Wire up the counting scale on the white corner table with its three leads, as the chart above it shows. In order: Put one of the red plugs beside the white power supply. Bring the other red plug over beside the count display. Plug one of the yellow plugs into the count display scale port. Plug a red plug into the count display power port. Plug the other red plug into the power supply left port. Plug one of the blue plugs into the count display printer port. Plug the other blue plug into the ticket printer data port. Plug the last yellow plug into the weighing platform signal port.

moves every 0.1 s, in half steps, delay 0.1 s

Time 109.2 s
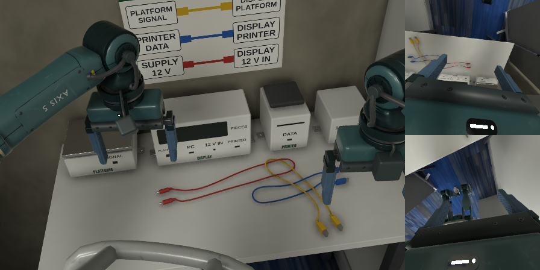C542 R550637358501600500600499497110e586594292 L462634383500600500400500503110e412593329

hold
B504501501
B514502505
B529505511
B542507516
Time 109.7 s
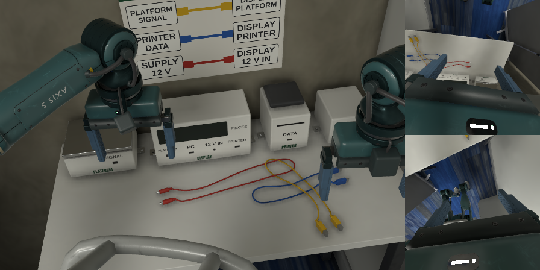C542 R549636362501600500600499498110e585594295 L461634386500600500400500502110e411593331

B553509519
B559510521
B562511522
B560511522
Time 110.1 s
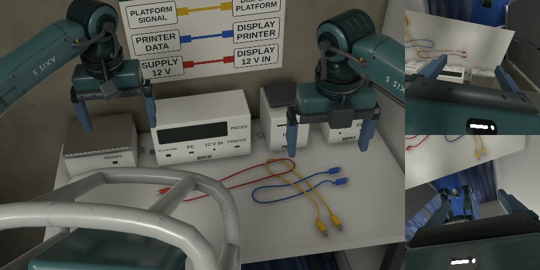C542 R540637389501600500600499504110e580594321 L450634408500600500400500496110e404593348

B555510521
B546508517
B535505513
B521503508
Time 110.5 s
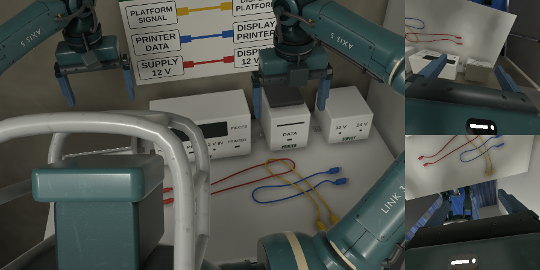C542 R529637415501600499600499510110e572594351 L438635429500600499400500490110e395594367

hold
hold
hold
hold
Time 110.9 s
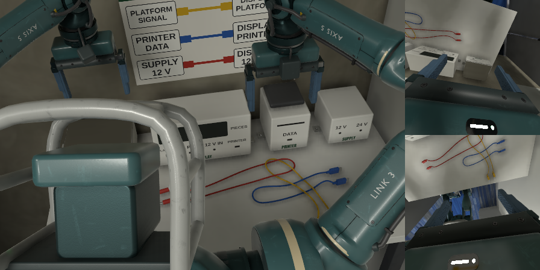C542 R527637418501600500599499511110e571594358 L436634431500600500401500489110e393594371

hold
hold
hold
hold
R500500500500502502500
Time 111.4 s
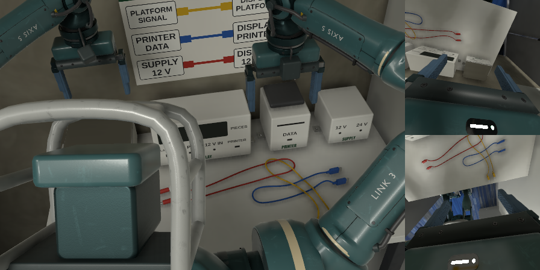C542 R527637418501600500599499511110e571594357 L436634431500600500401500489110e393593371

R498500500502506506500
R498500502503512510500
R498500504505518516500e513506485
R496498506505526522500
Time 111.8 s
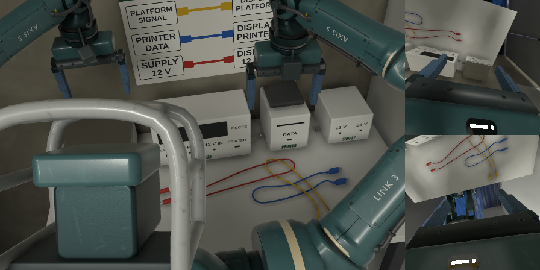C542 R527637419496600501600504504110e572595357 L436634431500600500401500489110e393593371

R494496504506532526500e522512475
R492494506506538532500
R491490511506542538500e530520468
R489486513503546546500e532522466
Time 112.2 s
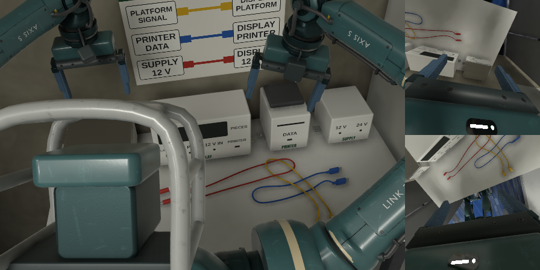C542 R525636420477597509595525480110e577598352 L436634432500600500401500489110e393594371

R487482515499552552500e534528466
R487476517496556558500e538538466
R487468519492558567500e538544466
R489458523487558573500e540550467
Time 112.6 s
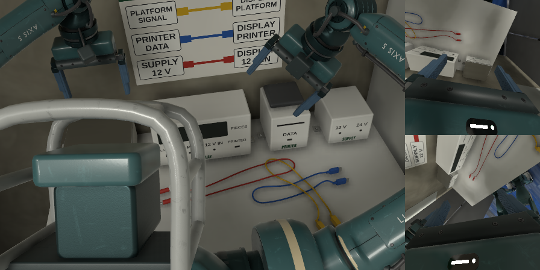C542 R523631423447582524564556448110e584604345 L436634432500600500401500489110e393594371

R492452525479558581500e538556472
R496446528472556588500e537562476
R504442530466552594500e535570480
R510438531458546601500e531574488
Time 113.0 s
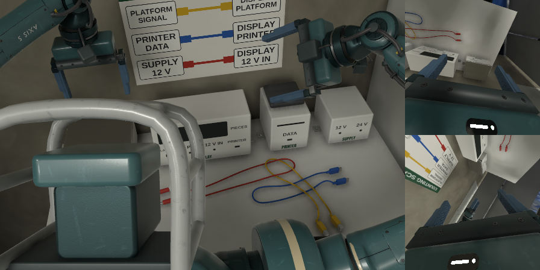C542 R522621429422546542496564423110e592615339 L436634431500600500401500489110e393593371

R516438533451540607500
R520442535445532612500
R524450537439524614500e519580513
R525460541435514616500e513580523
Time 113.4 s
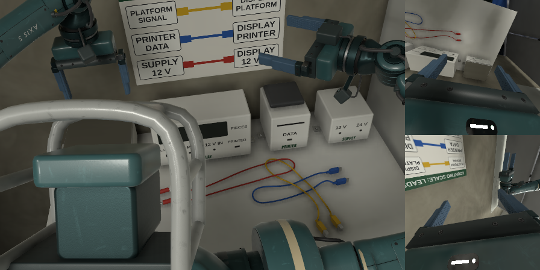C542 R526608436418499558442505418110e597631338 L436634431500600500401500489110e393594371

R519472545431504619500e508578534
R511488547427496617500
R501502548425488615500
R485516549423482611500
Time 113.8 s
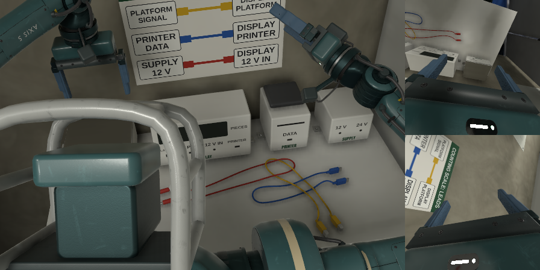C542 R530604445436468570473425440110e599647344 L436634432500600500401500489110e393594371

R463526544420478605500
R442540540420476597500e478538566
R428554535418476591500e471532572
R426568531417482581500e470524568
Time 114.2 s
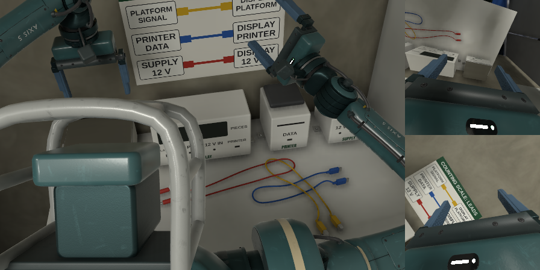C542 R522611454451469581546411494110e595657357 L436634431500600500401500489110e393593371

R440584526418492563500e470518558
R459596523423504547500e477514544
R477606515426510533500
R495608508429516525500
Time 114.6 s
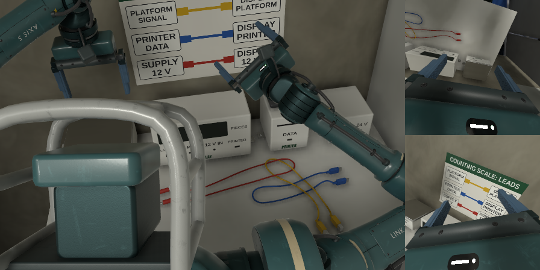C542 R510630460457498590579450536110e589662370 L436634431500600500401500489110e393593371

R510606499431520516500
R521604489435520510500
R525598478438520506500
R524590470442518502500
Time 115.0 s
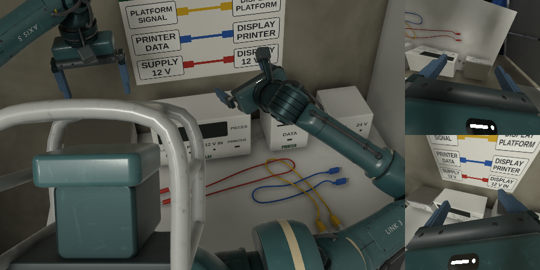C542 R513652458468538587589480542110e587663374 L436634432500600500401500489110e393594371

R520580465448516499500
R518570461454516497500
R515558459458514497500
R513548459462510496500
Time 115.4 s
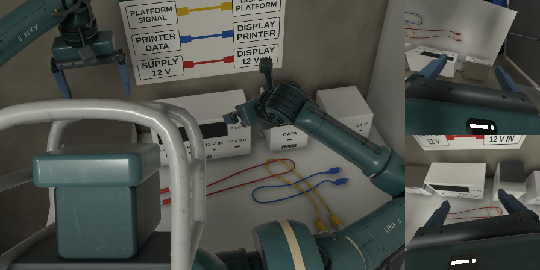C542 R517668450478567571594494535110e586662375 L436634431500600500401500489110e393594371

R514540461468508496500
R512532465474508496500
R510524471478506495500
R507518480484504497500
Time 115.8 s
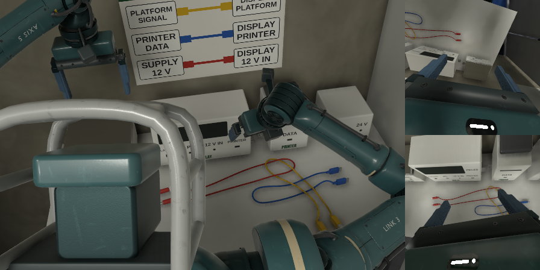C542 R520676442484582555596499529110e585662376 L436634431500600500401500489110e393594371

R505512486488502497500
R503506492
hold
hold
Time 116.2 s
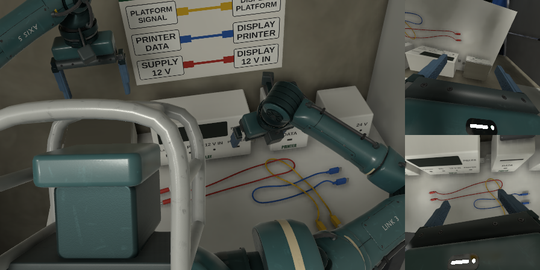C542 R520678440486586549596500528110e585662376 L436634432500600500401500489110e393594371

R488506499500492500460
R472512498500482500460
R454518497500472498460
R446520497498466498460
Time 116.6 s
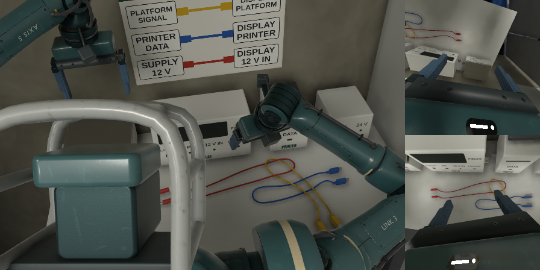C542 R517680439482586548593500536091e584663377 L436634431500600500401500489110e393594371

R442524496498462498460
R439524494500462498460
R439524494500462498460
R442524496500462498466
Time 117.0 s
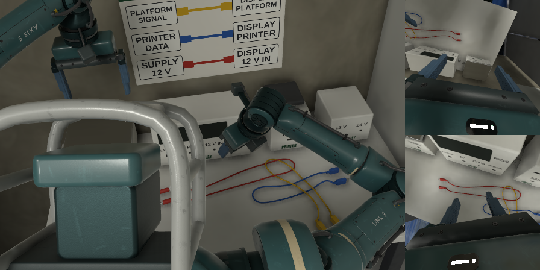C542 R504684438471587541580499560055e580666382 L436634431500600500401500489110e393594371

R444524496500462498500
R441524494498462498500
R441526494498462498500
R443526494500462500500
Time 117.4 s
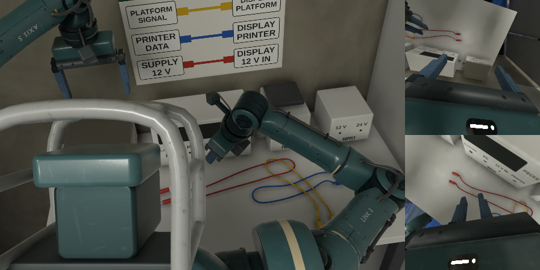C542 R492690437462588530560499580026e573670387 L436634431500600500401500489110e393594371

R443526494500462500500
R443526494500462498500
R445526493500462498500
R445526493500462498500
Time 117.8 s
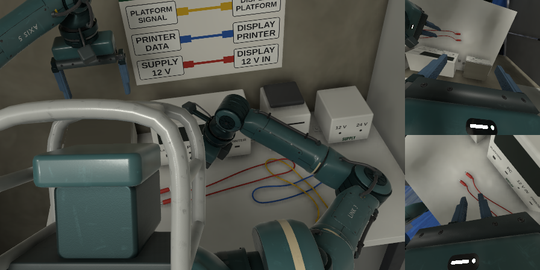C542 R480696436456588518535499594026e566673392 L436634432500600500401500489110e393594371

R447528493500462498500
R447530493500462498500
R449532493500462498500
R451532493498464498500
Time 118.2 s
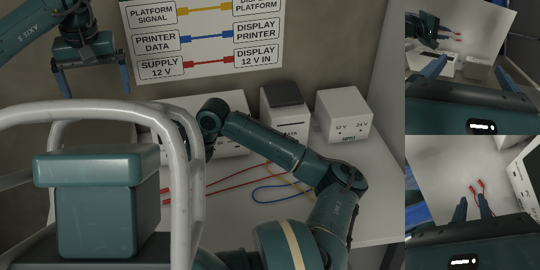C542 R469702435454589504508499600026e556676397 L436634432500600500401500489110e393594371

R460530495498468498500
R470526496500474498500
R482520497500482500500
R492514499500490500500
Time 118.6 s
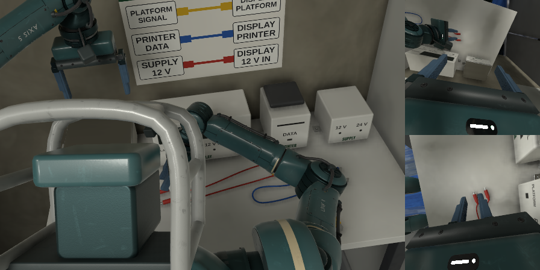C542 R461708434455589493485500599026e547678400 L436634432500600500401500489110e393594371

R498508500
hold
hold
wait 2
R500510500500496500500
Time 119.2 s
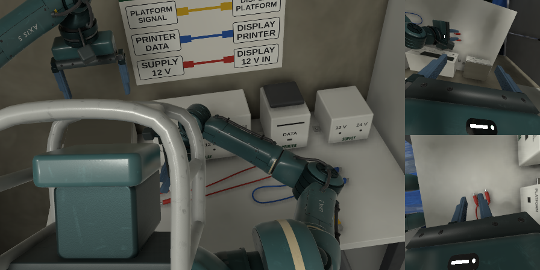C542 R460709434455589492483500598026e546678400 L436634431500600500401500489110e393594371

R502522502500494500500
R502534504500490500500
R502540504502490500500
R502538502502490500500
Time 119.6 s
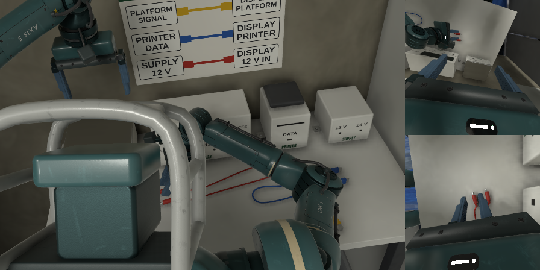C542 R461714434456589489477500597026e545680400 L436634431500600500401500489110e393594371

R502530502500492500500
R502520502500494500500
R500514500
hold
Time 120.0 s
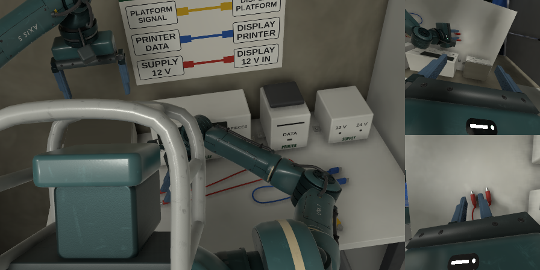C542 R461720434456589488472500596026e545682399 L436634432500600500401500489110e393594371

hold
hold
R500500500
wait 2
R500508500498498502496
R500514500
R500518500
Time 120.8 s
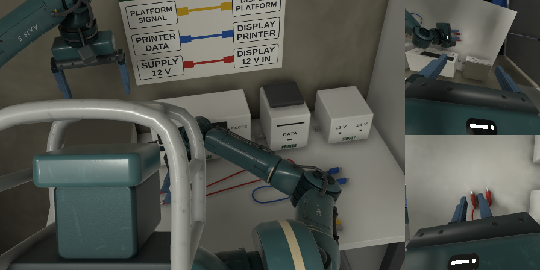C542 R461721434456589487472500596024e545683399 L436634431500600500401500489110e393594371

R500518500500500502500
R500516500
R500512502
hold
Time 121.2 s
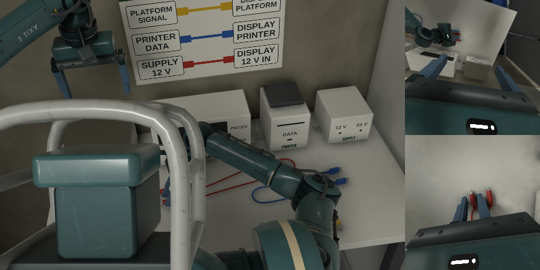C542 R461725434455588486471500596022e545685398 L436634431500600500401500489110e393594371

R500502500
hold
R500500500500500500478
hold
hold
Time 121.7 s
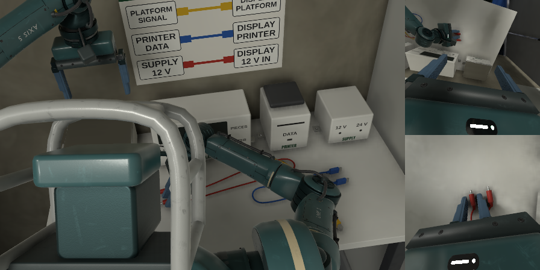C542 R461726434455588486471500596021e544685398 L436634431500600500401500489110e393594371

hold
hold
hold
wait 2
R502482500500502500500
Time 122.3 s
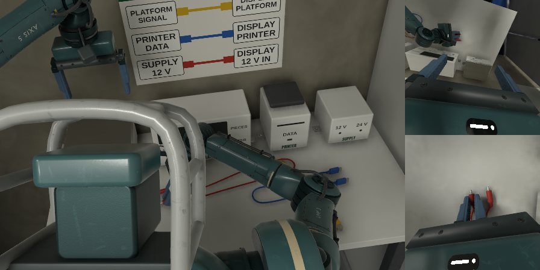C542 R461726434455588486471500596011e544685398 L436634432500600500401500489110e393594371

R506462502500506500500
R526450506500516498500
R549450509500526498500
R571456514500534500500
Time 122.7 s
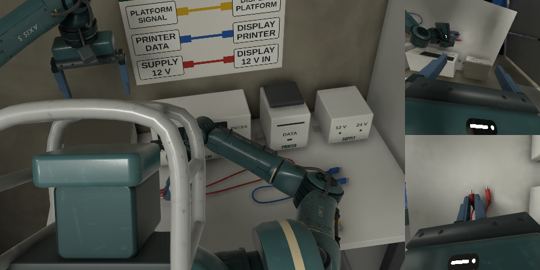C542 R463719435455589489477500597011e547683398 L436634432500600500401500489110e393594371

R583468517498536500500e572480471
R589478518498538500500
R589484520498538500500
R591490518498536500500
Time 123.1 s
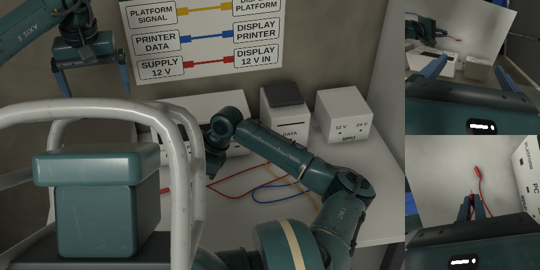C542 R480712438454589501503500600011e561679393 L436634432500600500401500489110e393593371

R593492520500536500500
R593494520500538500500
R593498520498538500500
R593498520498538500500
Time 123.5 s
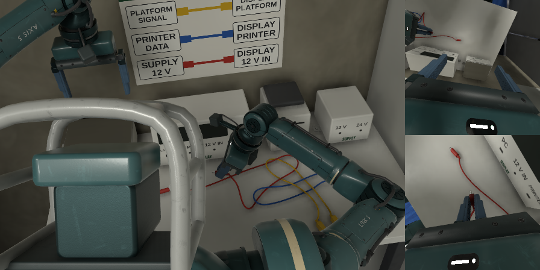C542 R499710442456589513530501595011e574676383 L436634431500600500401500489110e393593371

R593500520500536498500
R594502522500536498500
R596504522500538500500
R596504522500538500500
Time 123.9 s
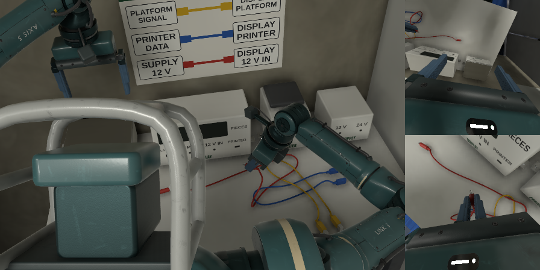C542 R519709447462589524554501584011e583672374 L436634431500600500401500489110e393593371

R596504522500538500500e528474466
R596506524500538498500
R596506524500538498500
R596510522498538500500
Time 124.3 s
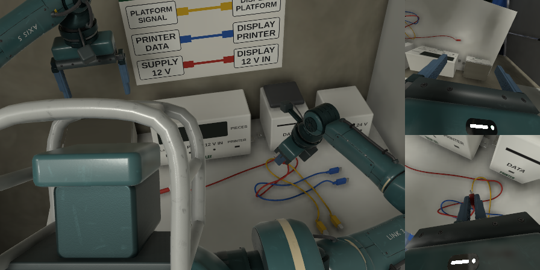C542 R539710451470589534576500565011e589668367 L436634431500600500401500489110e393593371

R596510524500538500500
R596510526500538500500
R594512526500538498500
R592514528500538498500
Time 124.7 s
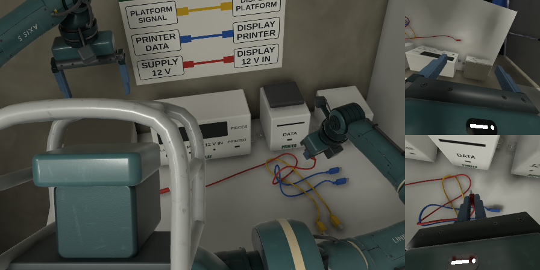C542 R560712456481589540591501542011e592666363 L436634431500600500401500489110e393593371

R588516532500536498500
R576518533500532500500
R560516530500526500500
R536514524500518498500
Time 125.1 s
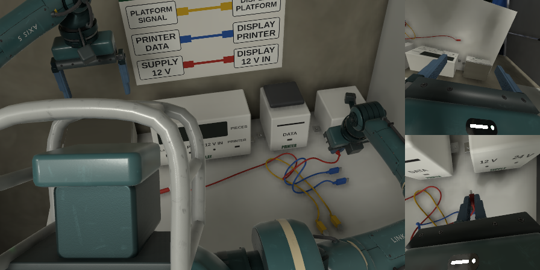C542 R578715462492590544598500517011e591667365 L436634432500600500401500489110e393593371

R517510517500512498500
R505506510
hold
hold
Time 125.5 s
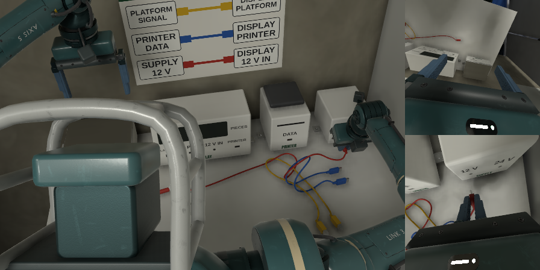C542 R583718466497590544600500508011e589669368 L436634432500600500401500489110e393593371

hold
hold
R504500506
R509500511502500502500
R507500520
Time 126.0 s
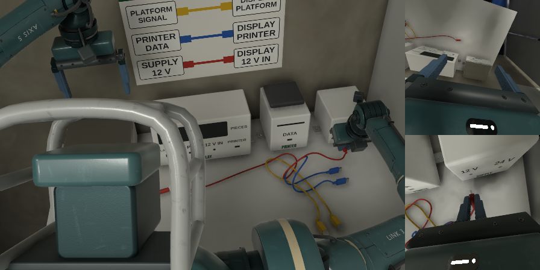C542 R584718467497590544600499508011e588669368 L436634431500600500401500489110e393593371

R506500524502502500500
R501500522
R501500518
R499500512
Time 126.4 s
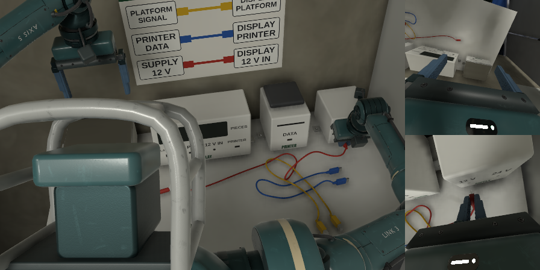C542 R585718471497589545600500507011e586670372 L436634432500600500401500489110e393593371

R499500510
hold
R500500502
hold
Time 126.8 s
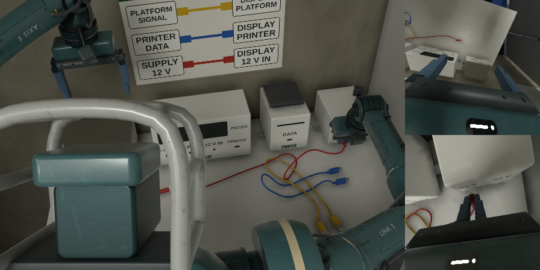C542 R585718473497589545600500507011e584670374 L436634432500600500401500489110e393593371

hold
hold
R501498508
R499496514
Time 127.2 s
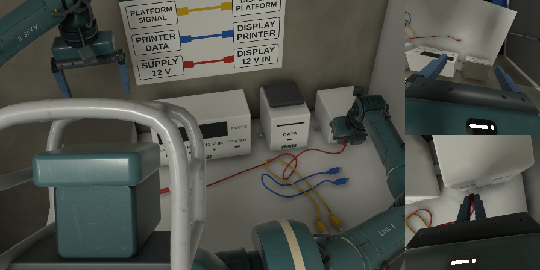C542 R585718473497589545600500507011e584670374 L436634432500600500401500489110e393593371

R499498512
hold
hold
hold
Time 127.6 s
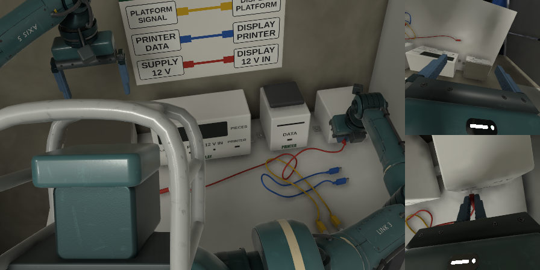C542 R585718474497590544600500507011e583671376 L436634431500600500401500489110e393593371

R500500502
R500502500504500500510
R500502498502500500506
hold
hold
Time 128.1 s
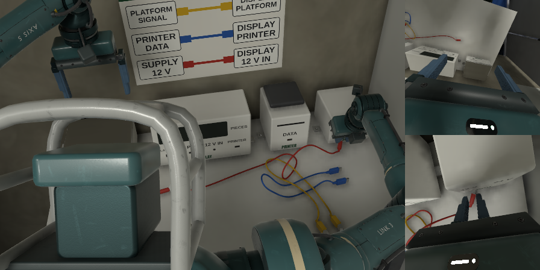C542 R584718474497589545600500507021e584671375 L436634432500600500401500489110e393593371

hold
R502500494
R501500490
R501500492
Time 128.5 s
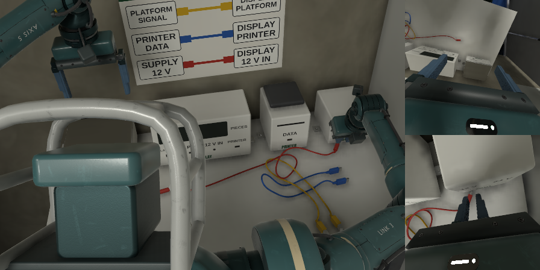C542 R584718474497589545600500507017e584671374 L436634432500600500401500489110e393593371

hold
hold
R500500500500500500483
hold
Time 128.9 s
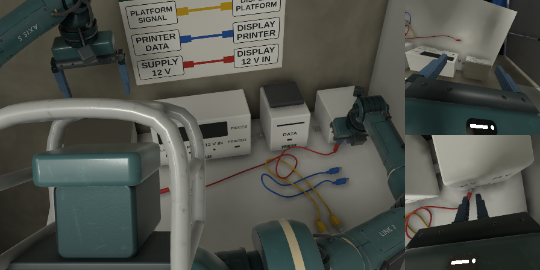C542 R585718472497589545600500507017e585670373 L436634432500600500401500489110e393593371

hold
hold
hold
hold
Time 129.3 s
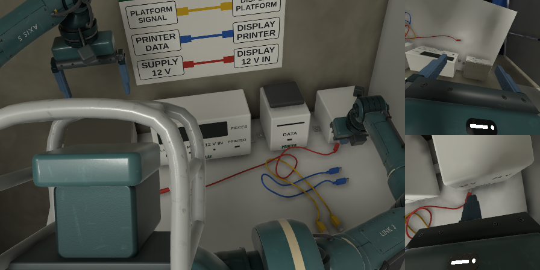C542 R585718472497589545600500507000e585670373 L436634432500600500401500489110e393593371

hold
R500500500500500500518
hold
hold
hold
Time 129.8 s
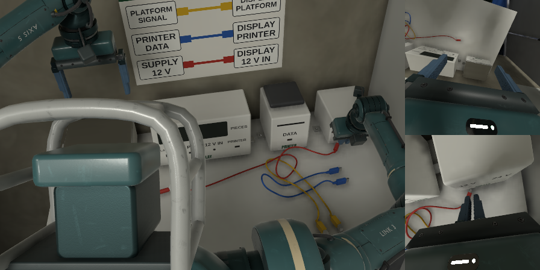C542 R585718472497589545600500507012e585670373 L436634432500600500401500489110e393593371

hold
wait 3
R484486497500490500508
R463474492500480500500e508486494
R435468486500472500500
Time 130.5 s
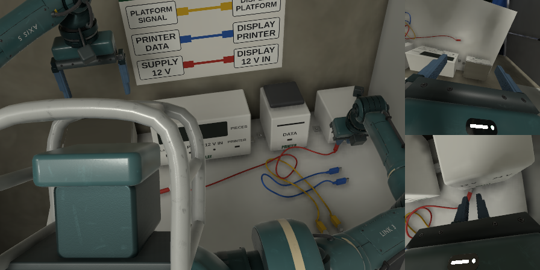C542 R584717472496589545600500510022e585670373 L436634432500600500401500489110e393593371

R415474479500466500500
R400480478500460500500
R400484476500460500500
R400488476500460502500
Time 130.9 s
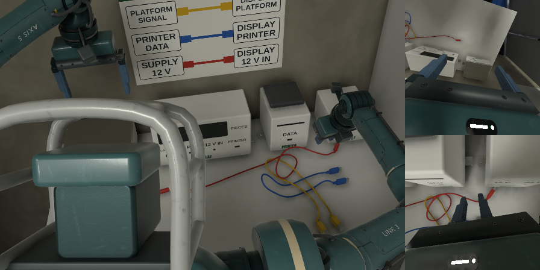C542 R567711469485589543594500533026e586669372 L436634431500600500401500489110e393593371

R400492476498460502500
R400494476498460500500
R400494476500460500500
R400494476500460500500
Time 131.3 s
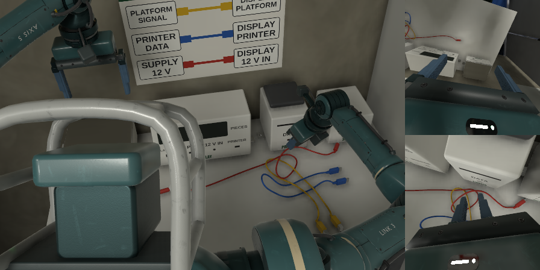C542 R546709464473589536581500559026e584670374 L436634432500600500401500489110e393593371

R400494476500460500500e478506527
R400496476500460500500
R402498476500460500500
R402500476500460500500
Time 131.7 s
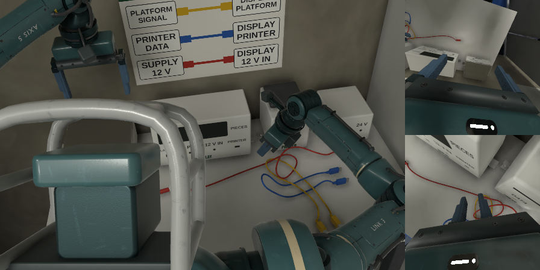C542 R525709459464589527560500580026e579672380 L436634432500600500401500489110e393594371

R402500476500460500500
R402500476500460500500
R402500474500460500500
R402502474500462500500
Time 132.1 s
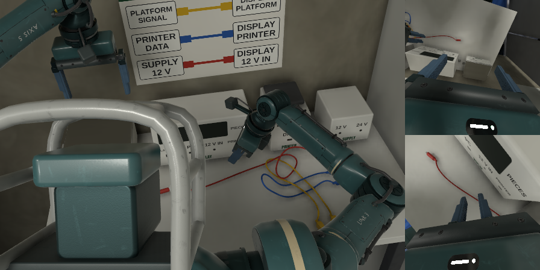C542 R504709454458589515535500594026e570675388 L436634431500600500401500489110e393594371

R404502476500462500500
R404504476500460500500
R404506476500460500500e434500536
R404508476500460500500e430498534
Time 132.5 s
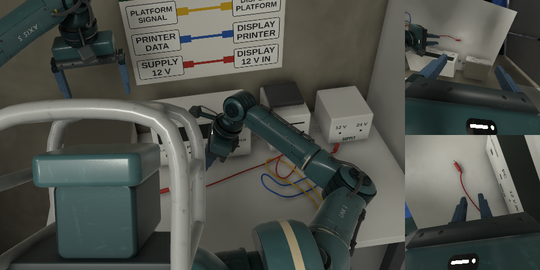C542 R484709449455589502506501600026e558677395 L436634431500600500401500489110e393594371

R408510476500462500500e428500531
R421512479500466500500e433502522
R437514484500474500500e445500516
R459514489500482500500
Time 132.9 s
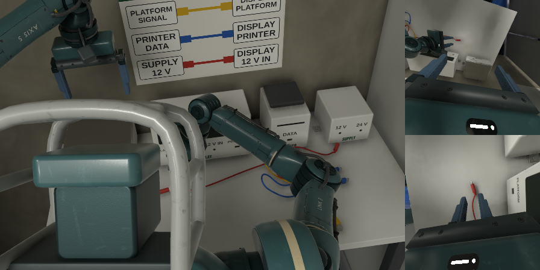C542 R464712444456589489479501598026e543677402 L436634432500600500401500489110e393594371

R478512493500488500500
R492508499
R498502500
hold
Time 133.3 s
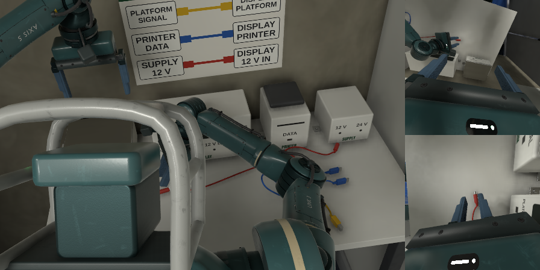C542 R458714442457589485469502595026e537677403 L436634432500600500401500489110e393593371

hold
hold
R500512502500502502495
R500522504
R500534506500504502500
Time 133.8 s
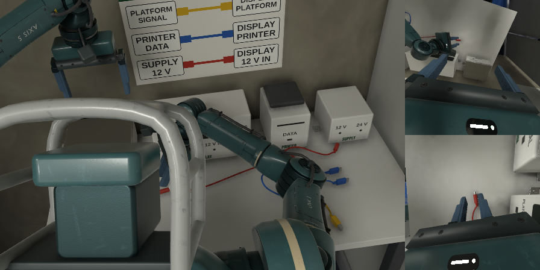C542 R458715443457589485470501595023e537678403 L436634431500600500401500489110e393593371

R498540504500504504500
R500540502
R500530502
R500522500
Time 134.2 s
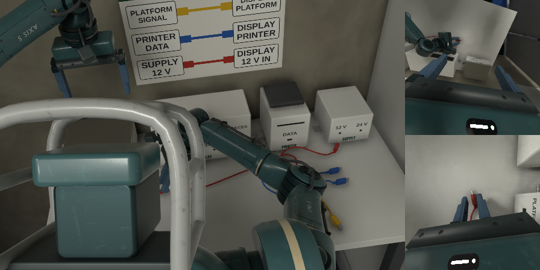C542 R458722443455588486472501596021e537681401 L436634432500600500401500489110e393593371

R498514500
hold
R500502500
R500500500500500500479
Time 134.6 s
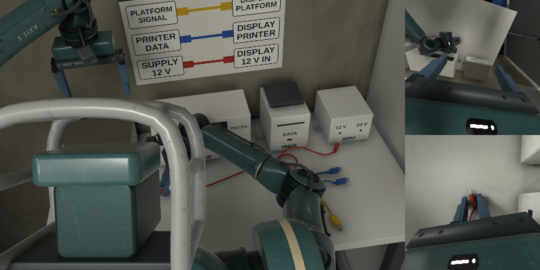C542 R458726443455588486472501596021e537683401 L436634432500600500401500489110e393593371

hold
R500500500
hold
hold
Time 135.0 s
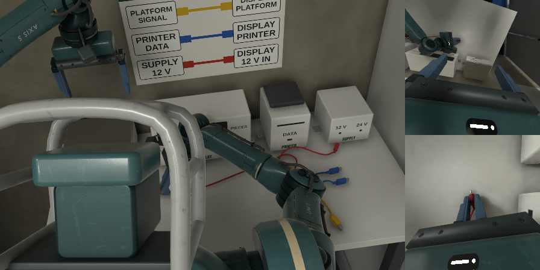C542 R458726443455588486472501596011e537683401 L436634432500600500401500489110e393593371

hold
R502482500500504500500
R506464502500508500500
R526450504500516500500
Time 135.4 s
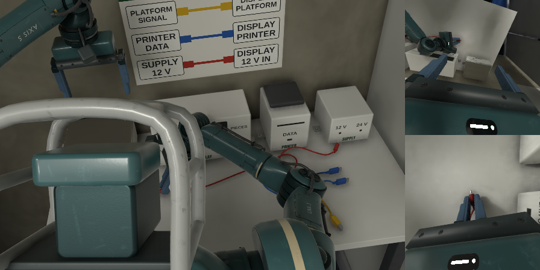C542 R459723443454588487474501596011e537682401 L436634432500600500401500489110e393593371

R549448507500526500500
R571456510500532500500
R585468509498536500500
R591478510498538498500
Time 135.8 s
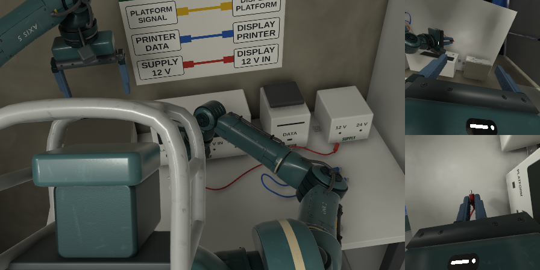C542 R470714445453588497493500600011e547680399 L436634431500600500401500489110e393593371

R593484512500538498500e574486467
R593488512500536500500e572486463
R593492512498536500500e566488460
R595494512498538500500e561488456
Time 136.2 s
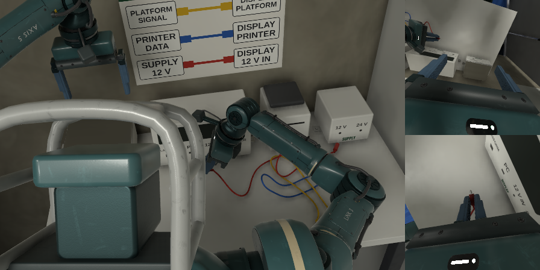C542 R490710447455589509520500598011e563677392 L436634432500600500401500489110e393594371

R595496514500538500500e557488454
R595498514500536500500e553486455
R595500514498536498500e547482457
R597502514498538498500
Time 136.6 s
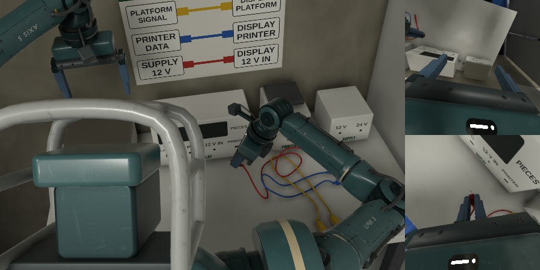C542 R510709450459589521546501589011e576675382 L436634431500600500401500489110e393593371

R597502514500538500500
R595504514500538500500
R595504514500538498500
R597504516500538498500
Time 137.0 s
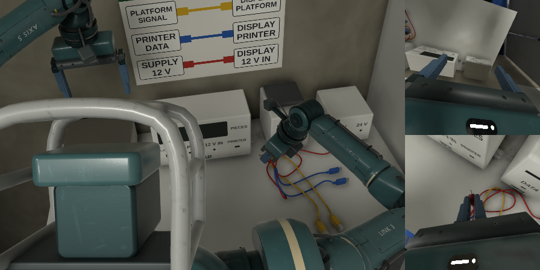C542 R530710453467589531569501572011e584671373 L436634431500600500401500489110e393593371

R597506516500538500500
R597508516500538500500
R597510516500536498500
R597510518500536498500
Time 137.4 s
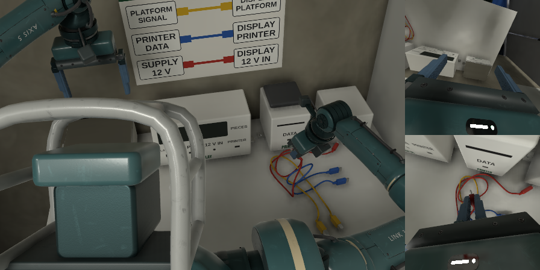C542 R551711456477589539586500551011e590668366 L436634431500600500401500489110e393593371

R595512520498538500500
R596514522500538500500
R592516524500538500500
R578518525500532498500
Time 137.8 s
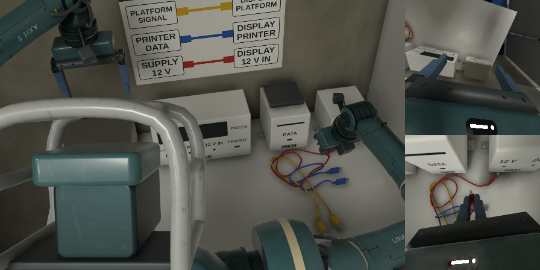C542 R571713460489589543597500526011e591666364 L436634432500600500401500489110e393593371

R560516524500526498500
R535514522500518498500
R519510517500512500500
R505508510
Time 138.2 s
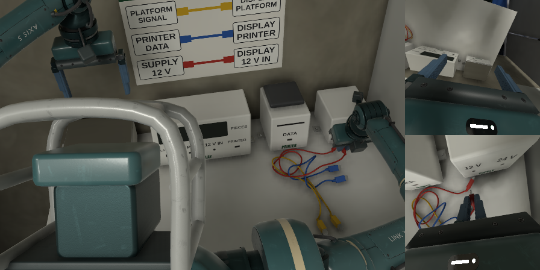C542 R582716465497590544600499509011e590668366 L436634431500600500401500489110e393593371

hold
hold
hold
hold
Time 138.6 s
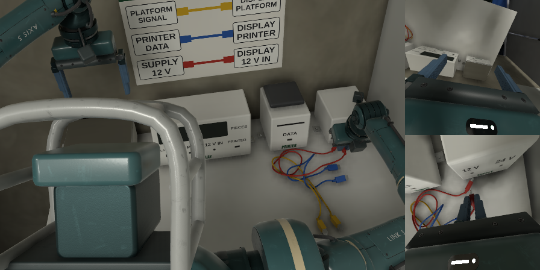C542 R582717466497590544600500507011e589669367 L436634431500600500401500489110e393593371

hold
R504498506496500498500
R509498513492500499500
R509500521488500499500
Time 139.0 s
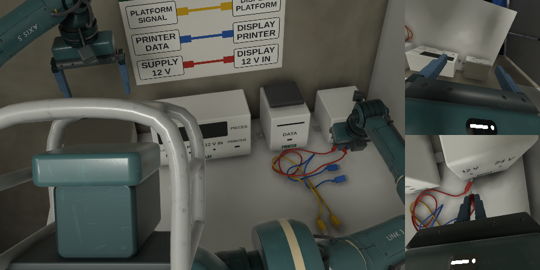C542 R583717466498590543600499507011e588669368 L436634431500600500401500489110e393593371

R508500524488500499500
R501498522492500499500
R499498518
R499500514
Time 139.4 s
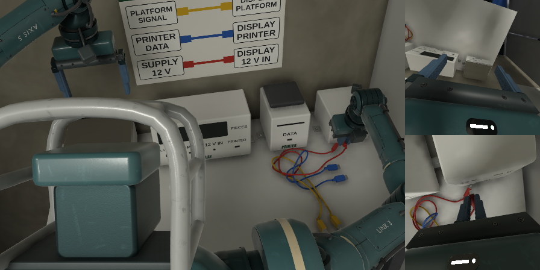C542 R584717471498593536600500507011e583670376 L436634432500600500401500489110e393593371

R501500510
hold
R500500502
hold
hold
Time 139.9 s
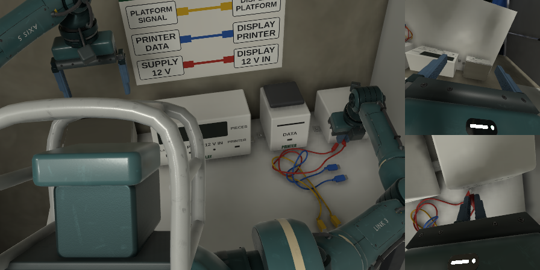C542 R584717473498593536600499507011e581670379 L436634431500600500401500489110e393593371

R499498508
R499498514
R499498512
hold
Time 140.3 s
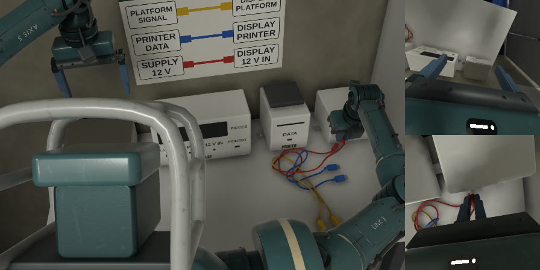C542 R584717474498593536600499507011e580670380 L436634431500600500401500489110e393593371

hold
hold
R496502500
R496504498500500502510
R496504498500500502506
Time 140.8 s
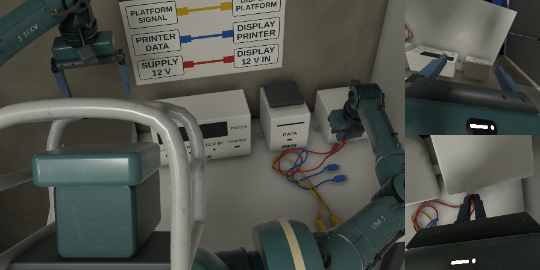C542 R584717474498593536600499507011e579670381 L436634431500600500401500489110e393593371

R500502500500500500500
hold
R500500498
R500500494
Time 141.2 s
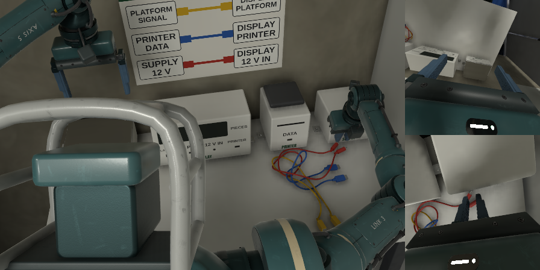C542 R584717474498593536600499507017e579670380 L436634431500600500401500489110e393593371

R499500490
R501500492
R502500496
hold
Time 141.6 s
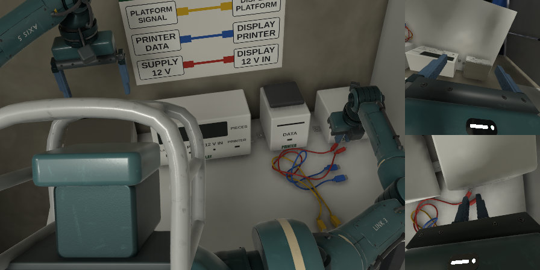C542 R584717473498593536600499507017e581670379 L436634431500600500401500489110e393593371

hold
R500500500500500500483
hold
hold
hold
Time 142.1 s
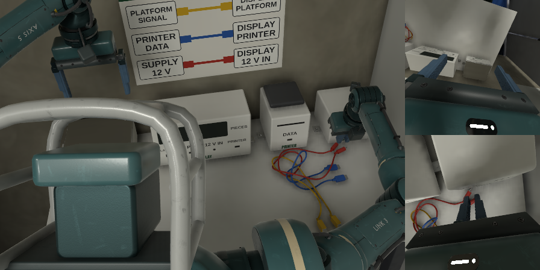C542 R584717473498593536600499507007e581670379 L436634431500600500401500489110e393593371

hold
hold
R500500500500500500518
hold
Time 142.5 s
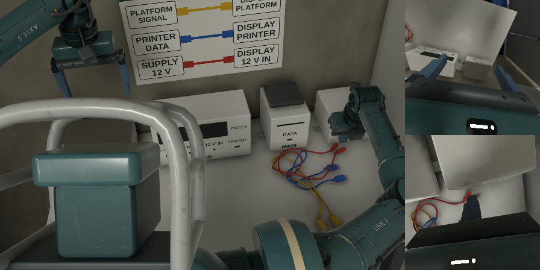C542 R584717473498593536600499507000e581670379 L436634431500600500401500489110e393593371

hold
hold
hold
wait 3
R498500494500508500500e508494494
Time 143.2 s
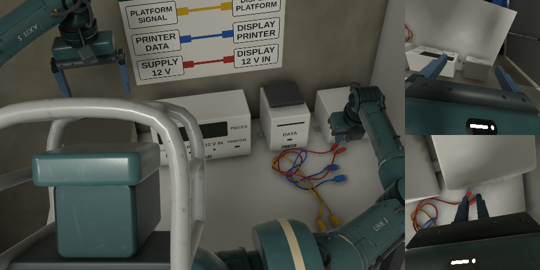C542 R584717473498593536600499507018e581670379 L436634431500600500401500489110e393593371

R495498486500516500500
R493496480500524502500
R489498477498530502500
R482502475498532502500
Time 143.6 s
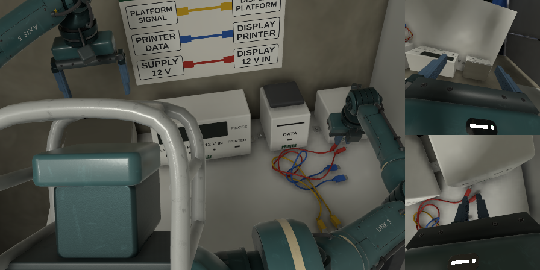C542 R583717470502593536600500496018e583669376 L436634431500600500401500489110e393593371

R480504475498534500500
R481506479500534500500
R481508481500534502500
R483514483498534502500
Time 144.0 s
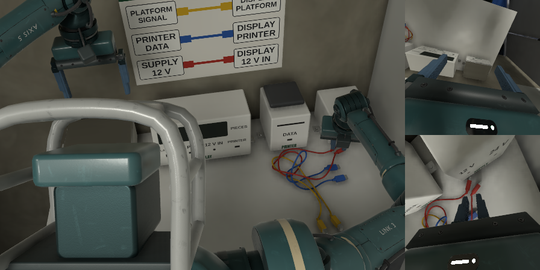C542 R579717465510593534596500472018e585670373 L436634431500600500401500489110e393593371

R487522487498530502500
R492528493498522500500
R496528498
R498524500500504500500
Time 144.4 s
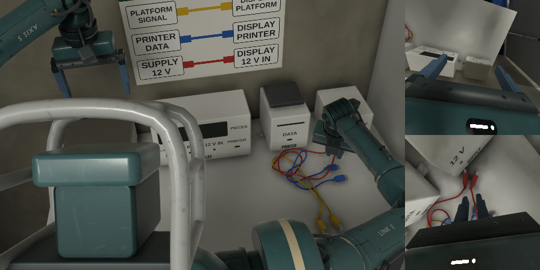C542 R577721463517594531588500453018e584672373 L436634432500600500401500489110e393593371

R500518500
hold
hold
R500500500500500500482
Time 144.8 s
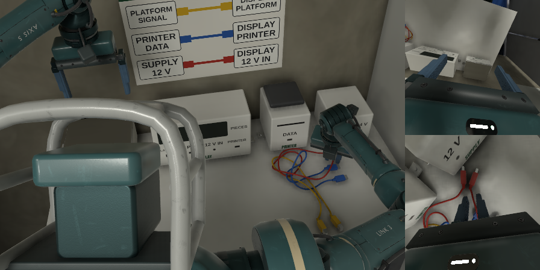C542 R576725463517594531587500451018e584673374 L436634431500600500401500489110e393593371

hold
hold
hold
hold
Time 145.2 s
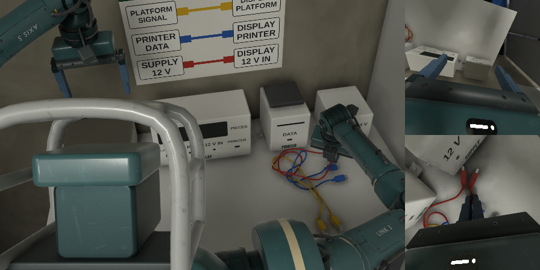C542 R576725463517594531587500451004e584673374 L436634431500600500401500489110e393593371

hold
R502486496500498500500
R501470490500496500500
R497450484500490500500
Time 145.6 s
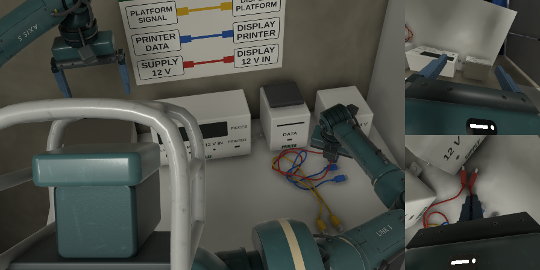C542 R576724462517594531587500451003e584673373 L436634432500600500401500489110e393593371

R489440481500486500500
R474430476500480500500
R456428469500476500500e519468483
R438432466500474500500
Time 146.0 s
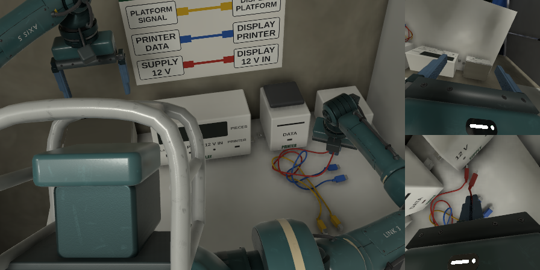C542 R574712458514594532592500460003e587668370 L436634432500600500401500489110e393593371

R426446465498474500500
R416462467498474500500
R408474470500472500500
R404484470500472500500
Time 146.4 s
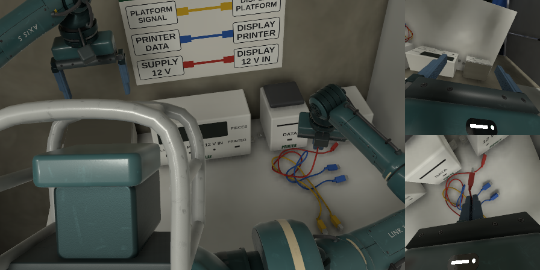C542 R559700451508594534598500478003e589664369 L436634431500600500401500489110e393594371

R404494470500474500500
R404504472498474500500
R404510472498474500500
R404518472500474500500
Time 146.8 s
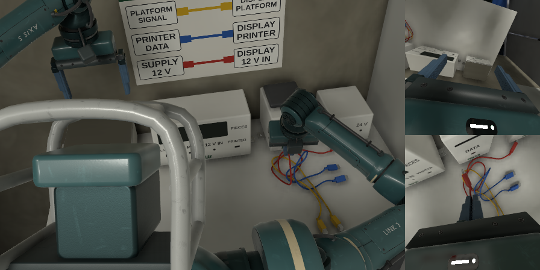C542 R538699445501594535600500498003e586667373 L436634431500600500401500489110e393594371

R404524472500474502500
R406532474500474502500
R412538474500474500500e470522526
R416546473500474500500
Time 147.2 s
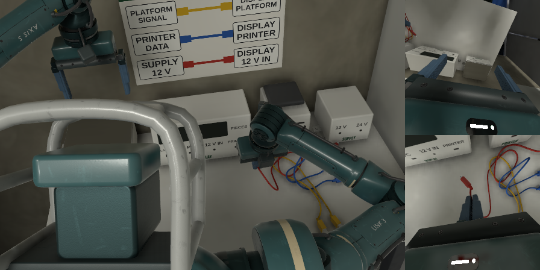C542 R518704440494594534599500517003e580672380 L436634431500600500401500489110e393594371

R422552473500474500500
R438558474500476500500
R454554477500480500500
R471548482500484500500
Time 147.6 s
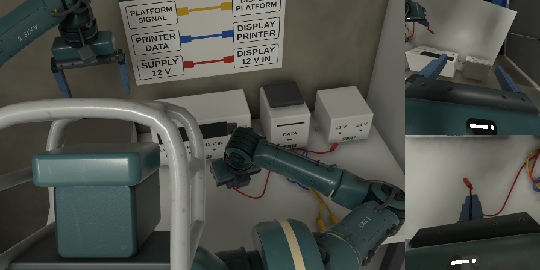C542 R502715434489594532594499535003e573678383 L436634432500600500401500489110e393593371

R483542487500486500500
R492532493500490502500
R497522492500494500519
R500512496500498500500
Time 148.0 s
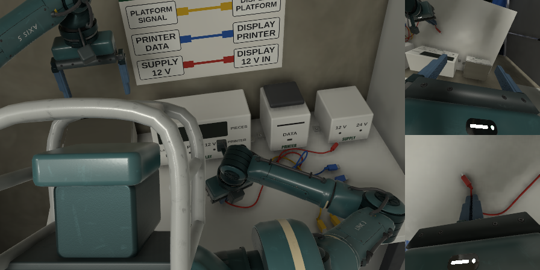C542 R498724431485594531590500544003e572682382 L436634432500600500401500489110e393593371

hold
hold
R500496500
R500486500
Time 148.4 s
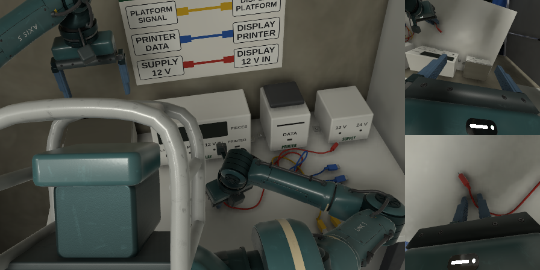C542 R498725430485594531589500545022e572683381 L436634432500600500401500489110e393593371

R500474500
R504460500
R510448499
R520440499
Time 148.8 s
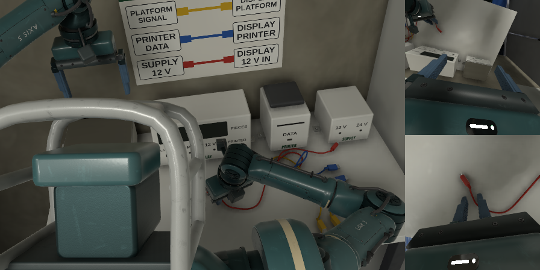C542 R498720430485594531589500545022e573681382 L436634432500600500401500489110e393593371

R530440496
R532452498
R528468498
R516486499
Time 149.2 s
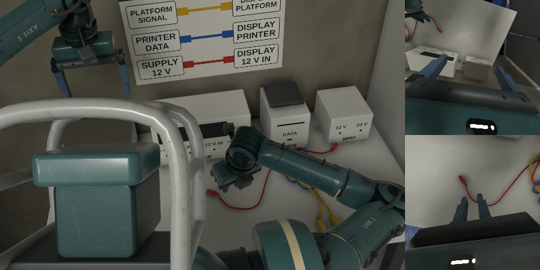C542 R503708430484594531589500545022e576675382 L436634431500600500401500489110e393593371

R506496500
hold
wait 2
R506498498500492498504 L508506497494496496500
R510498495500482498500 L516512497487490491500
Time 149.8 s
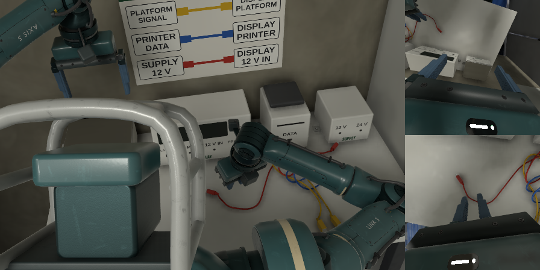C542 R505706430484594531589500545022e578674381 L436634431500600500401500489110e393593371

R516498495500472500500 L524516496483484487500
R520498493500466500500 L528520494479480485500
R524498492500462500500 L532522492475478484500
R524500492500462500500 L532522492475478482500
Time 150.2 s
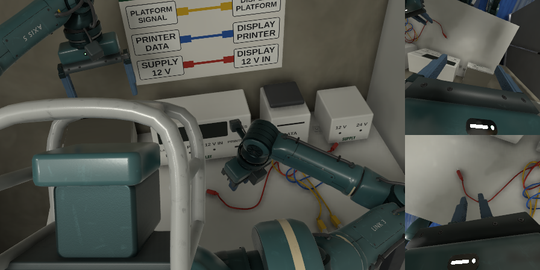C542 R508706429480594527580500561026e581672377 L441637431509599489402506479110e395597375

R523500490500462500500 L532522494475478482500
R521500491500462500500 L532520494477478481500
R521500491500462500500 L534520494477478481500
R523502490500462500500 L532520496475478482500
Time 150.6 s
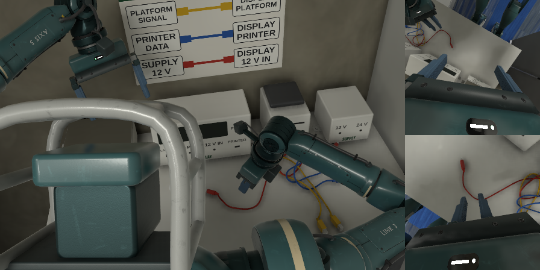C542 R513706427473594520559500580026e586669372 L448642429524593474409513461110e395603380

R523502490500462500500 L532520496475478482500
R523502490500462500500 L534518496477478481500e493522512
R523500490500462500500e511486487 L534518496477480481500e493522510
R525500490500464500500 L532518498475480482500
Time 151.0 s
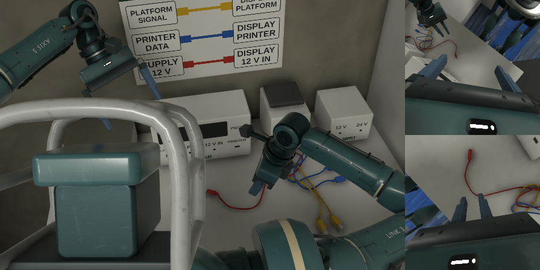C542 R518706425468594512535500594026e589667368 L454646428542583463418516445110e393608384

R523502490500464498500 L532520498475478482500
R523504490500462498500 L532518498475478482500
R525502488500462500500 L532518496477478481500
R525502490500462500500 L532518498477478481500
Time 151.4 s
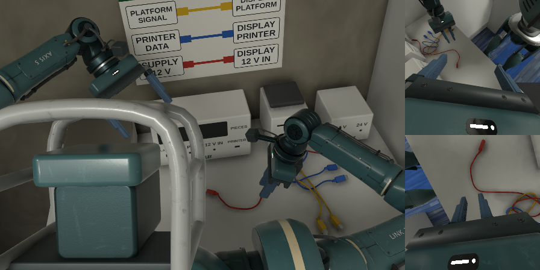C542 R523706423466594502508500600026e590665366 L461650428558569457430515430110e391614387

R525502490500462500500 L530516498475478482500
R523502490500462500500 L530516500475478484500
R525502488500462498500 L530518500477478483500
R525504490500462498500 L530516500477478481500e482524505
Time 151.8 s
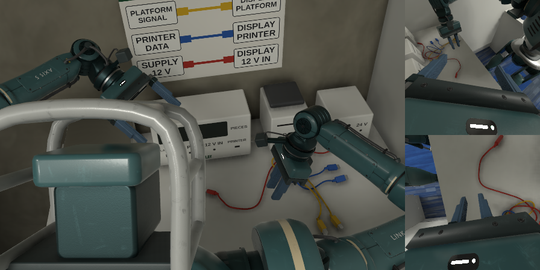C542 R528706420466594493481501598026e591665365 L468653427573553457444509417110e386621388

R525504490500462500500 L526514500479482483500
R525504490500462500500 L522512503483486487500
R527502490500464500500 L516508501489490491500
R526502492500464500500 L508506499494492494500
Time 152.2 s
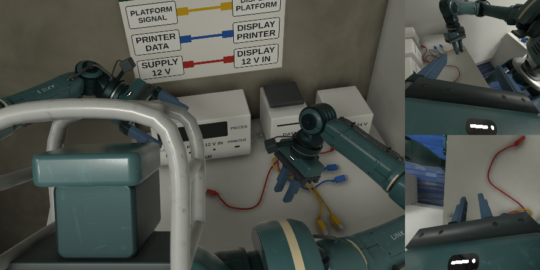C542 R534707418470594484454501589026e591665366 L474656427584538460456502410110e383626389

R527504490500462498500 L502502500
R527504490500462498500
R527504490500462500500
R528504492500462500500
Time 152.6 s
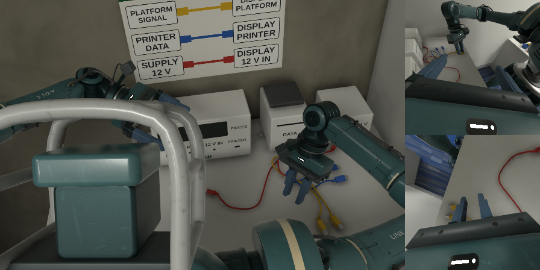C542 R539708416475594476432501573026e590665366 L475657427586534462460500408110e382627389

R528506492500462500500
R526506492500462500500
R527506490500464498500
R528506492500464498500
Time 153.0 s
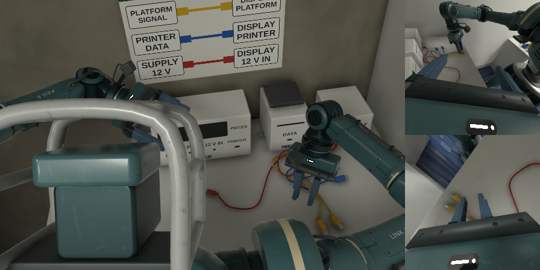C542 R545709414482594470414500551026e590665366 L475657427586535462460500409110e382627389

R528506492500462500500
R528506492500462500500
R528508492500462500500
R526508492500462500500
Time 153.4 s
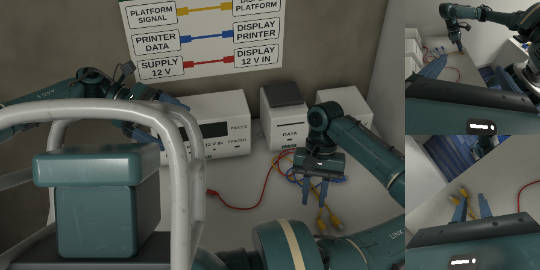C542 R551710413491594466404501526026e590665366 L475657427586535462460500409110e382627389

R526510494500462500500
R524512494500464500500
R520514495500468500500
R514512497502474500500
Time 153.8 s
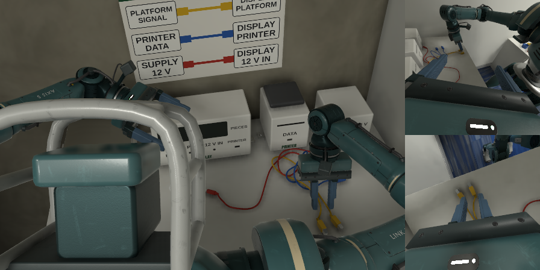C542 R556712411500593464400500499026e591665365 L475657427586535462460500409110e382627389

R508510499502482500500
R504506500500490500500
hold
hold
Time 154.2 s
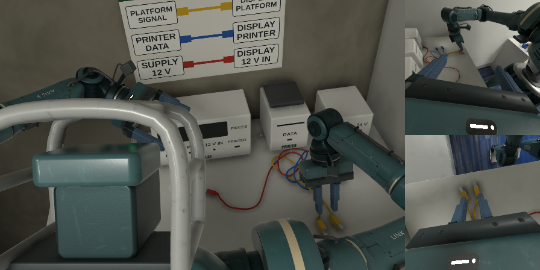C542 R558714411505594465401500485026e591665365 L475657427586535462460500409110e382627389

hold
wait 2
R496508492506496500495
R491518485512494501500
R489530479516492501500
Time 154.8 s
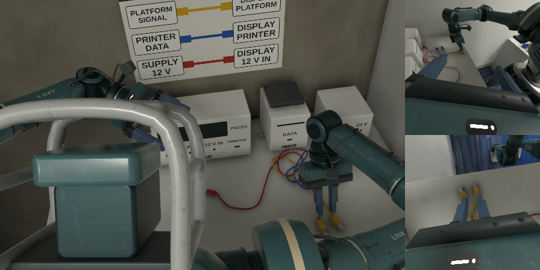C542 R558715410506594468402501483021e591665364 L475657427586535462460500409110e382627389

R489536481518490503500
R491538487512492503500
R496532494
R500524500502500500500
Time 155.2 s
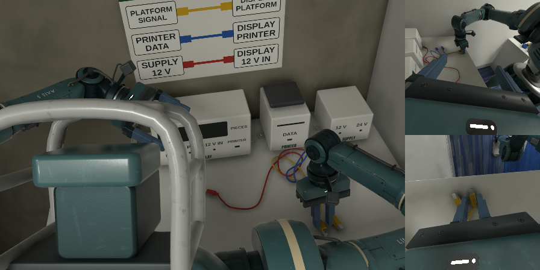C542 R556722406506597478403501477021e594663358 L475657427586535462460500409110e382627389

R500516502
R500508500
hold
hold
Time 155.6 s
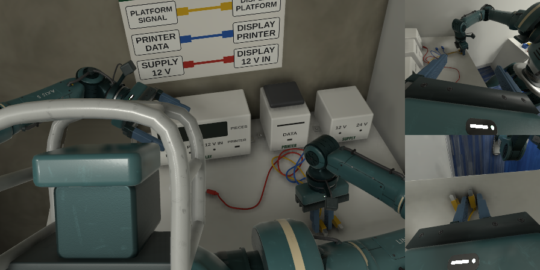C542 R556725406507597478403502477021e594663358 L475657427586535462460500409110e382627389

R500500500500500500479
hold
hold
hold
hold
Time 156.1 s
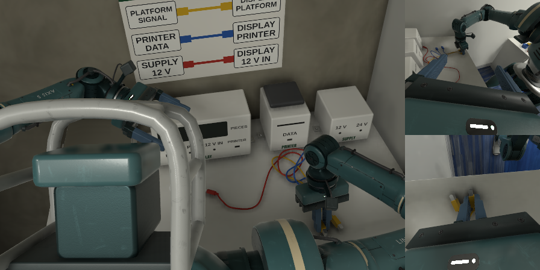C542 R556725406507597478403502477011e594663358 L475657427586535462460500409110e382627389

hold
hold
hold
hold
R500482500498504500500 L498508496498496500460
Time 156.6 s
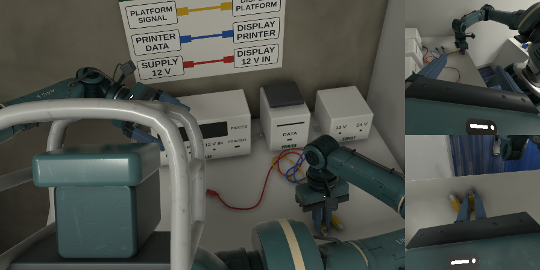C542 R556725406507597478403502477011e594663358 L475657427586535462460500409110e382627389

R498464500498510502500 L496516492498492500460
R490452501496520504500 L489524489500488500460
R480450501494528504500 L487528487502484500465
R468452502492534504500e495494516 L487532485500484500500
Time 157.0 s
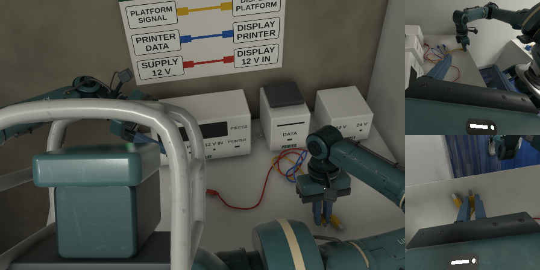C542 R555718407502597476401499488011e595662358 L473661426588534468466500406086e378627388

R458456505492536504500 L487532485500484500500
R450462507492538504500 L489534485500484500500
R446466507492538506500 L489534485500482500500
R444468510494538506500 L489534487500482500500
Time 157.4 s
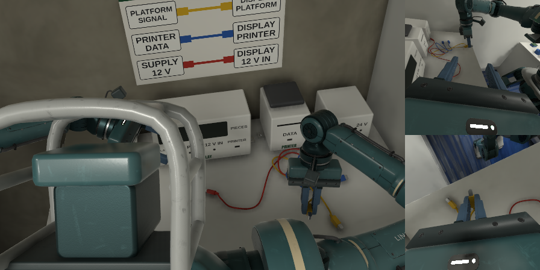C542 R545709408492596472401496515011e593662362 L471668422592534479478500403064e369629384

R442472510494538506500 L489532487500484500500
R441476510492538506500 L491534487500484500500
R439476510492540506500 L493534484500484500500e477510485
R439478510492540506500 L495534484500484500500e481510487
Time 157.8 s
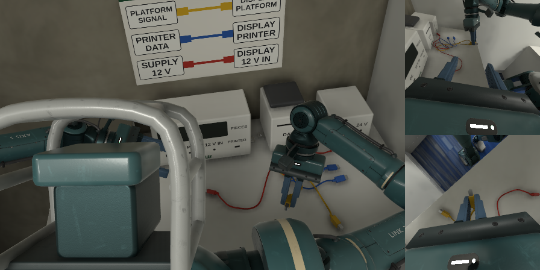C542 R533703410480594471409493542011e590665368 L469675419594534491490500400064e363632380

R439480510492538506500 L497534486500484500500
R439482512492538506500 L501536488498482500500
R439484512492538504500 L505536490498484500500
R439484512494538504500 L512528493500486500500
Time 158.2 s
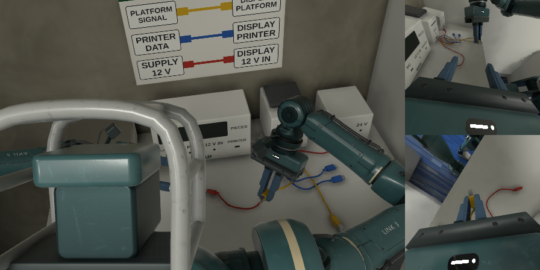C542 R520699412469591474425493566011e586667373 L469682417594534502502499400064e359635377

R439484512494538506500 L514522497500488500500
R437484512492538506500 L512512499500492500500
R437486512492538506500e483502521 L510506499500496500500
R437486512494538506500 L506502500500498500500
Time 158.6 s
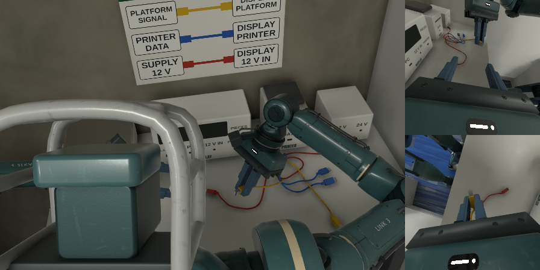C542 R507696415459589479446495584011e582669378 L471686416594534509510500400064e358639378

R439486512494540506500
R439486512492538506500
R441488512492538506500
R446490507494534504500
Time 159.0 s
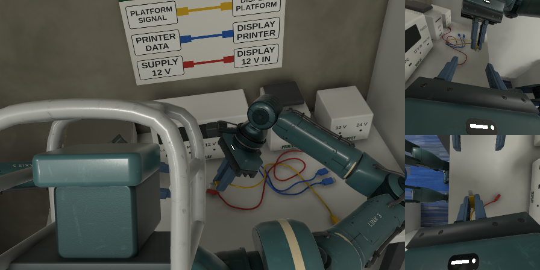C542 R494693418451586488472497596011e578670382 L472686416594534510511500401064e358639378

R456490505496526504500
R470492504496518504500
R484494503498512502500
R492498501
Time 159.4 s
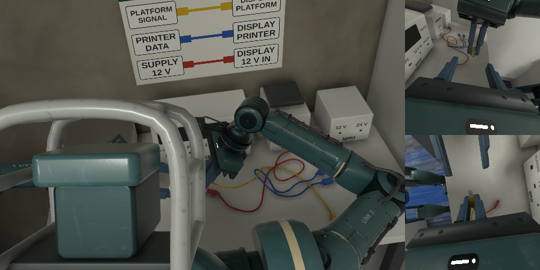C542 R486692419447585495490500599011e574671386 L472686416594534510510499401064e358639378

hold
hold
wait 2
L510500501502500500460
L520502503502498502460
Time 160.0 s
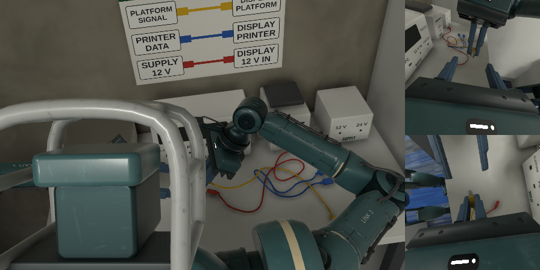C542 R485692419447585495491500600011e574671386 L472686416594534510510500401064e358639378

L528504502502498502460
L530506504502498500465
L528508504
L524508504500500500500
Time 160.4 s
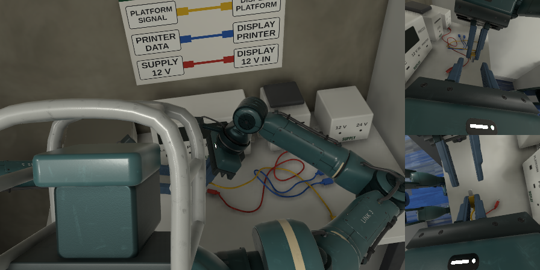C542 R485692419447585495491500600011e574671386 L477687417593534511512501401036e362640381

L518506503
L512504501
hold
hold
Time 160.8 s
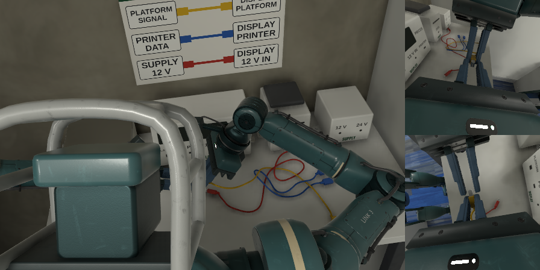C542 R485692419447585495491500600011e574671386 L481688417593534511511501401019e365642384

L500500500500500500481
hold
hold
hold
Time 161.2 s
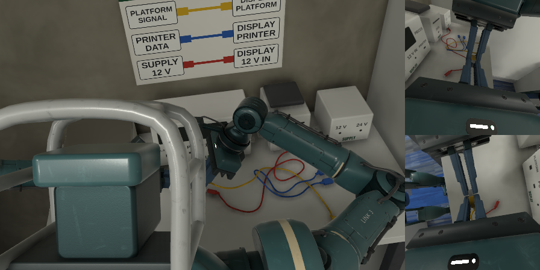C542 R485692419447585495491500600011e574671386 L481688417593534511511501401008e365642384

hold
hold
R500500500500500500515
hold
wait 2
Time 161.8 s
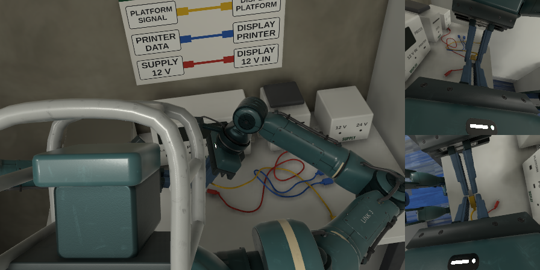C542 R485692419447585496491500600022e574671386 L481688417593534511512501401007e365642384

R500500500498500504500 L500500500478492497500
R502498500499500510500 L500500500439478494500
R504498500497500516500 L500500500411468490500
R504498500497500518500 L502500500401464488500
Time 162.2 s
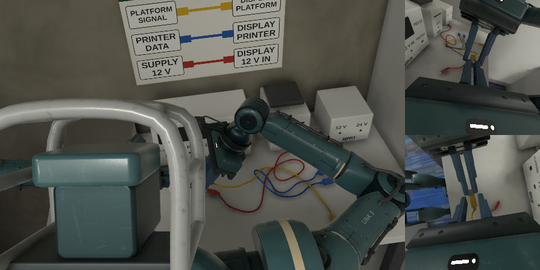C542 R485692419444583495491500600026e575672385 L481688417593535511518481404007e366640384

R502500500499500518500 L500500500401462488500e514470503
R502500500499500518500 L500498500401462488500
R502500500497500518500 L500498498401462488500
R502498500497500518500 L500500500401464488500
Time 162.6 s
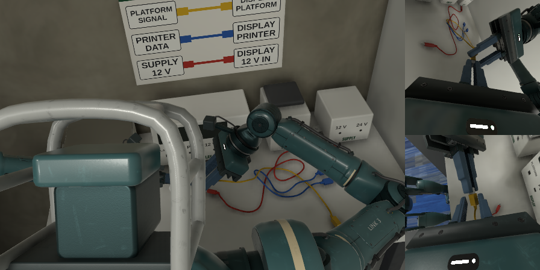C542 R486691419434575494491500600026e578674380 L481688417593534511535422448007e368635385

R502498500499500514500 L500500500423472491500
L500500500462486496500
L500500500490496499500
hold
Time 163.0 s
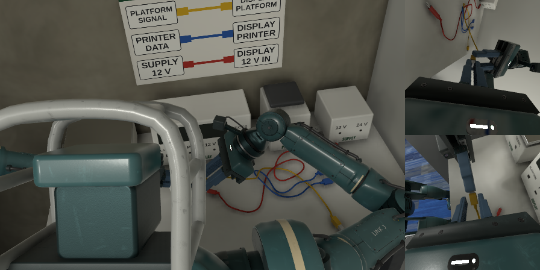C542 R486691419427568493491500600026e580675377 L481688417593535511535406503007e371631385

R500500500500500500474
hold
hold
hold
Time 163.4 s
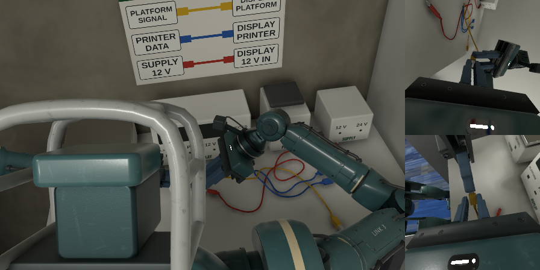C542 R486691419427568494491500600016e580675377 L482688417593534510534406503007e371631385

hold
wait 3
L498500502500498500510
L498500502500498500507
hold
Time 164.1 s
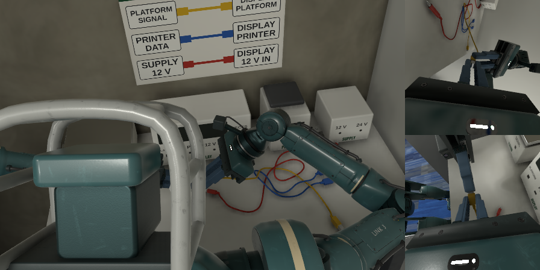C542 R486691419427568493491500600015e580675377 L481688417593534511534406503015e371631385

hold
hold
hold
R512508507500508498500 L482490497506502502500
R519518515498516496500 L466480496512506501500
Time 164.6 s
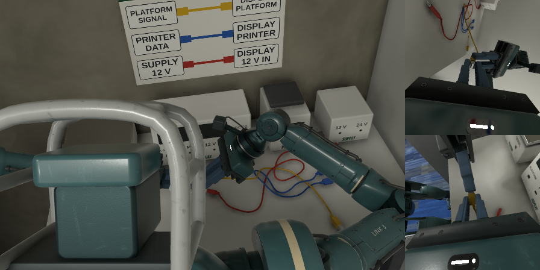C542 R486691419427568494491500600015e580675377 L481688417593534511534406503014e370631385

R505522522496524496500 L464466496522508503500
R484522529494532494500 L472456498530512504500
R472520532494538492500 L480448497534514504500
R470518532496538492500 L486446497534514504500
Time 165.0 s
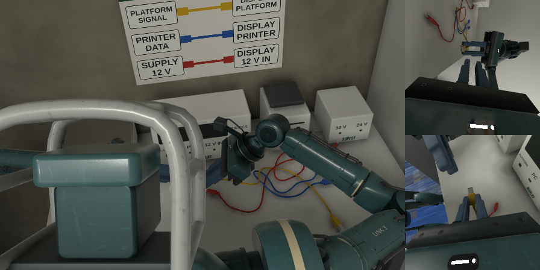C542 R486696424430571505511504599015e581676376 L474680416593534511536408484014e366625380

R470518532496538494500 L490446499536512504500
R470520532494538494500e476504526 L492446501536512504500
R470520530494538492500 L494446500536514506500
R472518530494538492500 L494444498534514506500e502460476
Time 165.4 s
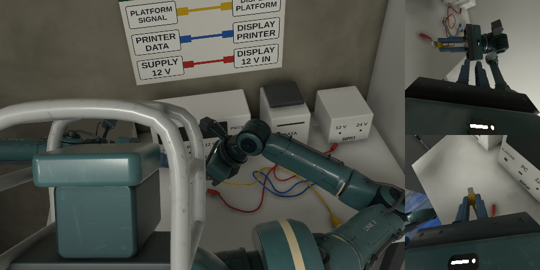C542 R480700431437575521538506592015e576677381 L472669416593534511536417457014e363618374

R474518530494538494500 L496446498534514504500e500464476
R474516532496538494500 L496446500534512504500
R472518530494538492500 L496446502536512504500
R472520530494538492500 L496444500536514504500
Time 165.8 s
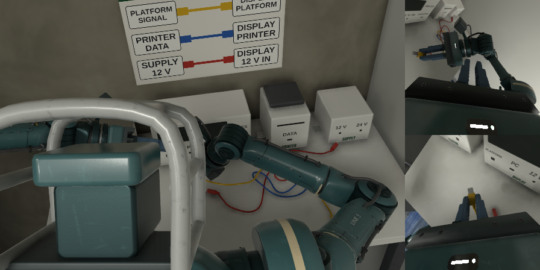C542 R474704437449579534562507578015e568679387 L471658416593535511534433434014e363610369

R474520530494538492500 L496444500534514504500
R476520530494538492500 L498444500534514504500
R476518530494538494500 L498446500534512504500
R476518530496538494500 L498446498534512504500
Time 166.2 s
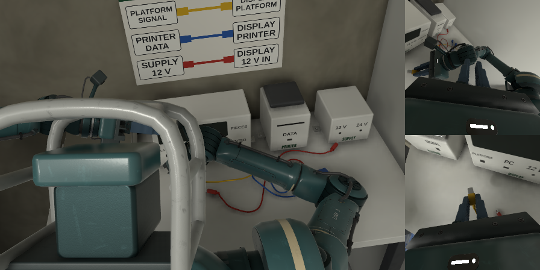C542 R469708444464583542582507558015e556682394 L470646416593535511528453416014e363606365

R478520529496538492500 L500444500536514504500e503480480
R478520529494538492500 L500444500536514504500e505480482
R480522531494536492500 L500446500534512504500
R482520531494536494500 L500446500534512504500
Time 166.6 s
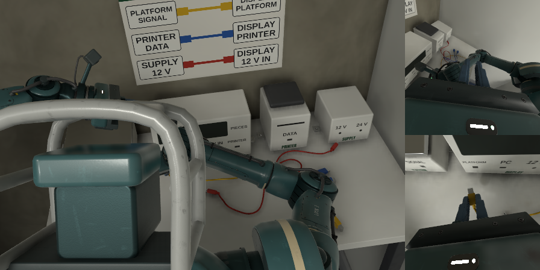C542 R464713450481587546595504532015e543683399 L470634416593535511520478405014e363602361

R488520527496532494500 L500452500530512502500
R493518522496526494500 L500462500524510502500
R497512516498518496500 L500474500516506501500
R499506510498512498500 L502484500510504501500
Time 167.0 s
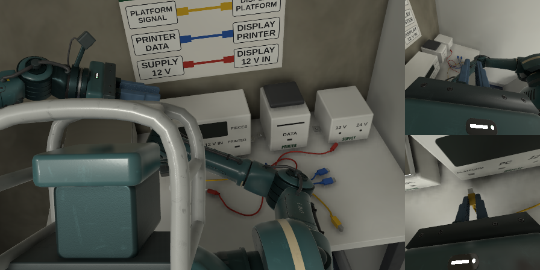C542 R462717455495589545599500511015e532683401 L470625416593535511513498401014e364600359

R500502506 L500492500
L500498500502500500500
hold
hold
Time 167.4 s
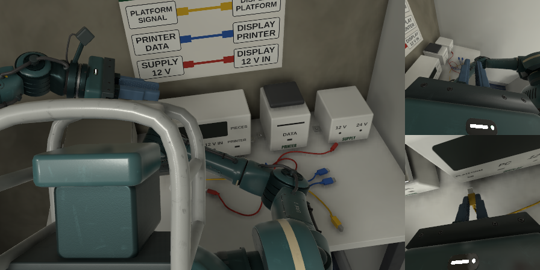C542 R462717456497589545600500508015e529683402 L470624416593535511512501401014e364599358

hold
R503500508
R505498516
R505496522
R504498524
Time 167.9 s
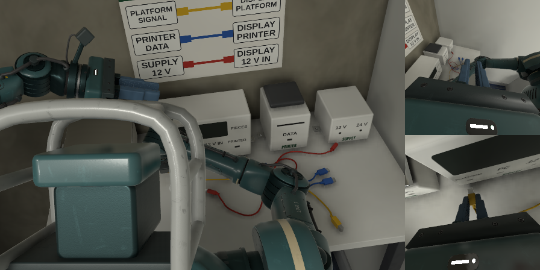C542 R462717459497589545600500508015e529683402 L470624416593535511512501401014e364599358

R501500522
R499500518
R499500514
R499500510
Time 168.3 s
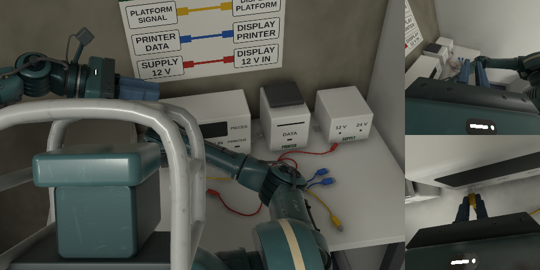C542 R463717463497590544600500508015e528681403 L470624416593535511512501401014e364599358

R499498508
hold
hold
hold
R499498514
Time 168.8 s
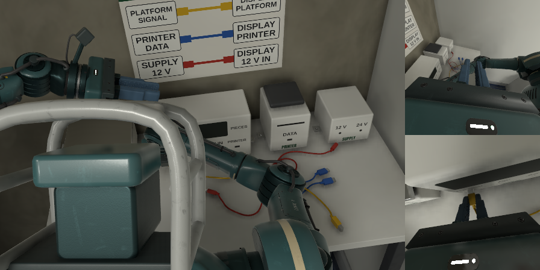C542 R463717463497590544600500508015e527681403 L470624416593535511512501401014e364599358

R498498524
R497498520
hold
R499498516
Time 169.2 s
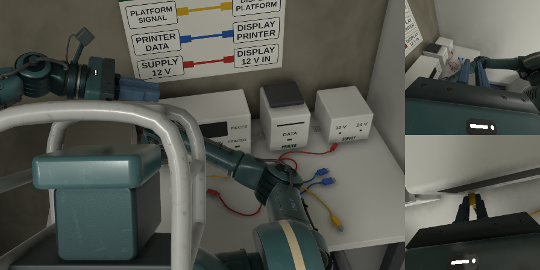C542 R462717465497590543600499508015e526680403 L470624415593535511512501401014e364599358

hold
hold
hold
R500498506e508496501
R502498496
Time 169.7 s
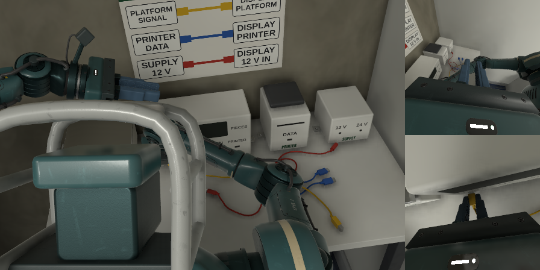C542 R462717465497590543600499508015e526680403 L470624416593535511512501401014e364599358

R502498494
hold
hold
hold
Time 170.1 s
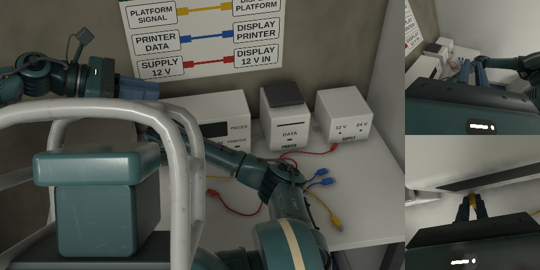C542 R462717464497589545600500508015e528680403 L470624416593534511512501401014e364599358

R499498492
R501498484
R500498476500502500500
R500498474
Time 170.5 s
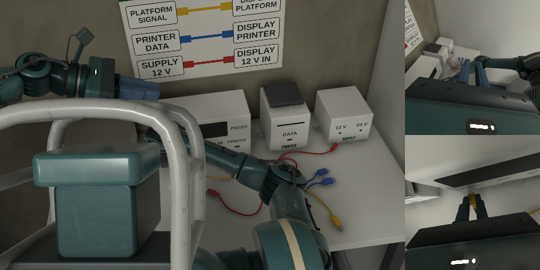C542 R463717462497589545600500508015e528681403 L470624416593535511512501401014e364599358

R496500476
R495502480
R493500486
R493500490
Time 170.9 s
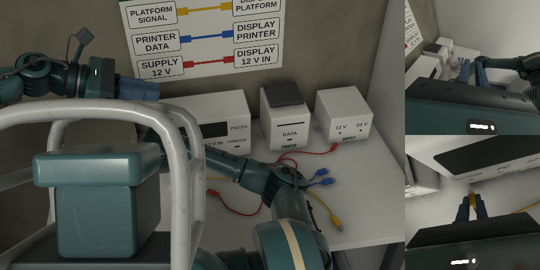C542 R462717457497589545600500507015e529682402 L470624416593534511512501401014e364599358

hold
hold
hold
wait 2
R504500506
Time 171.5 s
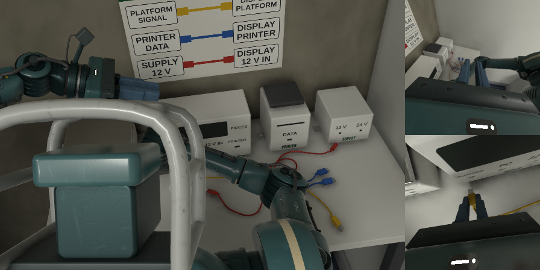C542 R461717457497589545600500507015e529682402 L470624416593534511512501401014e364599358

R509500513
R509500521502500500500
R506500526
R502500524
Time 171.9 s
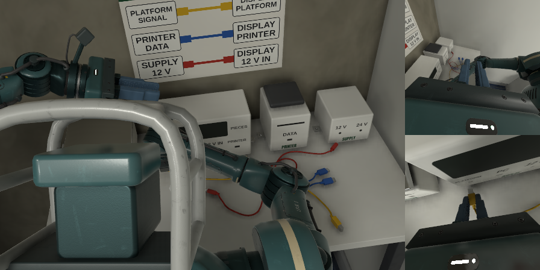C542 R463717460497589545600499507015e529682402 L470624416593535511512501401014e364599358

R499500518
R499500514
R499500510
R501498508
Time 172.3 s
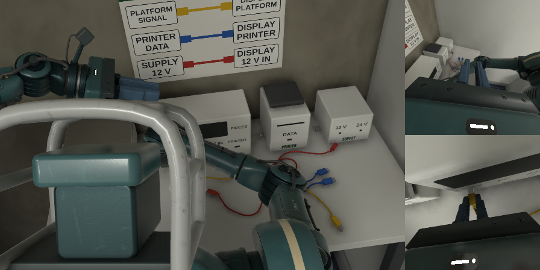C542 R463717463497589545600500507015e528681403 L470624416593534511512501401014e364599358

R500498506
hold
hold
R499498516
R498498524
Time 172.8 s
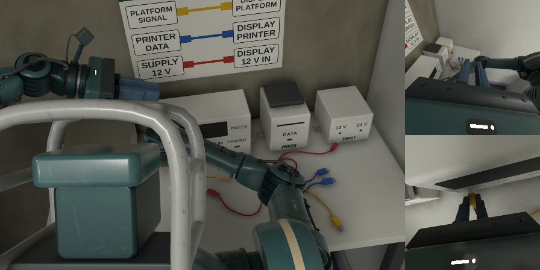C542 R463717463497589545600500507015e527681403 L470624416593535511512501401014e364599358

R499498520
hold
R501500516506500502500
hold
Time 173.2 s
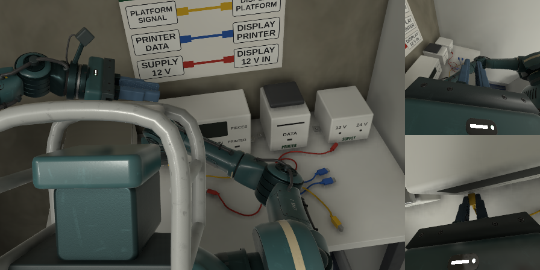C542 R462717465498590543600499507015e526680403 L470624415593535511512501401014e364599358

hold
hold
hold
R501498512
R499498514
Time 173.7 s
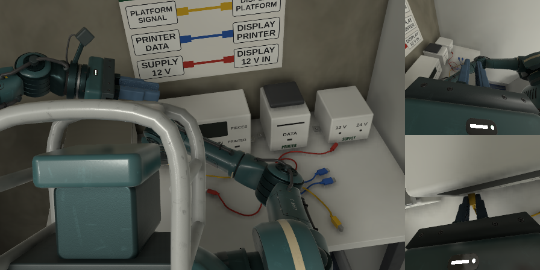C542 R462717466497589545600500507015e526680403 L470624416593535511512501401014e364599358

hold
hold
hold
R500500504
R502500496
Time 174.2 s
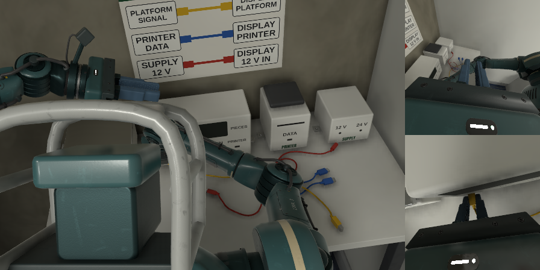C542 R462717466497590544600499507015e526680403 L470624416593535511512501401014e364599358

hold
R502498496
hold
hold
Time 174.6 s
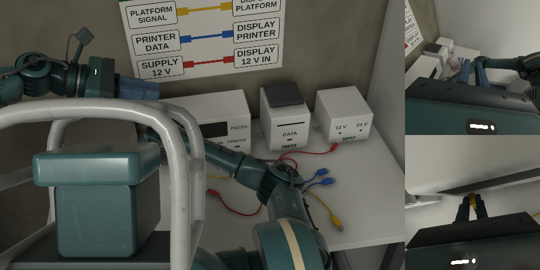C542 R462717466497589546600500507015e527681403 L470624416593534511512501401014e364599358

R502498496500502500510
R502498496500502500509
hold
hold
hold
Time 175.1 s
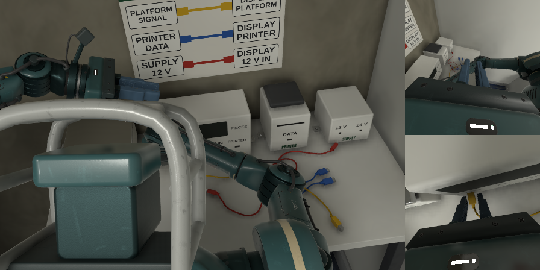C542 R463717465497589546600500506024e527681403 L470624416593535511512501401014e364599358

hold
R499486490500496500500
R501470482500492500503
R504462476500484500500e526484504
R510464473500476498500
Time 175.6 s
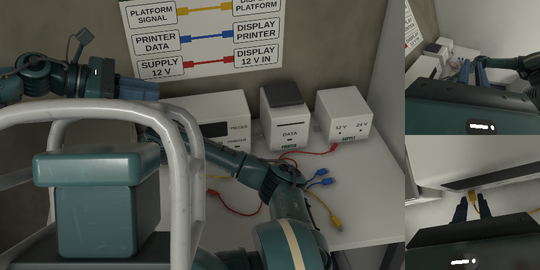C542 R463714463496589546600500509027e528680403 L470624416593534511512501401014e364599358

R520468471498468498500
R528472468498466500500
R536480468500464500500
R538490470500464498500
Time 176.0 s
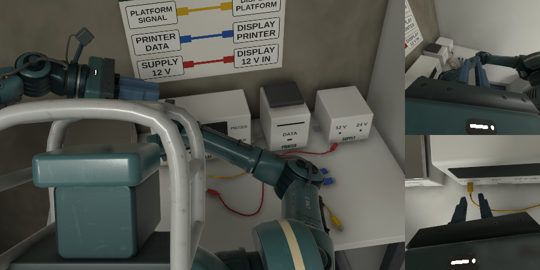C542 R466707457486589544595500530027e538678403 L470624416593534511512501401014e364599358

R542496471498464498500
R544500471498464500500
R544506473500464500500
R545508475500464500500
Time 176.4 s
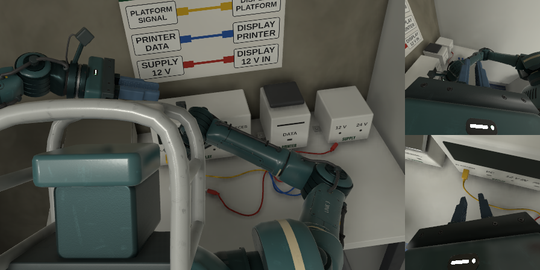C542 R475705451476589538584500554027e552678398 L470624416593534511512501401014e364599358

R545514475498464498500
R545516477498466500500
R545522479498466500500
R543524481500464500500
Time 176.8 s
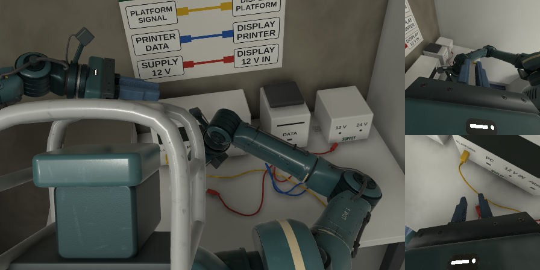C542 R484708445467589530567500574027e563678392 L470624416593534511512501401014e364599358

R533526484500468498500
R523526489500476498500
R514522493500484500500
R508514496500490500500
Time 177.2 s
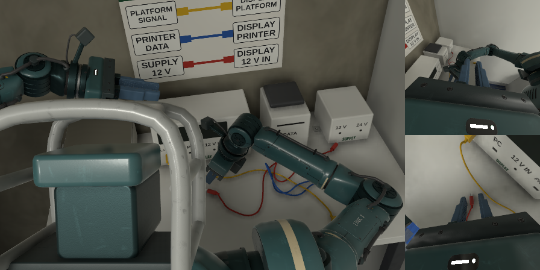C542 R492713442461590522549500587027e570678386 L470624416593534511512501401014e364599358

hold
R500502500
hold
hold
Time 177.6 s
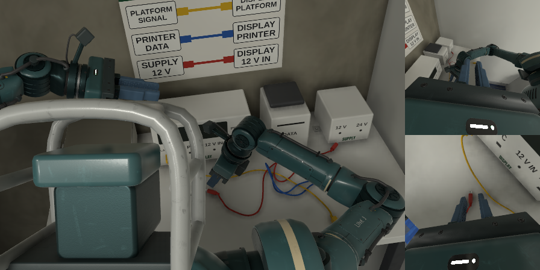C542 R492715441460590520545500589027e571679385 L470624416593534511512501401014e364599358

R500500500500498500500
hold
hold
R498504498498506496494
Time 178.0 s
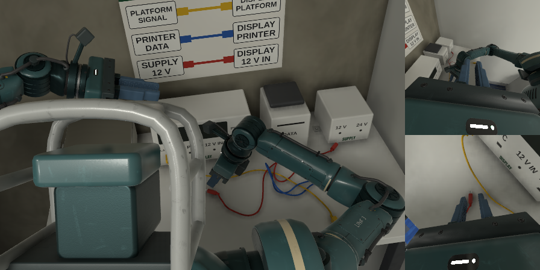C542 R492715441460590520544500590027e571679385 L470624416593535511512501401014e364599358

R496508496494512492500
R494514492491516487500
R494520492489518483500
R496526494491520483500
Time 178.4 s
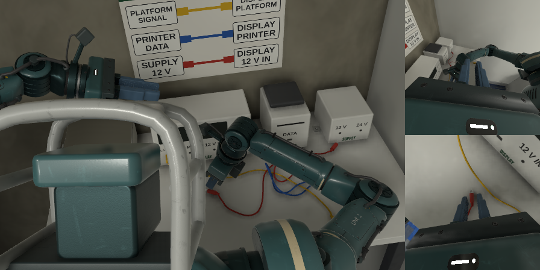C542 R492717440468593518552501585021e569679387 L470624416593535511512501401014e364599358

R500528496491518485500
R500528496493512490500
R500526498
R500522498
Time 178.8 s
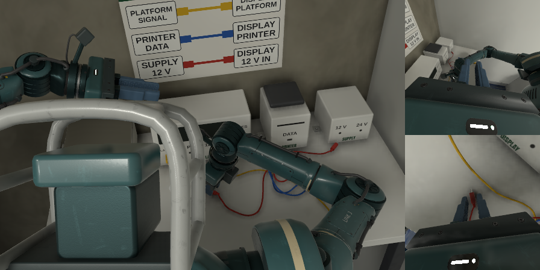C542 R491723439479596516561500579021e564680390 L470624416593535511512501401014e364599358

R500514500
hold
hold
R500500500500500500479
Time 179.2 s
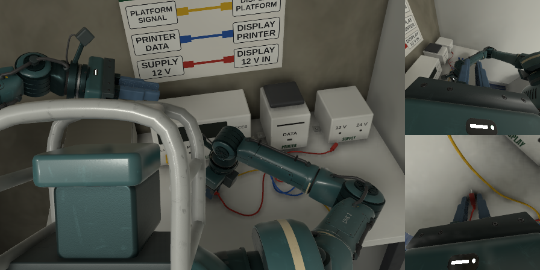C542 R491725439479596516561500579021e564681390 L470624416593535511512501401014e364599358

hold
hold
hold
hold
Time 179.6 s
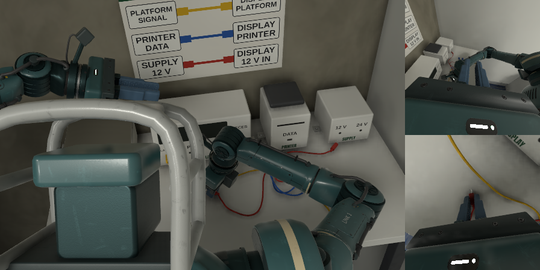C542 R491725439479596516561500579010e564681390 L470624416593535511512501401014e364599358

hold
R500484500500502500500
R500468502502508500500e504482506
R500462506504518502500
R503466512506528504500
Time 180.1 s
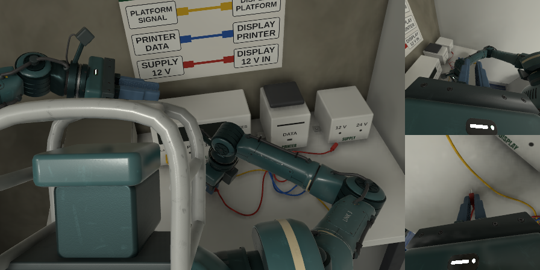C542 R491721440479596518564499577010e564680390 L470624416593534511512501401014e364599358

R503470522506534506500
R504474530508538505500
R502484536508538503500
R505490542508538503500
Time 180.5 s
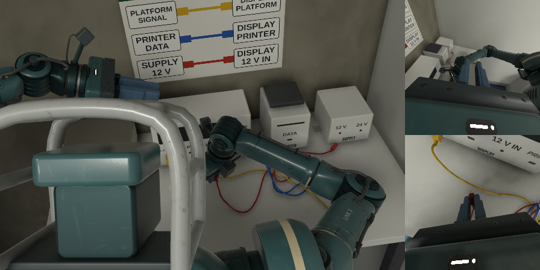C542 R492715445482594528581498558010e564678391 L470624416593534511512501401014e364599358

R505496544508538505500
R505500542510538505500
R505506542508538505500
R503510540508538505500
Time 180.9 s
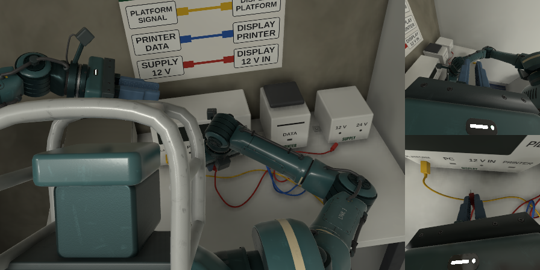C542 R493715454489592538594498533010e560679393 L470624416593535511512501401014e364599358

R502510534508532503500
R502510526506526502500
R503508518504518502500
R501506510502512502500
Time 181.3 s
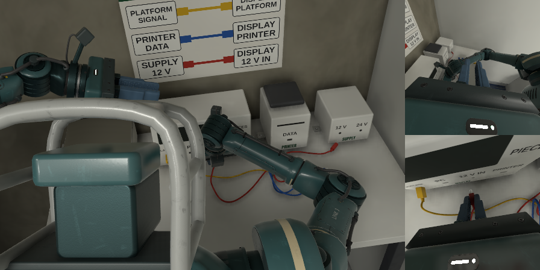C542 R493717460496590544599499511010e556681394 L470624416593535511512501401014e364599358

R500502506
hold
hold
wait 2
R504500506502500500500
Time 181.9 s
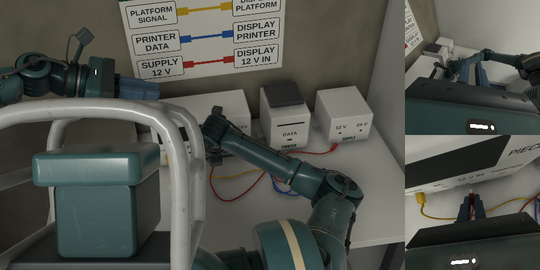C542 R493717461497589545600499508010e555682395 L470624416593535511512501401014e364599358

R509498511
R509498517502502500500
R505498522
R499500522
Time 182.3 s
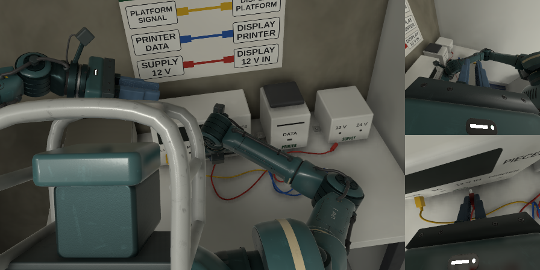C542 R495717464497589546600499507010e555682395 L470624416593535511512501401014e364599358

R497500518
R499500512
R499500510
hold
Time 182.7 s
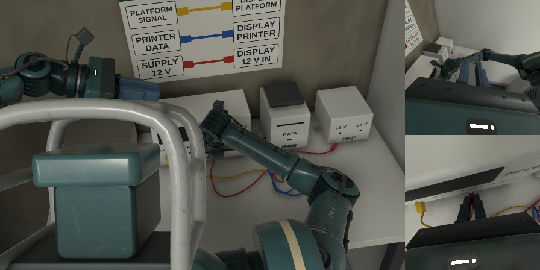C542 R495717467497589546600499507010e553681396 L470624416593535511512501401014e364599358

R501500508
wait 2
R499498516
R497498522
R497496522
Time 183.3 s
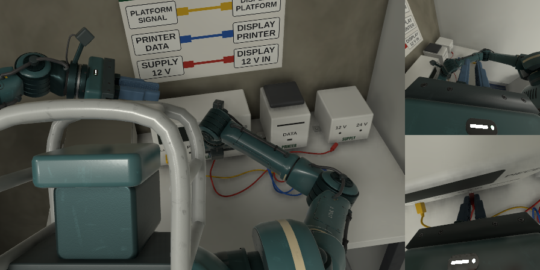C542 R495717467498589545600499507010e552681396 L470624416593535511512501401014e364599358

R499496520506500502500
hold
hold
R500498506
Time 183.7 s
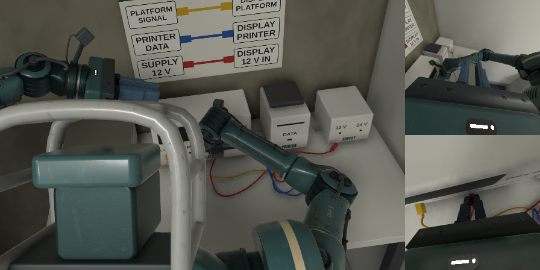C542 R495717468498590544600499507010e552681397 L470624416593535511512501401014e364599358

R502500496e514498495
R502500494
hold
hold
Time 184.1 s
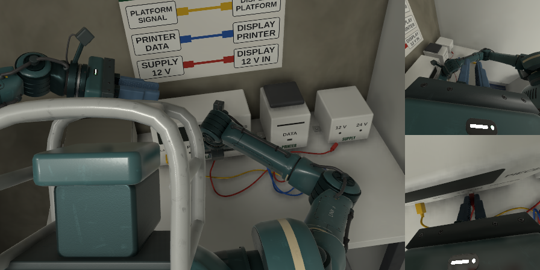C542 R495718467497588547600499507010e553681396 L470624416593534511512501401014e364599358

hold
R501500490
R501500480
R498500474
R496500474498500500500
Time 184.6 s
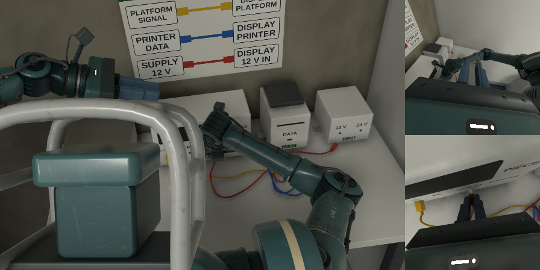C542 R495717465497588547600499507010e555681395 L470624416593534511512501401014e364599358

R493500480
R491500489
hold
hold
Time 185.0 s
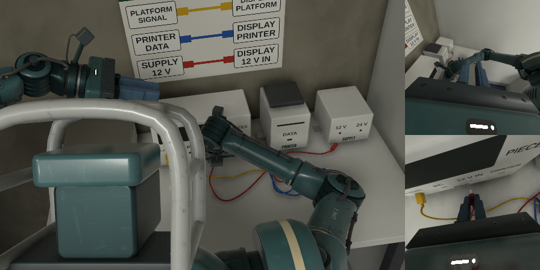C542 R494717461497589546600500507010e555682395 L470624416593535511512501401014e364599358

R500500498
hold
hold
hold
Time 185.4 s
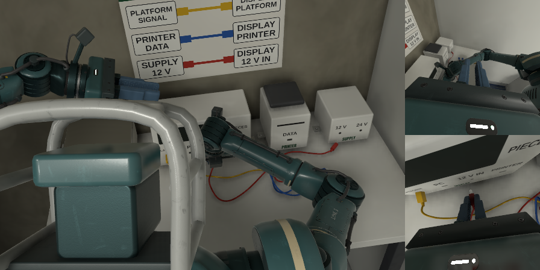C542 R493717461497589546600500507010e555682395 L470624416593535511512501401014e364599358

R504500508502500500500
R509500515504500502500
R509498521506500502500
R506498524506500500500
R501498522
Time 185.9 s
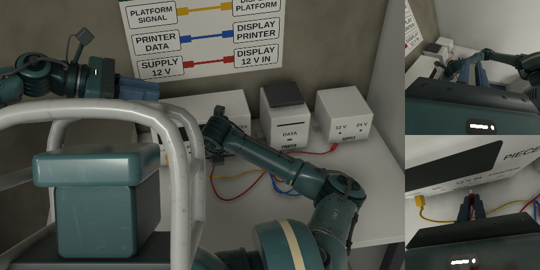C542 R495717463496588548600500507010e556682394 L470624416593535511512501401014e364599358

R499500518
R499500514
R499498512
hold
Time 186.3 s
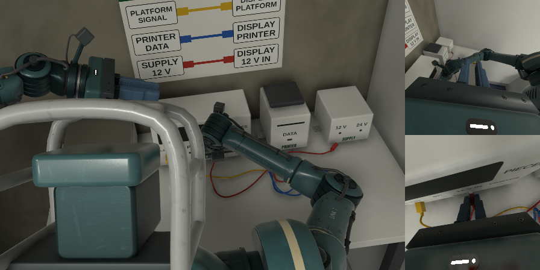C542 R495718467497587549600499507011e554682395 L470624416593535511512501401014e364599358

hold
hold
R501498514
R499498520
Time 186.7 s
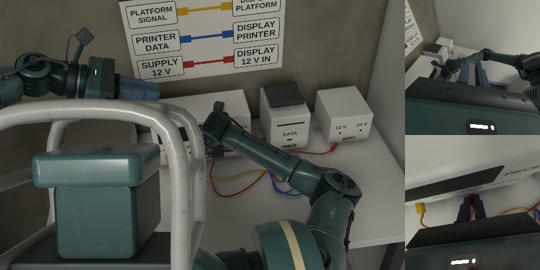C542 R495718467497587549600499507011e554681396 L470624416593535511512501401014e364599358

R499498520
hold
hold
hold
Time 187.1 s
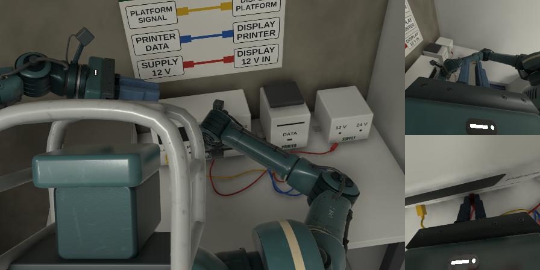C542 R495718469497588548600499507011e553681396 L470624416593535511512501401014e364599358

R500498504
R502500498
R502500496
hold
hold
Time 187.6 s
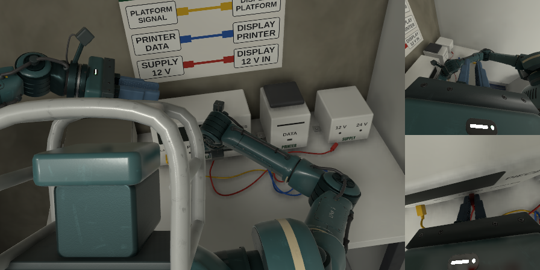C542 R495718469497587550600500507011e553682396 L470624416593534511512501401014e364599358

R502500496500500500510
hold
hold
hold
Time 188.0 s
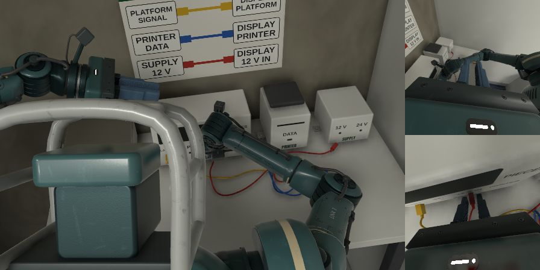C542 R495718468497587550600500507021e554682395 L470624416593535511512501401014e364599358

hold
hold
R499484492
R505468484
R529454478
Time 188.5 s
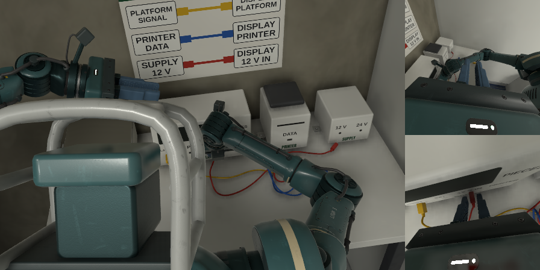C542 R495715467497587550600500507021e554681395 L470624416593535511512501401014e364599358

R555452478498500500500
R579460487e560472474
R594474496496500500479e566472466
R602486504
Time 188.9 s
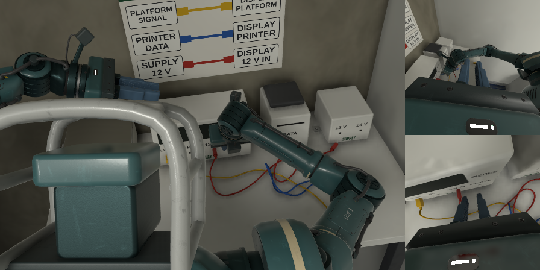C542 R508707463497587549600500507020e563677392 L470624416593534511512501401014e364599358

R605494507
R605500511498500498500
R605504513
R603508515498500500500
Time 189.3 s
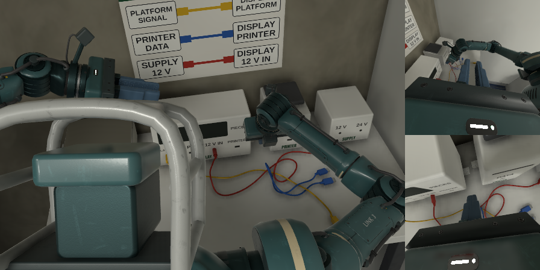C542 R530705465497588547600500508000e575673383 L470624416593534511512501401014e364599358

R605512515498500500500
R603518515498500500500
R601522518498500500500
R597530520
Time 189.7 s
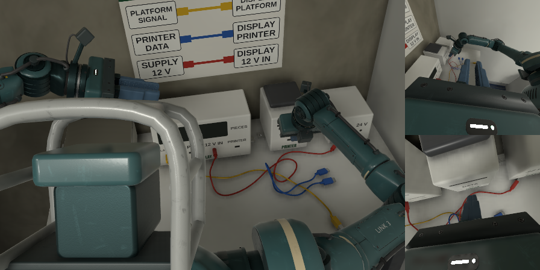C542 R552708468496589546600500508000e583671376 L470624416593534511512501401014e364599358

R592538522498500498500
R575544521
R555548519
R531544514500500500500e495504508
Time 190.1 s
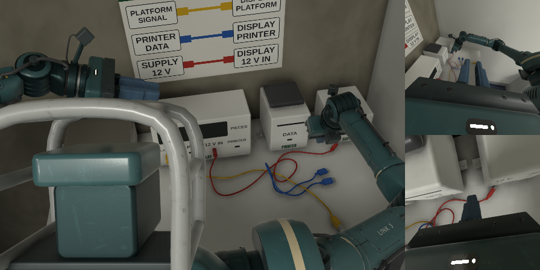C542 R569716472496589545600500508000e584671375 L470624416593535511512501401014e364599358

R513538511e493506508
R502528506
R500522500
R500512500
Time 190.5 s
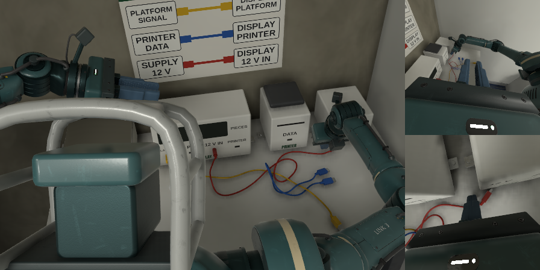C542 R572724474496589545600500508000e582673376 L470624416593535511512501401014e364599358

R500508500
R500506496
R501502490
R503500480
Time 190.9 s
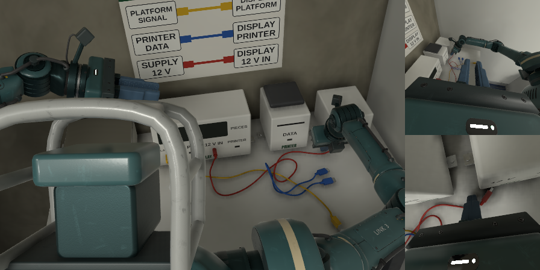C542 R572725474496589545600500508000e582674375 L470624416593535511512501401014e364599358

R504500472
R504500470
R504500470
R504500470
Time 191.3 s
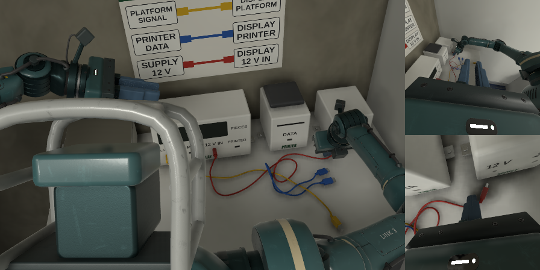C542 R573725468497589545600500508000e586673371 L470624416593534511512501401014e364599358

R504502470
R502500474498500500500
R503500480
R501500488
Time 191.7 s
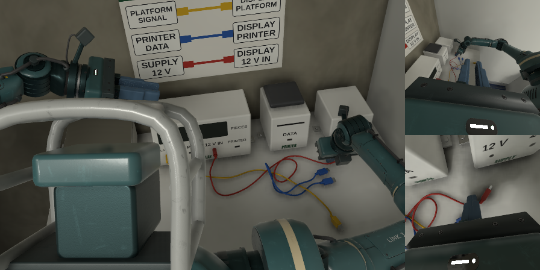C542 R574725462497589545600500508000e589670365 L470624416593534511512501401014e364599358

hold
R500490502
R500478504500504500526
R504468506500516500500
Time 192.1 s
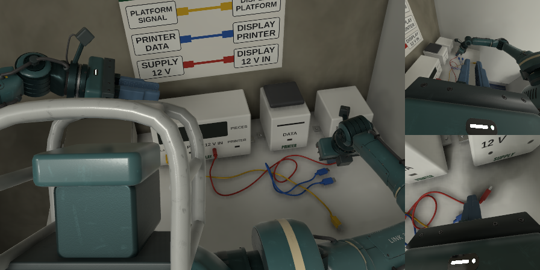C542 R574723462497589545600500508000e590670364 L470624416593534511512501401014e364599358

R508464507500528500500
R515464511500536500500
R519470513500538500500
R521478511500530500500
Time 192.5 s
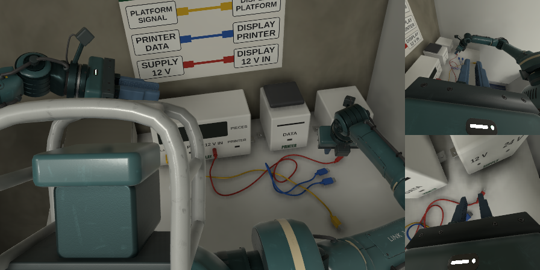C542 R576716463506589545599500487026e590669366 L470624416593534511512501401014e364599358

R516486507500522500500
R510494503
R502500502500504500500
hold
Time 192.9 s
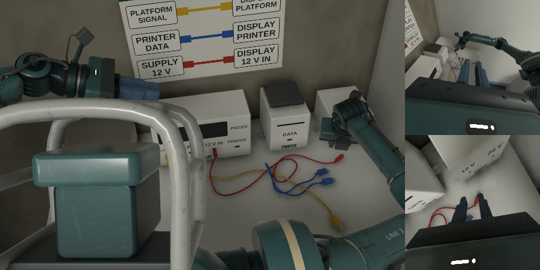C542 R579714465512589543596500474026e588669368 L470624416593534511512501401014e364599358

R500500500
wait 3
R502504500500508500495
R502506498500516500500
R502510496500526500500
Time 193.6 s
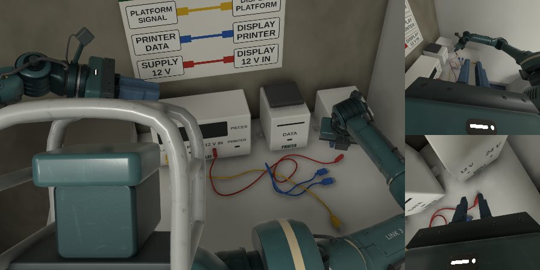C542 R579714465514589543595500470021e588669369 L470624416593535511512501401014e364599358

R504512496502532500500
R504514496502534500500
R504514498500534500500
R504512498500536500500
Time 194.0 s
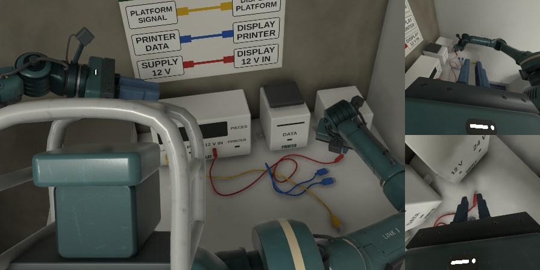C542 R580717464524589540586500449021e587671370 L470624416593535511512501401014e364599358

R504512498502536500500e489504517
R504512496502536498500
R504514496500532498500
R502522498500522500500
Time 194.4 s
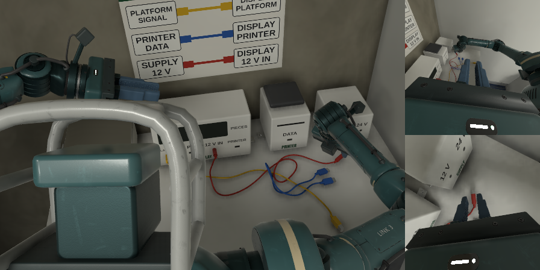C542 R581719463534588533570500428021e584672373 L470624416593535511512501401014e364599358

R502526500
R500524500
R500516500
hold
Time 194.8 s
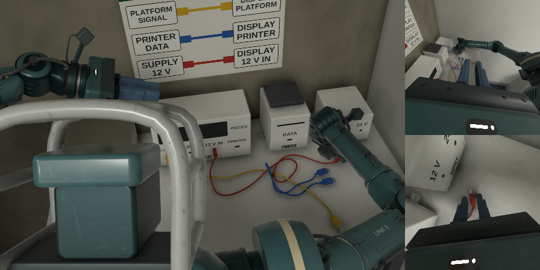C542 R581724463536588531565500424021e582675375 L470624416593535511512501401014e364599358

hold
R500500500500500500479
hold
hold
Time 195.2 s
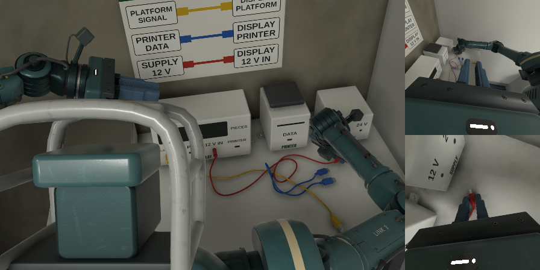C542 R581725463536588531565500424012e582675375 L470624416593535511512501401014e364599358

hold
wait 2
R500486500500498500500
R500474500500494500500
R500472502500484500500
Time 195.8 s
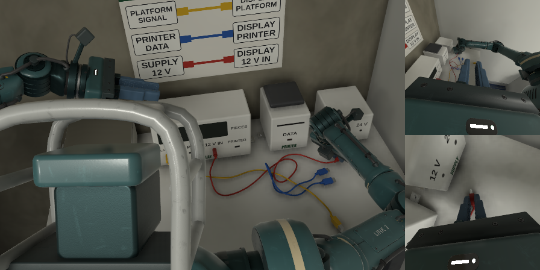C542 R581723463536588531566500425011e582675375 L470624416593535511512501401014e364599358

R498482504500474500500
R500486504500466500500
R502488504500464500500
R502488506500462500500
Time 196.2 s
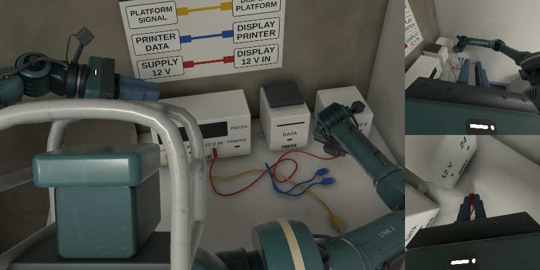C542 R581719463529588537579500439011e585672372 L470624416593534511512501401014e364599358

R503488508500462500500
R504490508498464500500
R506492508498464500500
R507494510500462500500
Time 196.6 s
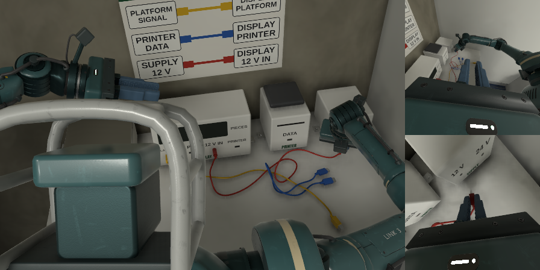C542 R582717465517589543593500463011e587670369 L470624416593534511512501401014e364599358

R507494510500462500500
R505496510500462500500
R505498512500464500500
R503500510500468498500
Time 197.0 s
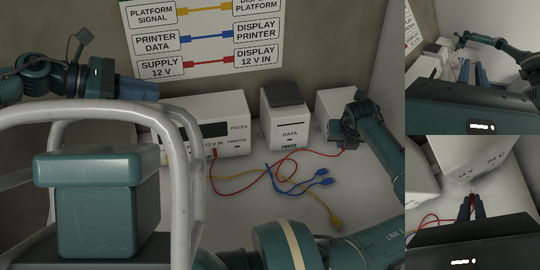C542 R583716467505589545599500490011e588669368 L470624416593534511512501401014e364599358

R501502508500474498500
R498502506500482500500
R498502504500490500500
hold
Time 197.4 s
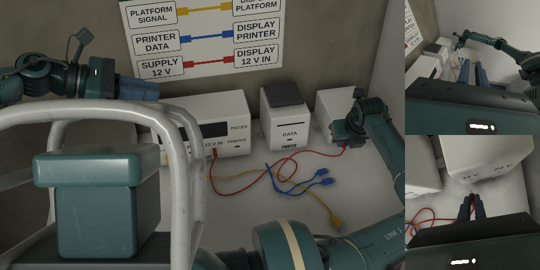C542 R583716469497589545600500506011e588669370 L470624416593535511512501401014e364599358

R500500500500498500500
hold
hold
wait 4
R504498508
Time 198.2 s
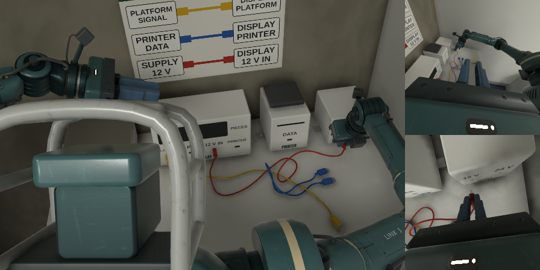C542 R583716469497589545600500508011e587669370 L470624416593535511512501401014e364599358

R509498515502500500500
R507498522
R506500524502500500500
R501500522
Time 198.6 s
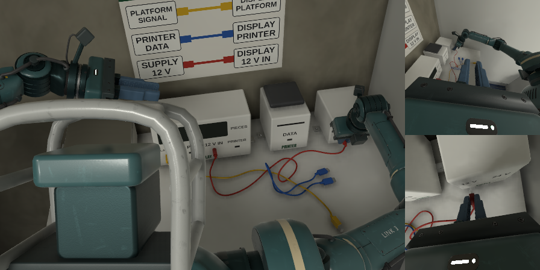C542 R584716472497589546600500508011e586670372 L470624416593535511512501401014e364599358

R501500518
R499498514
R501498514
hold
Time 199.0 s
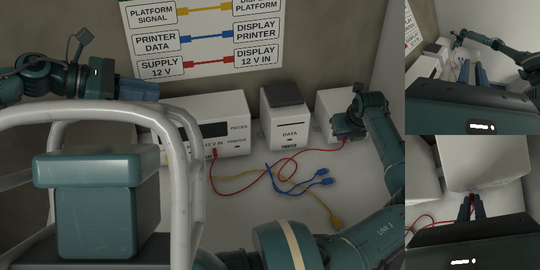C542 R584716475496589545600500508011e583671376 L470624416593534511512501401014e364599358

hold
hold
R499498516
R498496524
hold
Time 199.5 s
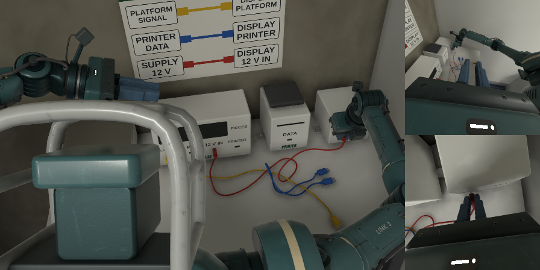C542 R584716475496590544600500508011e582671377 L470624416593534511512501401014e364599358

R499496516
hold
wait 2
R500498506
R500500498
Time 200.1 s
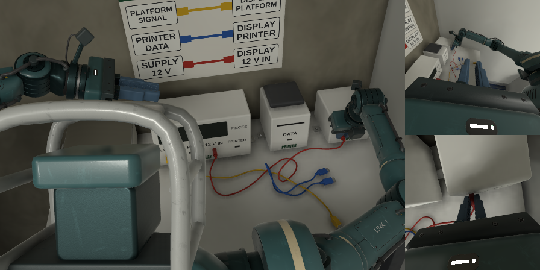C542 R584716476496590544600500508011e581671378 L470624416593534511512501401014e364599358

R500500496
hold
hold
R500500498500500500510
hold
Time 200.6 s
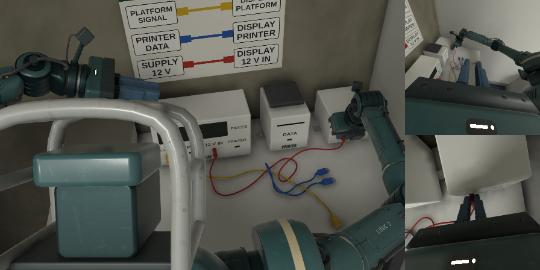C542 R584716476497588547600500508011e583671376 L470624416593535511512501401014e364599358

hold
R500500498
hold
hold
hold
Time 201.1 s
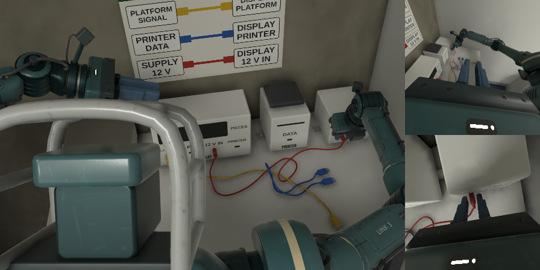C542 R584716476497588547600500508021e583671376 L470624416593535511512501401014e364599358

R501486492500502500505
R503472484500506500500e517482485
R503464478500516500500
R501466478500526502500
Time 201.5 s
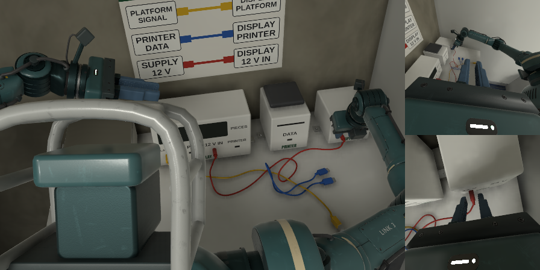C542 R585712474498588547600499504026e585669374 L470624416593534511512501401014e364599358

R494470476500532502500
R490474473498534500500
R484480469498536500500
R482484469500536500500
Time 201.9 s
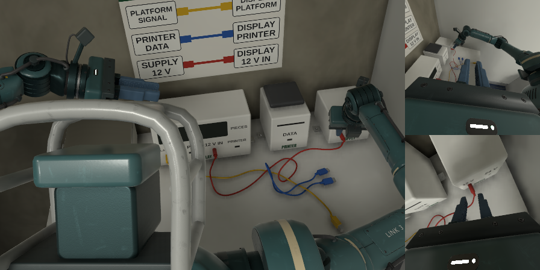C542 R583706468509589546598500481026e588666370 L470624416593534511512501401014e364599358

R476492467500536502500
R474496468498536502500
R474500470498536502500
R472504472500536500500
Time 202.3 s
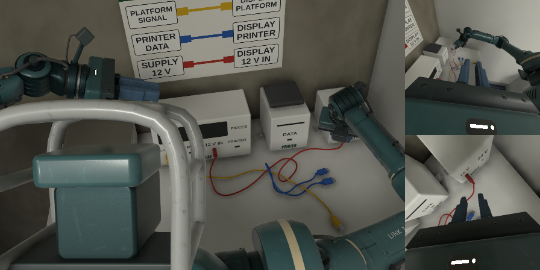C542 R578704461520589542590500456026e589666368 L470624416593534511512501401014e364599358

R470508472500536500500
R470510472498536500500
R470514474498536502500
R470518474500536502500
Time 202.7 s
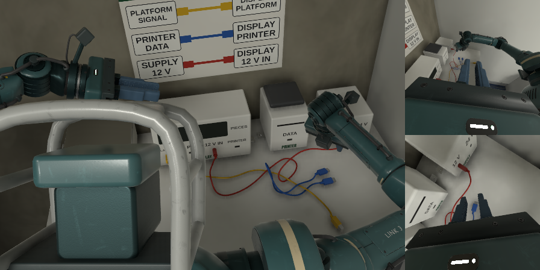C542 R572706455531589535575500434026e588668370 L470624416593535511512501401014e364599358

R470522476500534500500
R475524478498534500500
R481524483498530502500e485510517
R487522489500526502500
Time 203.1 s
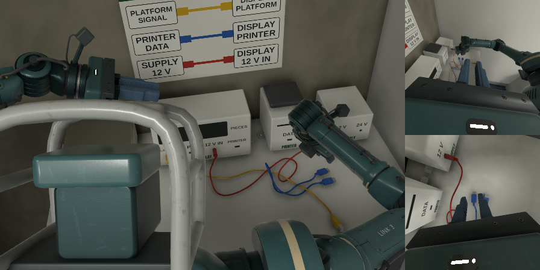C542 R566711450538589526556500417026e584671373 L470624416593535511512501401014e364599358

R494518492500518500500
R496514496498510500500
R498506500500504500500
R500500500
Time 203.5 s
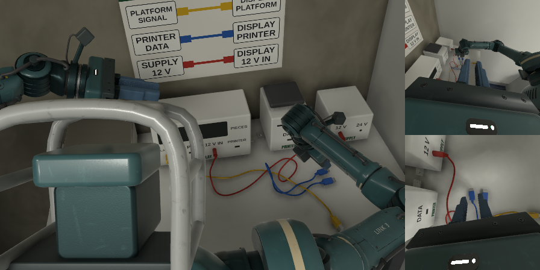C542 R565714449540589521546500411026e582673375 L470624416593535511512501401014e364599358

R500500500500500500500
R500500500
hold
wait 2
R504508504498504504500
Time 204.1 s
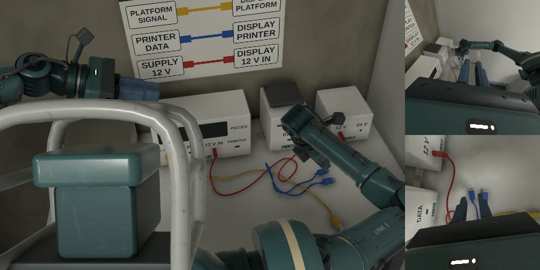C542 R565714449541589521546500411026e582673376 L470624416593534511512501401014e364599358

R506518508497508508500
R507530510493510512500
R505538510493510514500
R502538506
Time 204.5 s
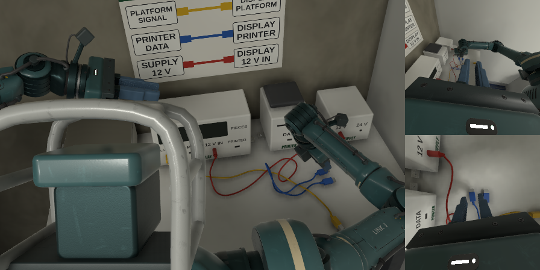C542 R566718450537591517542500409026e581674376 L470624416593535511512501401014e364599358

R502530500498502502500
R500520500
R500514500
R500508500
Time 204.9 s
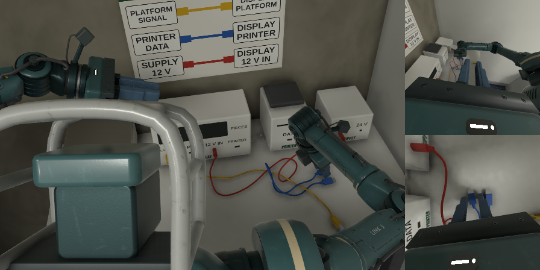C542 R566724451534593514539500408026e580676377 L470624416593535511512501401014e364599358

hold
hold
R500500500500500500474
hold
hold
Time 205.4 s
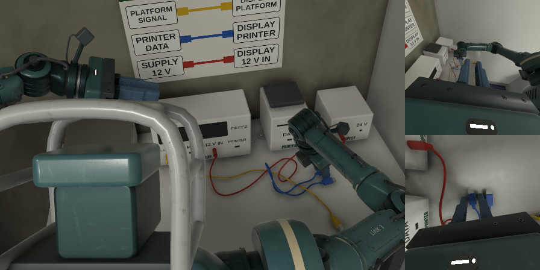C542 R566725451534593514539500408024e580677377 L470624416593534511512501401014e364599358

hold
hold
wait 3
R500482498
R500460496500496500500
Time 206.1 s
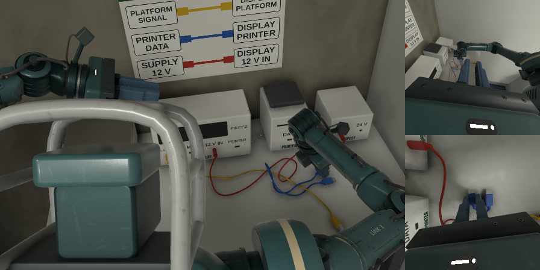C542 R566725451534593514539500408015e580677377 L470624416593535511512501401014e364599358

R496442494502484500500
R488434495502474500500
R472434496502466498500
R456440499502464498500
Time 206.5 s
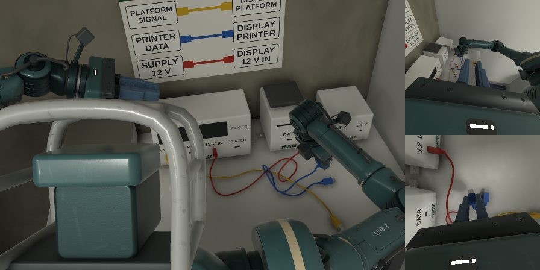C542 R565714450532593518549501413015e582673375 L470624416593535511512501401014e364599358

R440452502504462498500
R430464504504462498500
R424476509504462498500e485496521
R423484511502462498500
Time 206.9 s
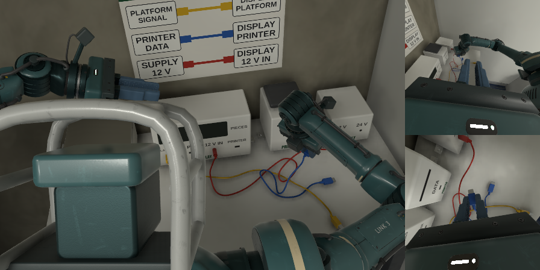C542 R553704450527592529570501429015e582671377 L470624416593534511512501401014e364599358

R421494511502462498500
R421500511502462500500
R421506513504462500500
R421512517504462498500
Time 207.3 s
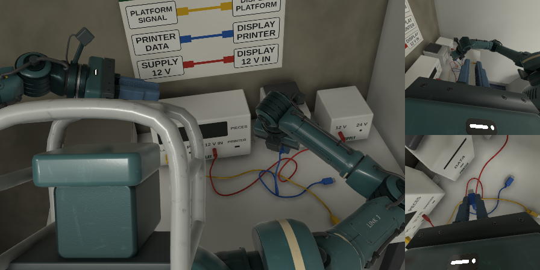C542 R537702453519591536587501451015e577672383 L470624416593535511512501401014e364599358

R423520519504462498500
R425526519504462500500
R431532520504462500500
R437538522504462498500
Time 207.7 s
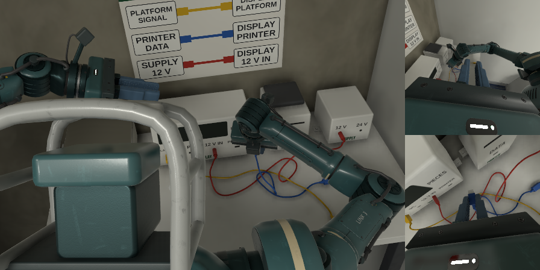C542 R521706457509590542597501477015e571675387 L470624416593535511512501401014e364599358

R451540523502466498500
R467540520502472500500
R483528515502482500500e498504500
R493518508502490500500
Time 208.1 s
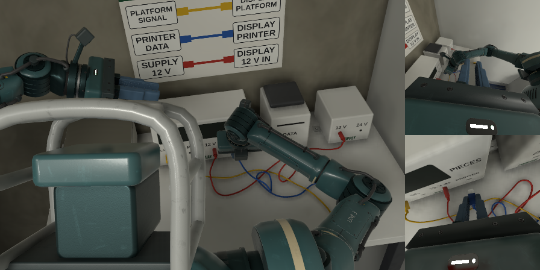C542 R510714461499590545600500502015e566679389 L470624416593535511512501401014e364599358

R498508504
R502504500500498500500
R502500500
hold
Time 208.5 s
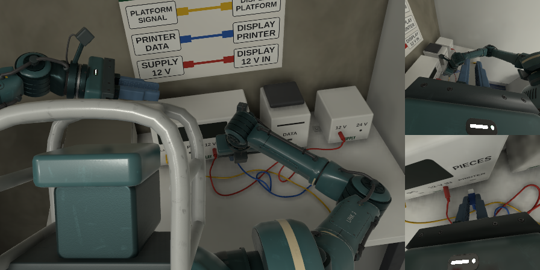C542 R509717462497589545600500507015e566679389 L470624416593535511512501401014e364599358

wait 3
R504500508
R509500513502500500500
R509500519
R508500524
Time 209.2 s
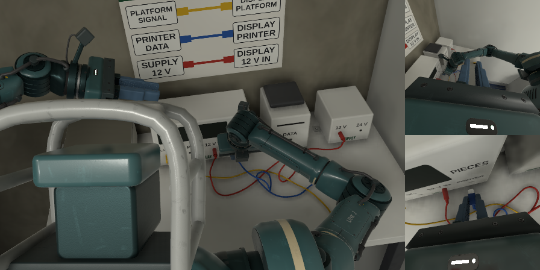C542 R510717464497589545600500507015e566679389 L470624416593535511512501401014e364599358

R504500524502502500500
R499500518
R497500514
R499498514
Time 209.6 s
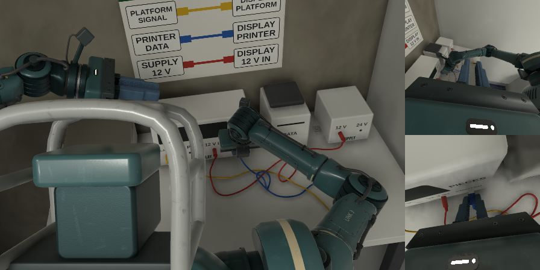C542 R511717468497589546600500506015e564678391 L470624416593535511512501401014e364599358

hold
hold
hold
R499498516
R499498522
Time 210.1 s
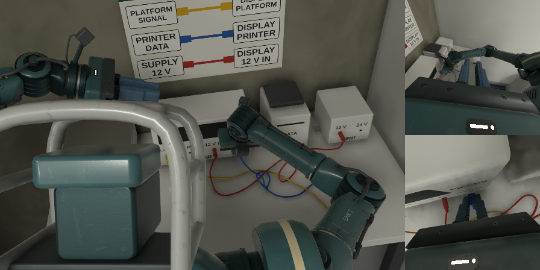C542 R511717469497589545600500506015e563678391 L470624416593535511512501401014e364599358

R499498520504500500500
hold
hold
R500498504
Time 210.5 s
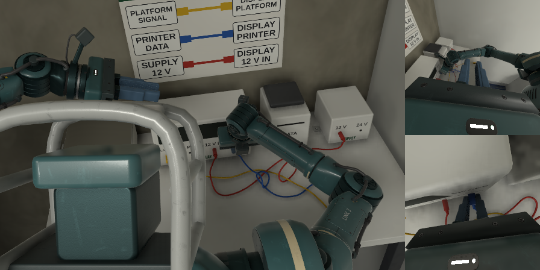C542 R511717470498589545600499507015e562678392 L470624416593535511512501401014e364599358

R500498498
R500498496
R500498496
hold
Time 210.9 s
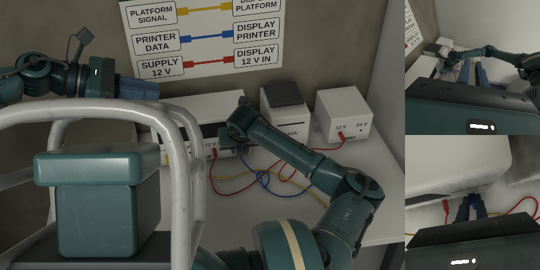C542 R511717470498588547600499506015e563678392 L470624416593535511512501401014e364599358

hold
R500498496500500500510
R500498496500500500509
hold
hold
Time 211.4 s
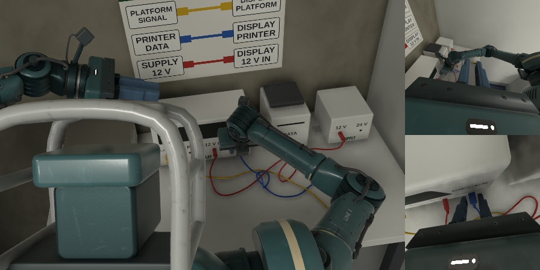C542 R511717469497588547600499506025e563678391 L470624416593534511512501401014e364599358

hold
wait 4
R501486492500502500503
R505470484500508500500
R513462477500518500500
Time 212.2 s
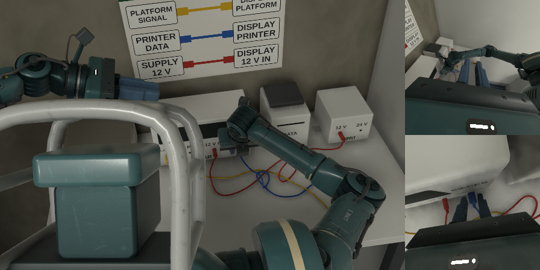C542 R511716469498588547600499506026e564678391 L470624416593535511512501401014e364599358

R520464475498526500500
R532468474498532500500
R542474473500536502500
R551482475500538502500
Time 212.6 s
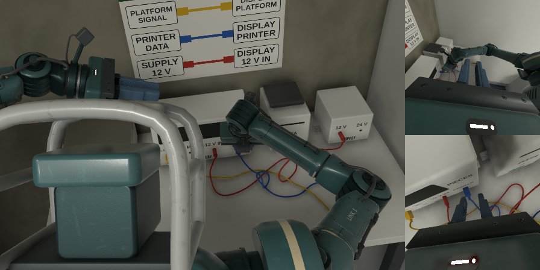C542 R515709463506589546599499489027e566676391 L470624416593534511512501401014e364599358

R553488477498538500500e523488487
R555492478498536500500
R557496478500536500500
R557500478500536500500
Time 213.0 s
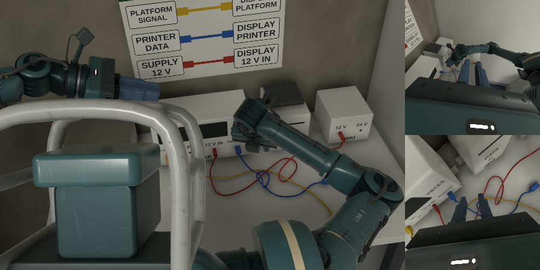C542 R526705458517589543593500462027e571674388 L470624416593534511512501401014e364599358

R557500480498536500500
R555502480498536500500
R557504480500538500500
R557506482500538500500
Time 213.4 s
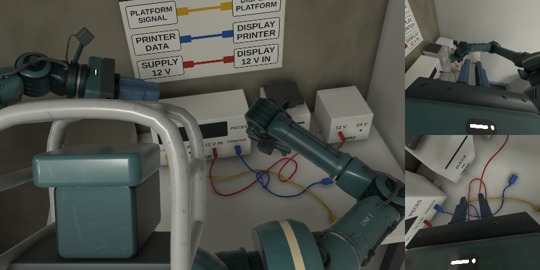C542 R538705454528589537579500439027e575674384 L470624416593534511512501401014e364599358

R557508482498536500500
R555510480498536500500
R555510482500536502500
R555512482500536500500
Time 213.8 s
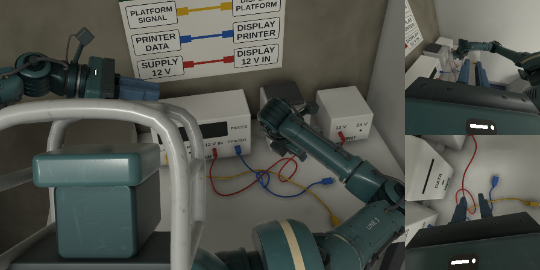C542 R550706450537589528560500420027e578674381 L470624416593534511512501401014e364599358

R555514482500536500500
R553516483500538500500
R551520483498536500500e511496487
R543520487500532500500
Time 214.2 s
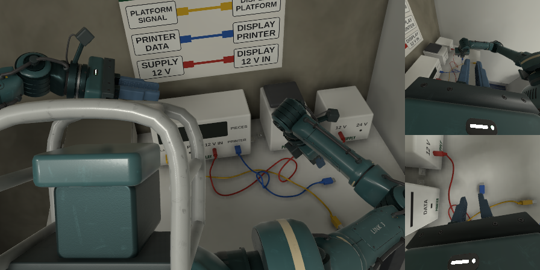C542 R561709446543589517537500407027e580675377 L470624416593534511512501401014e364599358

R531520490500526500500
R518518493500516502500
R508514497500510500500
hold
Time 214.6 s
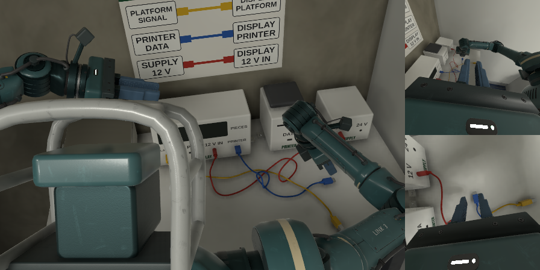C542 R568713444545589509518500402027e581675376 L470624416593535511512501401014e364599358

R500502500
hold
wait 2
R498510498498496504500
R496520494498494506500
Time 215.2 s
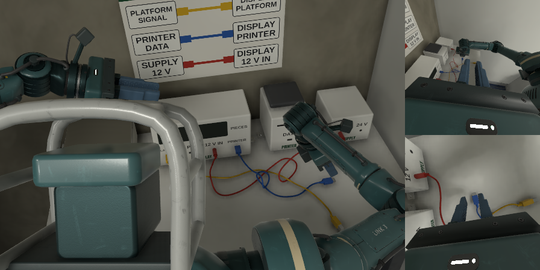C542 R569714443545589508516500401027e581675376 L470624416593534511512501401014e364599358

R496530492499490508500
R496538494499488510500
R498536498
R500528500498498502500
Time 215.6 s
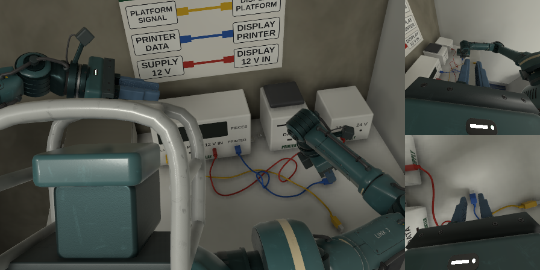C542 R568720442540591509523500403027e583676373 L470624416593534511512501401014e364599358

R500520500
R500514500
hold
hold
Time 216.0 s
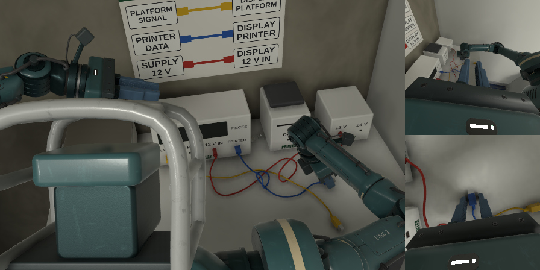C542 R568725442539592509524500403027e583677372 L470624416593534511512501401014e364599358

R500500500500500500473
hold
hold
hold
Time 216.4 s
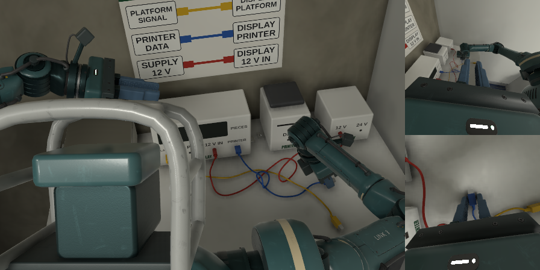C542 R568725442539592509524500403017e583677372 L470624416593534511512501401014e364599358

hold
hold
R500482500500496500500
R500464502500492500500
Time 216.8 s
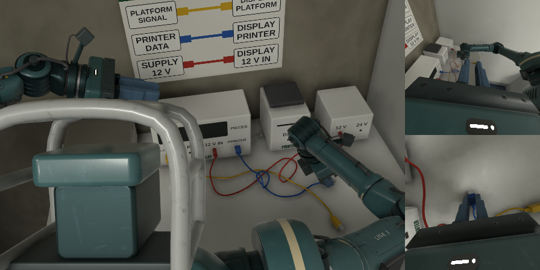C542 R568725442539592509524499403015e583677372 L470624416593535511512501401014e364599358

R498456506502484500500
R495460508502474500500
R493462512502466498500
R489462517502462498500
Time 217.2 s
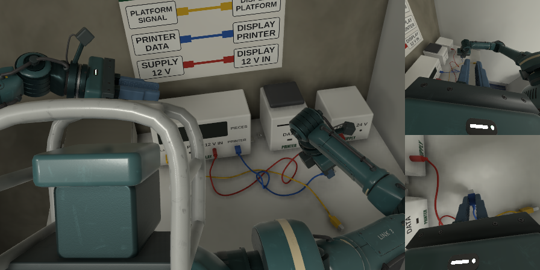C542 R567716444537592516538500407015e584675372 L470624416593534511512501401014e364599358

R483464519502462498500
R481466521502462498500
R480470525502460498500
R476474526502460500500
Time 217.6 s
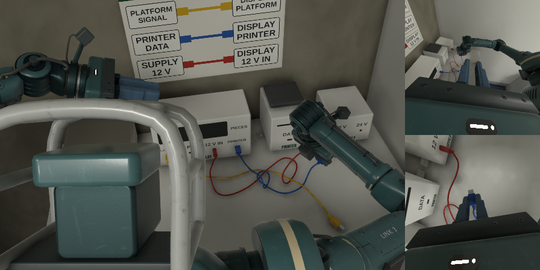C542 R564709448532591526562501422015e585672372 L470624416593534511512501401014e364599358

R472478528502462500500
R470484530504462498500e497492510
R468490530504462498500
R468496530502462498500
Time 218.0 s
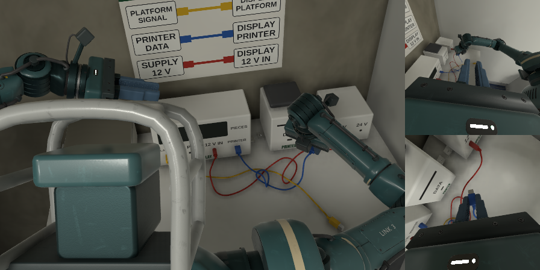C542 R558705454524590536582501443015e585670373 L470624416593534511512501401014e364599358

R468504530502462500500
R468512530502462500500
R472520528502462498500
R475526524502462498500
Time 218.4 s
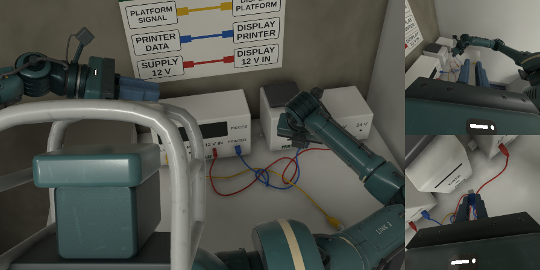C542 R551706460513590542595501468015e583671376 L470624416593535511512501401014e364599358

R479532519502460498500
R483534517504462500500
R489532513504468500500
R495528508502474500500
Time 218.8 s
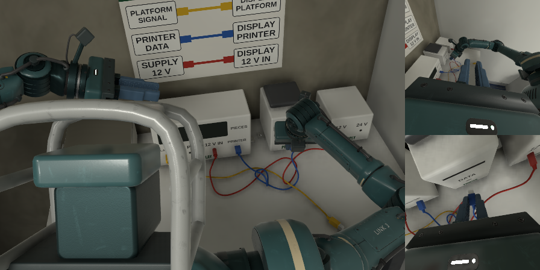C542 R547713465502589546600500495015e582673376 L470624416593535511512501401014e364599358

R498518504500482498500
R498512502500488500500
hold
hold
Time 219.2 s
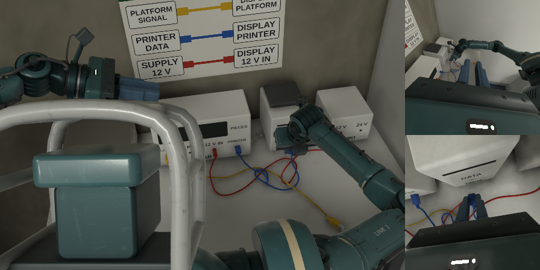C542 R547717466496589546600500507015e582674375 L470624416593535511512501401014e364599358

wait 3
R500500500
hold
hold
R504500506502500498500
R509502513
R509502521
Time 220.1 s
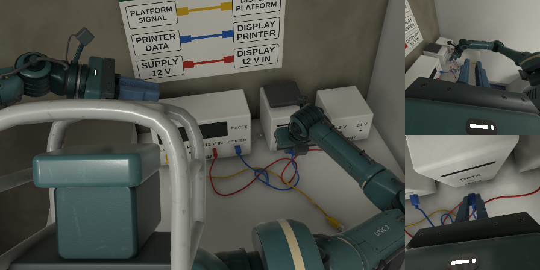C542 R547717466497588547600499507015e582674375 L470624416593534511512501401014e364599358

R508500524502500500500
R503500522
R499500518
R499498514
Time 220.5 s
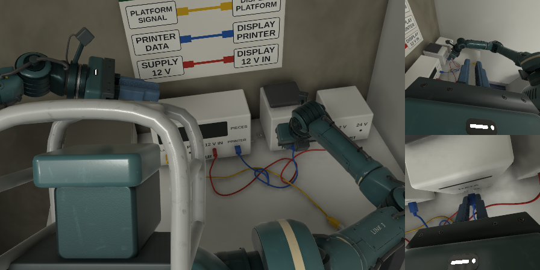C542 R549717471497588547600499507015e580675377 L470624416593535511512501401014e364599358

R499498512
hold
hold
hold
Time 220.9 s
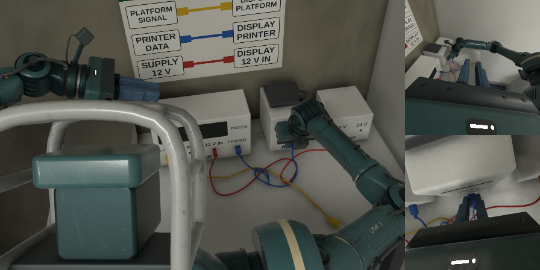C542 R548717472497589546600499507015e579675379 L470624416593535511512501401014e364599358

R499498514
R499498520
R499498518
hold
hold
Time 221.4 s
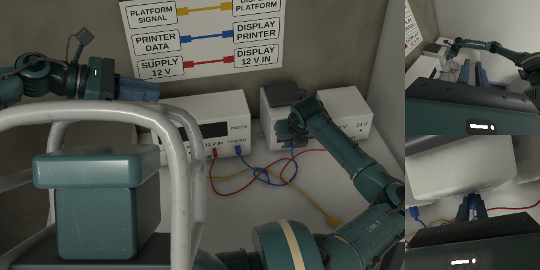C542 R548717473497589546600499507015e578675380 L470624416593534511512501401014e364599358

R499498512
hold
R499498514
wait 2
R500498504
R502498496
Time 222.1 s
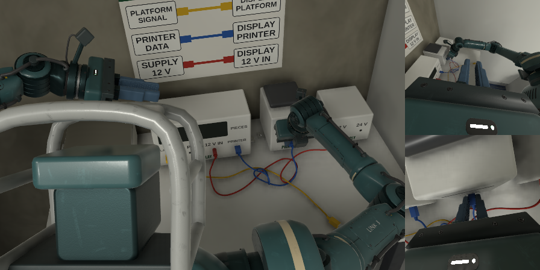C542 R548717473497589546600499507015e578675380 L470624416593534511512501401014e364599358

hold
R500498496
hold
hold
R500498496500500500510
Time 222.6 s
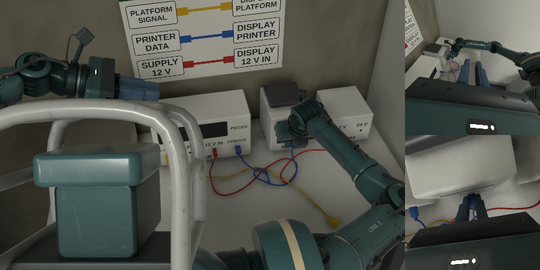C542 R548717473497588547600499507015e579675379 L470624416593535511512501401014e364599358

R500498496500500500509
hold
hold
hold
hold
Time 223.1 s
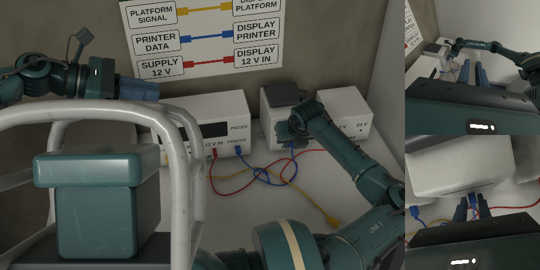C542 R548717473497588548600499507024e579675379 L470624416593535511512501401014e364599358

R501486492498504502500
R503474484498510504503
R505468480499518508500
R503474478495526512500
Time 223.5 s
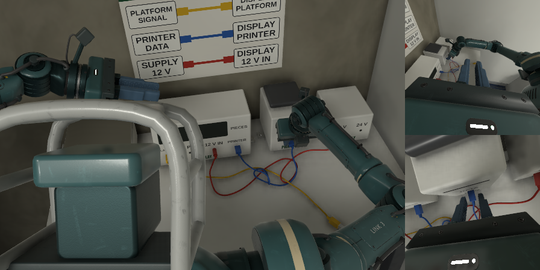C542 R549713470498588547600501502027e580674378 L470624416593534511512501401014e364599358

R504478476493530514500e511486491
R506482474495532516500
R506484472495534518500
R508488469493534518500
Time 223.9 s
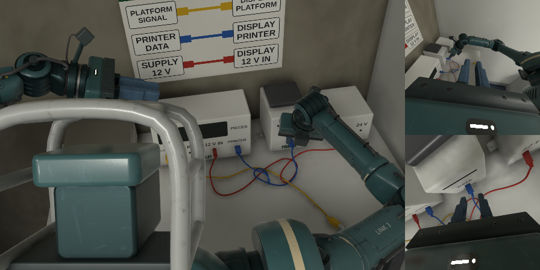C542 R550709465498589545597512480027e583672376 L470624416593534511512501401014e364599358

R508490469493534516500
R508490469493534516500
R508492467493534516500
R510494467493534518500
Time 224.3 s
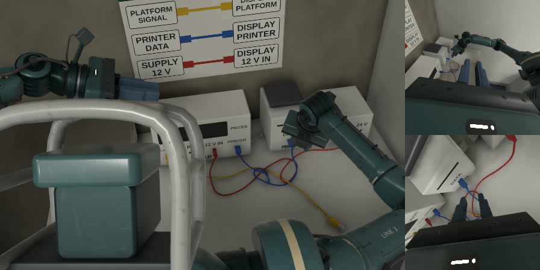C542 R551706459498591541587522455027e585671372 L470624416593534511512501401014e364599358

R510496467495534518500
R510498467495534516500
R508498467493532516500
R508498467493532516500
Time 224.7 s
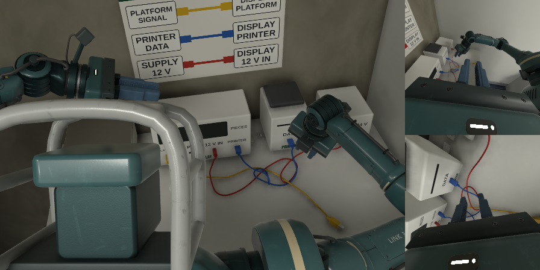C542 R553705452497592538570530435027e589669367 L470624416593534511512501401014e364599358

R510498469493534516500
R508500467493534518500
R510500467495534518500
R510502467495534516500
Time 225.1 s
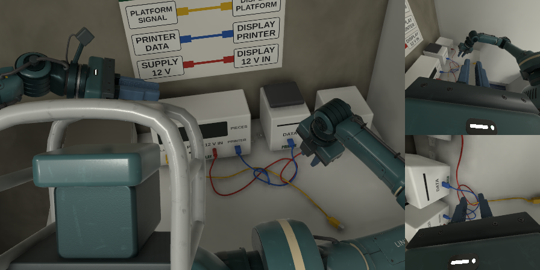C542 R555705445494593536547534419027e592667362 L470624416593534511512501401014e364599358

R508502467493534516500
R510502467493532516500
R510502467493532518500
R510502467493534518500
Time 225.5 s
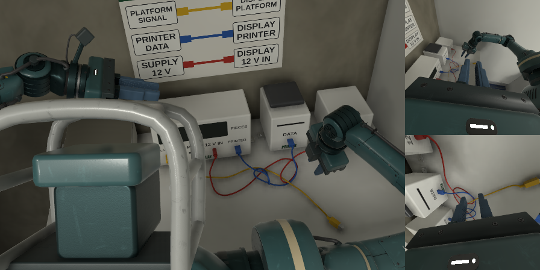C542 R557705438492594534522535409027e596662355 L470624416593534511512501401014e364599358

R508504469493534516500
R508504469495534516500
R508506467495534516500
R510506467493534516500
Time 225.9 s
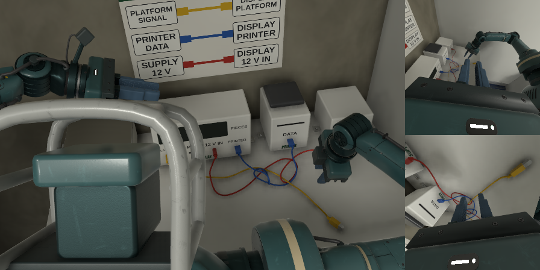C542 R559706432489594533494532406027e598654348 L470624416593534511512501401014e364599358

R510506469493532518500
R510506469495532518500
R510506467493534516500e500458470
R508506469493534516500e498468474
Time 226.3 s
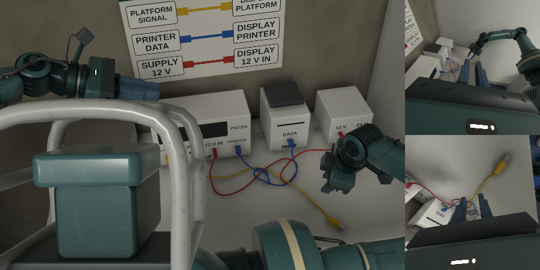C542 R561707425485593532467526409027e599643341 L470624416593534511512501401014e364599358

R508508471495534518500
R510510469495534518500
R510510469493534516500
R508512471493532516500
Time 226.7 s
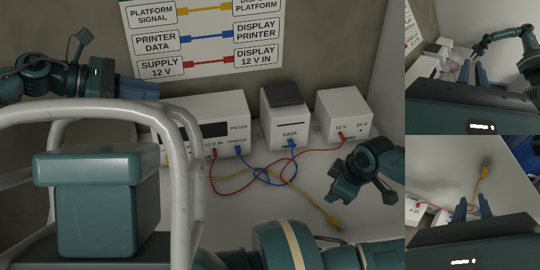C542 R563709418481592533442517420027e599635335 L470624416593534511512501401014e364599358

R508514471493532516500
R508514473495532516500
R507514478495530514500
R505516486495524512500
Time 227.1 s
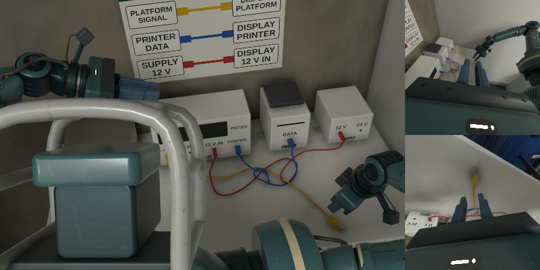C542 R565711413479591535423506436027e597629331 L470624416593534511512501401014e364599358

R501514492497516508500
R502508496498510504500
hold
hold
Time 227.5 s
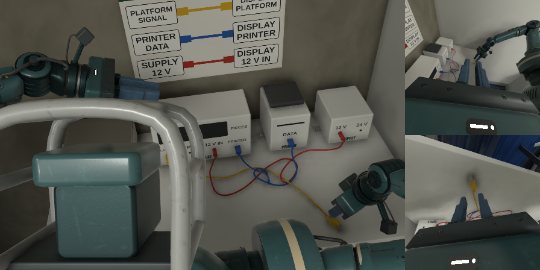C542 R565714411478591535417501445027e597628330 L470624416593534511512501401014e364599358

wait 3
R496510500500498502496
R492520499502496502500
R492532499502494502500
R492536499502494502500
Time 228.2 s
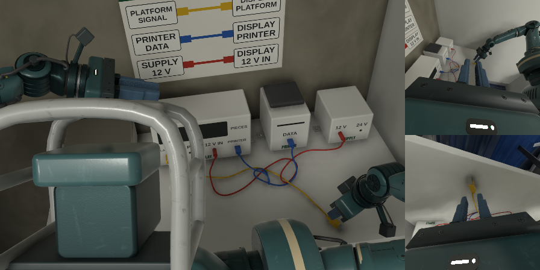C542 R564716411476591535418501443023e597629330 L470624416593535511512501401014e364599358

R496536500
R498530500
R500520500
R500512500
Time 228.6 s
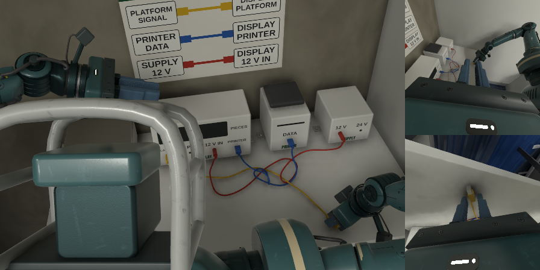C542 R563723411475590535419500441023e598632333 L470624416593535511512501401014e364599358

hold
hold
hold
R500500500500500500477
hold
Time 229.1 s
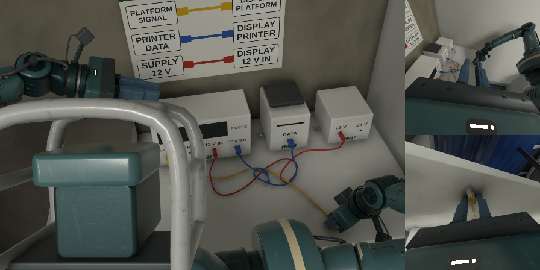C542 R563724411475590535419500441023e598633334 L470624416593535511512501401014e364599358

hold
hold
hold
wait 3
R500486500502494500500 L500512504500504500540
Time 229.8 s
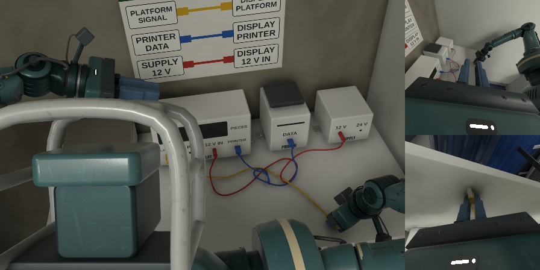C542 R563724411475590535419500441011e598633334 L470624416593534511512501401014e364599358

R498474498504486498500 L499526508500506500540
R496466500504478496500 L497542512500510500540
R492466501504470496500 L497552514500512500540e504528534
R486470501506464496500 L499558516500514500532
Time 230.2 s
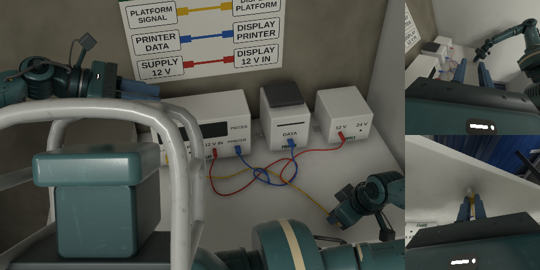C542 R563720411473590535425503434011e598631332 L470629417594535507507501400032e363603362

R480472503506462496500 L499558516500514500500
R474474504506462496500 L499556516500514500500
R472476504506462496500 L497558516498514500500
R472480504506462496500 L499558516498514500500
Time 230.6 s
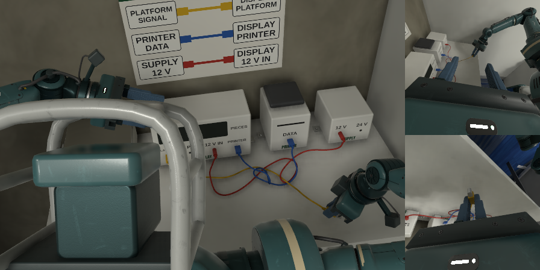C542 R559714411467590530445507417011e598632331 L469641421594534498497501400064e364610370

R472482504506462496500 L499558516500514500500e516532533
R470482504506460496500 L501556514500514500500
R470482504506460496500 L501556514500514500500
R468484504506462496500 L501558514500514502500
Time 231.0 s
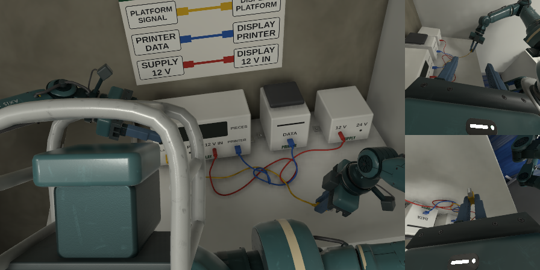C542 R553710412463590523471512405011e599636334 L469653424593534488487501401064e367618377

R468486504506462496500 L501558514500512502500
R468488504506462496500 L501556514500512500500
R470488504506462496500 L503556512500514500500e528536528
R468488504508462494500 L505558512500514500500e532534528
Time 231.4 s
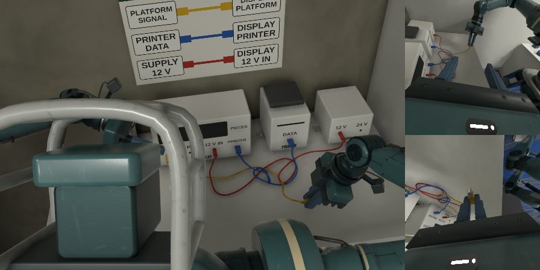C542 R546707413460590515499517401011e599642338 L469665427591534479477501403064e371626384

R468488504508462494500 L507558512500514500500
R468488504506462496500 L507558510500514500500
R468490504506462496500 L508556507500514500500
R468490504506460496500 L514548503500510500500
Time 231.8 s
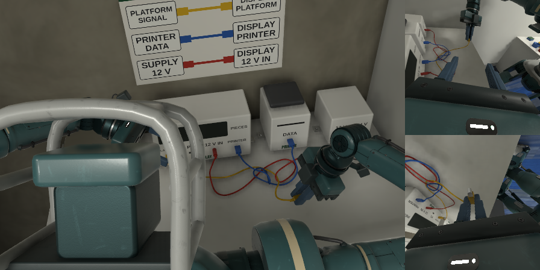C542 R539704414460591508527521406011e599649345 L470677429589534469467501406064e378634390

R468490504506460496500 L516538501500508500500
R468490504506462496500 L514522497500506500500
R468490504506462494500 L510512497500504502500
R470490504506462494500 L506504498
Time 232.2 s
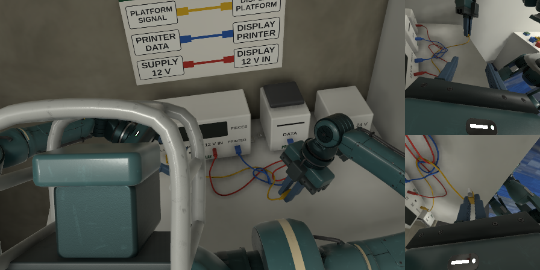C542 R533702414461592500553523419011e597658354 L473685430586534463460500408064e384641393

R470492504506462496500
R468492506506462496500
R468492506506462494500
R468492506506462494500
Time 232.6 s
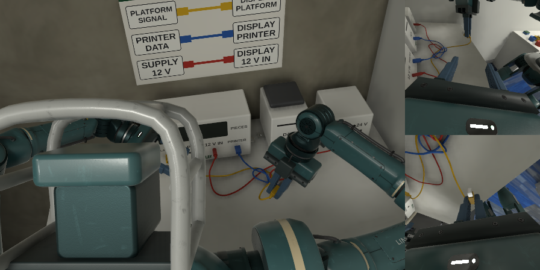C542 R526700415466594494575523438011e592665363 L474686429586535462460500408064e385641393

R470492504506460496500
R470492504506460496500
R470492506506462496500
R468492506506462496500
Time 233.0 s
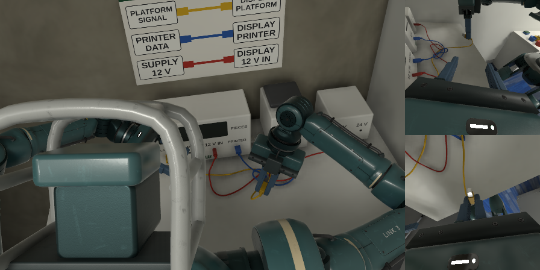C542 R520699416472595489590522463011e585669373 L474686429586535462460500408064e384641393

R468494506506462496500e470500540
R470494506508462496500e476486536
R470492506508462496500e478480533
R470492506506462496500e474476536
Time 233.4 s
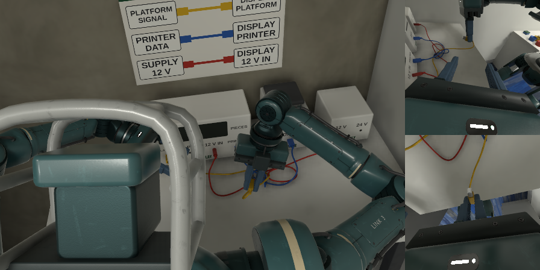C542 R513698418478597486597520490011e579669381 L474686429586535462460500408064e384641393

R470494506506462494500e472478536
R470494508506462496500e472474534
R468494508506462496500e472474532
R468492508506462496500e472472530
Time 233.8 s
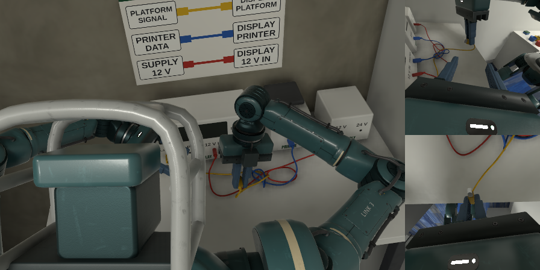C542 R507696419486598485597517519011e574664389 L474686429586535462460500408064e384641393

R470492508508462496500e468472530
R470494508508462496500e474466526
R470494508506460496500e470470526
R469492510506460496500e466472526
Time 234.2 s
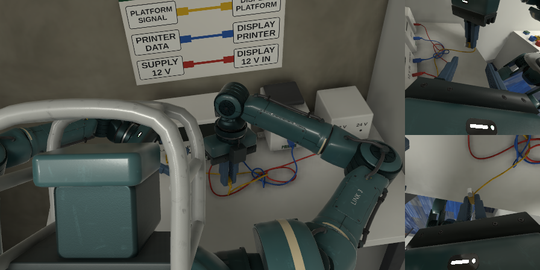C542 R500695421493599486588512546011e567658395 L474686429586535462460500408064e384641393

R469494510506462496500e465470524 Le504494502
R471494510506462496500e463476522
R471492510508462496500e465480520
R468494508508462496500e465474520
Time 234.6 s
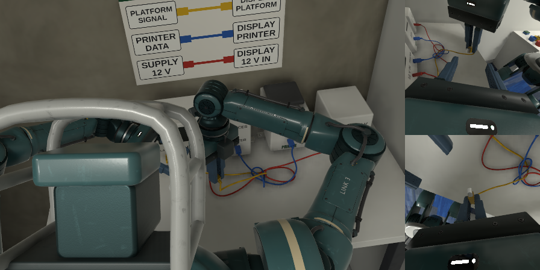C542 R494693423500599489572508569011e560652400 L474685429586535462460500408064e385640393

R471494510506462494500e467470516
R475492510506468496500e469478514
R478494507504474498500e479492509
R484494507504482498500
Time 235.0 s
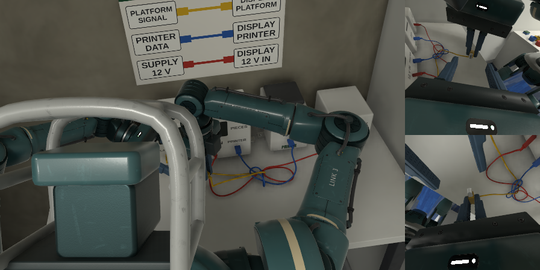C542 R488692425506600494551502586011e553647403 L474686429586535462460500408064e385640393

R492496504502488498500
R496500500
hold
R500500500
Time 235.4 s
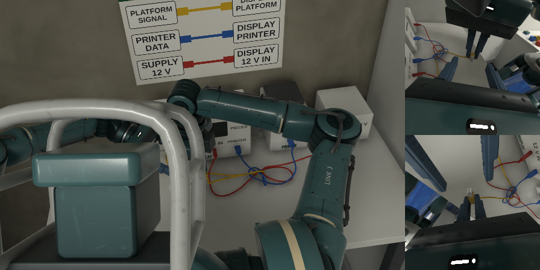C542 R486691426507600496542500591011e551646404 L474686429586535462460500408064e385640393

hold
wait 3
L506504500498500498460
L512508497498500496460
L518510495498500496460
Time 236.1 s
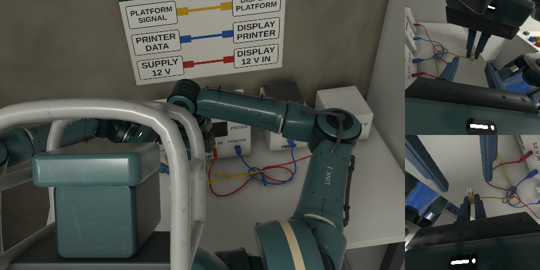C542 R486691426507600496542500591011e551646404 L475686429586534462460500408056e385641393

L520508493498500496468
L520506493
L516504493
L512504495
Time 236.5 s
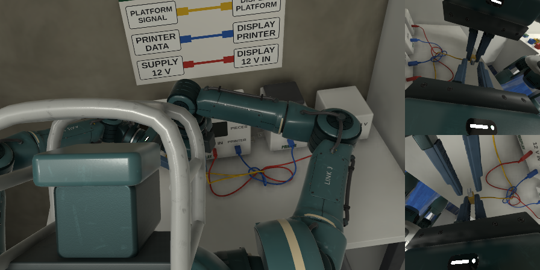C542 R486691426507600496542500591011e551646404 L479688428587531462460500408020e387643394

L508504496
hold
hold
L500500500
L500500500500500500481
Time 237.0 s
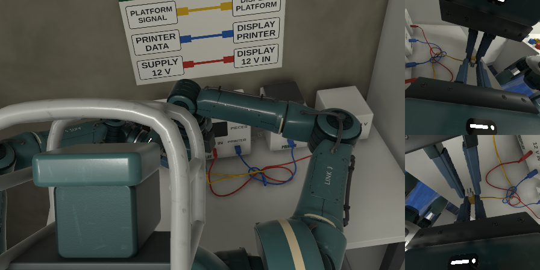C542 R486691426507600496542500591011e551646404 L480688427587531462460500408019e387644394

hold
hold
hold
hold
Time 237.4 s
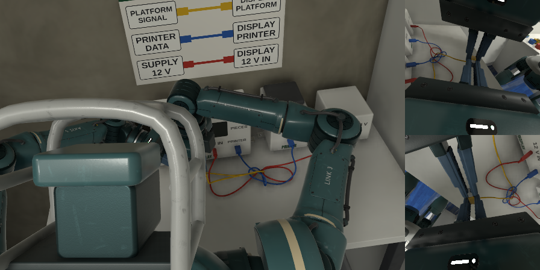C542 R486691426507600496542500591011e551646404 L480688427587531462460500408007e387644394

hold
hold
hold
R500500500500500500515
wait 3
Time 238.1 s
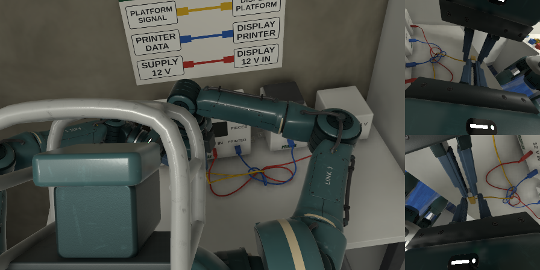C542 R486691426507600496542500591026e551646404 L480688427587531462460500408007e387644394

R500500500504500508500 L500500500481492509500
R498502500509500521500 L500500500443480524500
R498502500514500533500 L500498500416470535500e516474501
R498502502516500537500 L500498500408466542500e512478501
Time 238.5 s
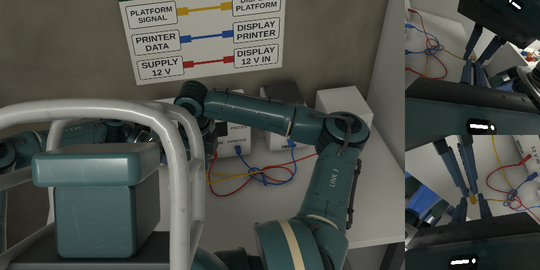C542 R485692426497600501542500591026e554648403 L480688427587531462470471409007e388642394

R496500500516500537500 L500500500408466542500
R496498500516500537500 L500500500406466540500e502498500
R498498500516500537500 L500500500406466540500e500506502
R498498502516500537500 L500500500406466542500e498504500
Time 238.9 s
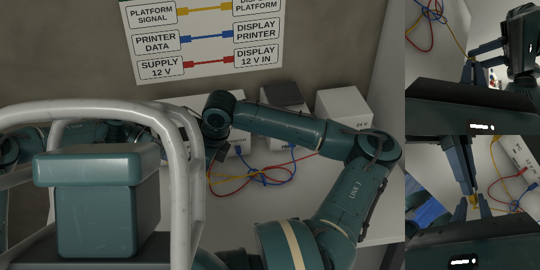C542 R485692427471595513543500590026e567653395 L480688427587531462507416447007e390639394

R498498500516500535500 L500500500426474533500
R498498500516500535500 L500500500463486516500
R498496500516500537500
R500496500516500537500
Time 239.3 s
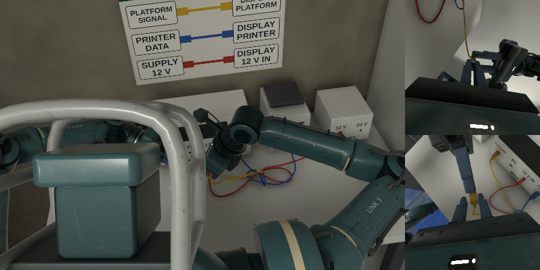C542 R484691427448582524543500590026e578658385 L480688427587532462529405487007e390639394

R500496500514500529500
hold
hold
hold
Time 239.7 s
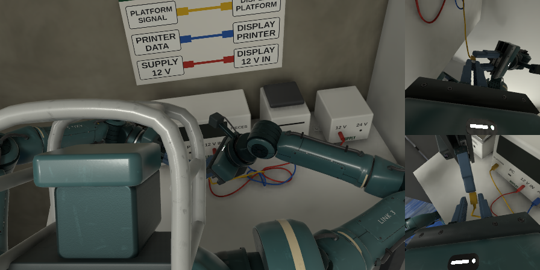C542 R485691427436570531543500590026e585661376 L480688427587532462529405487007e390639394

R500500500500500500474
hold
hold
hold
hold
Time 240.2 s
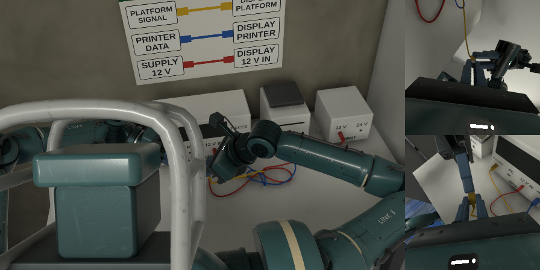C542 R485691427436570531543500590015e585661376 L480688427587531462529405487007e390639394

R498500496
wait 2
L500500502498500500510
L500500502498500500507
L500500500500500500500
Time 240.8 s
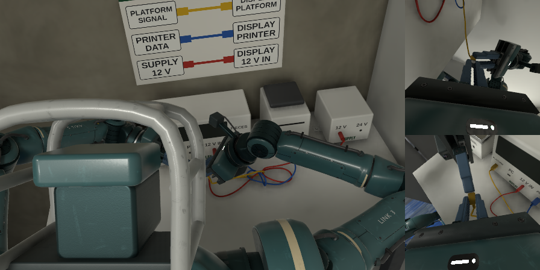C542 R485691427436570531543500590015e585661376 L480688427587531461529405487012e390639394

hold
hold
hold
R502510498498506500500 L482490507504502498500
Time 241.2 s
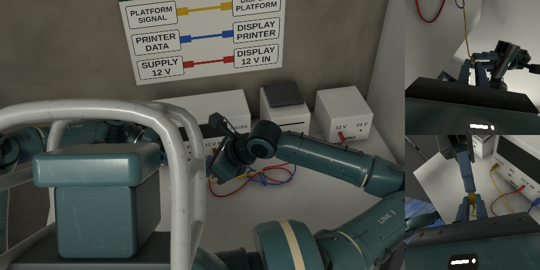C542 R485691427436570531543500590015e585661376 L480688427587531461529405487014e390639394

R504518496496510500500 L467480514512504495500
R504514496 L465466516521506491500
R502504498 L475456512527510488500
L483450509531512486500
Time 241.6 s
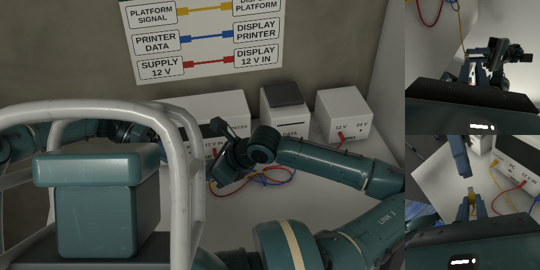C542 R485693426437571532547501588015e586662376 L474683430587531462524406476014e387638393

R494502502500504498500 L486448507533512486500
R467512510496514496500e472504538 L490446505533512486500
R437520520494526494500 L492446503533512486500
R419524525492534495500 L492446504533512484500
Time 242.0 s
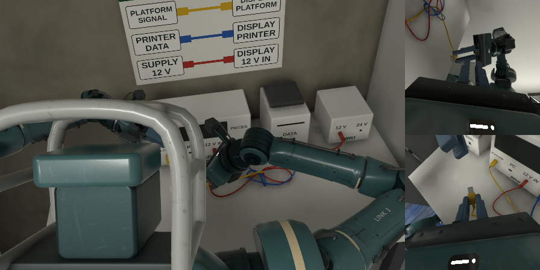C542 R481695428441573535553502585015e583662379 L472672431587532462511413452014e384634392

R418524527492536495500 L492446503533512484500
R420524527492536495500 L494446502533512486500
R422524527492534495500 L496446502531512486500
R420524527492534495500 L496444502531512486500
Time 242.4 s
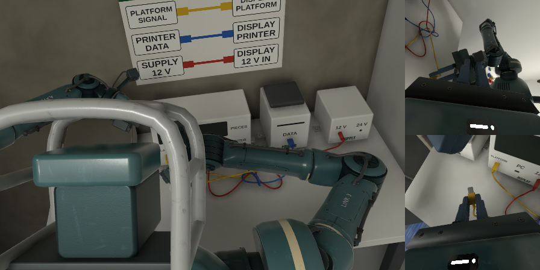C542 R464700433454578544573504569015e564667395 L470661431587532462497427432014e382631390

R422524529492536495500 L496444500533512486500e500478494
R422524529492536495500 L498446500533512486500e502478494
R422526529490534495500 L498446500533512486500e502484496
R424526531490534495500 L498446502533512486500e504488498
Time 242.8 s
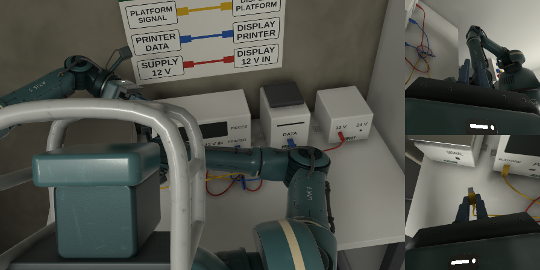C542 R447706440470582548588504548015e540670405 L470649432587532462484446418014e381627389

R424526533492534495500 L498446500533512484500e504486498
R426528535492534495500 L500446500531512484500
R430530536492534495500 L500446500531512486500
R442530538494530494500 L500444500533512486500
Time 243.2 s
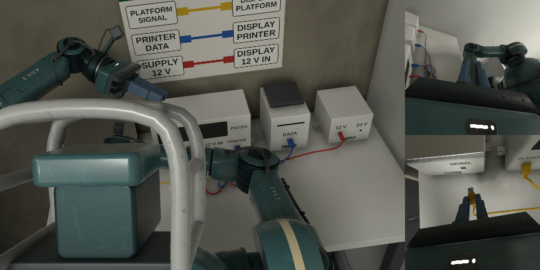C542 R432712447486587548597503524015e515670406 L469638432587531462471469409014e382625388

R458526533494524496500 L500446500533512486500
R476520526496516498500 L500452500527510488500
R489514519498510500500 L502462500521508491500
L502474500516506493500
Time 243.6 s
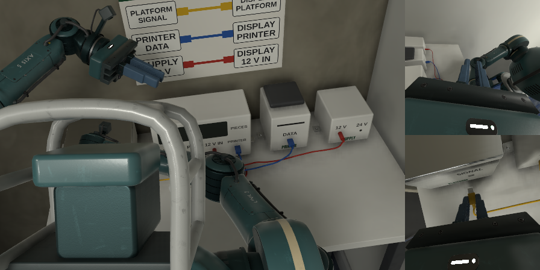C542 R424717453496589546600500508015e496669402 L469627432587532462462492408014e384622388

L500484500510504495500
hold
hold
hold
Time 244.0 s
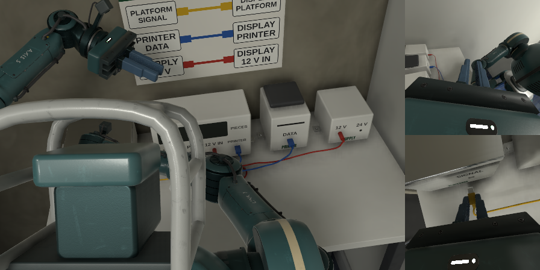C542 R424717453496589546600500507015e495669402 L469624432587532462460499408014e386621388

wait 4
R504500508
R507500516498500498500
R507500522
R504498524498500498500
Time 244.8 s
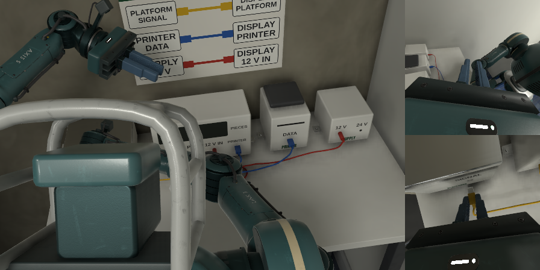C542 R425717456497589545600500507015e495669402 L469624432587532462460499408014e385621388

R501498522
R499498520
R499500514
R499498512
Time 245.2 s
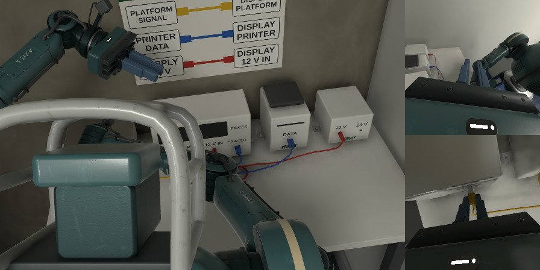C542 R425717460497590544600499507015e493668401 L469624432587532462460499408014e385621388

hold
hold
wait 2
R499498514
R498498524
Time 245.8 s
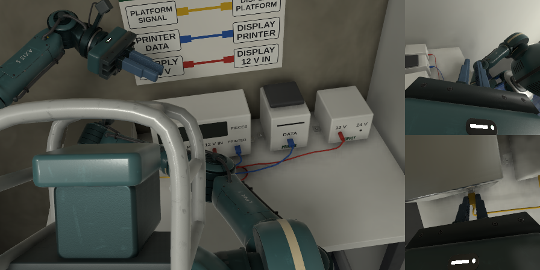C542 R425717460497590544600499507015e492667401 L469624432587532462460499408014e385621388

hold
R499500518504500502500
hold
hold
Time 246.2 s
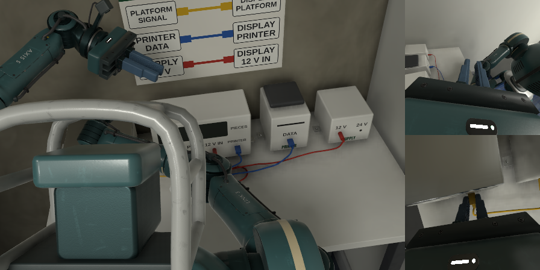C542 R425717462498590543600499507015e490666400 L470624432587532462460499408014e385621388

R500500504
R502500498e514498507
hold
hold
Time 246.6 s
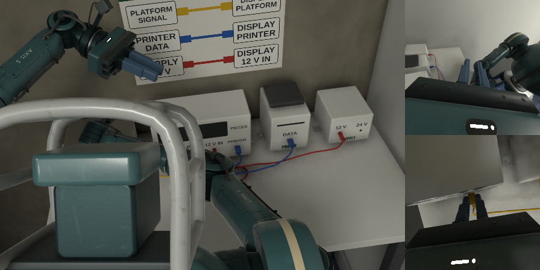C542 R425717462497590544600500507015e491666401 L469624432587532462460499408014e385621388

hold
R502498498500502500510
R502498498500502500509
hold
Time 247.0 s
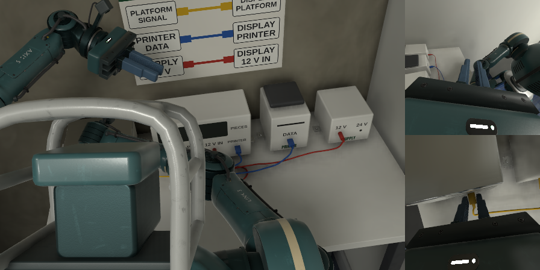C542 R425717462497590544600500507024e491666401 L469624432587532462460499408014e385621388

hold
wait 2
R499486490
R501466480
R502444470
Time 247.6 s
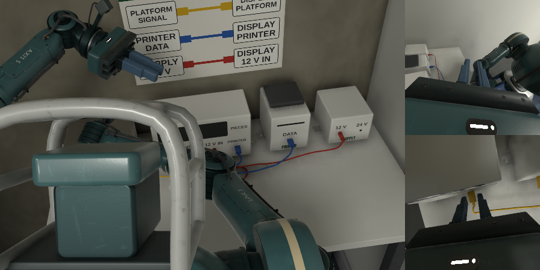C542 R425715460497590544600500507024e492666402 L469624432587532462460499408014e385621388

R503430460500500500540
R505420452
R505416450
R505424456e511462509
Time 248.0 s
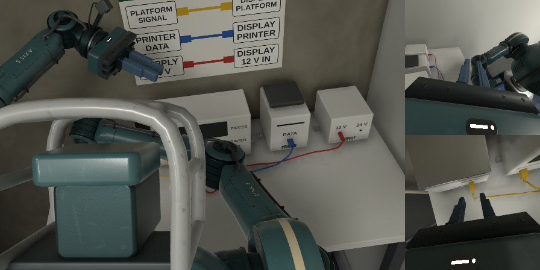C542 R426700452497589544600500507038e497662404 L469624432587532462460499408014e385621388

R504438462e506468506
R502458474
R501474484
R499488492
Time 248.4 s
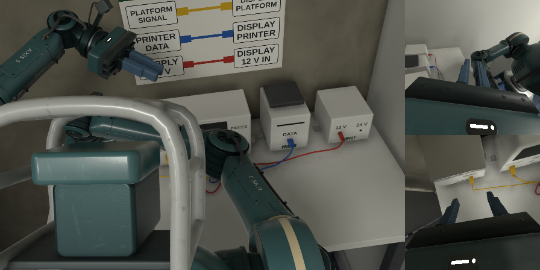C542 R426688445497590544600500507064e498656406 L469624432587532462460499408014e385621388

hold
R500500500
hold
hold
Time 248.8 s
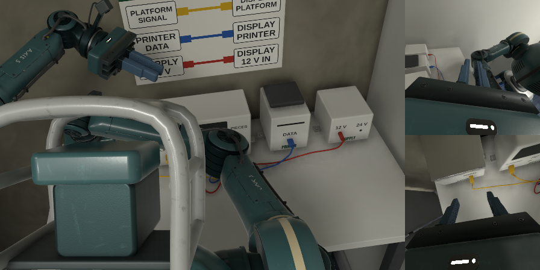C542 R426687444497590544600500507064e498655406 L469624432587532462460499408014e385621388

hold
hold
hold
hold
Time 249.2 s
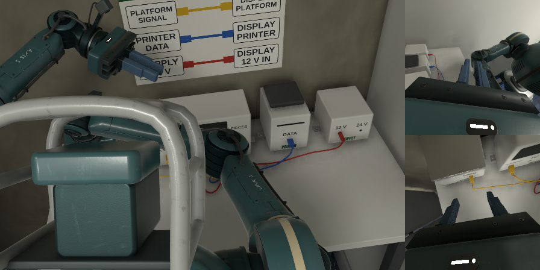C542 R426687444497590544600500507064e498655406 L469624432587532462460499408014e385621388

done
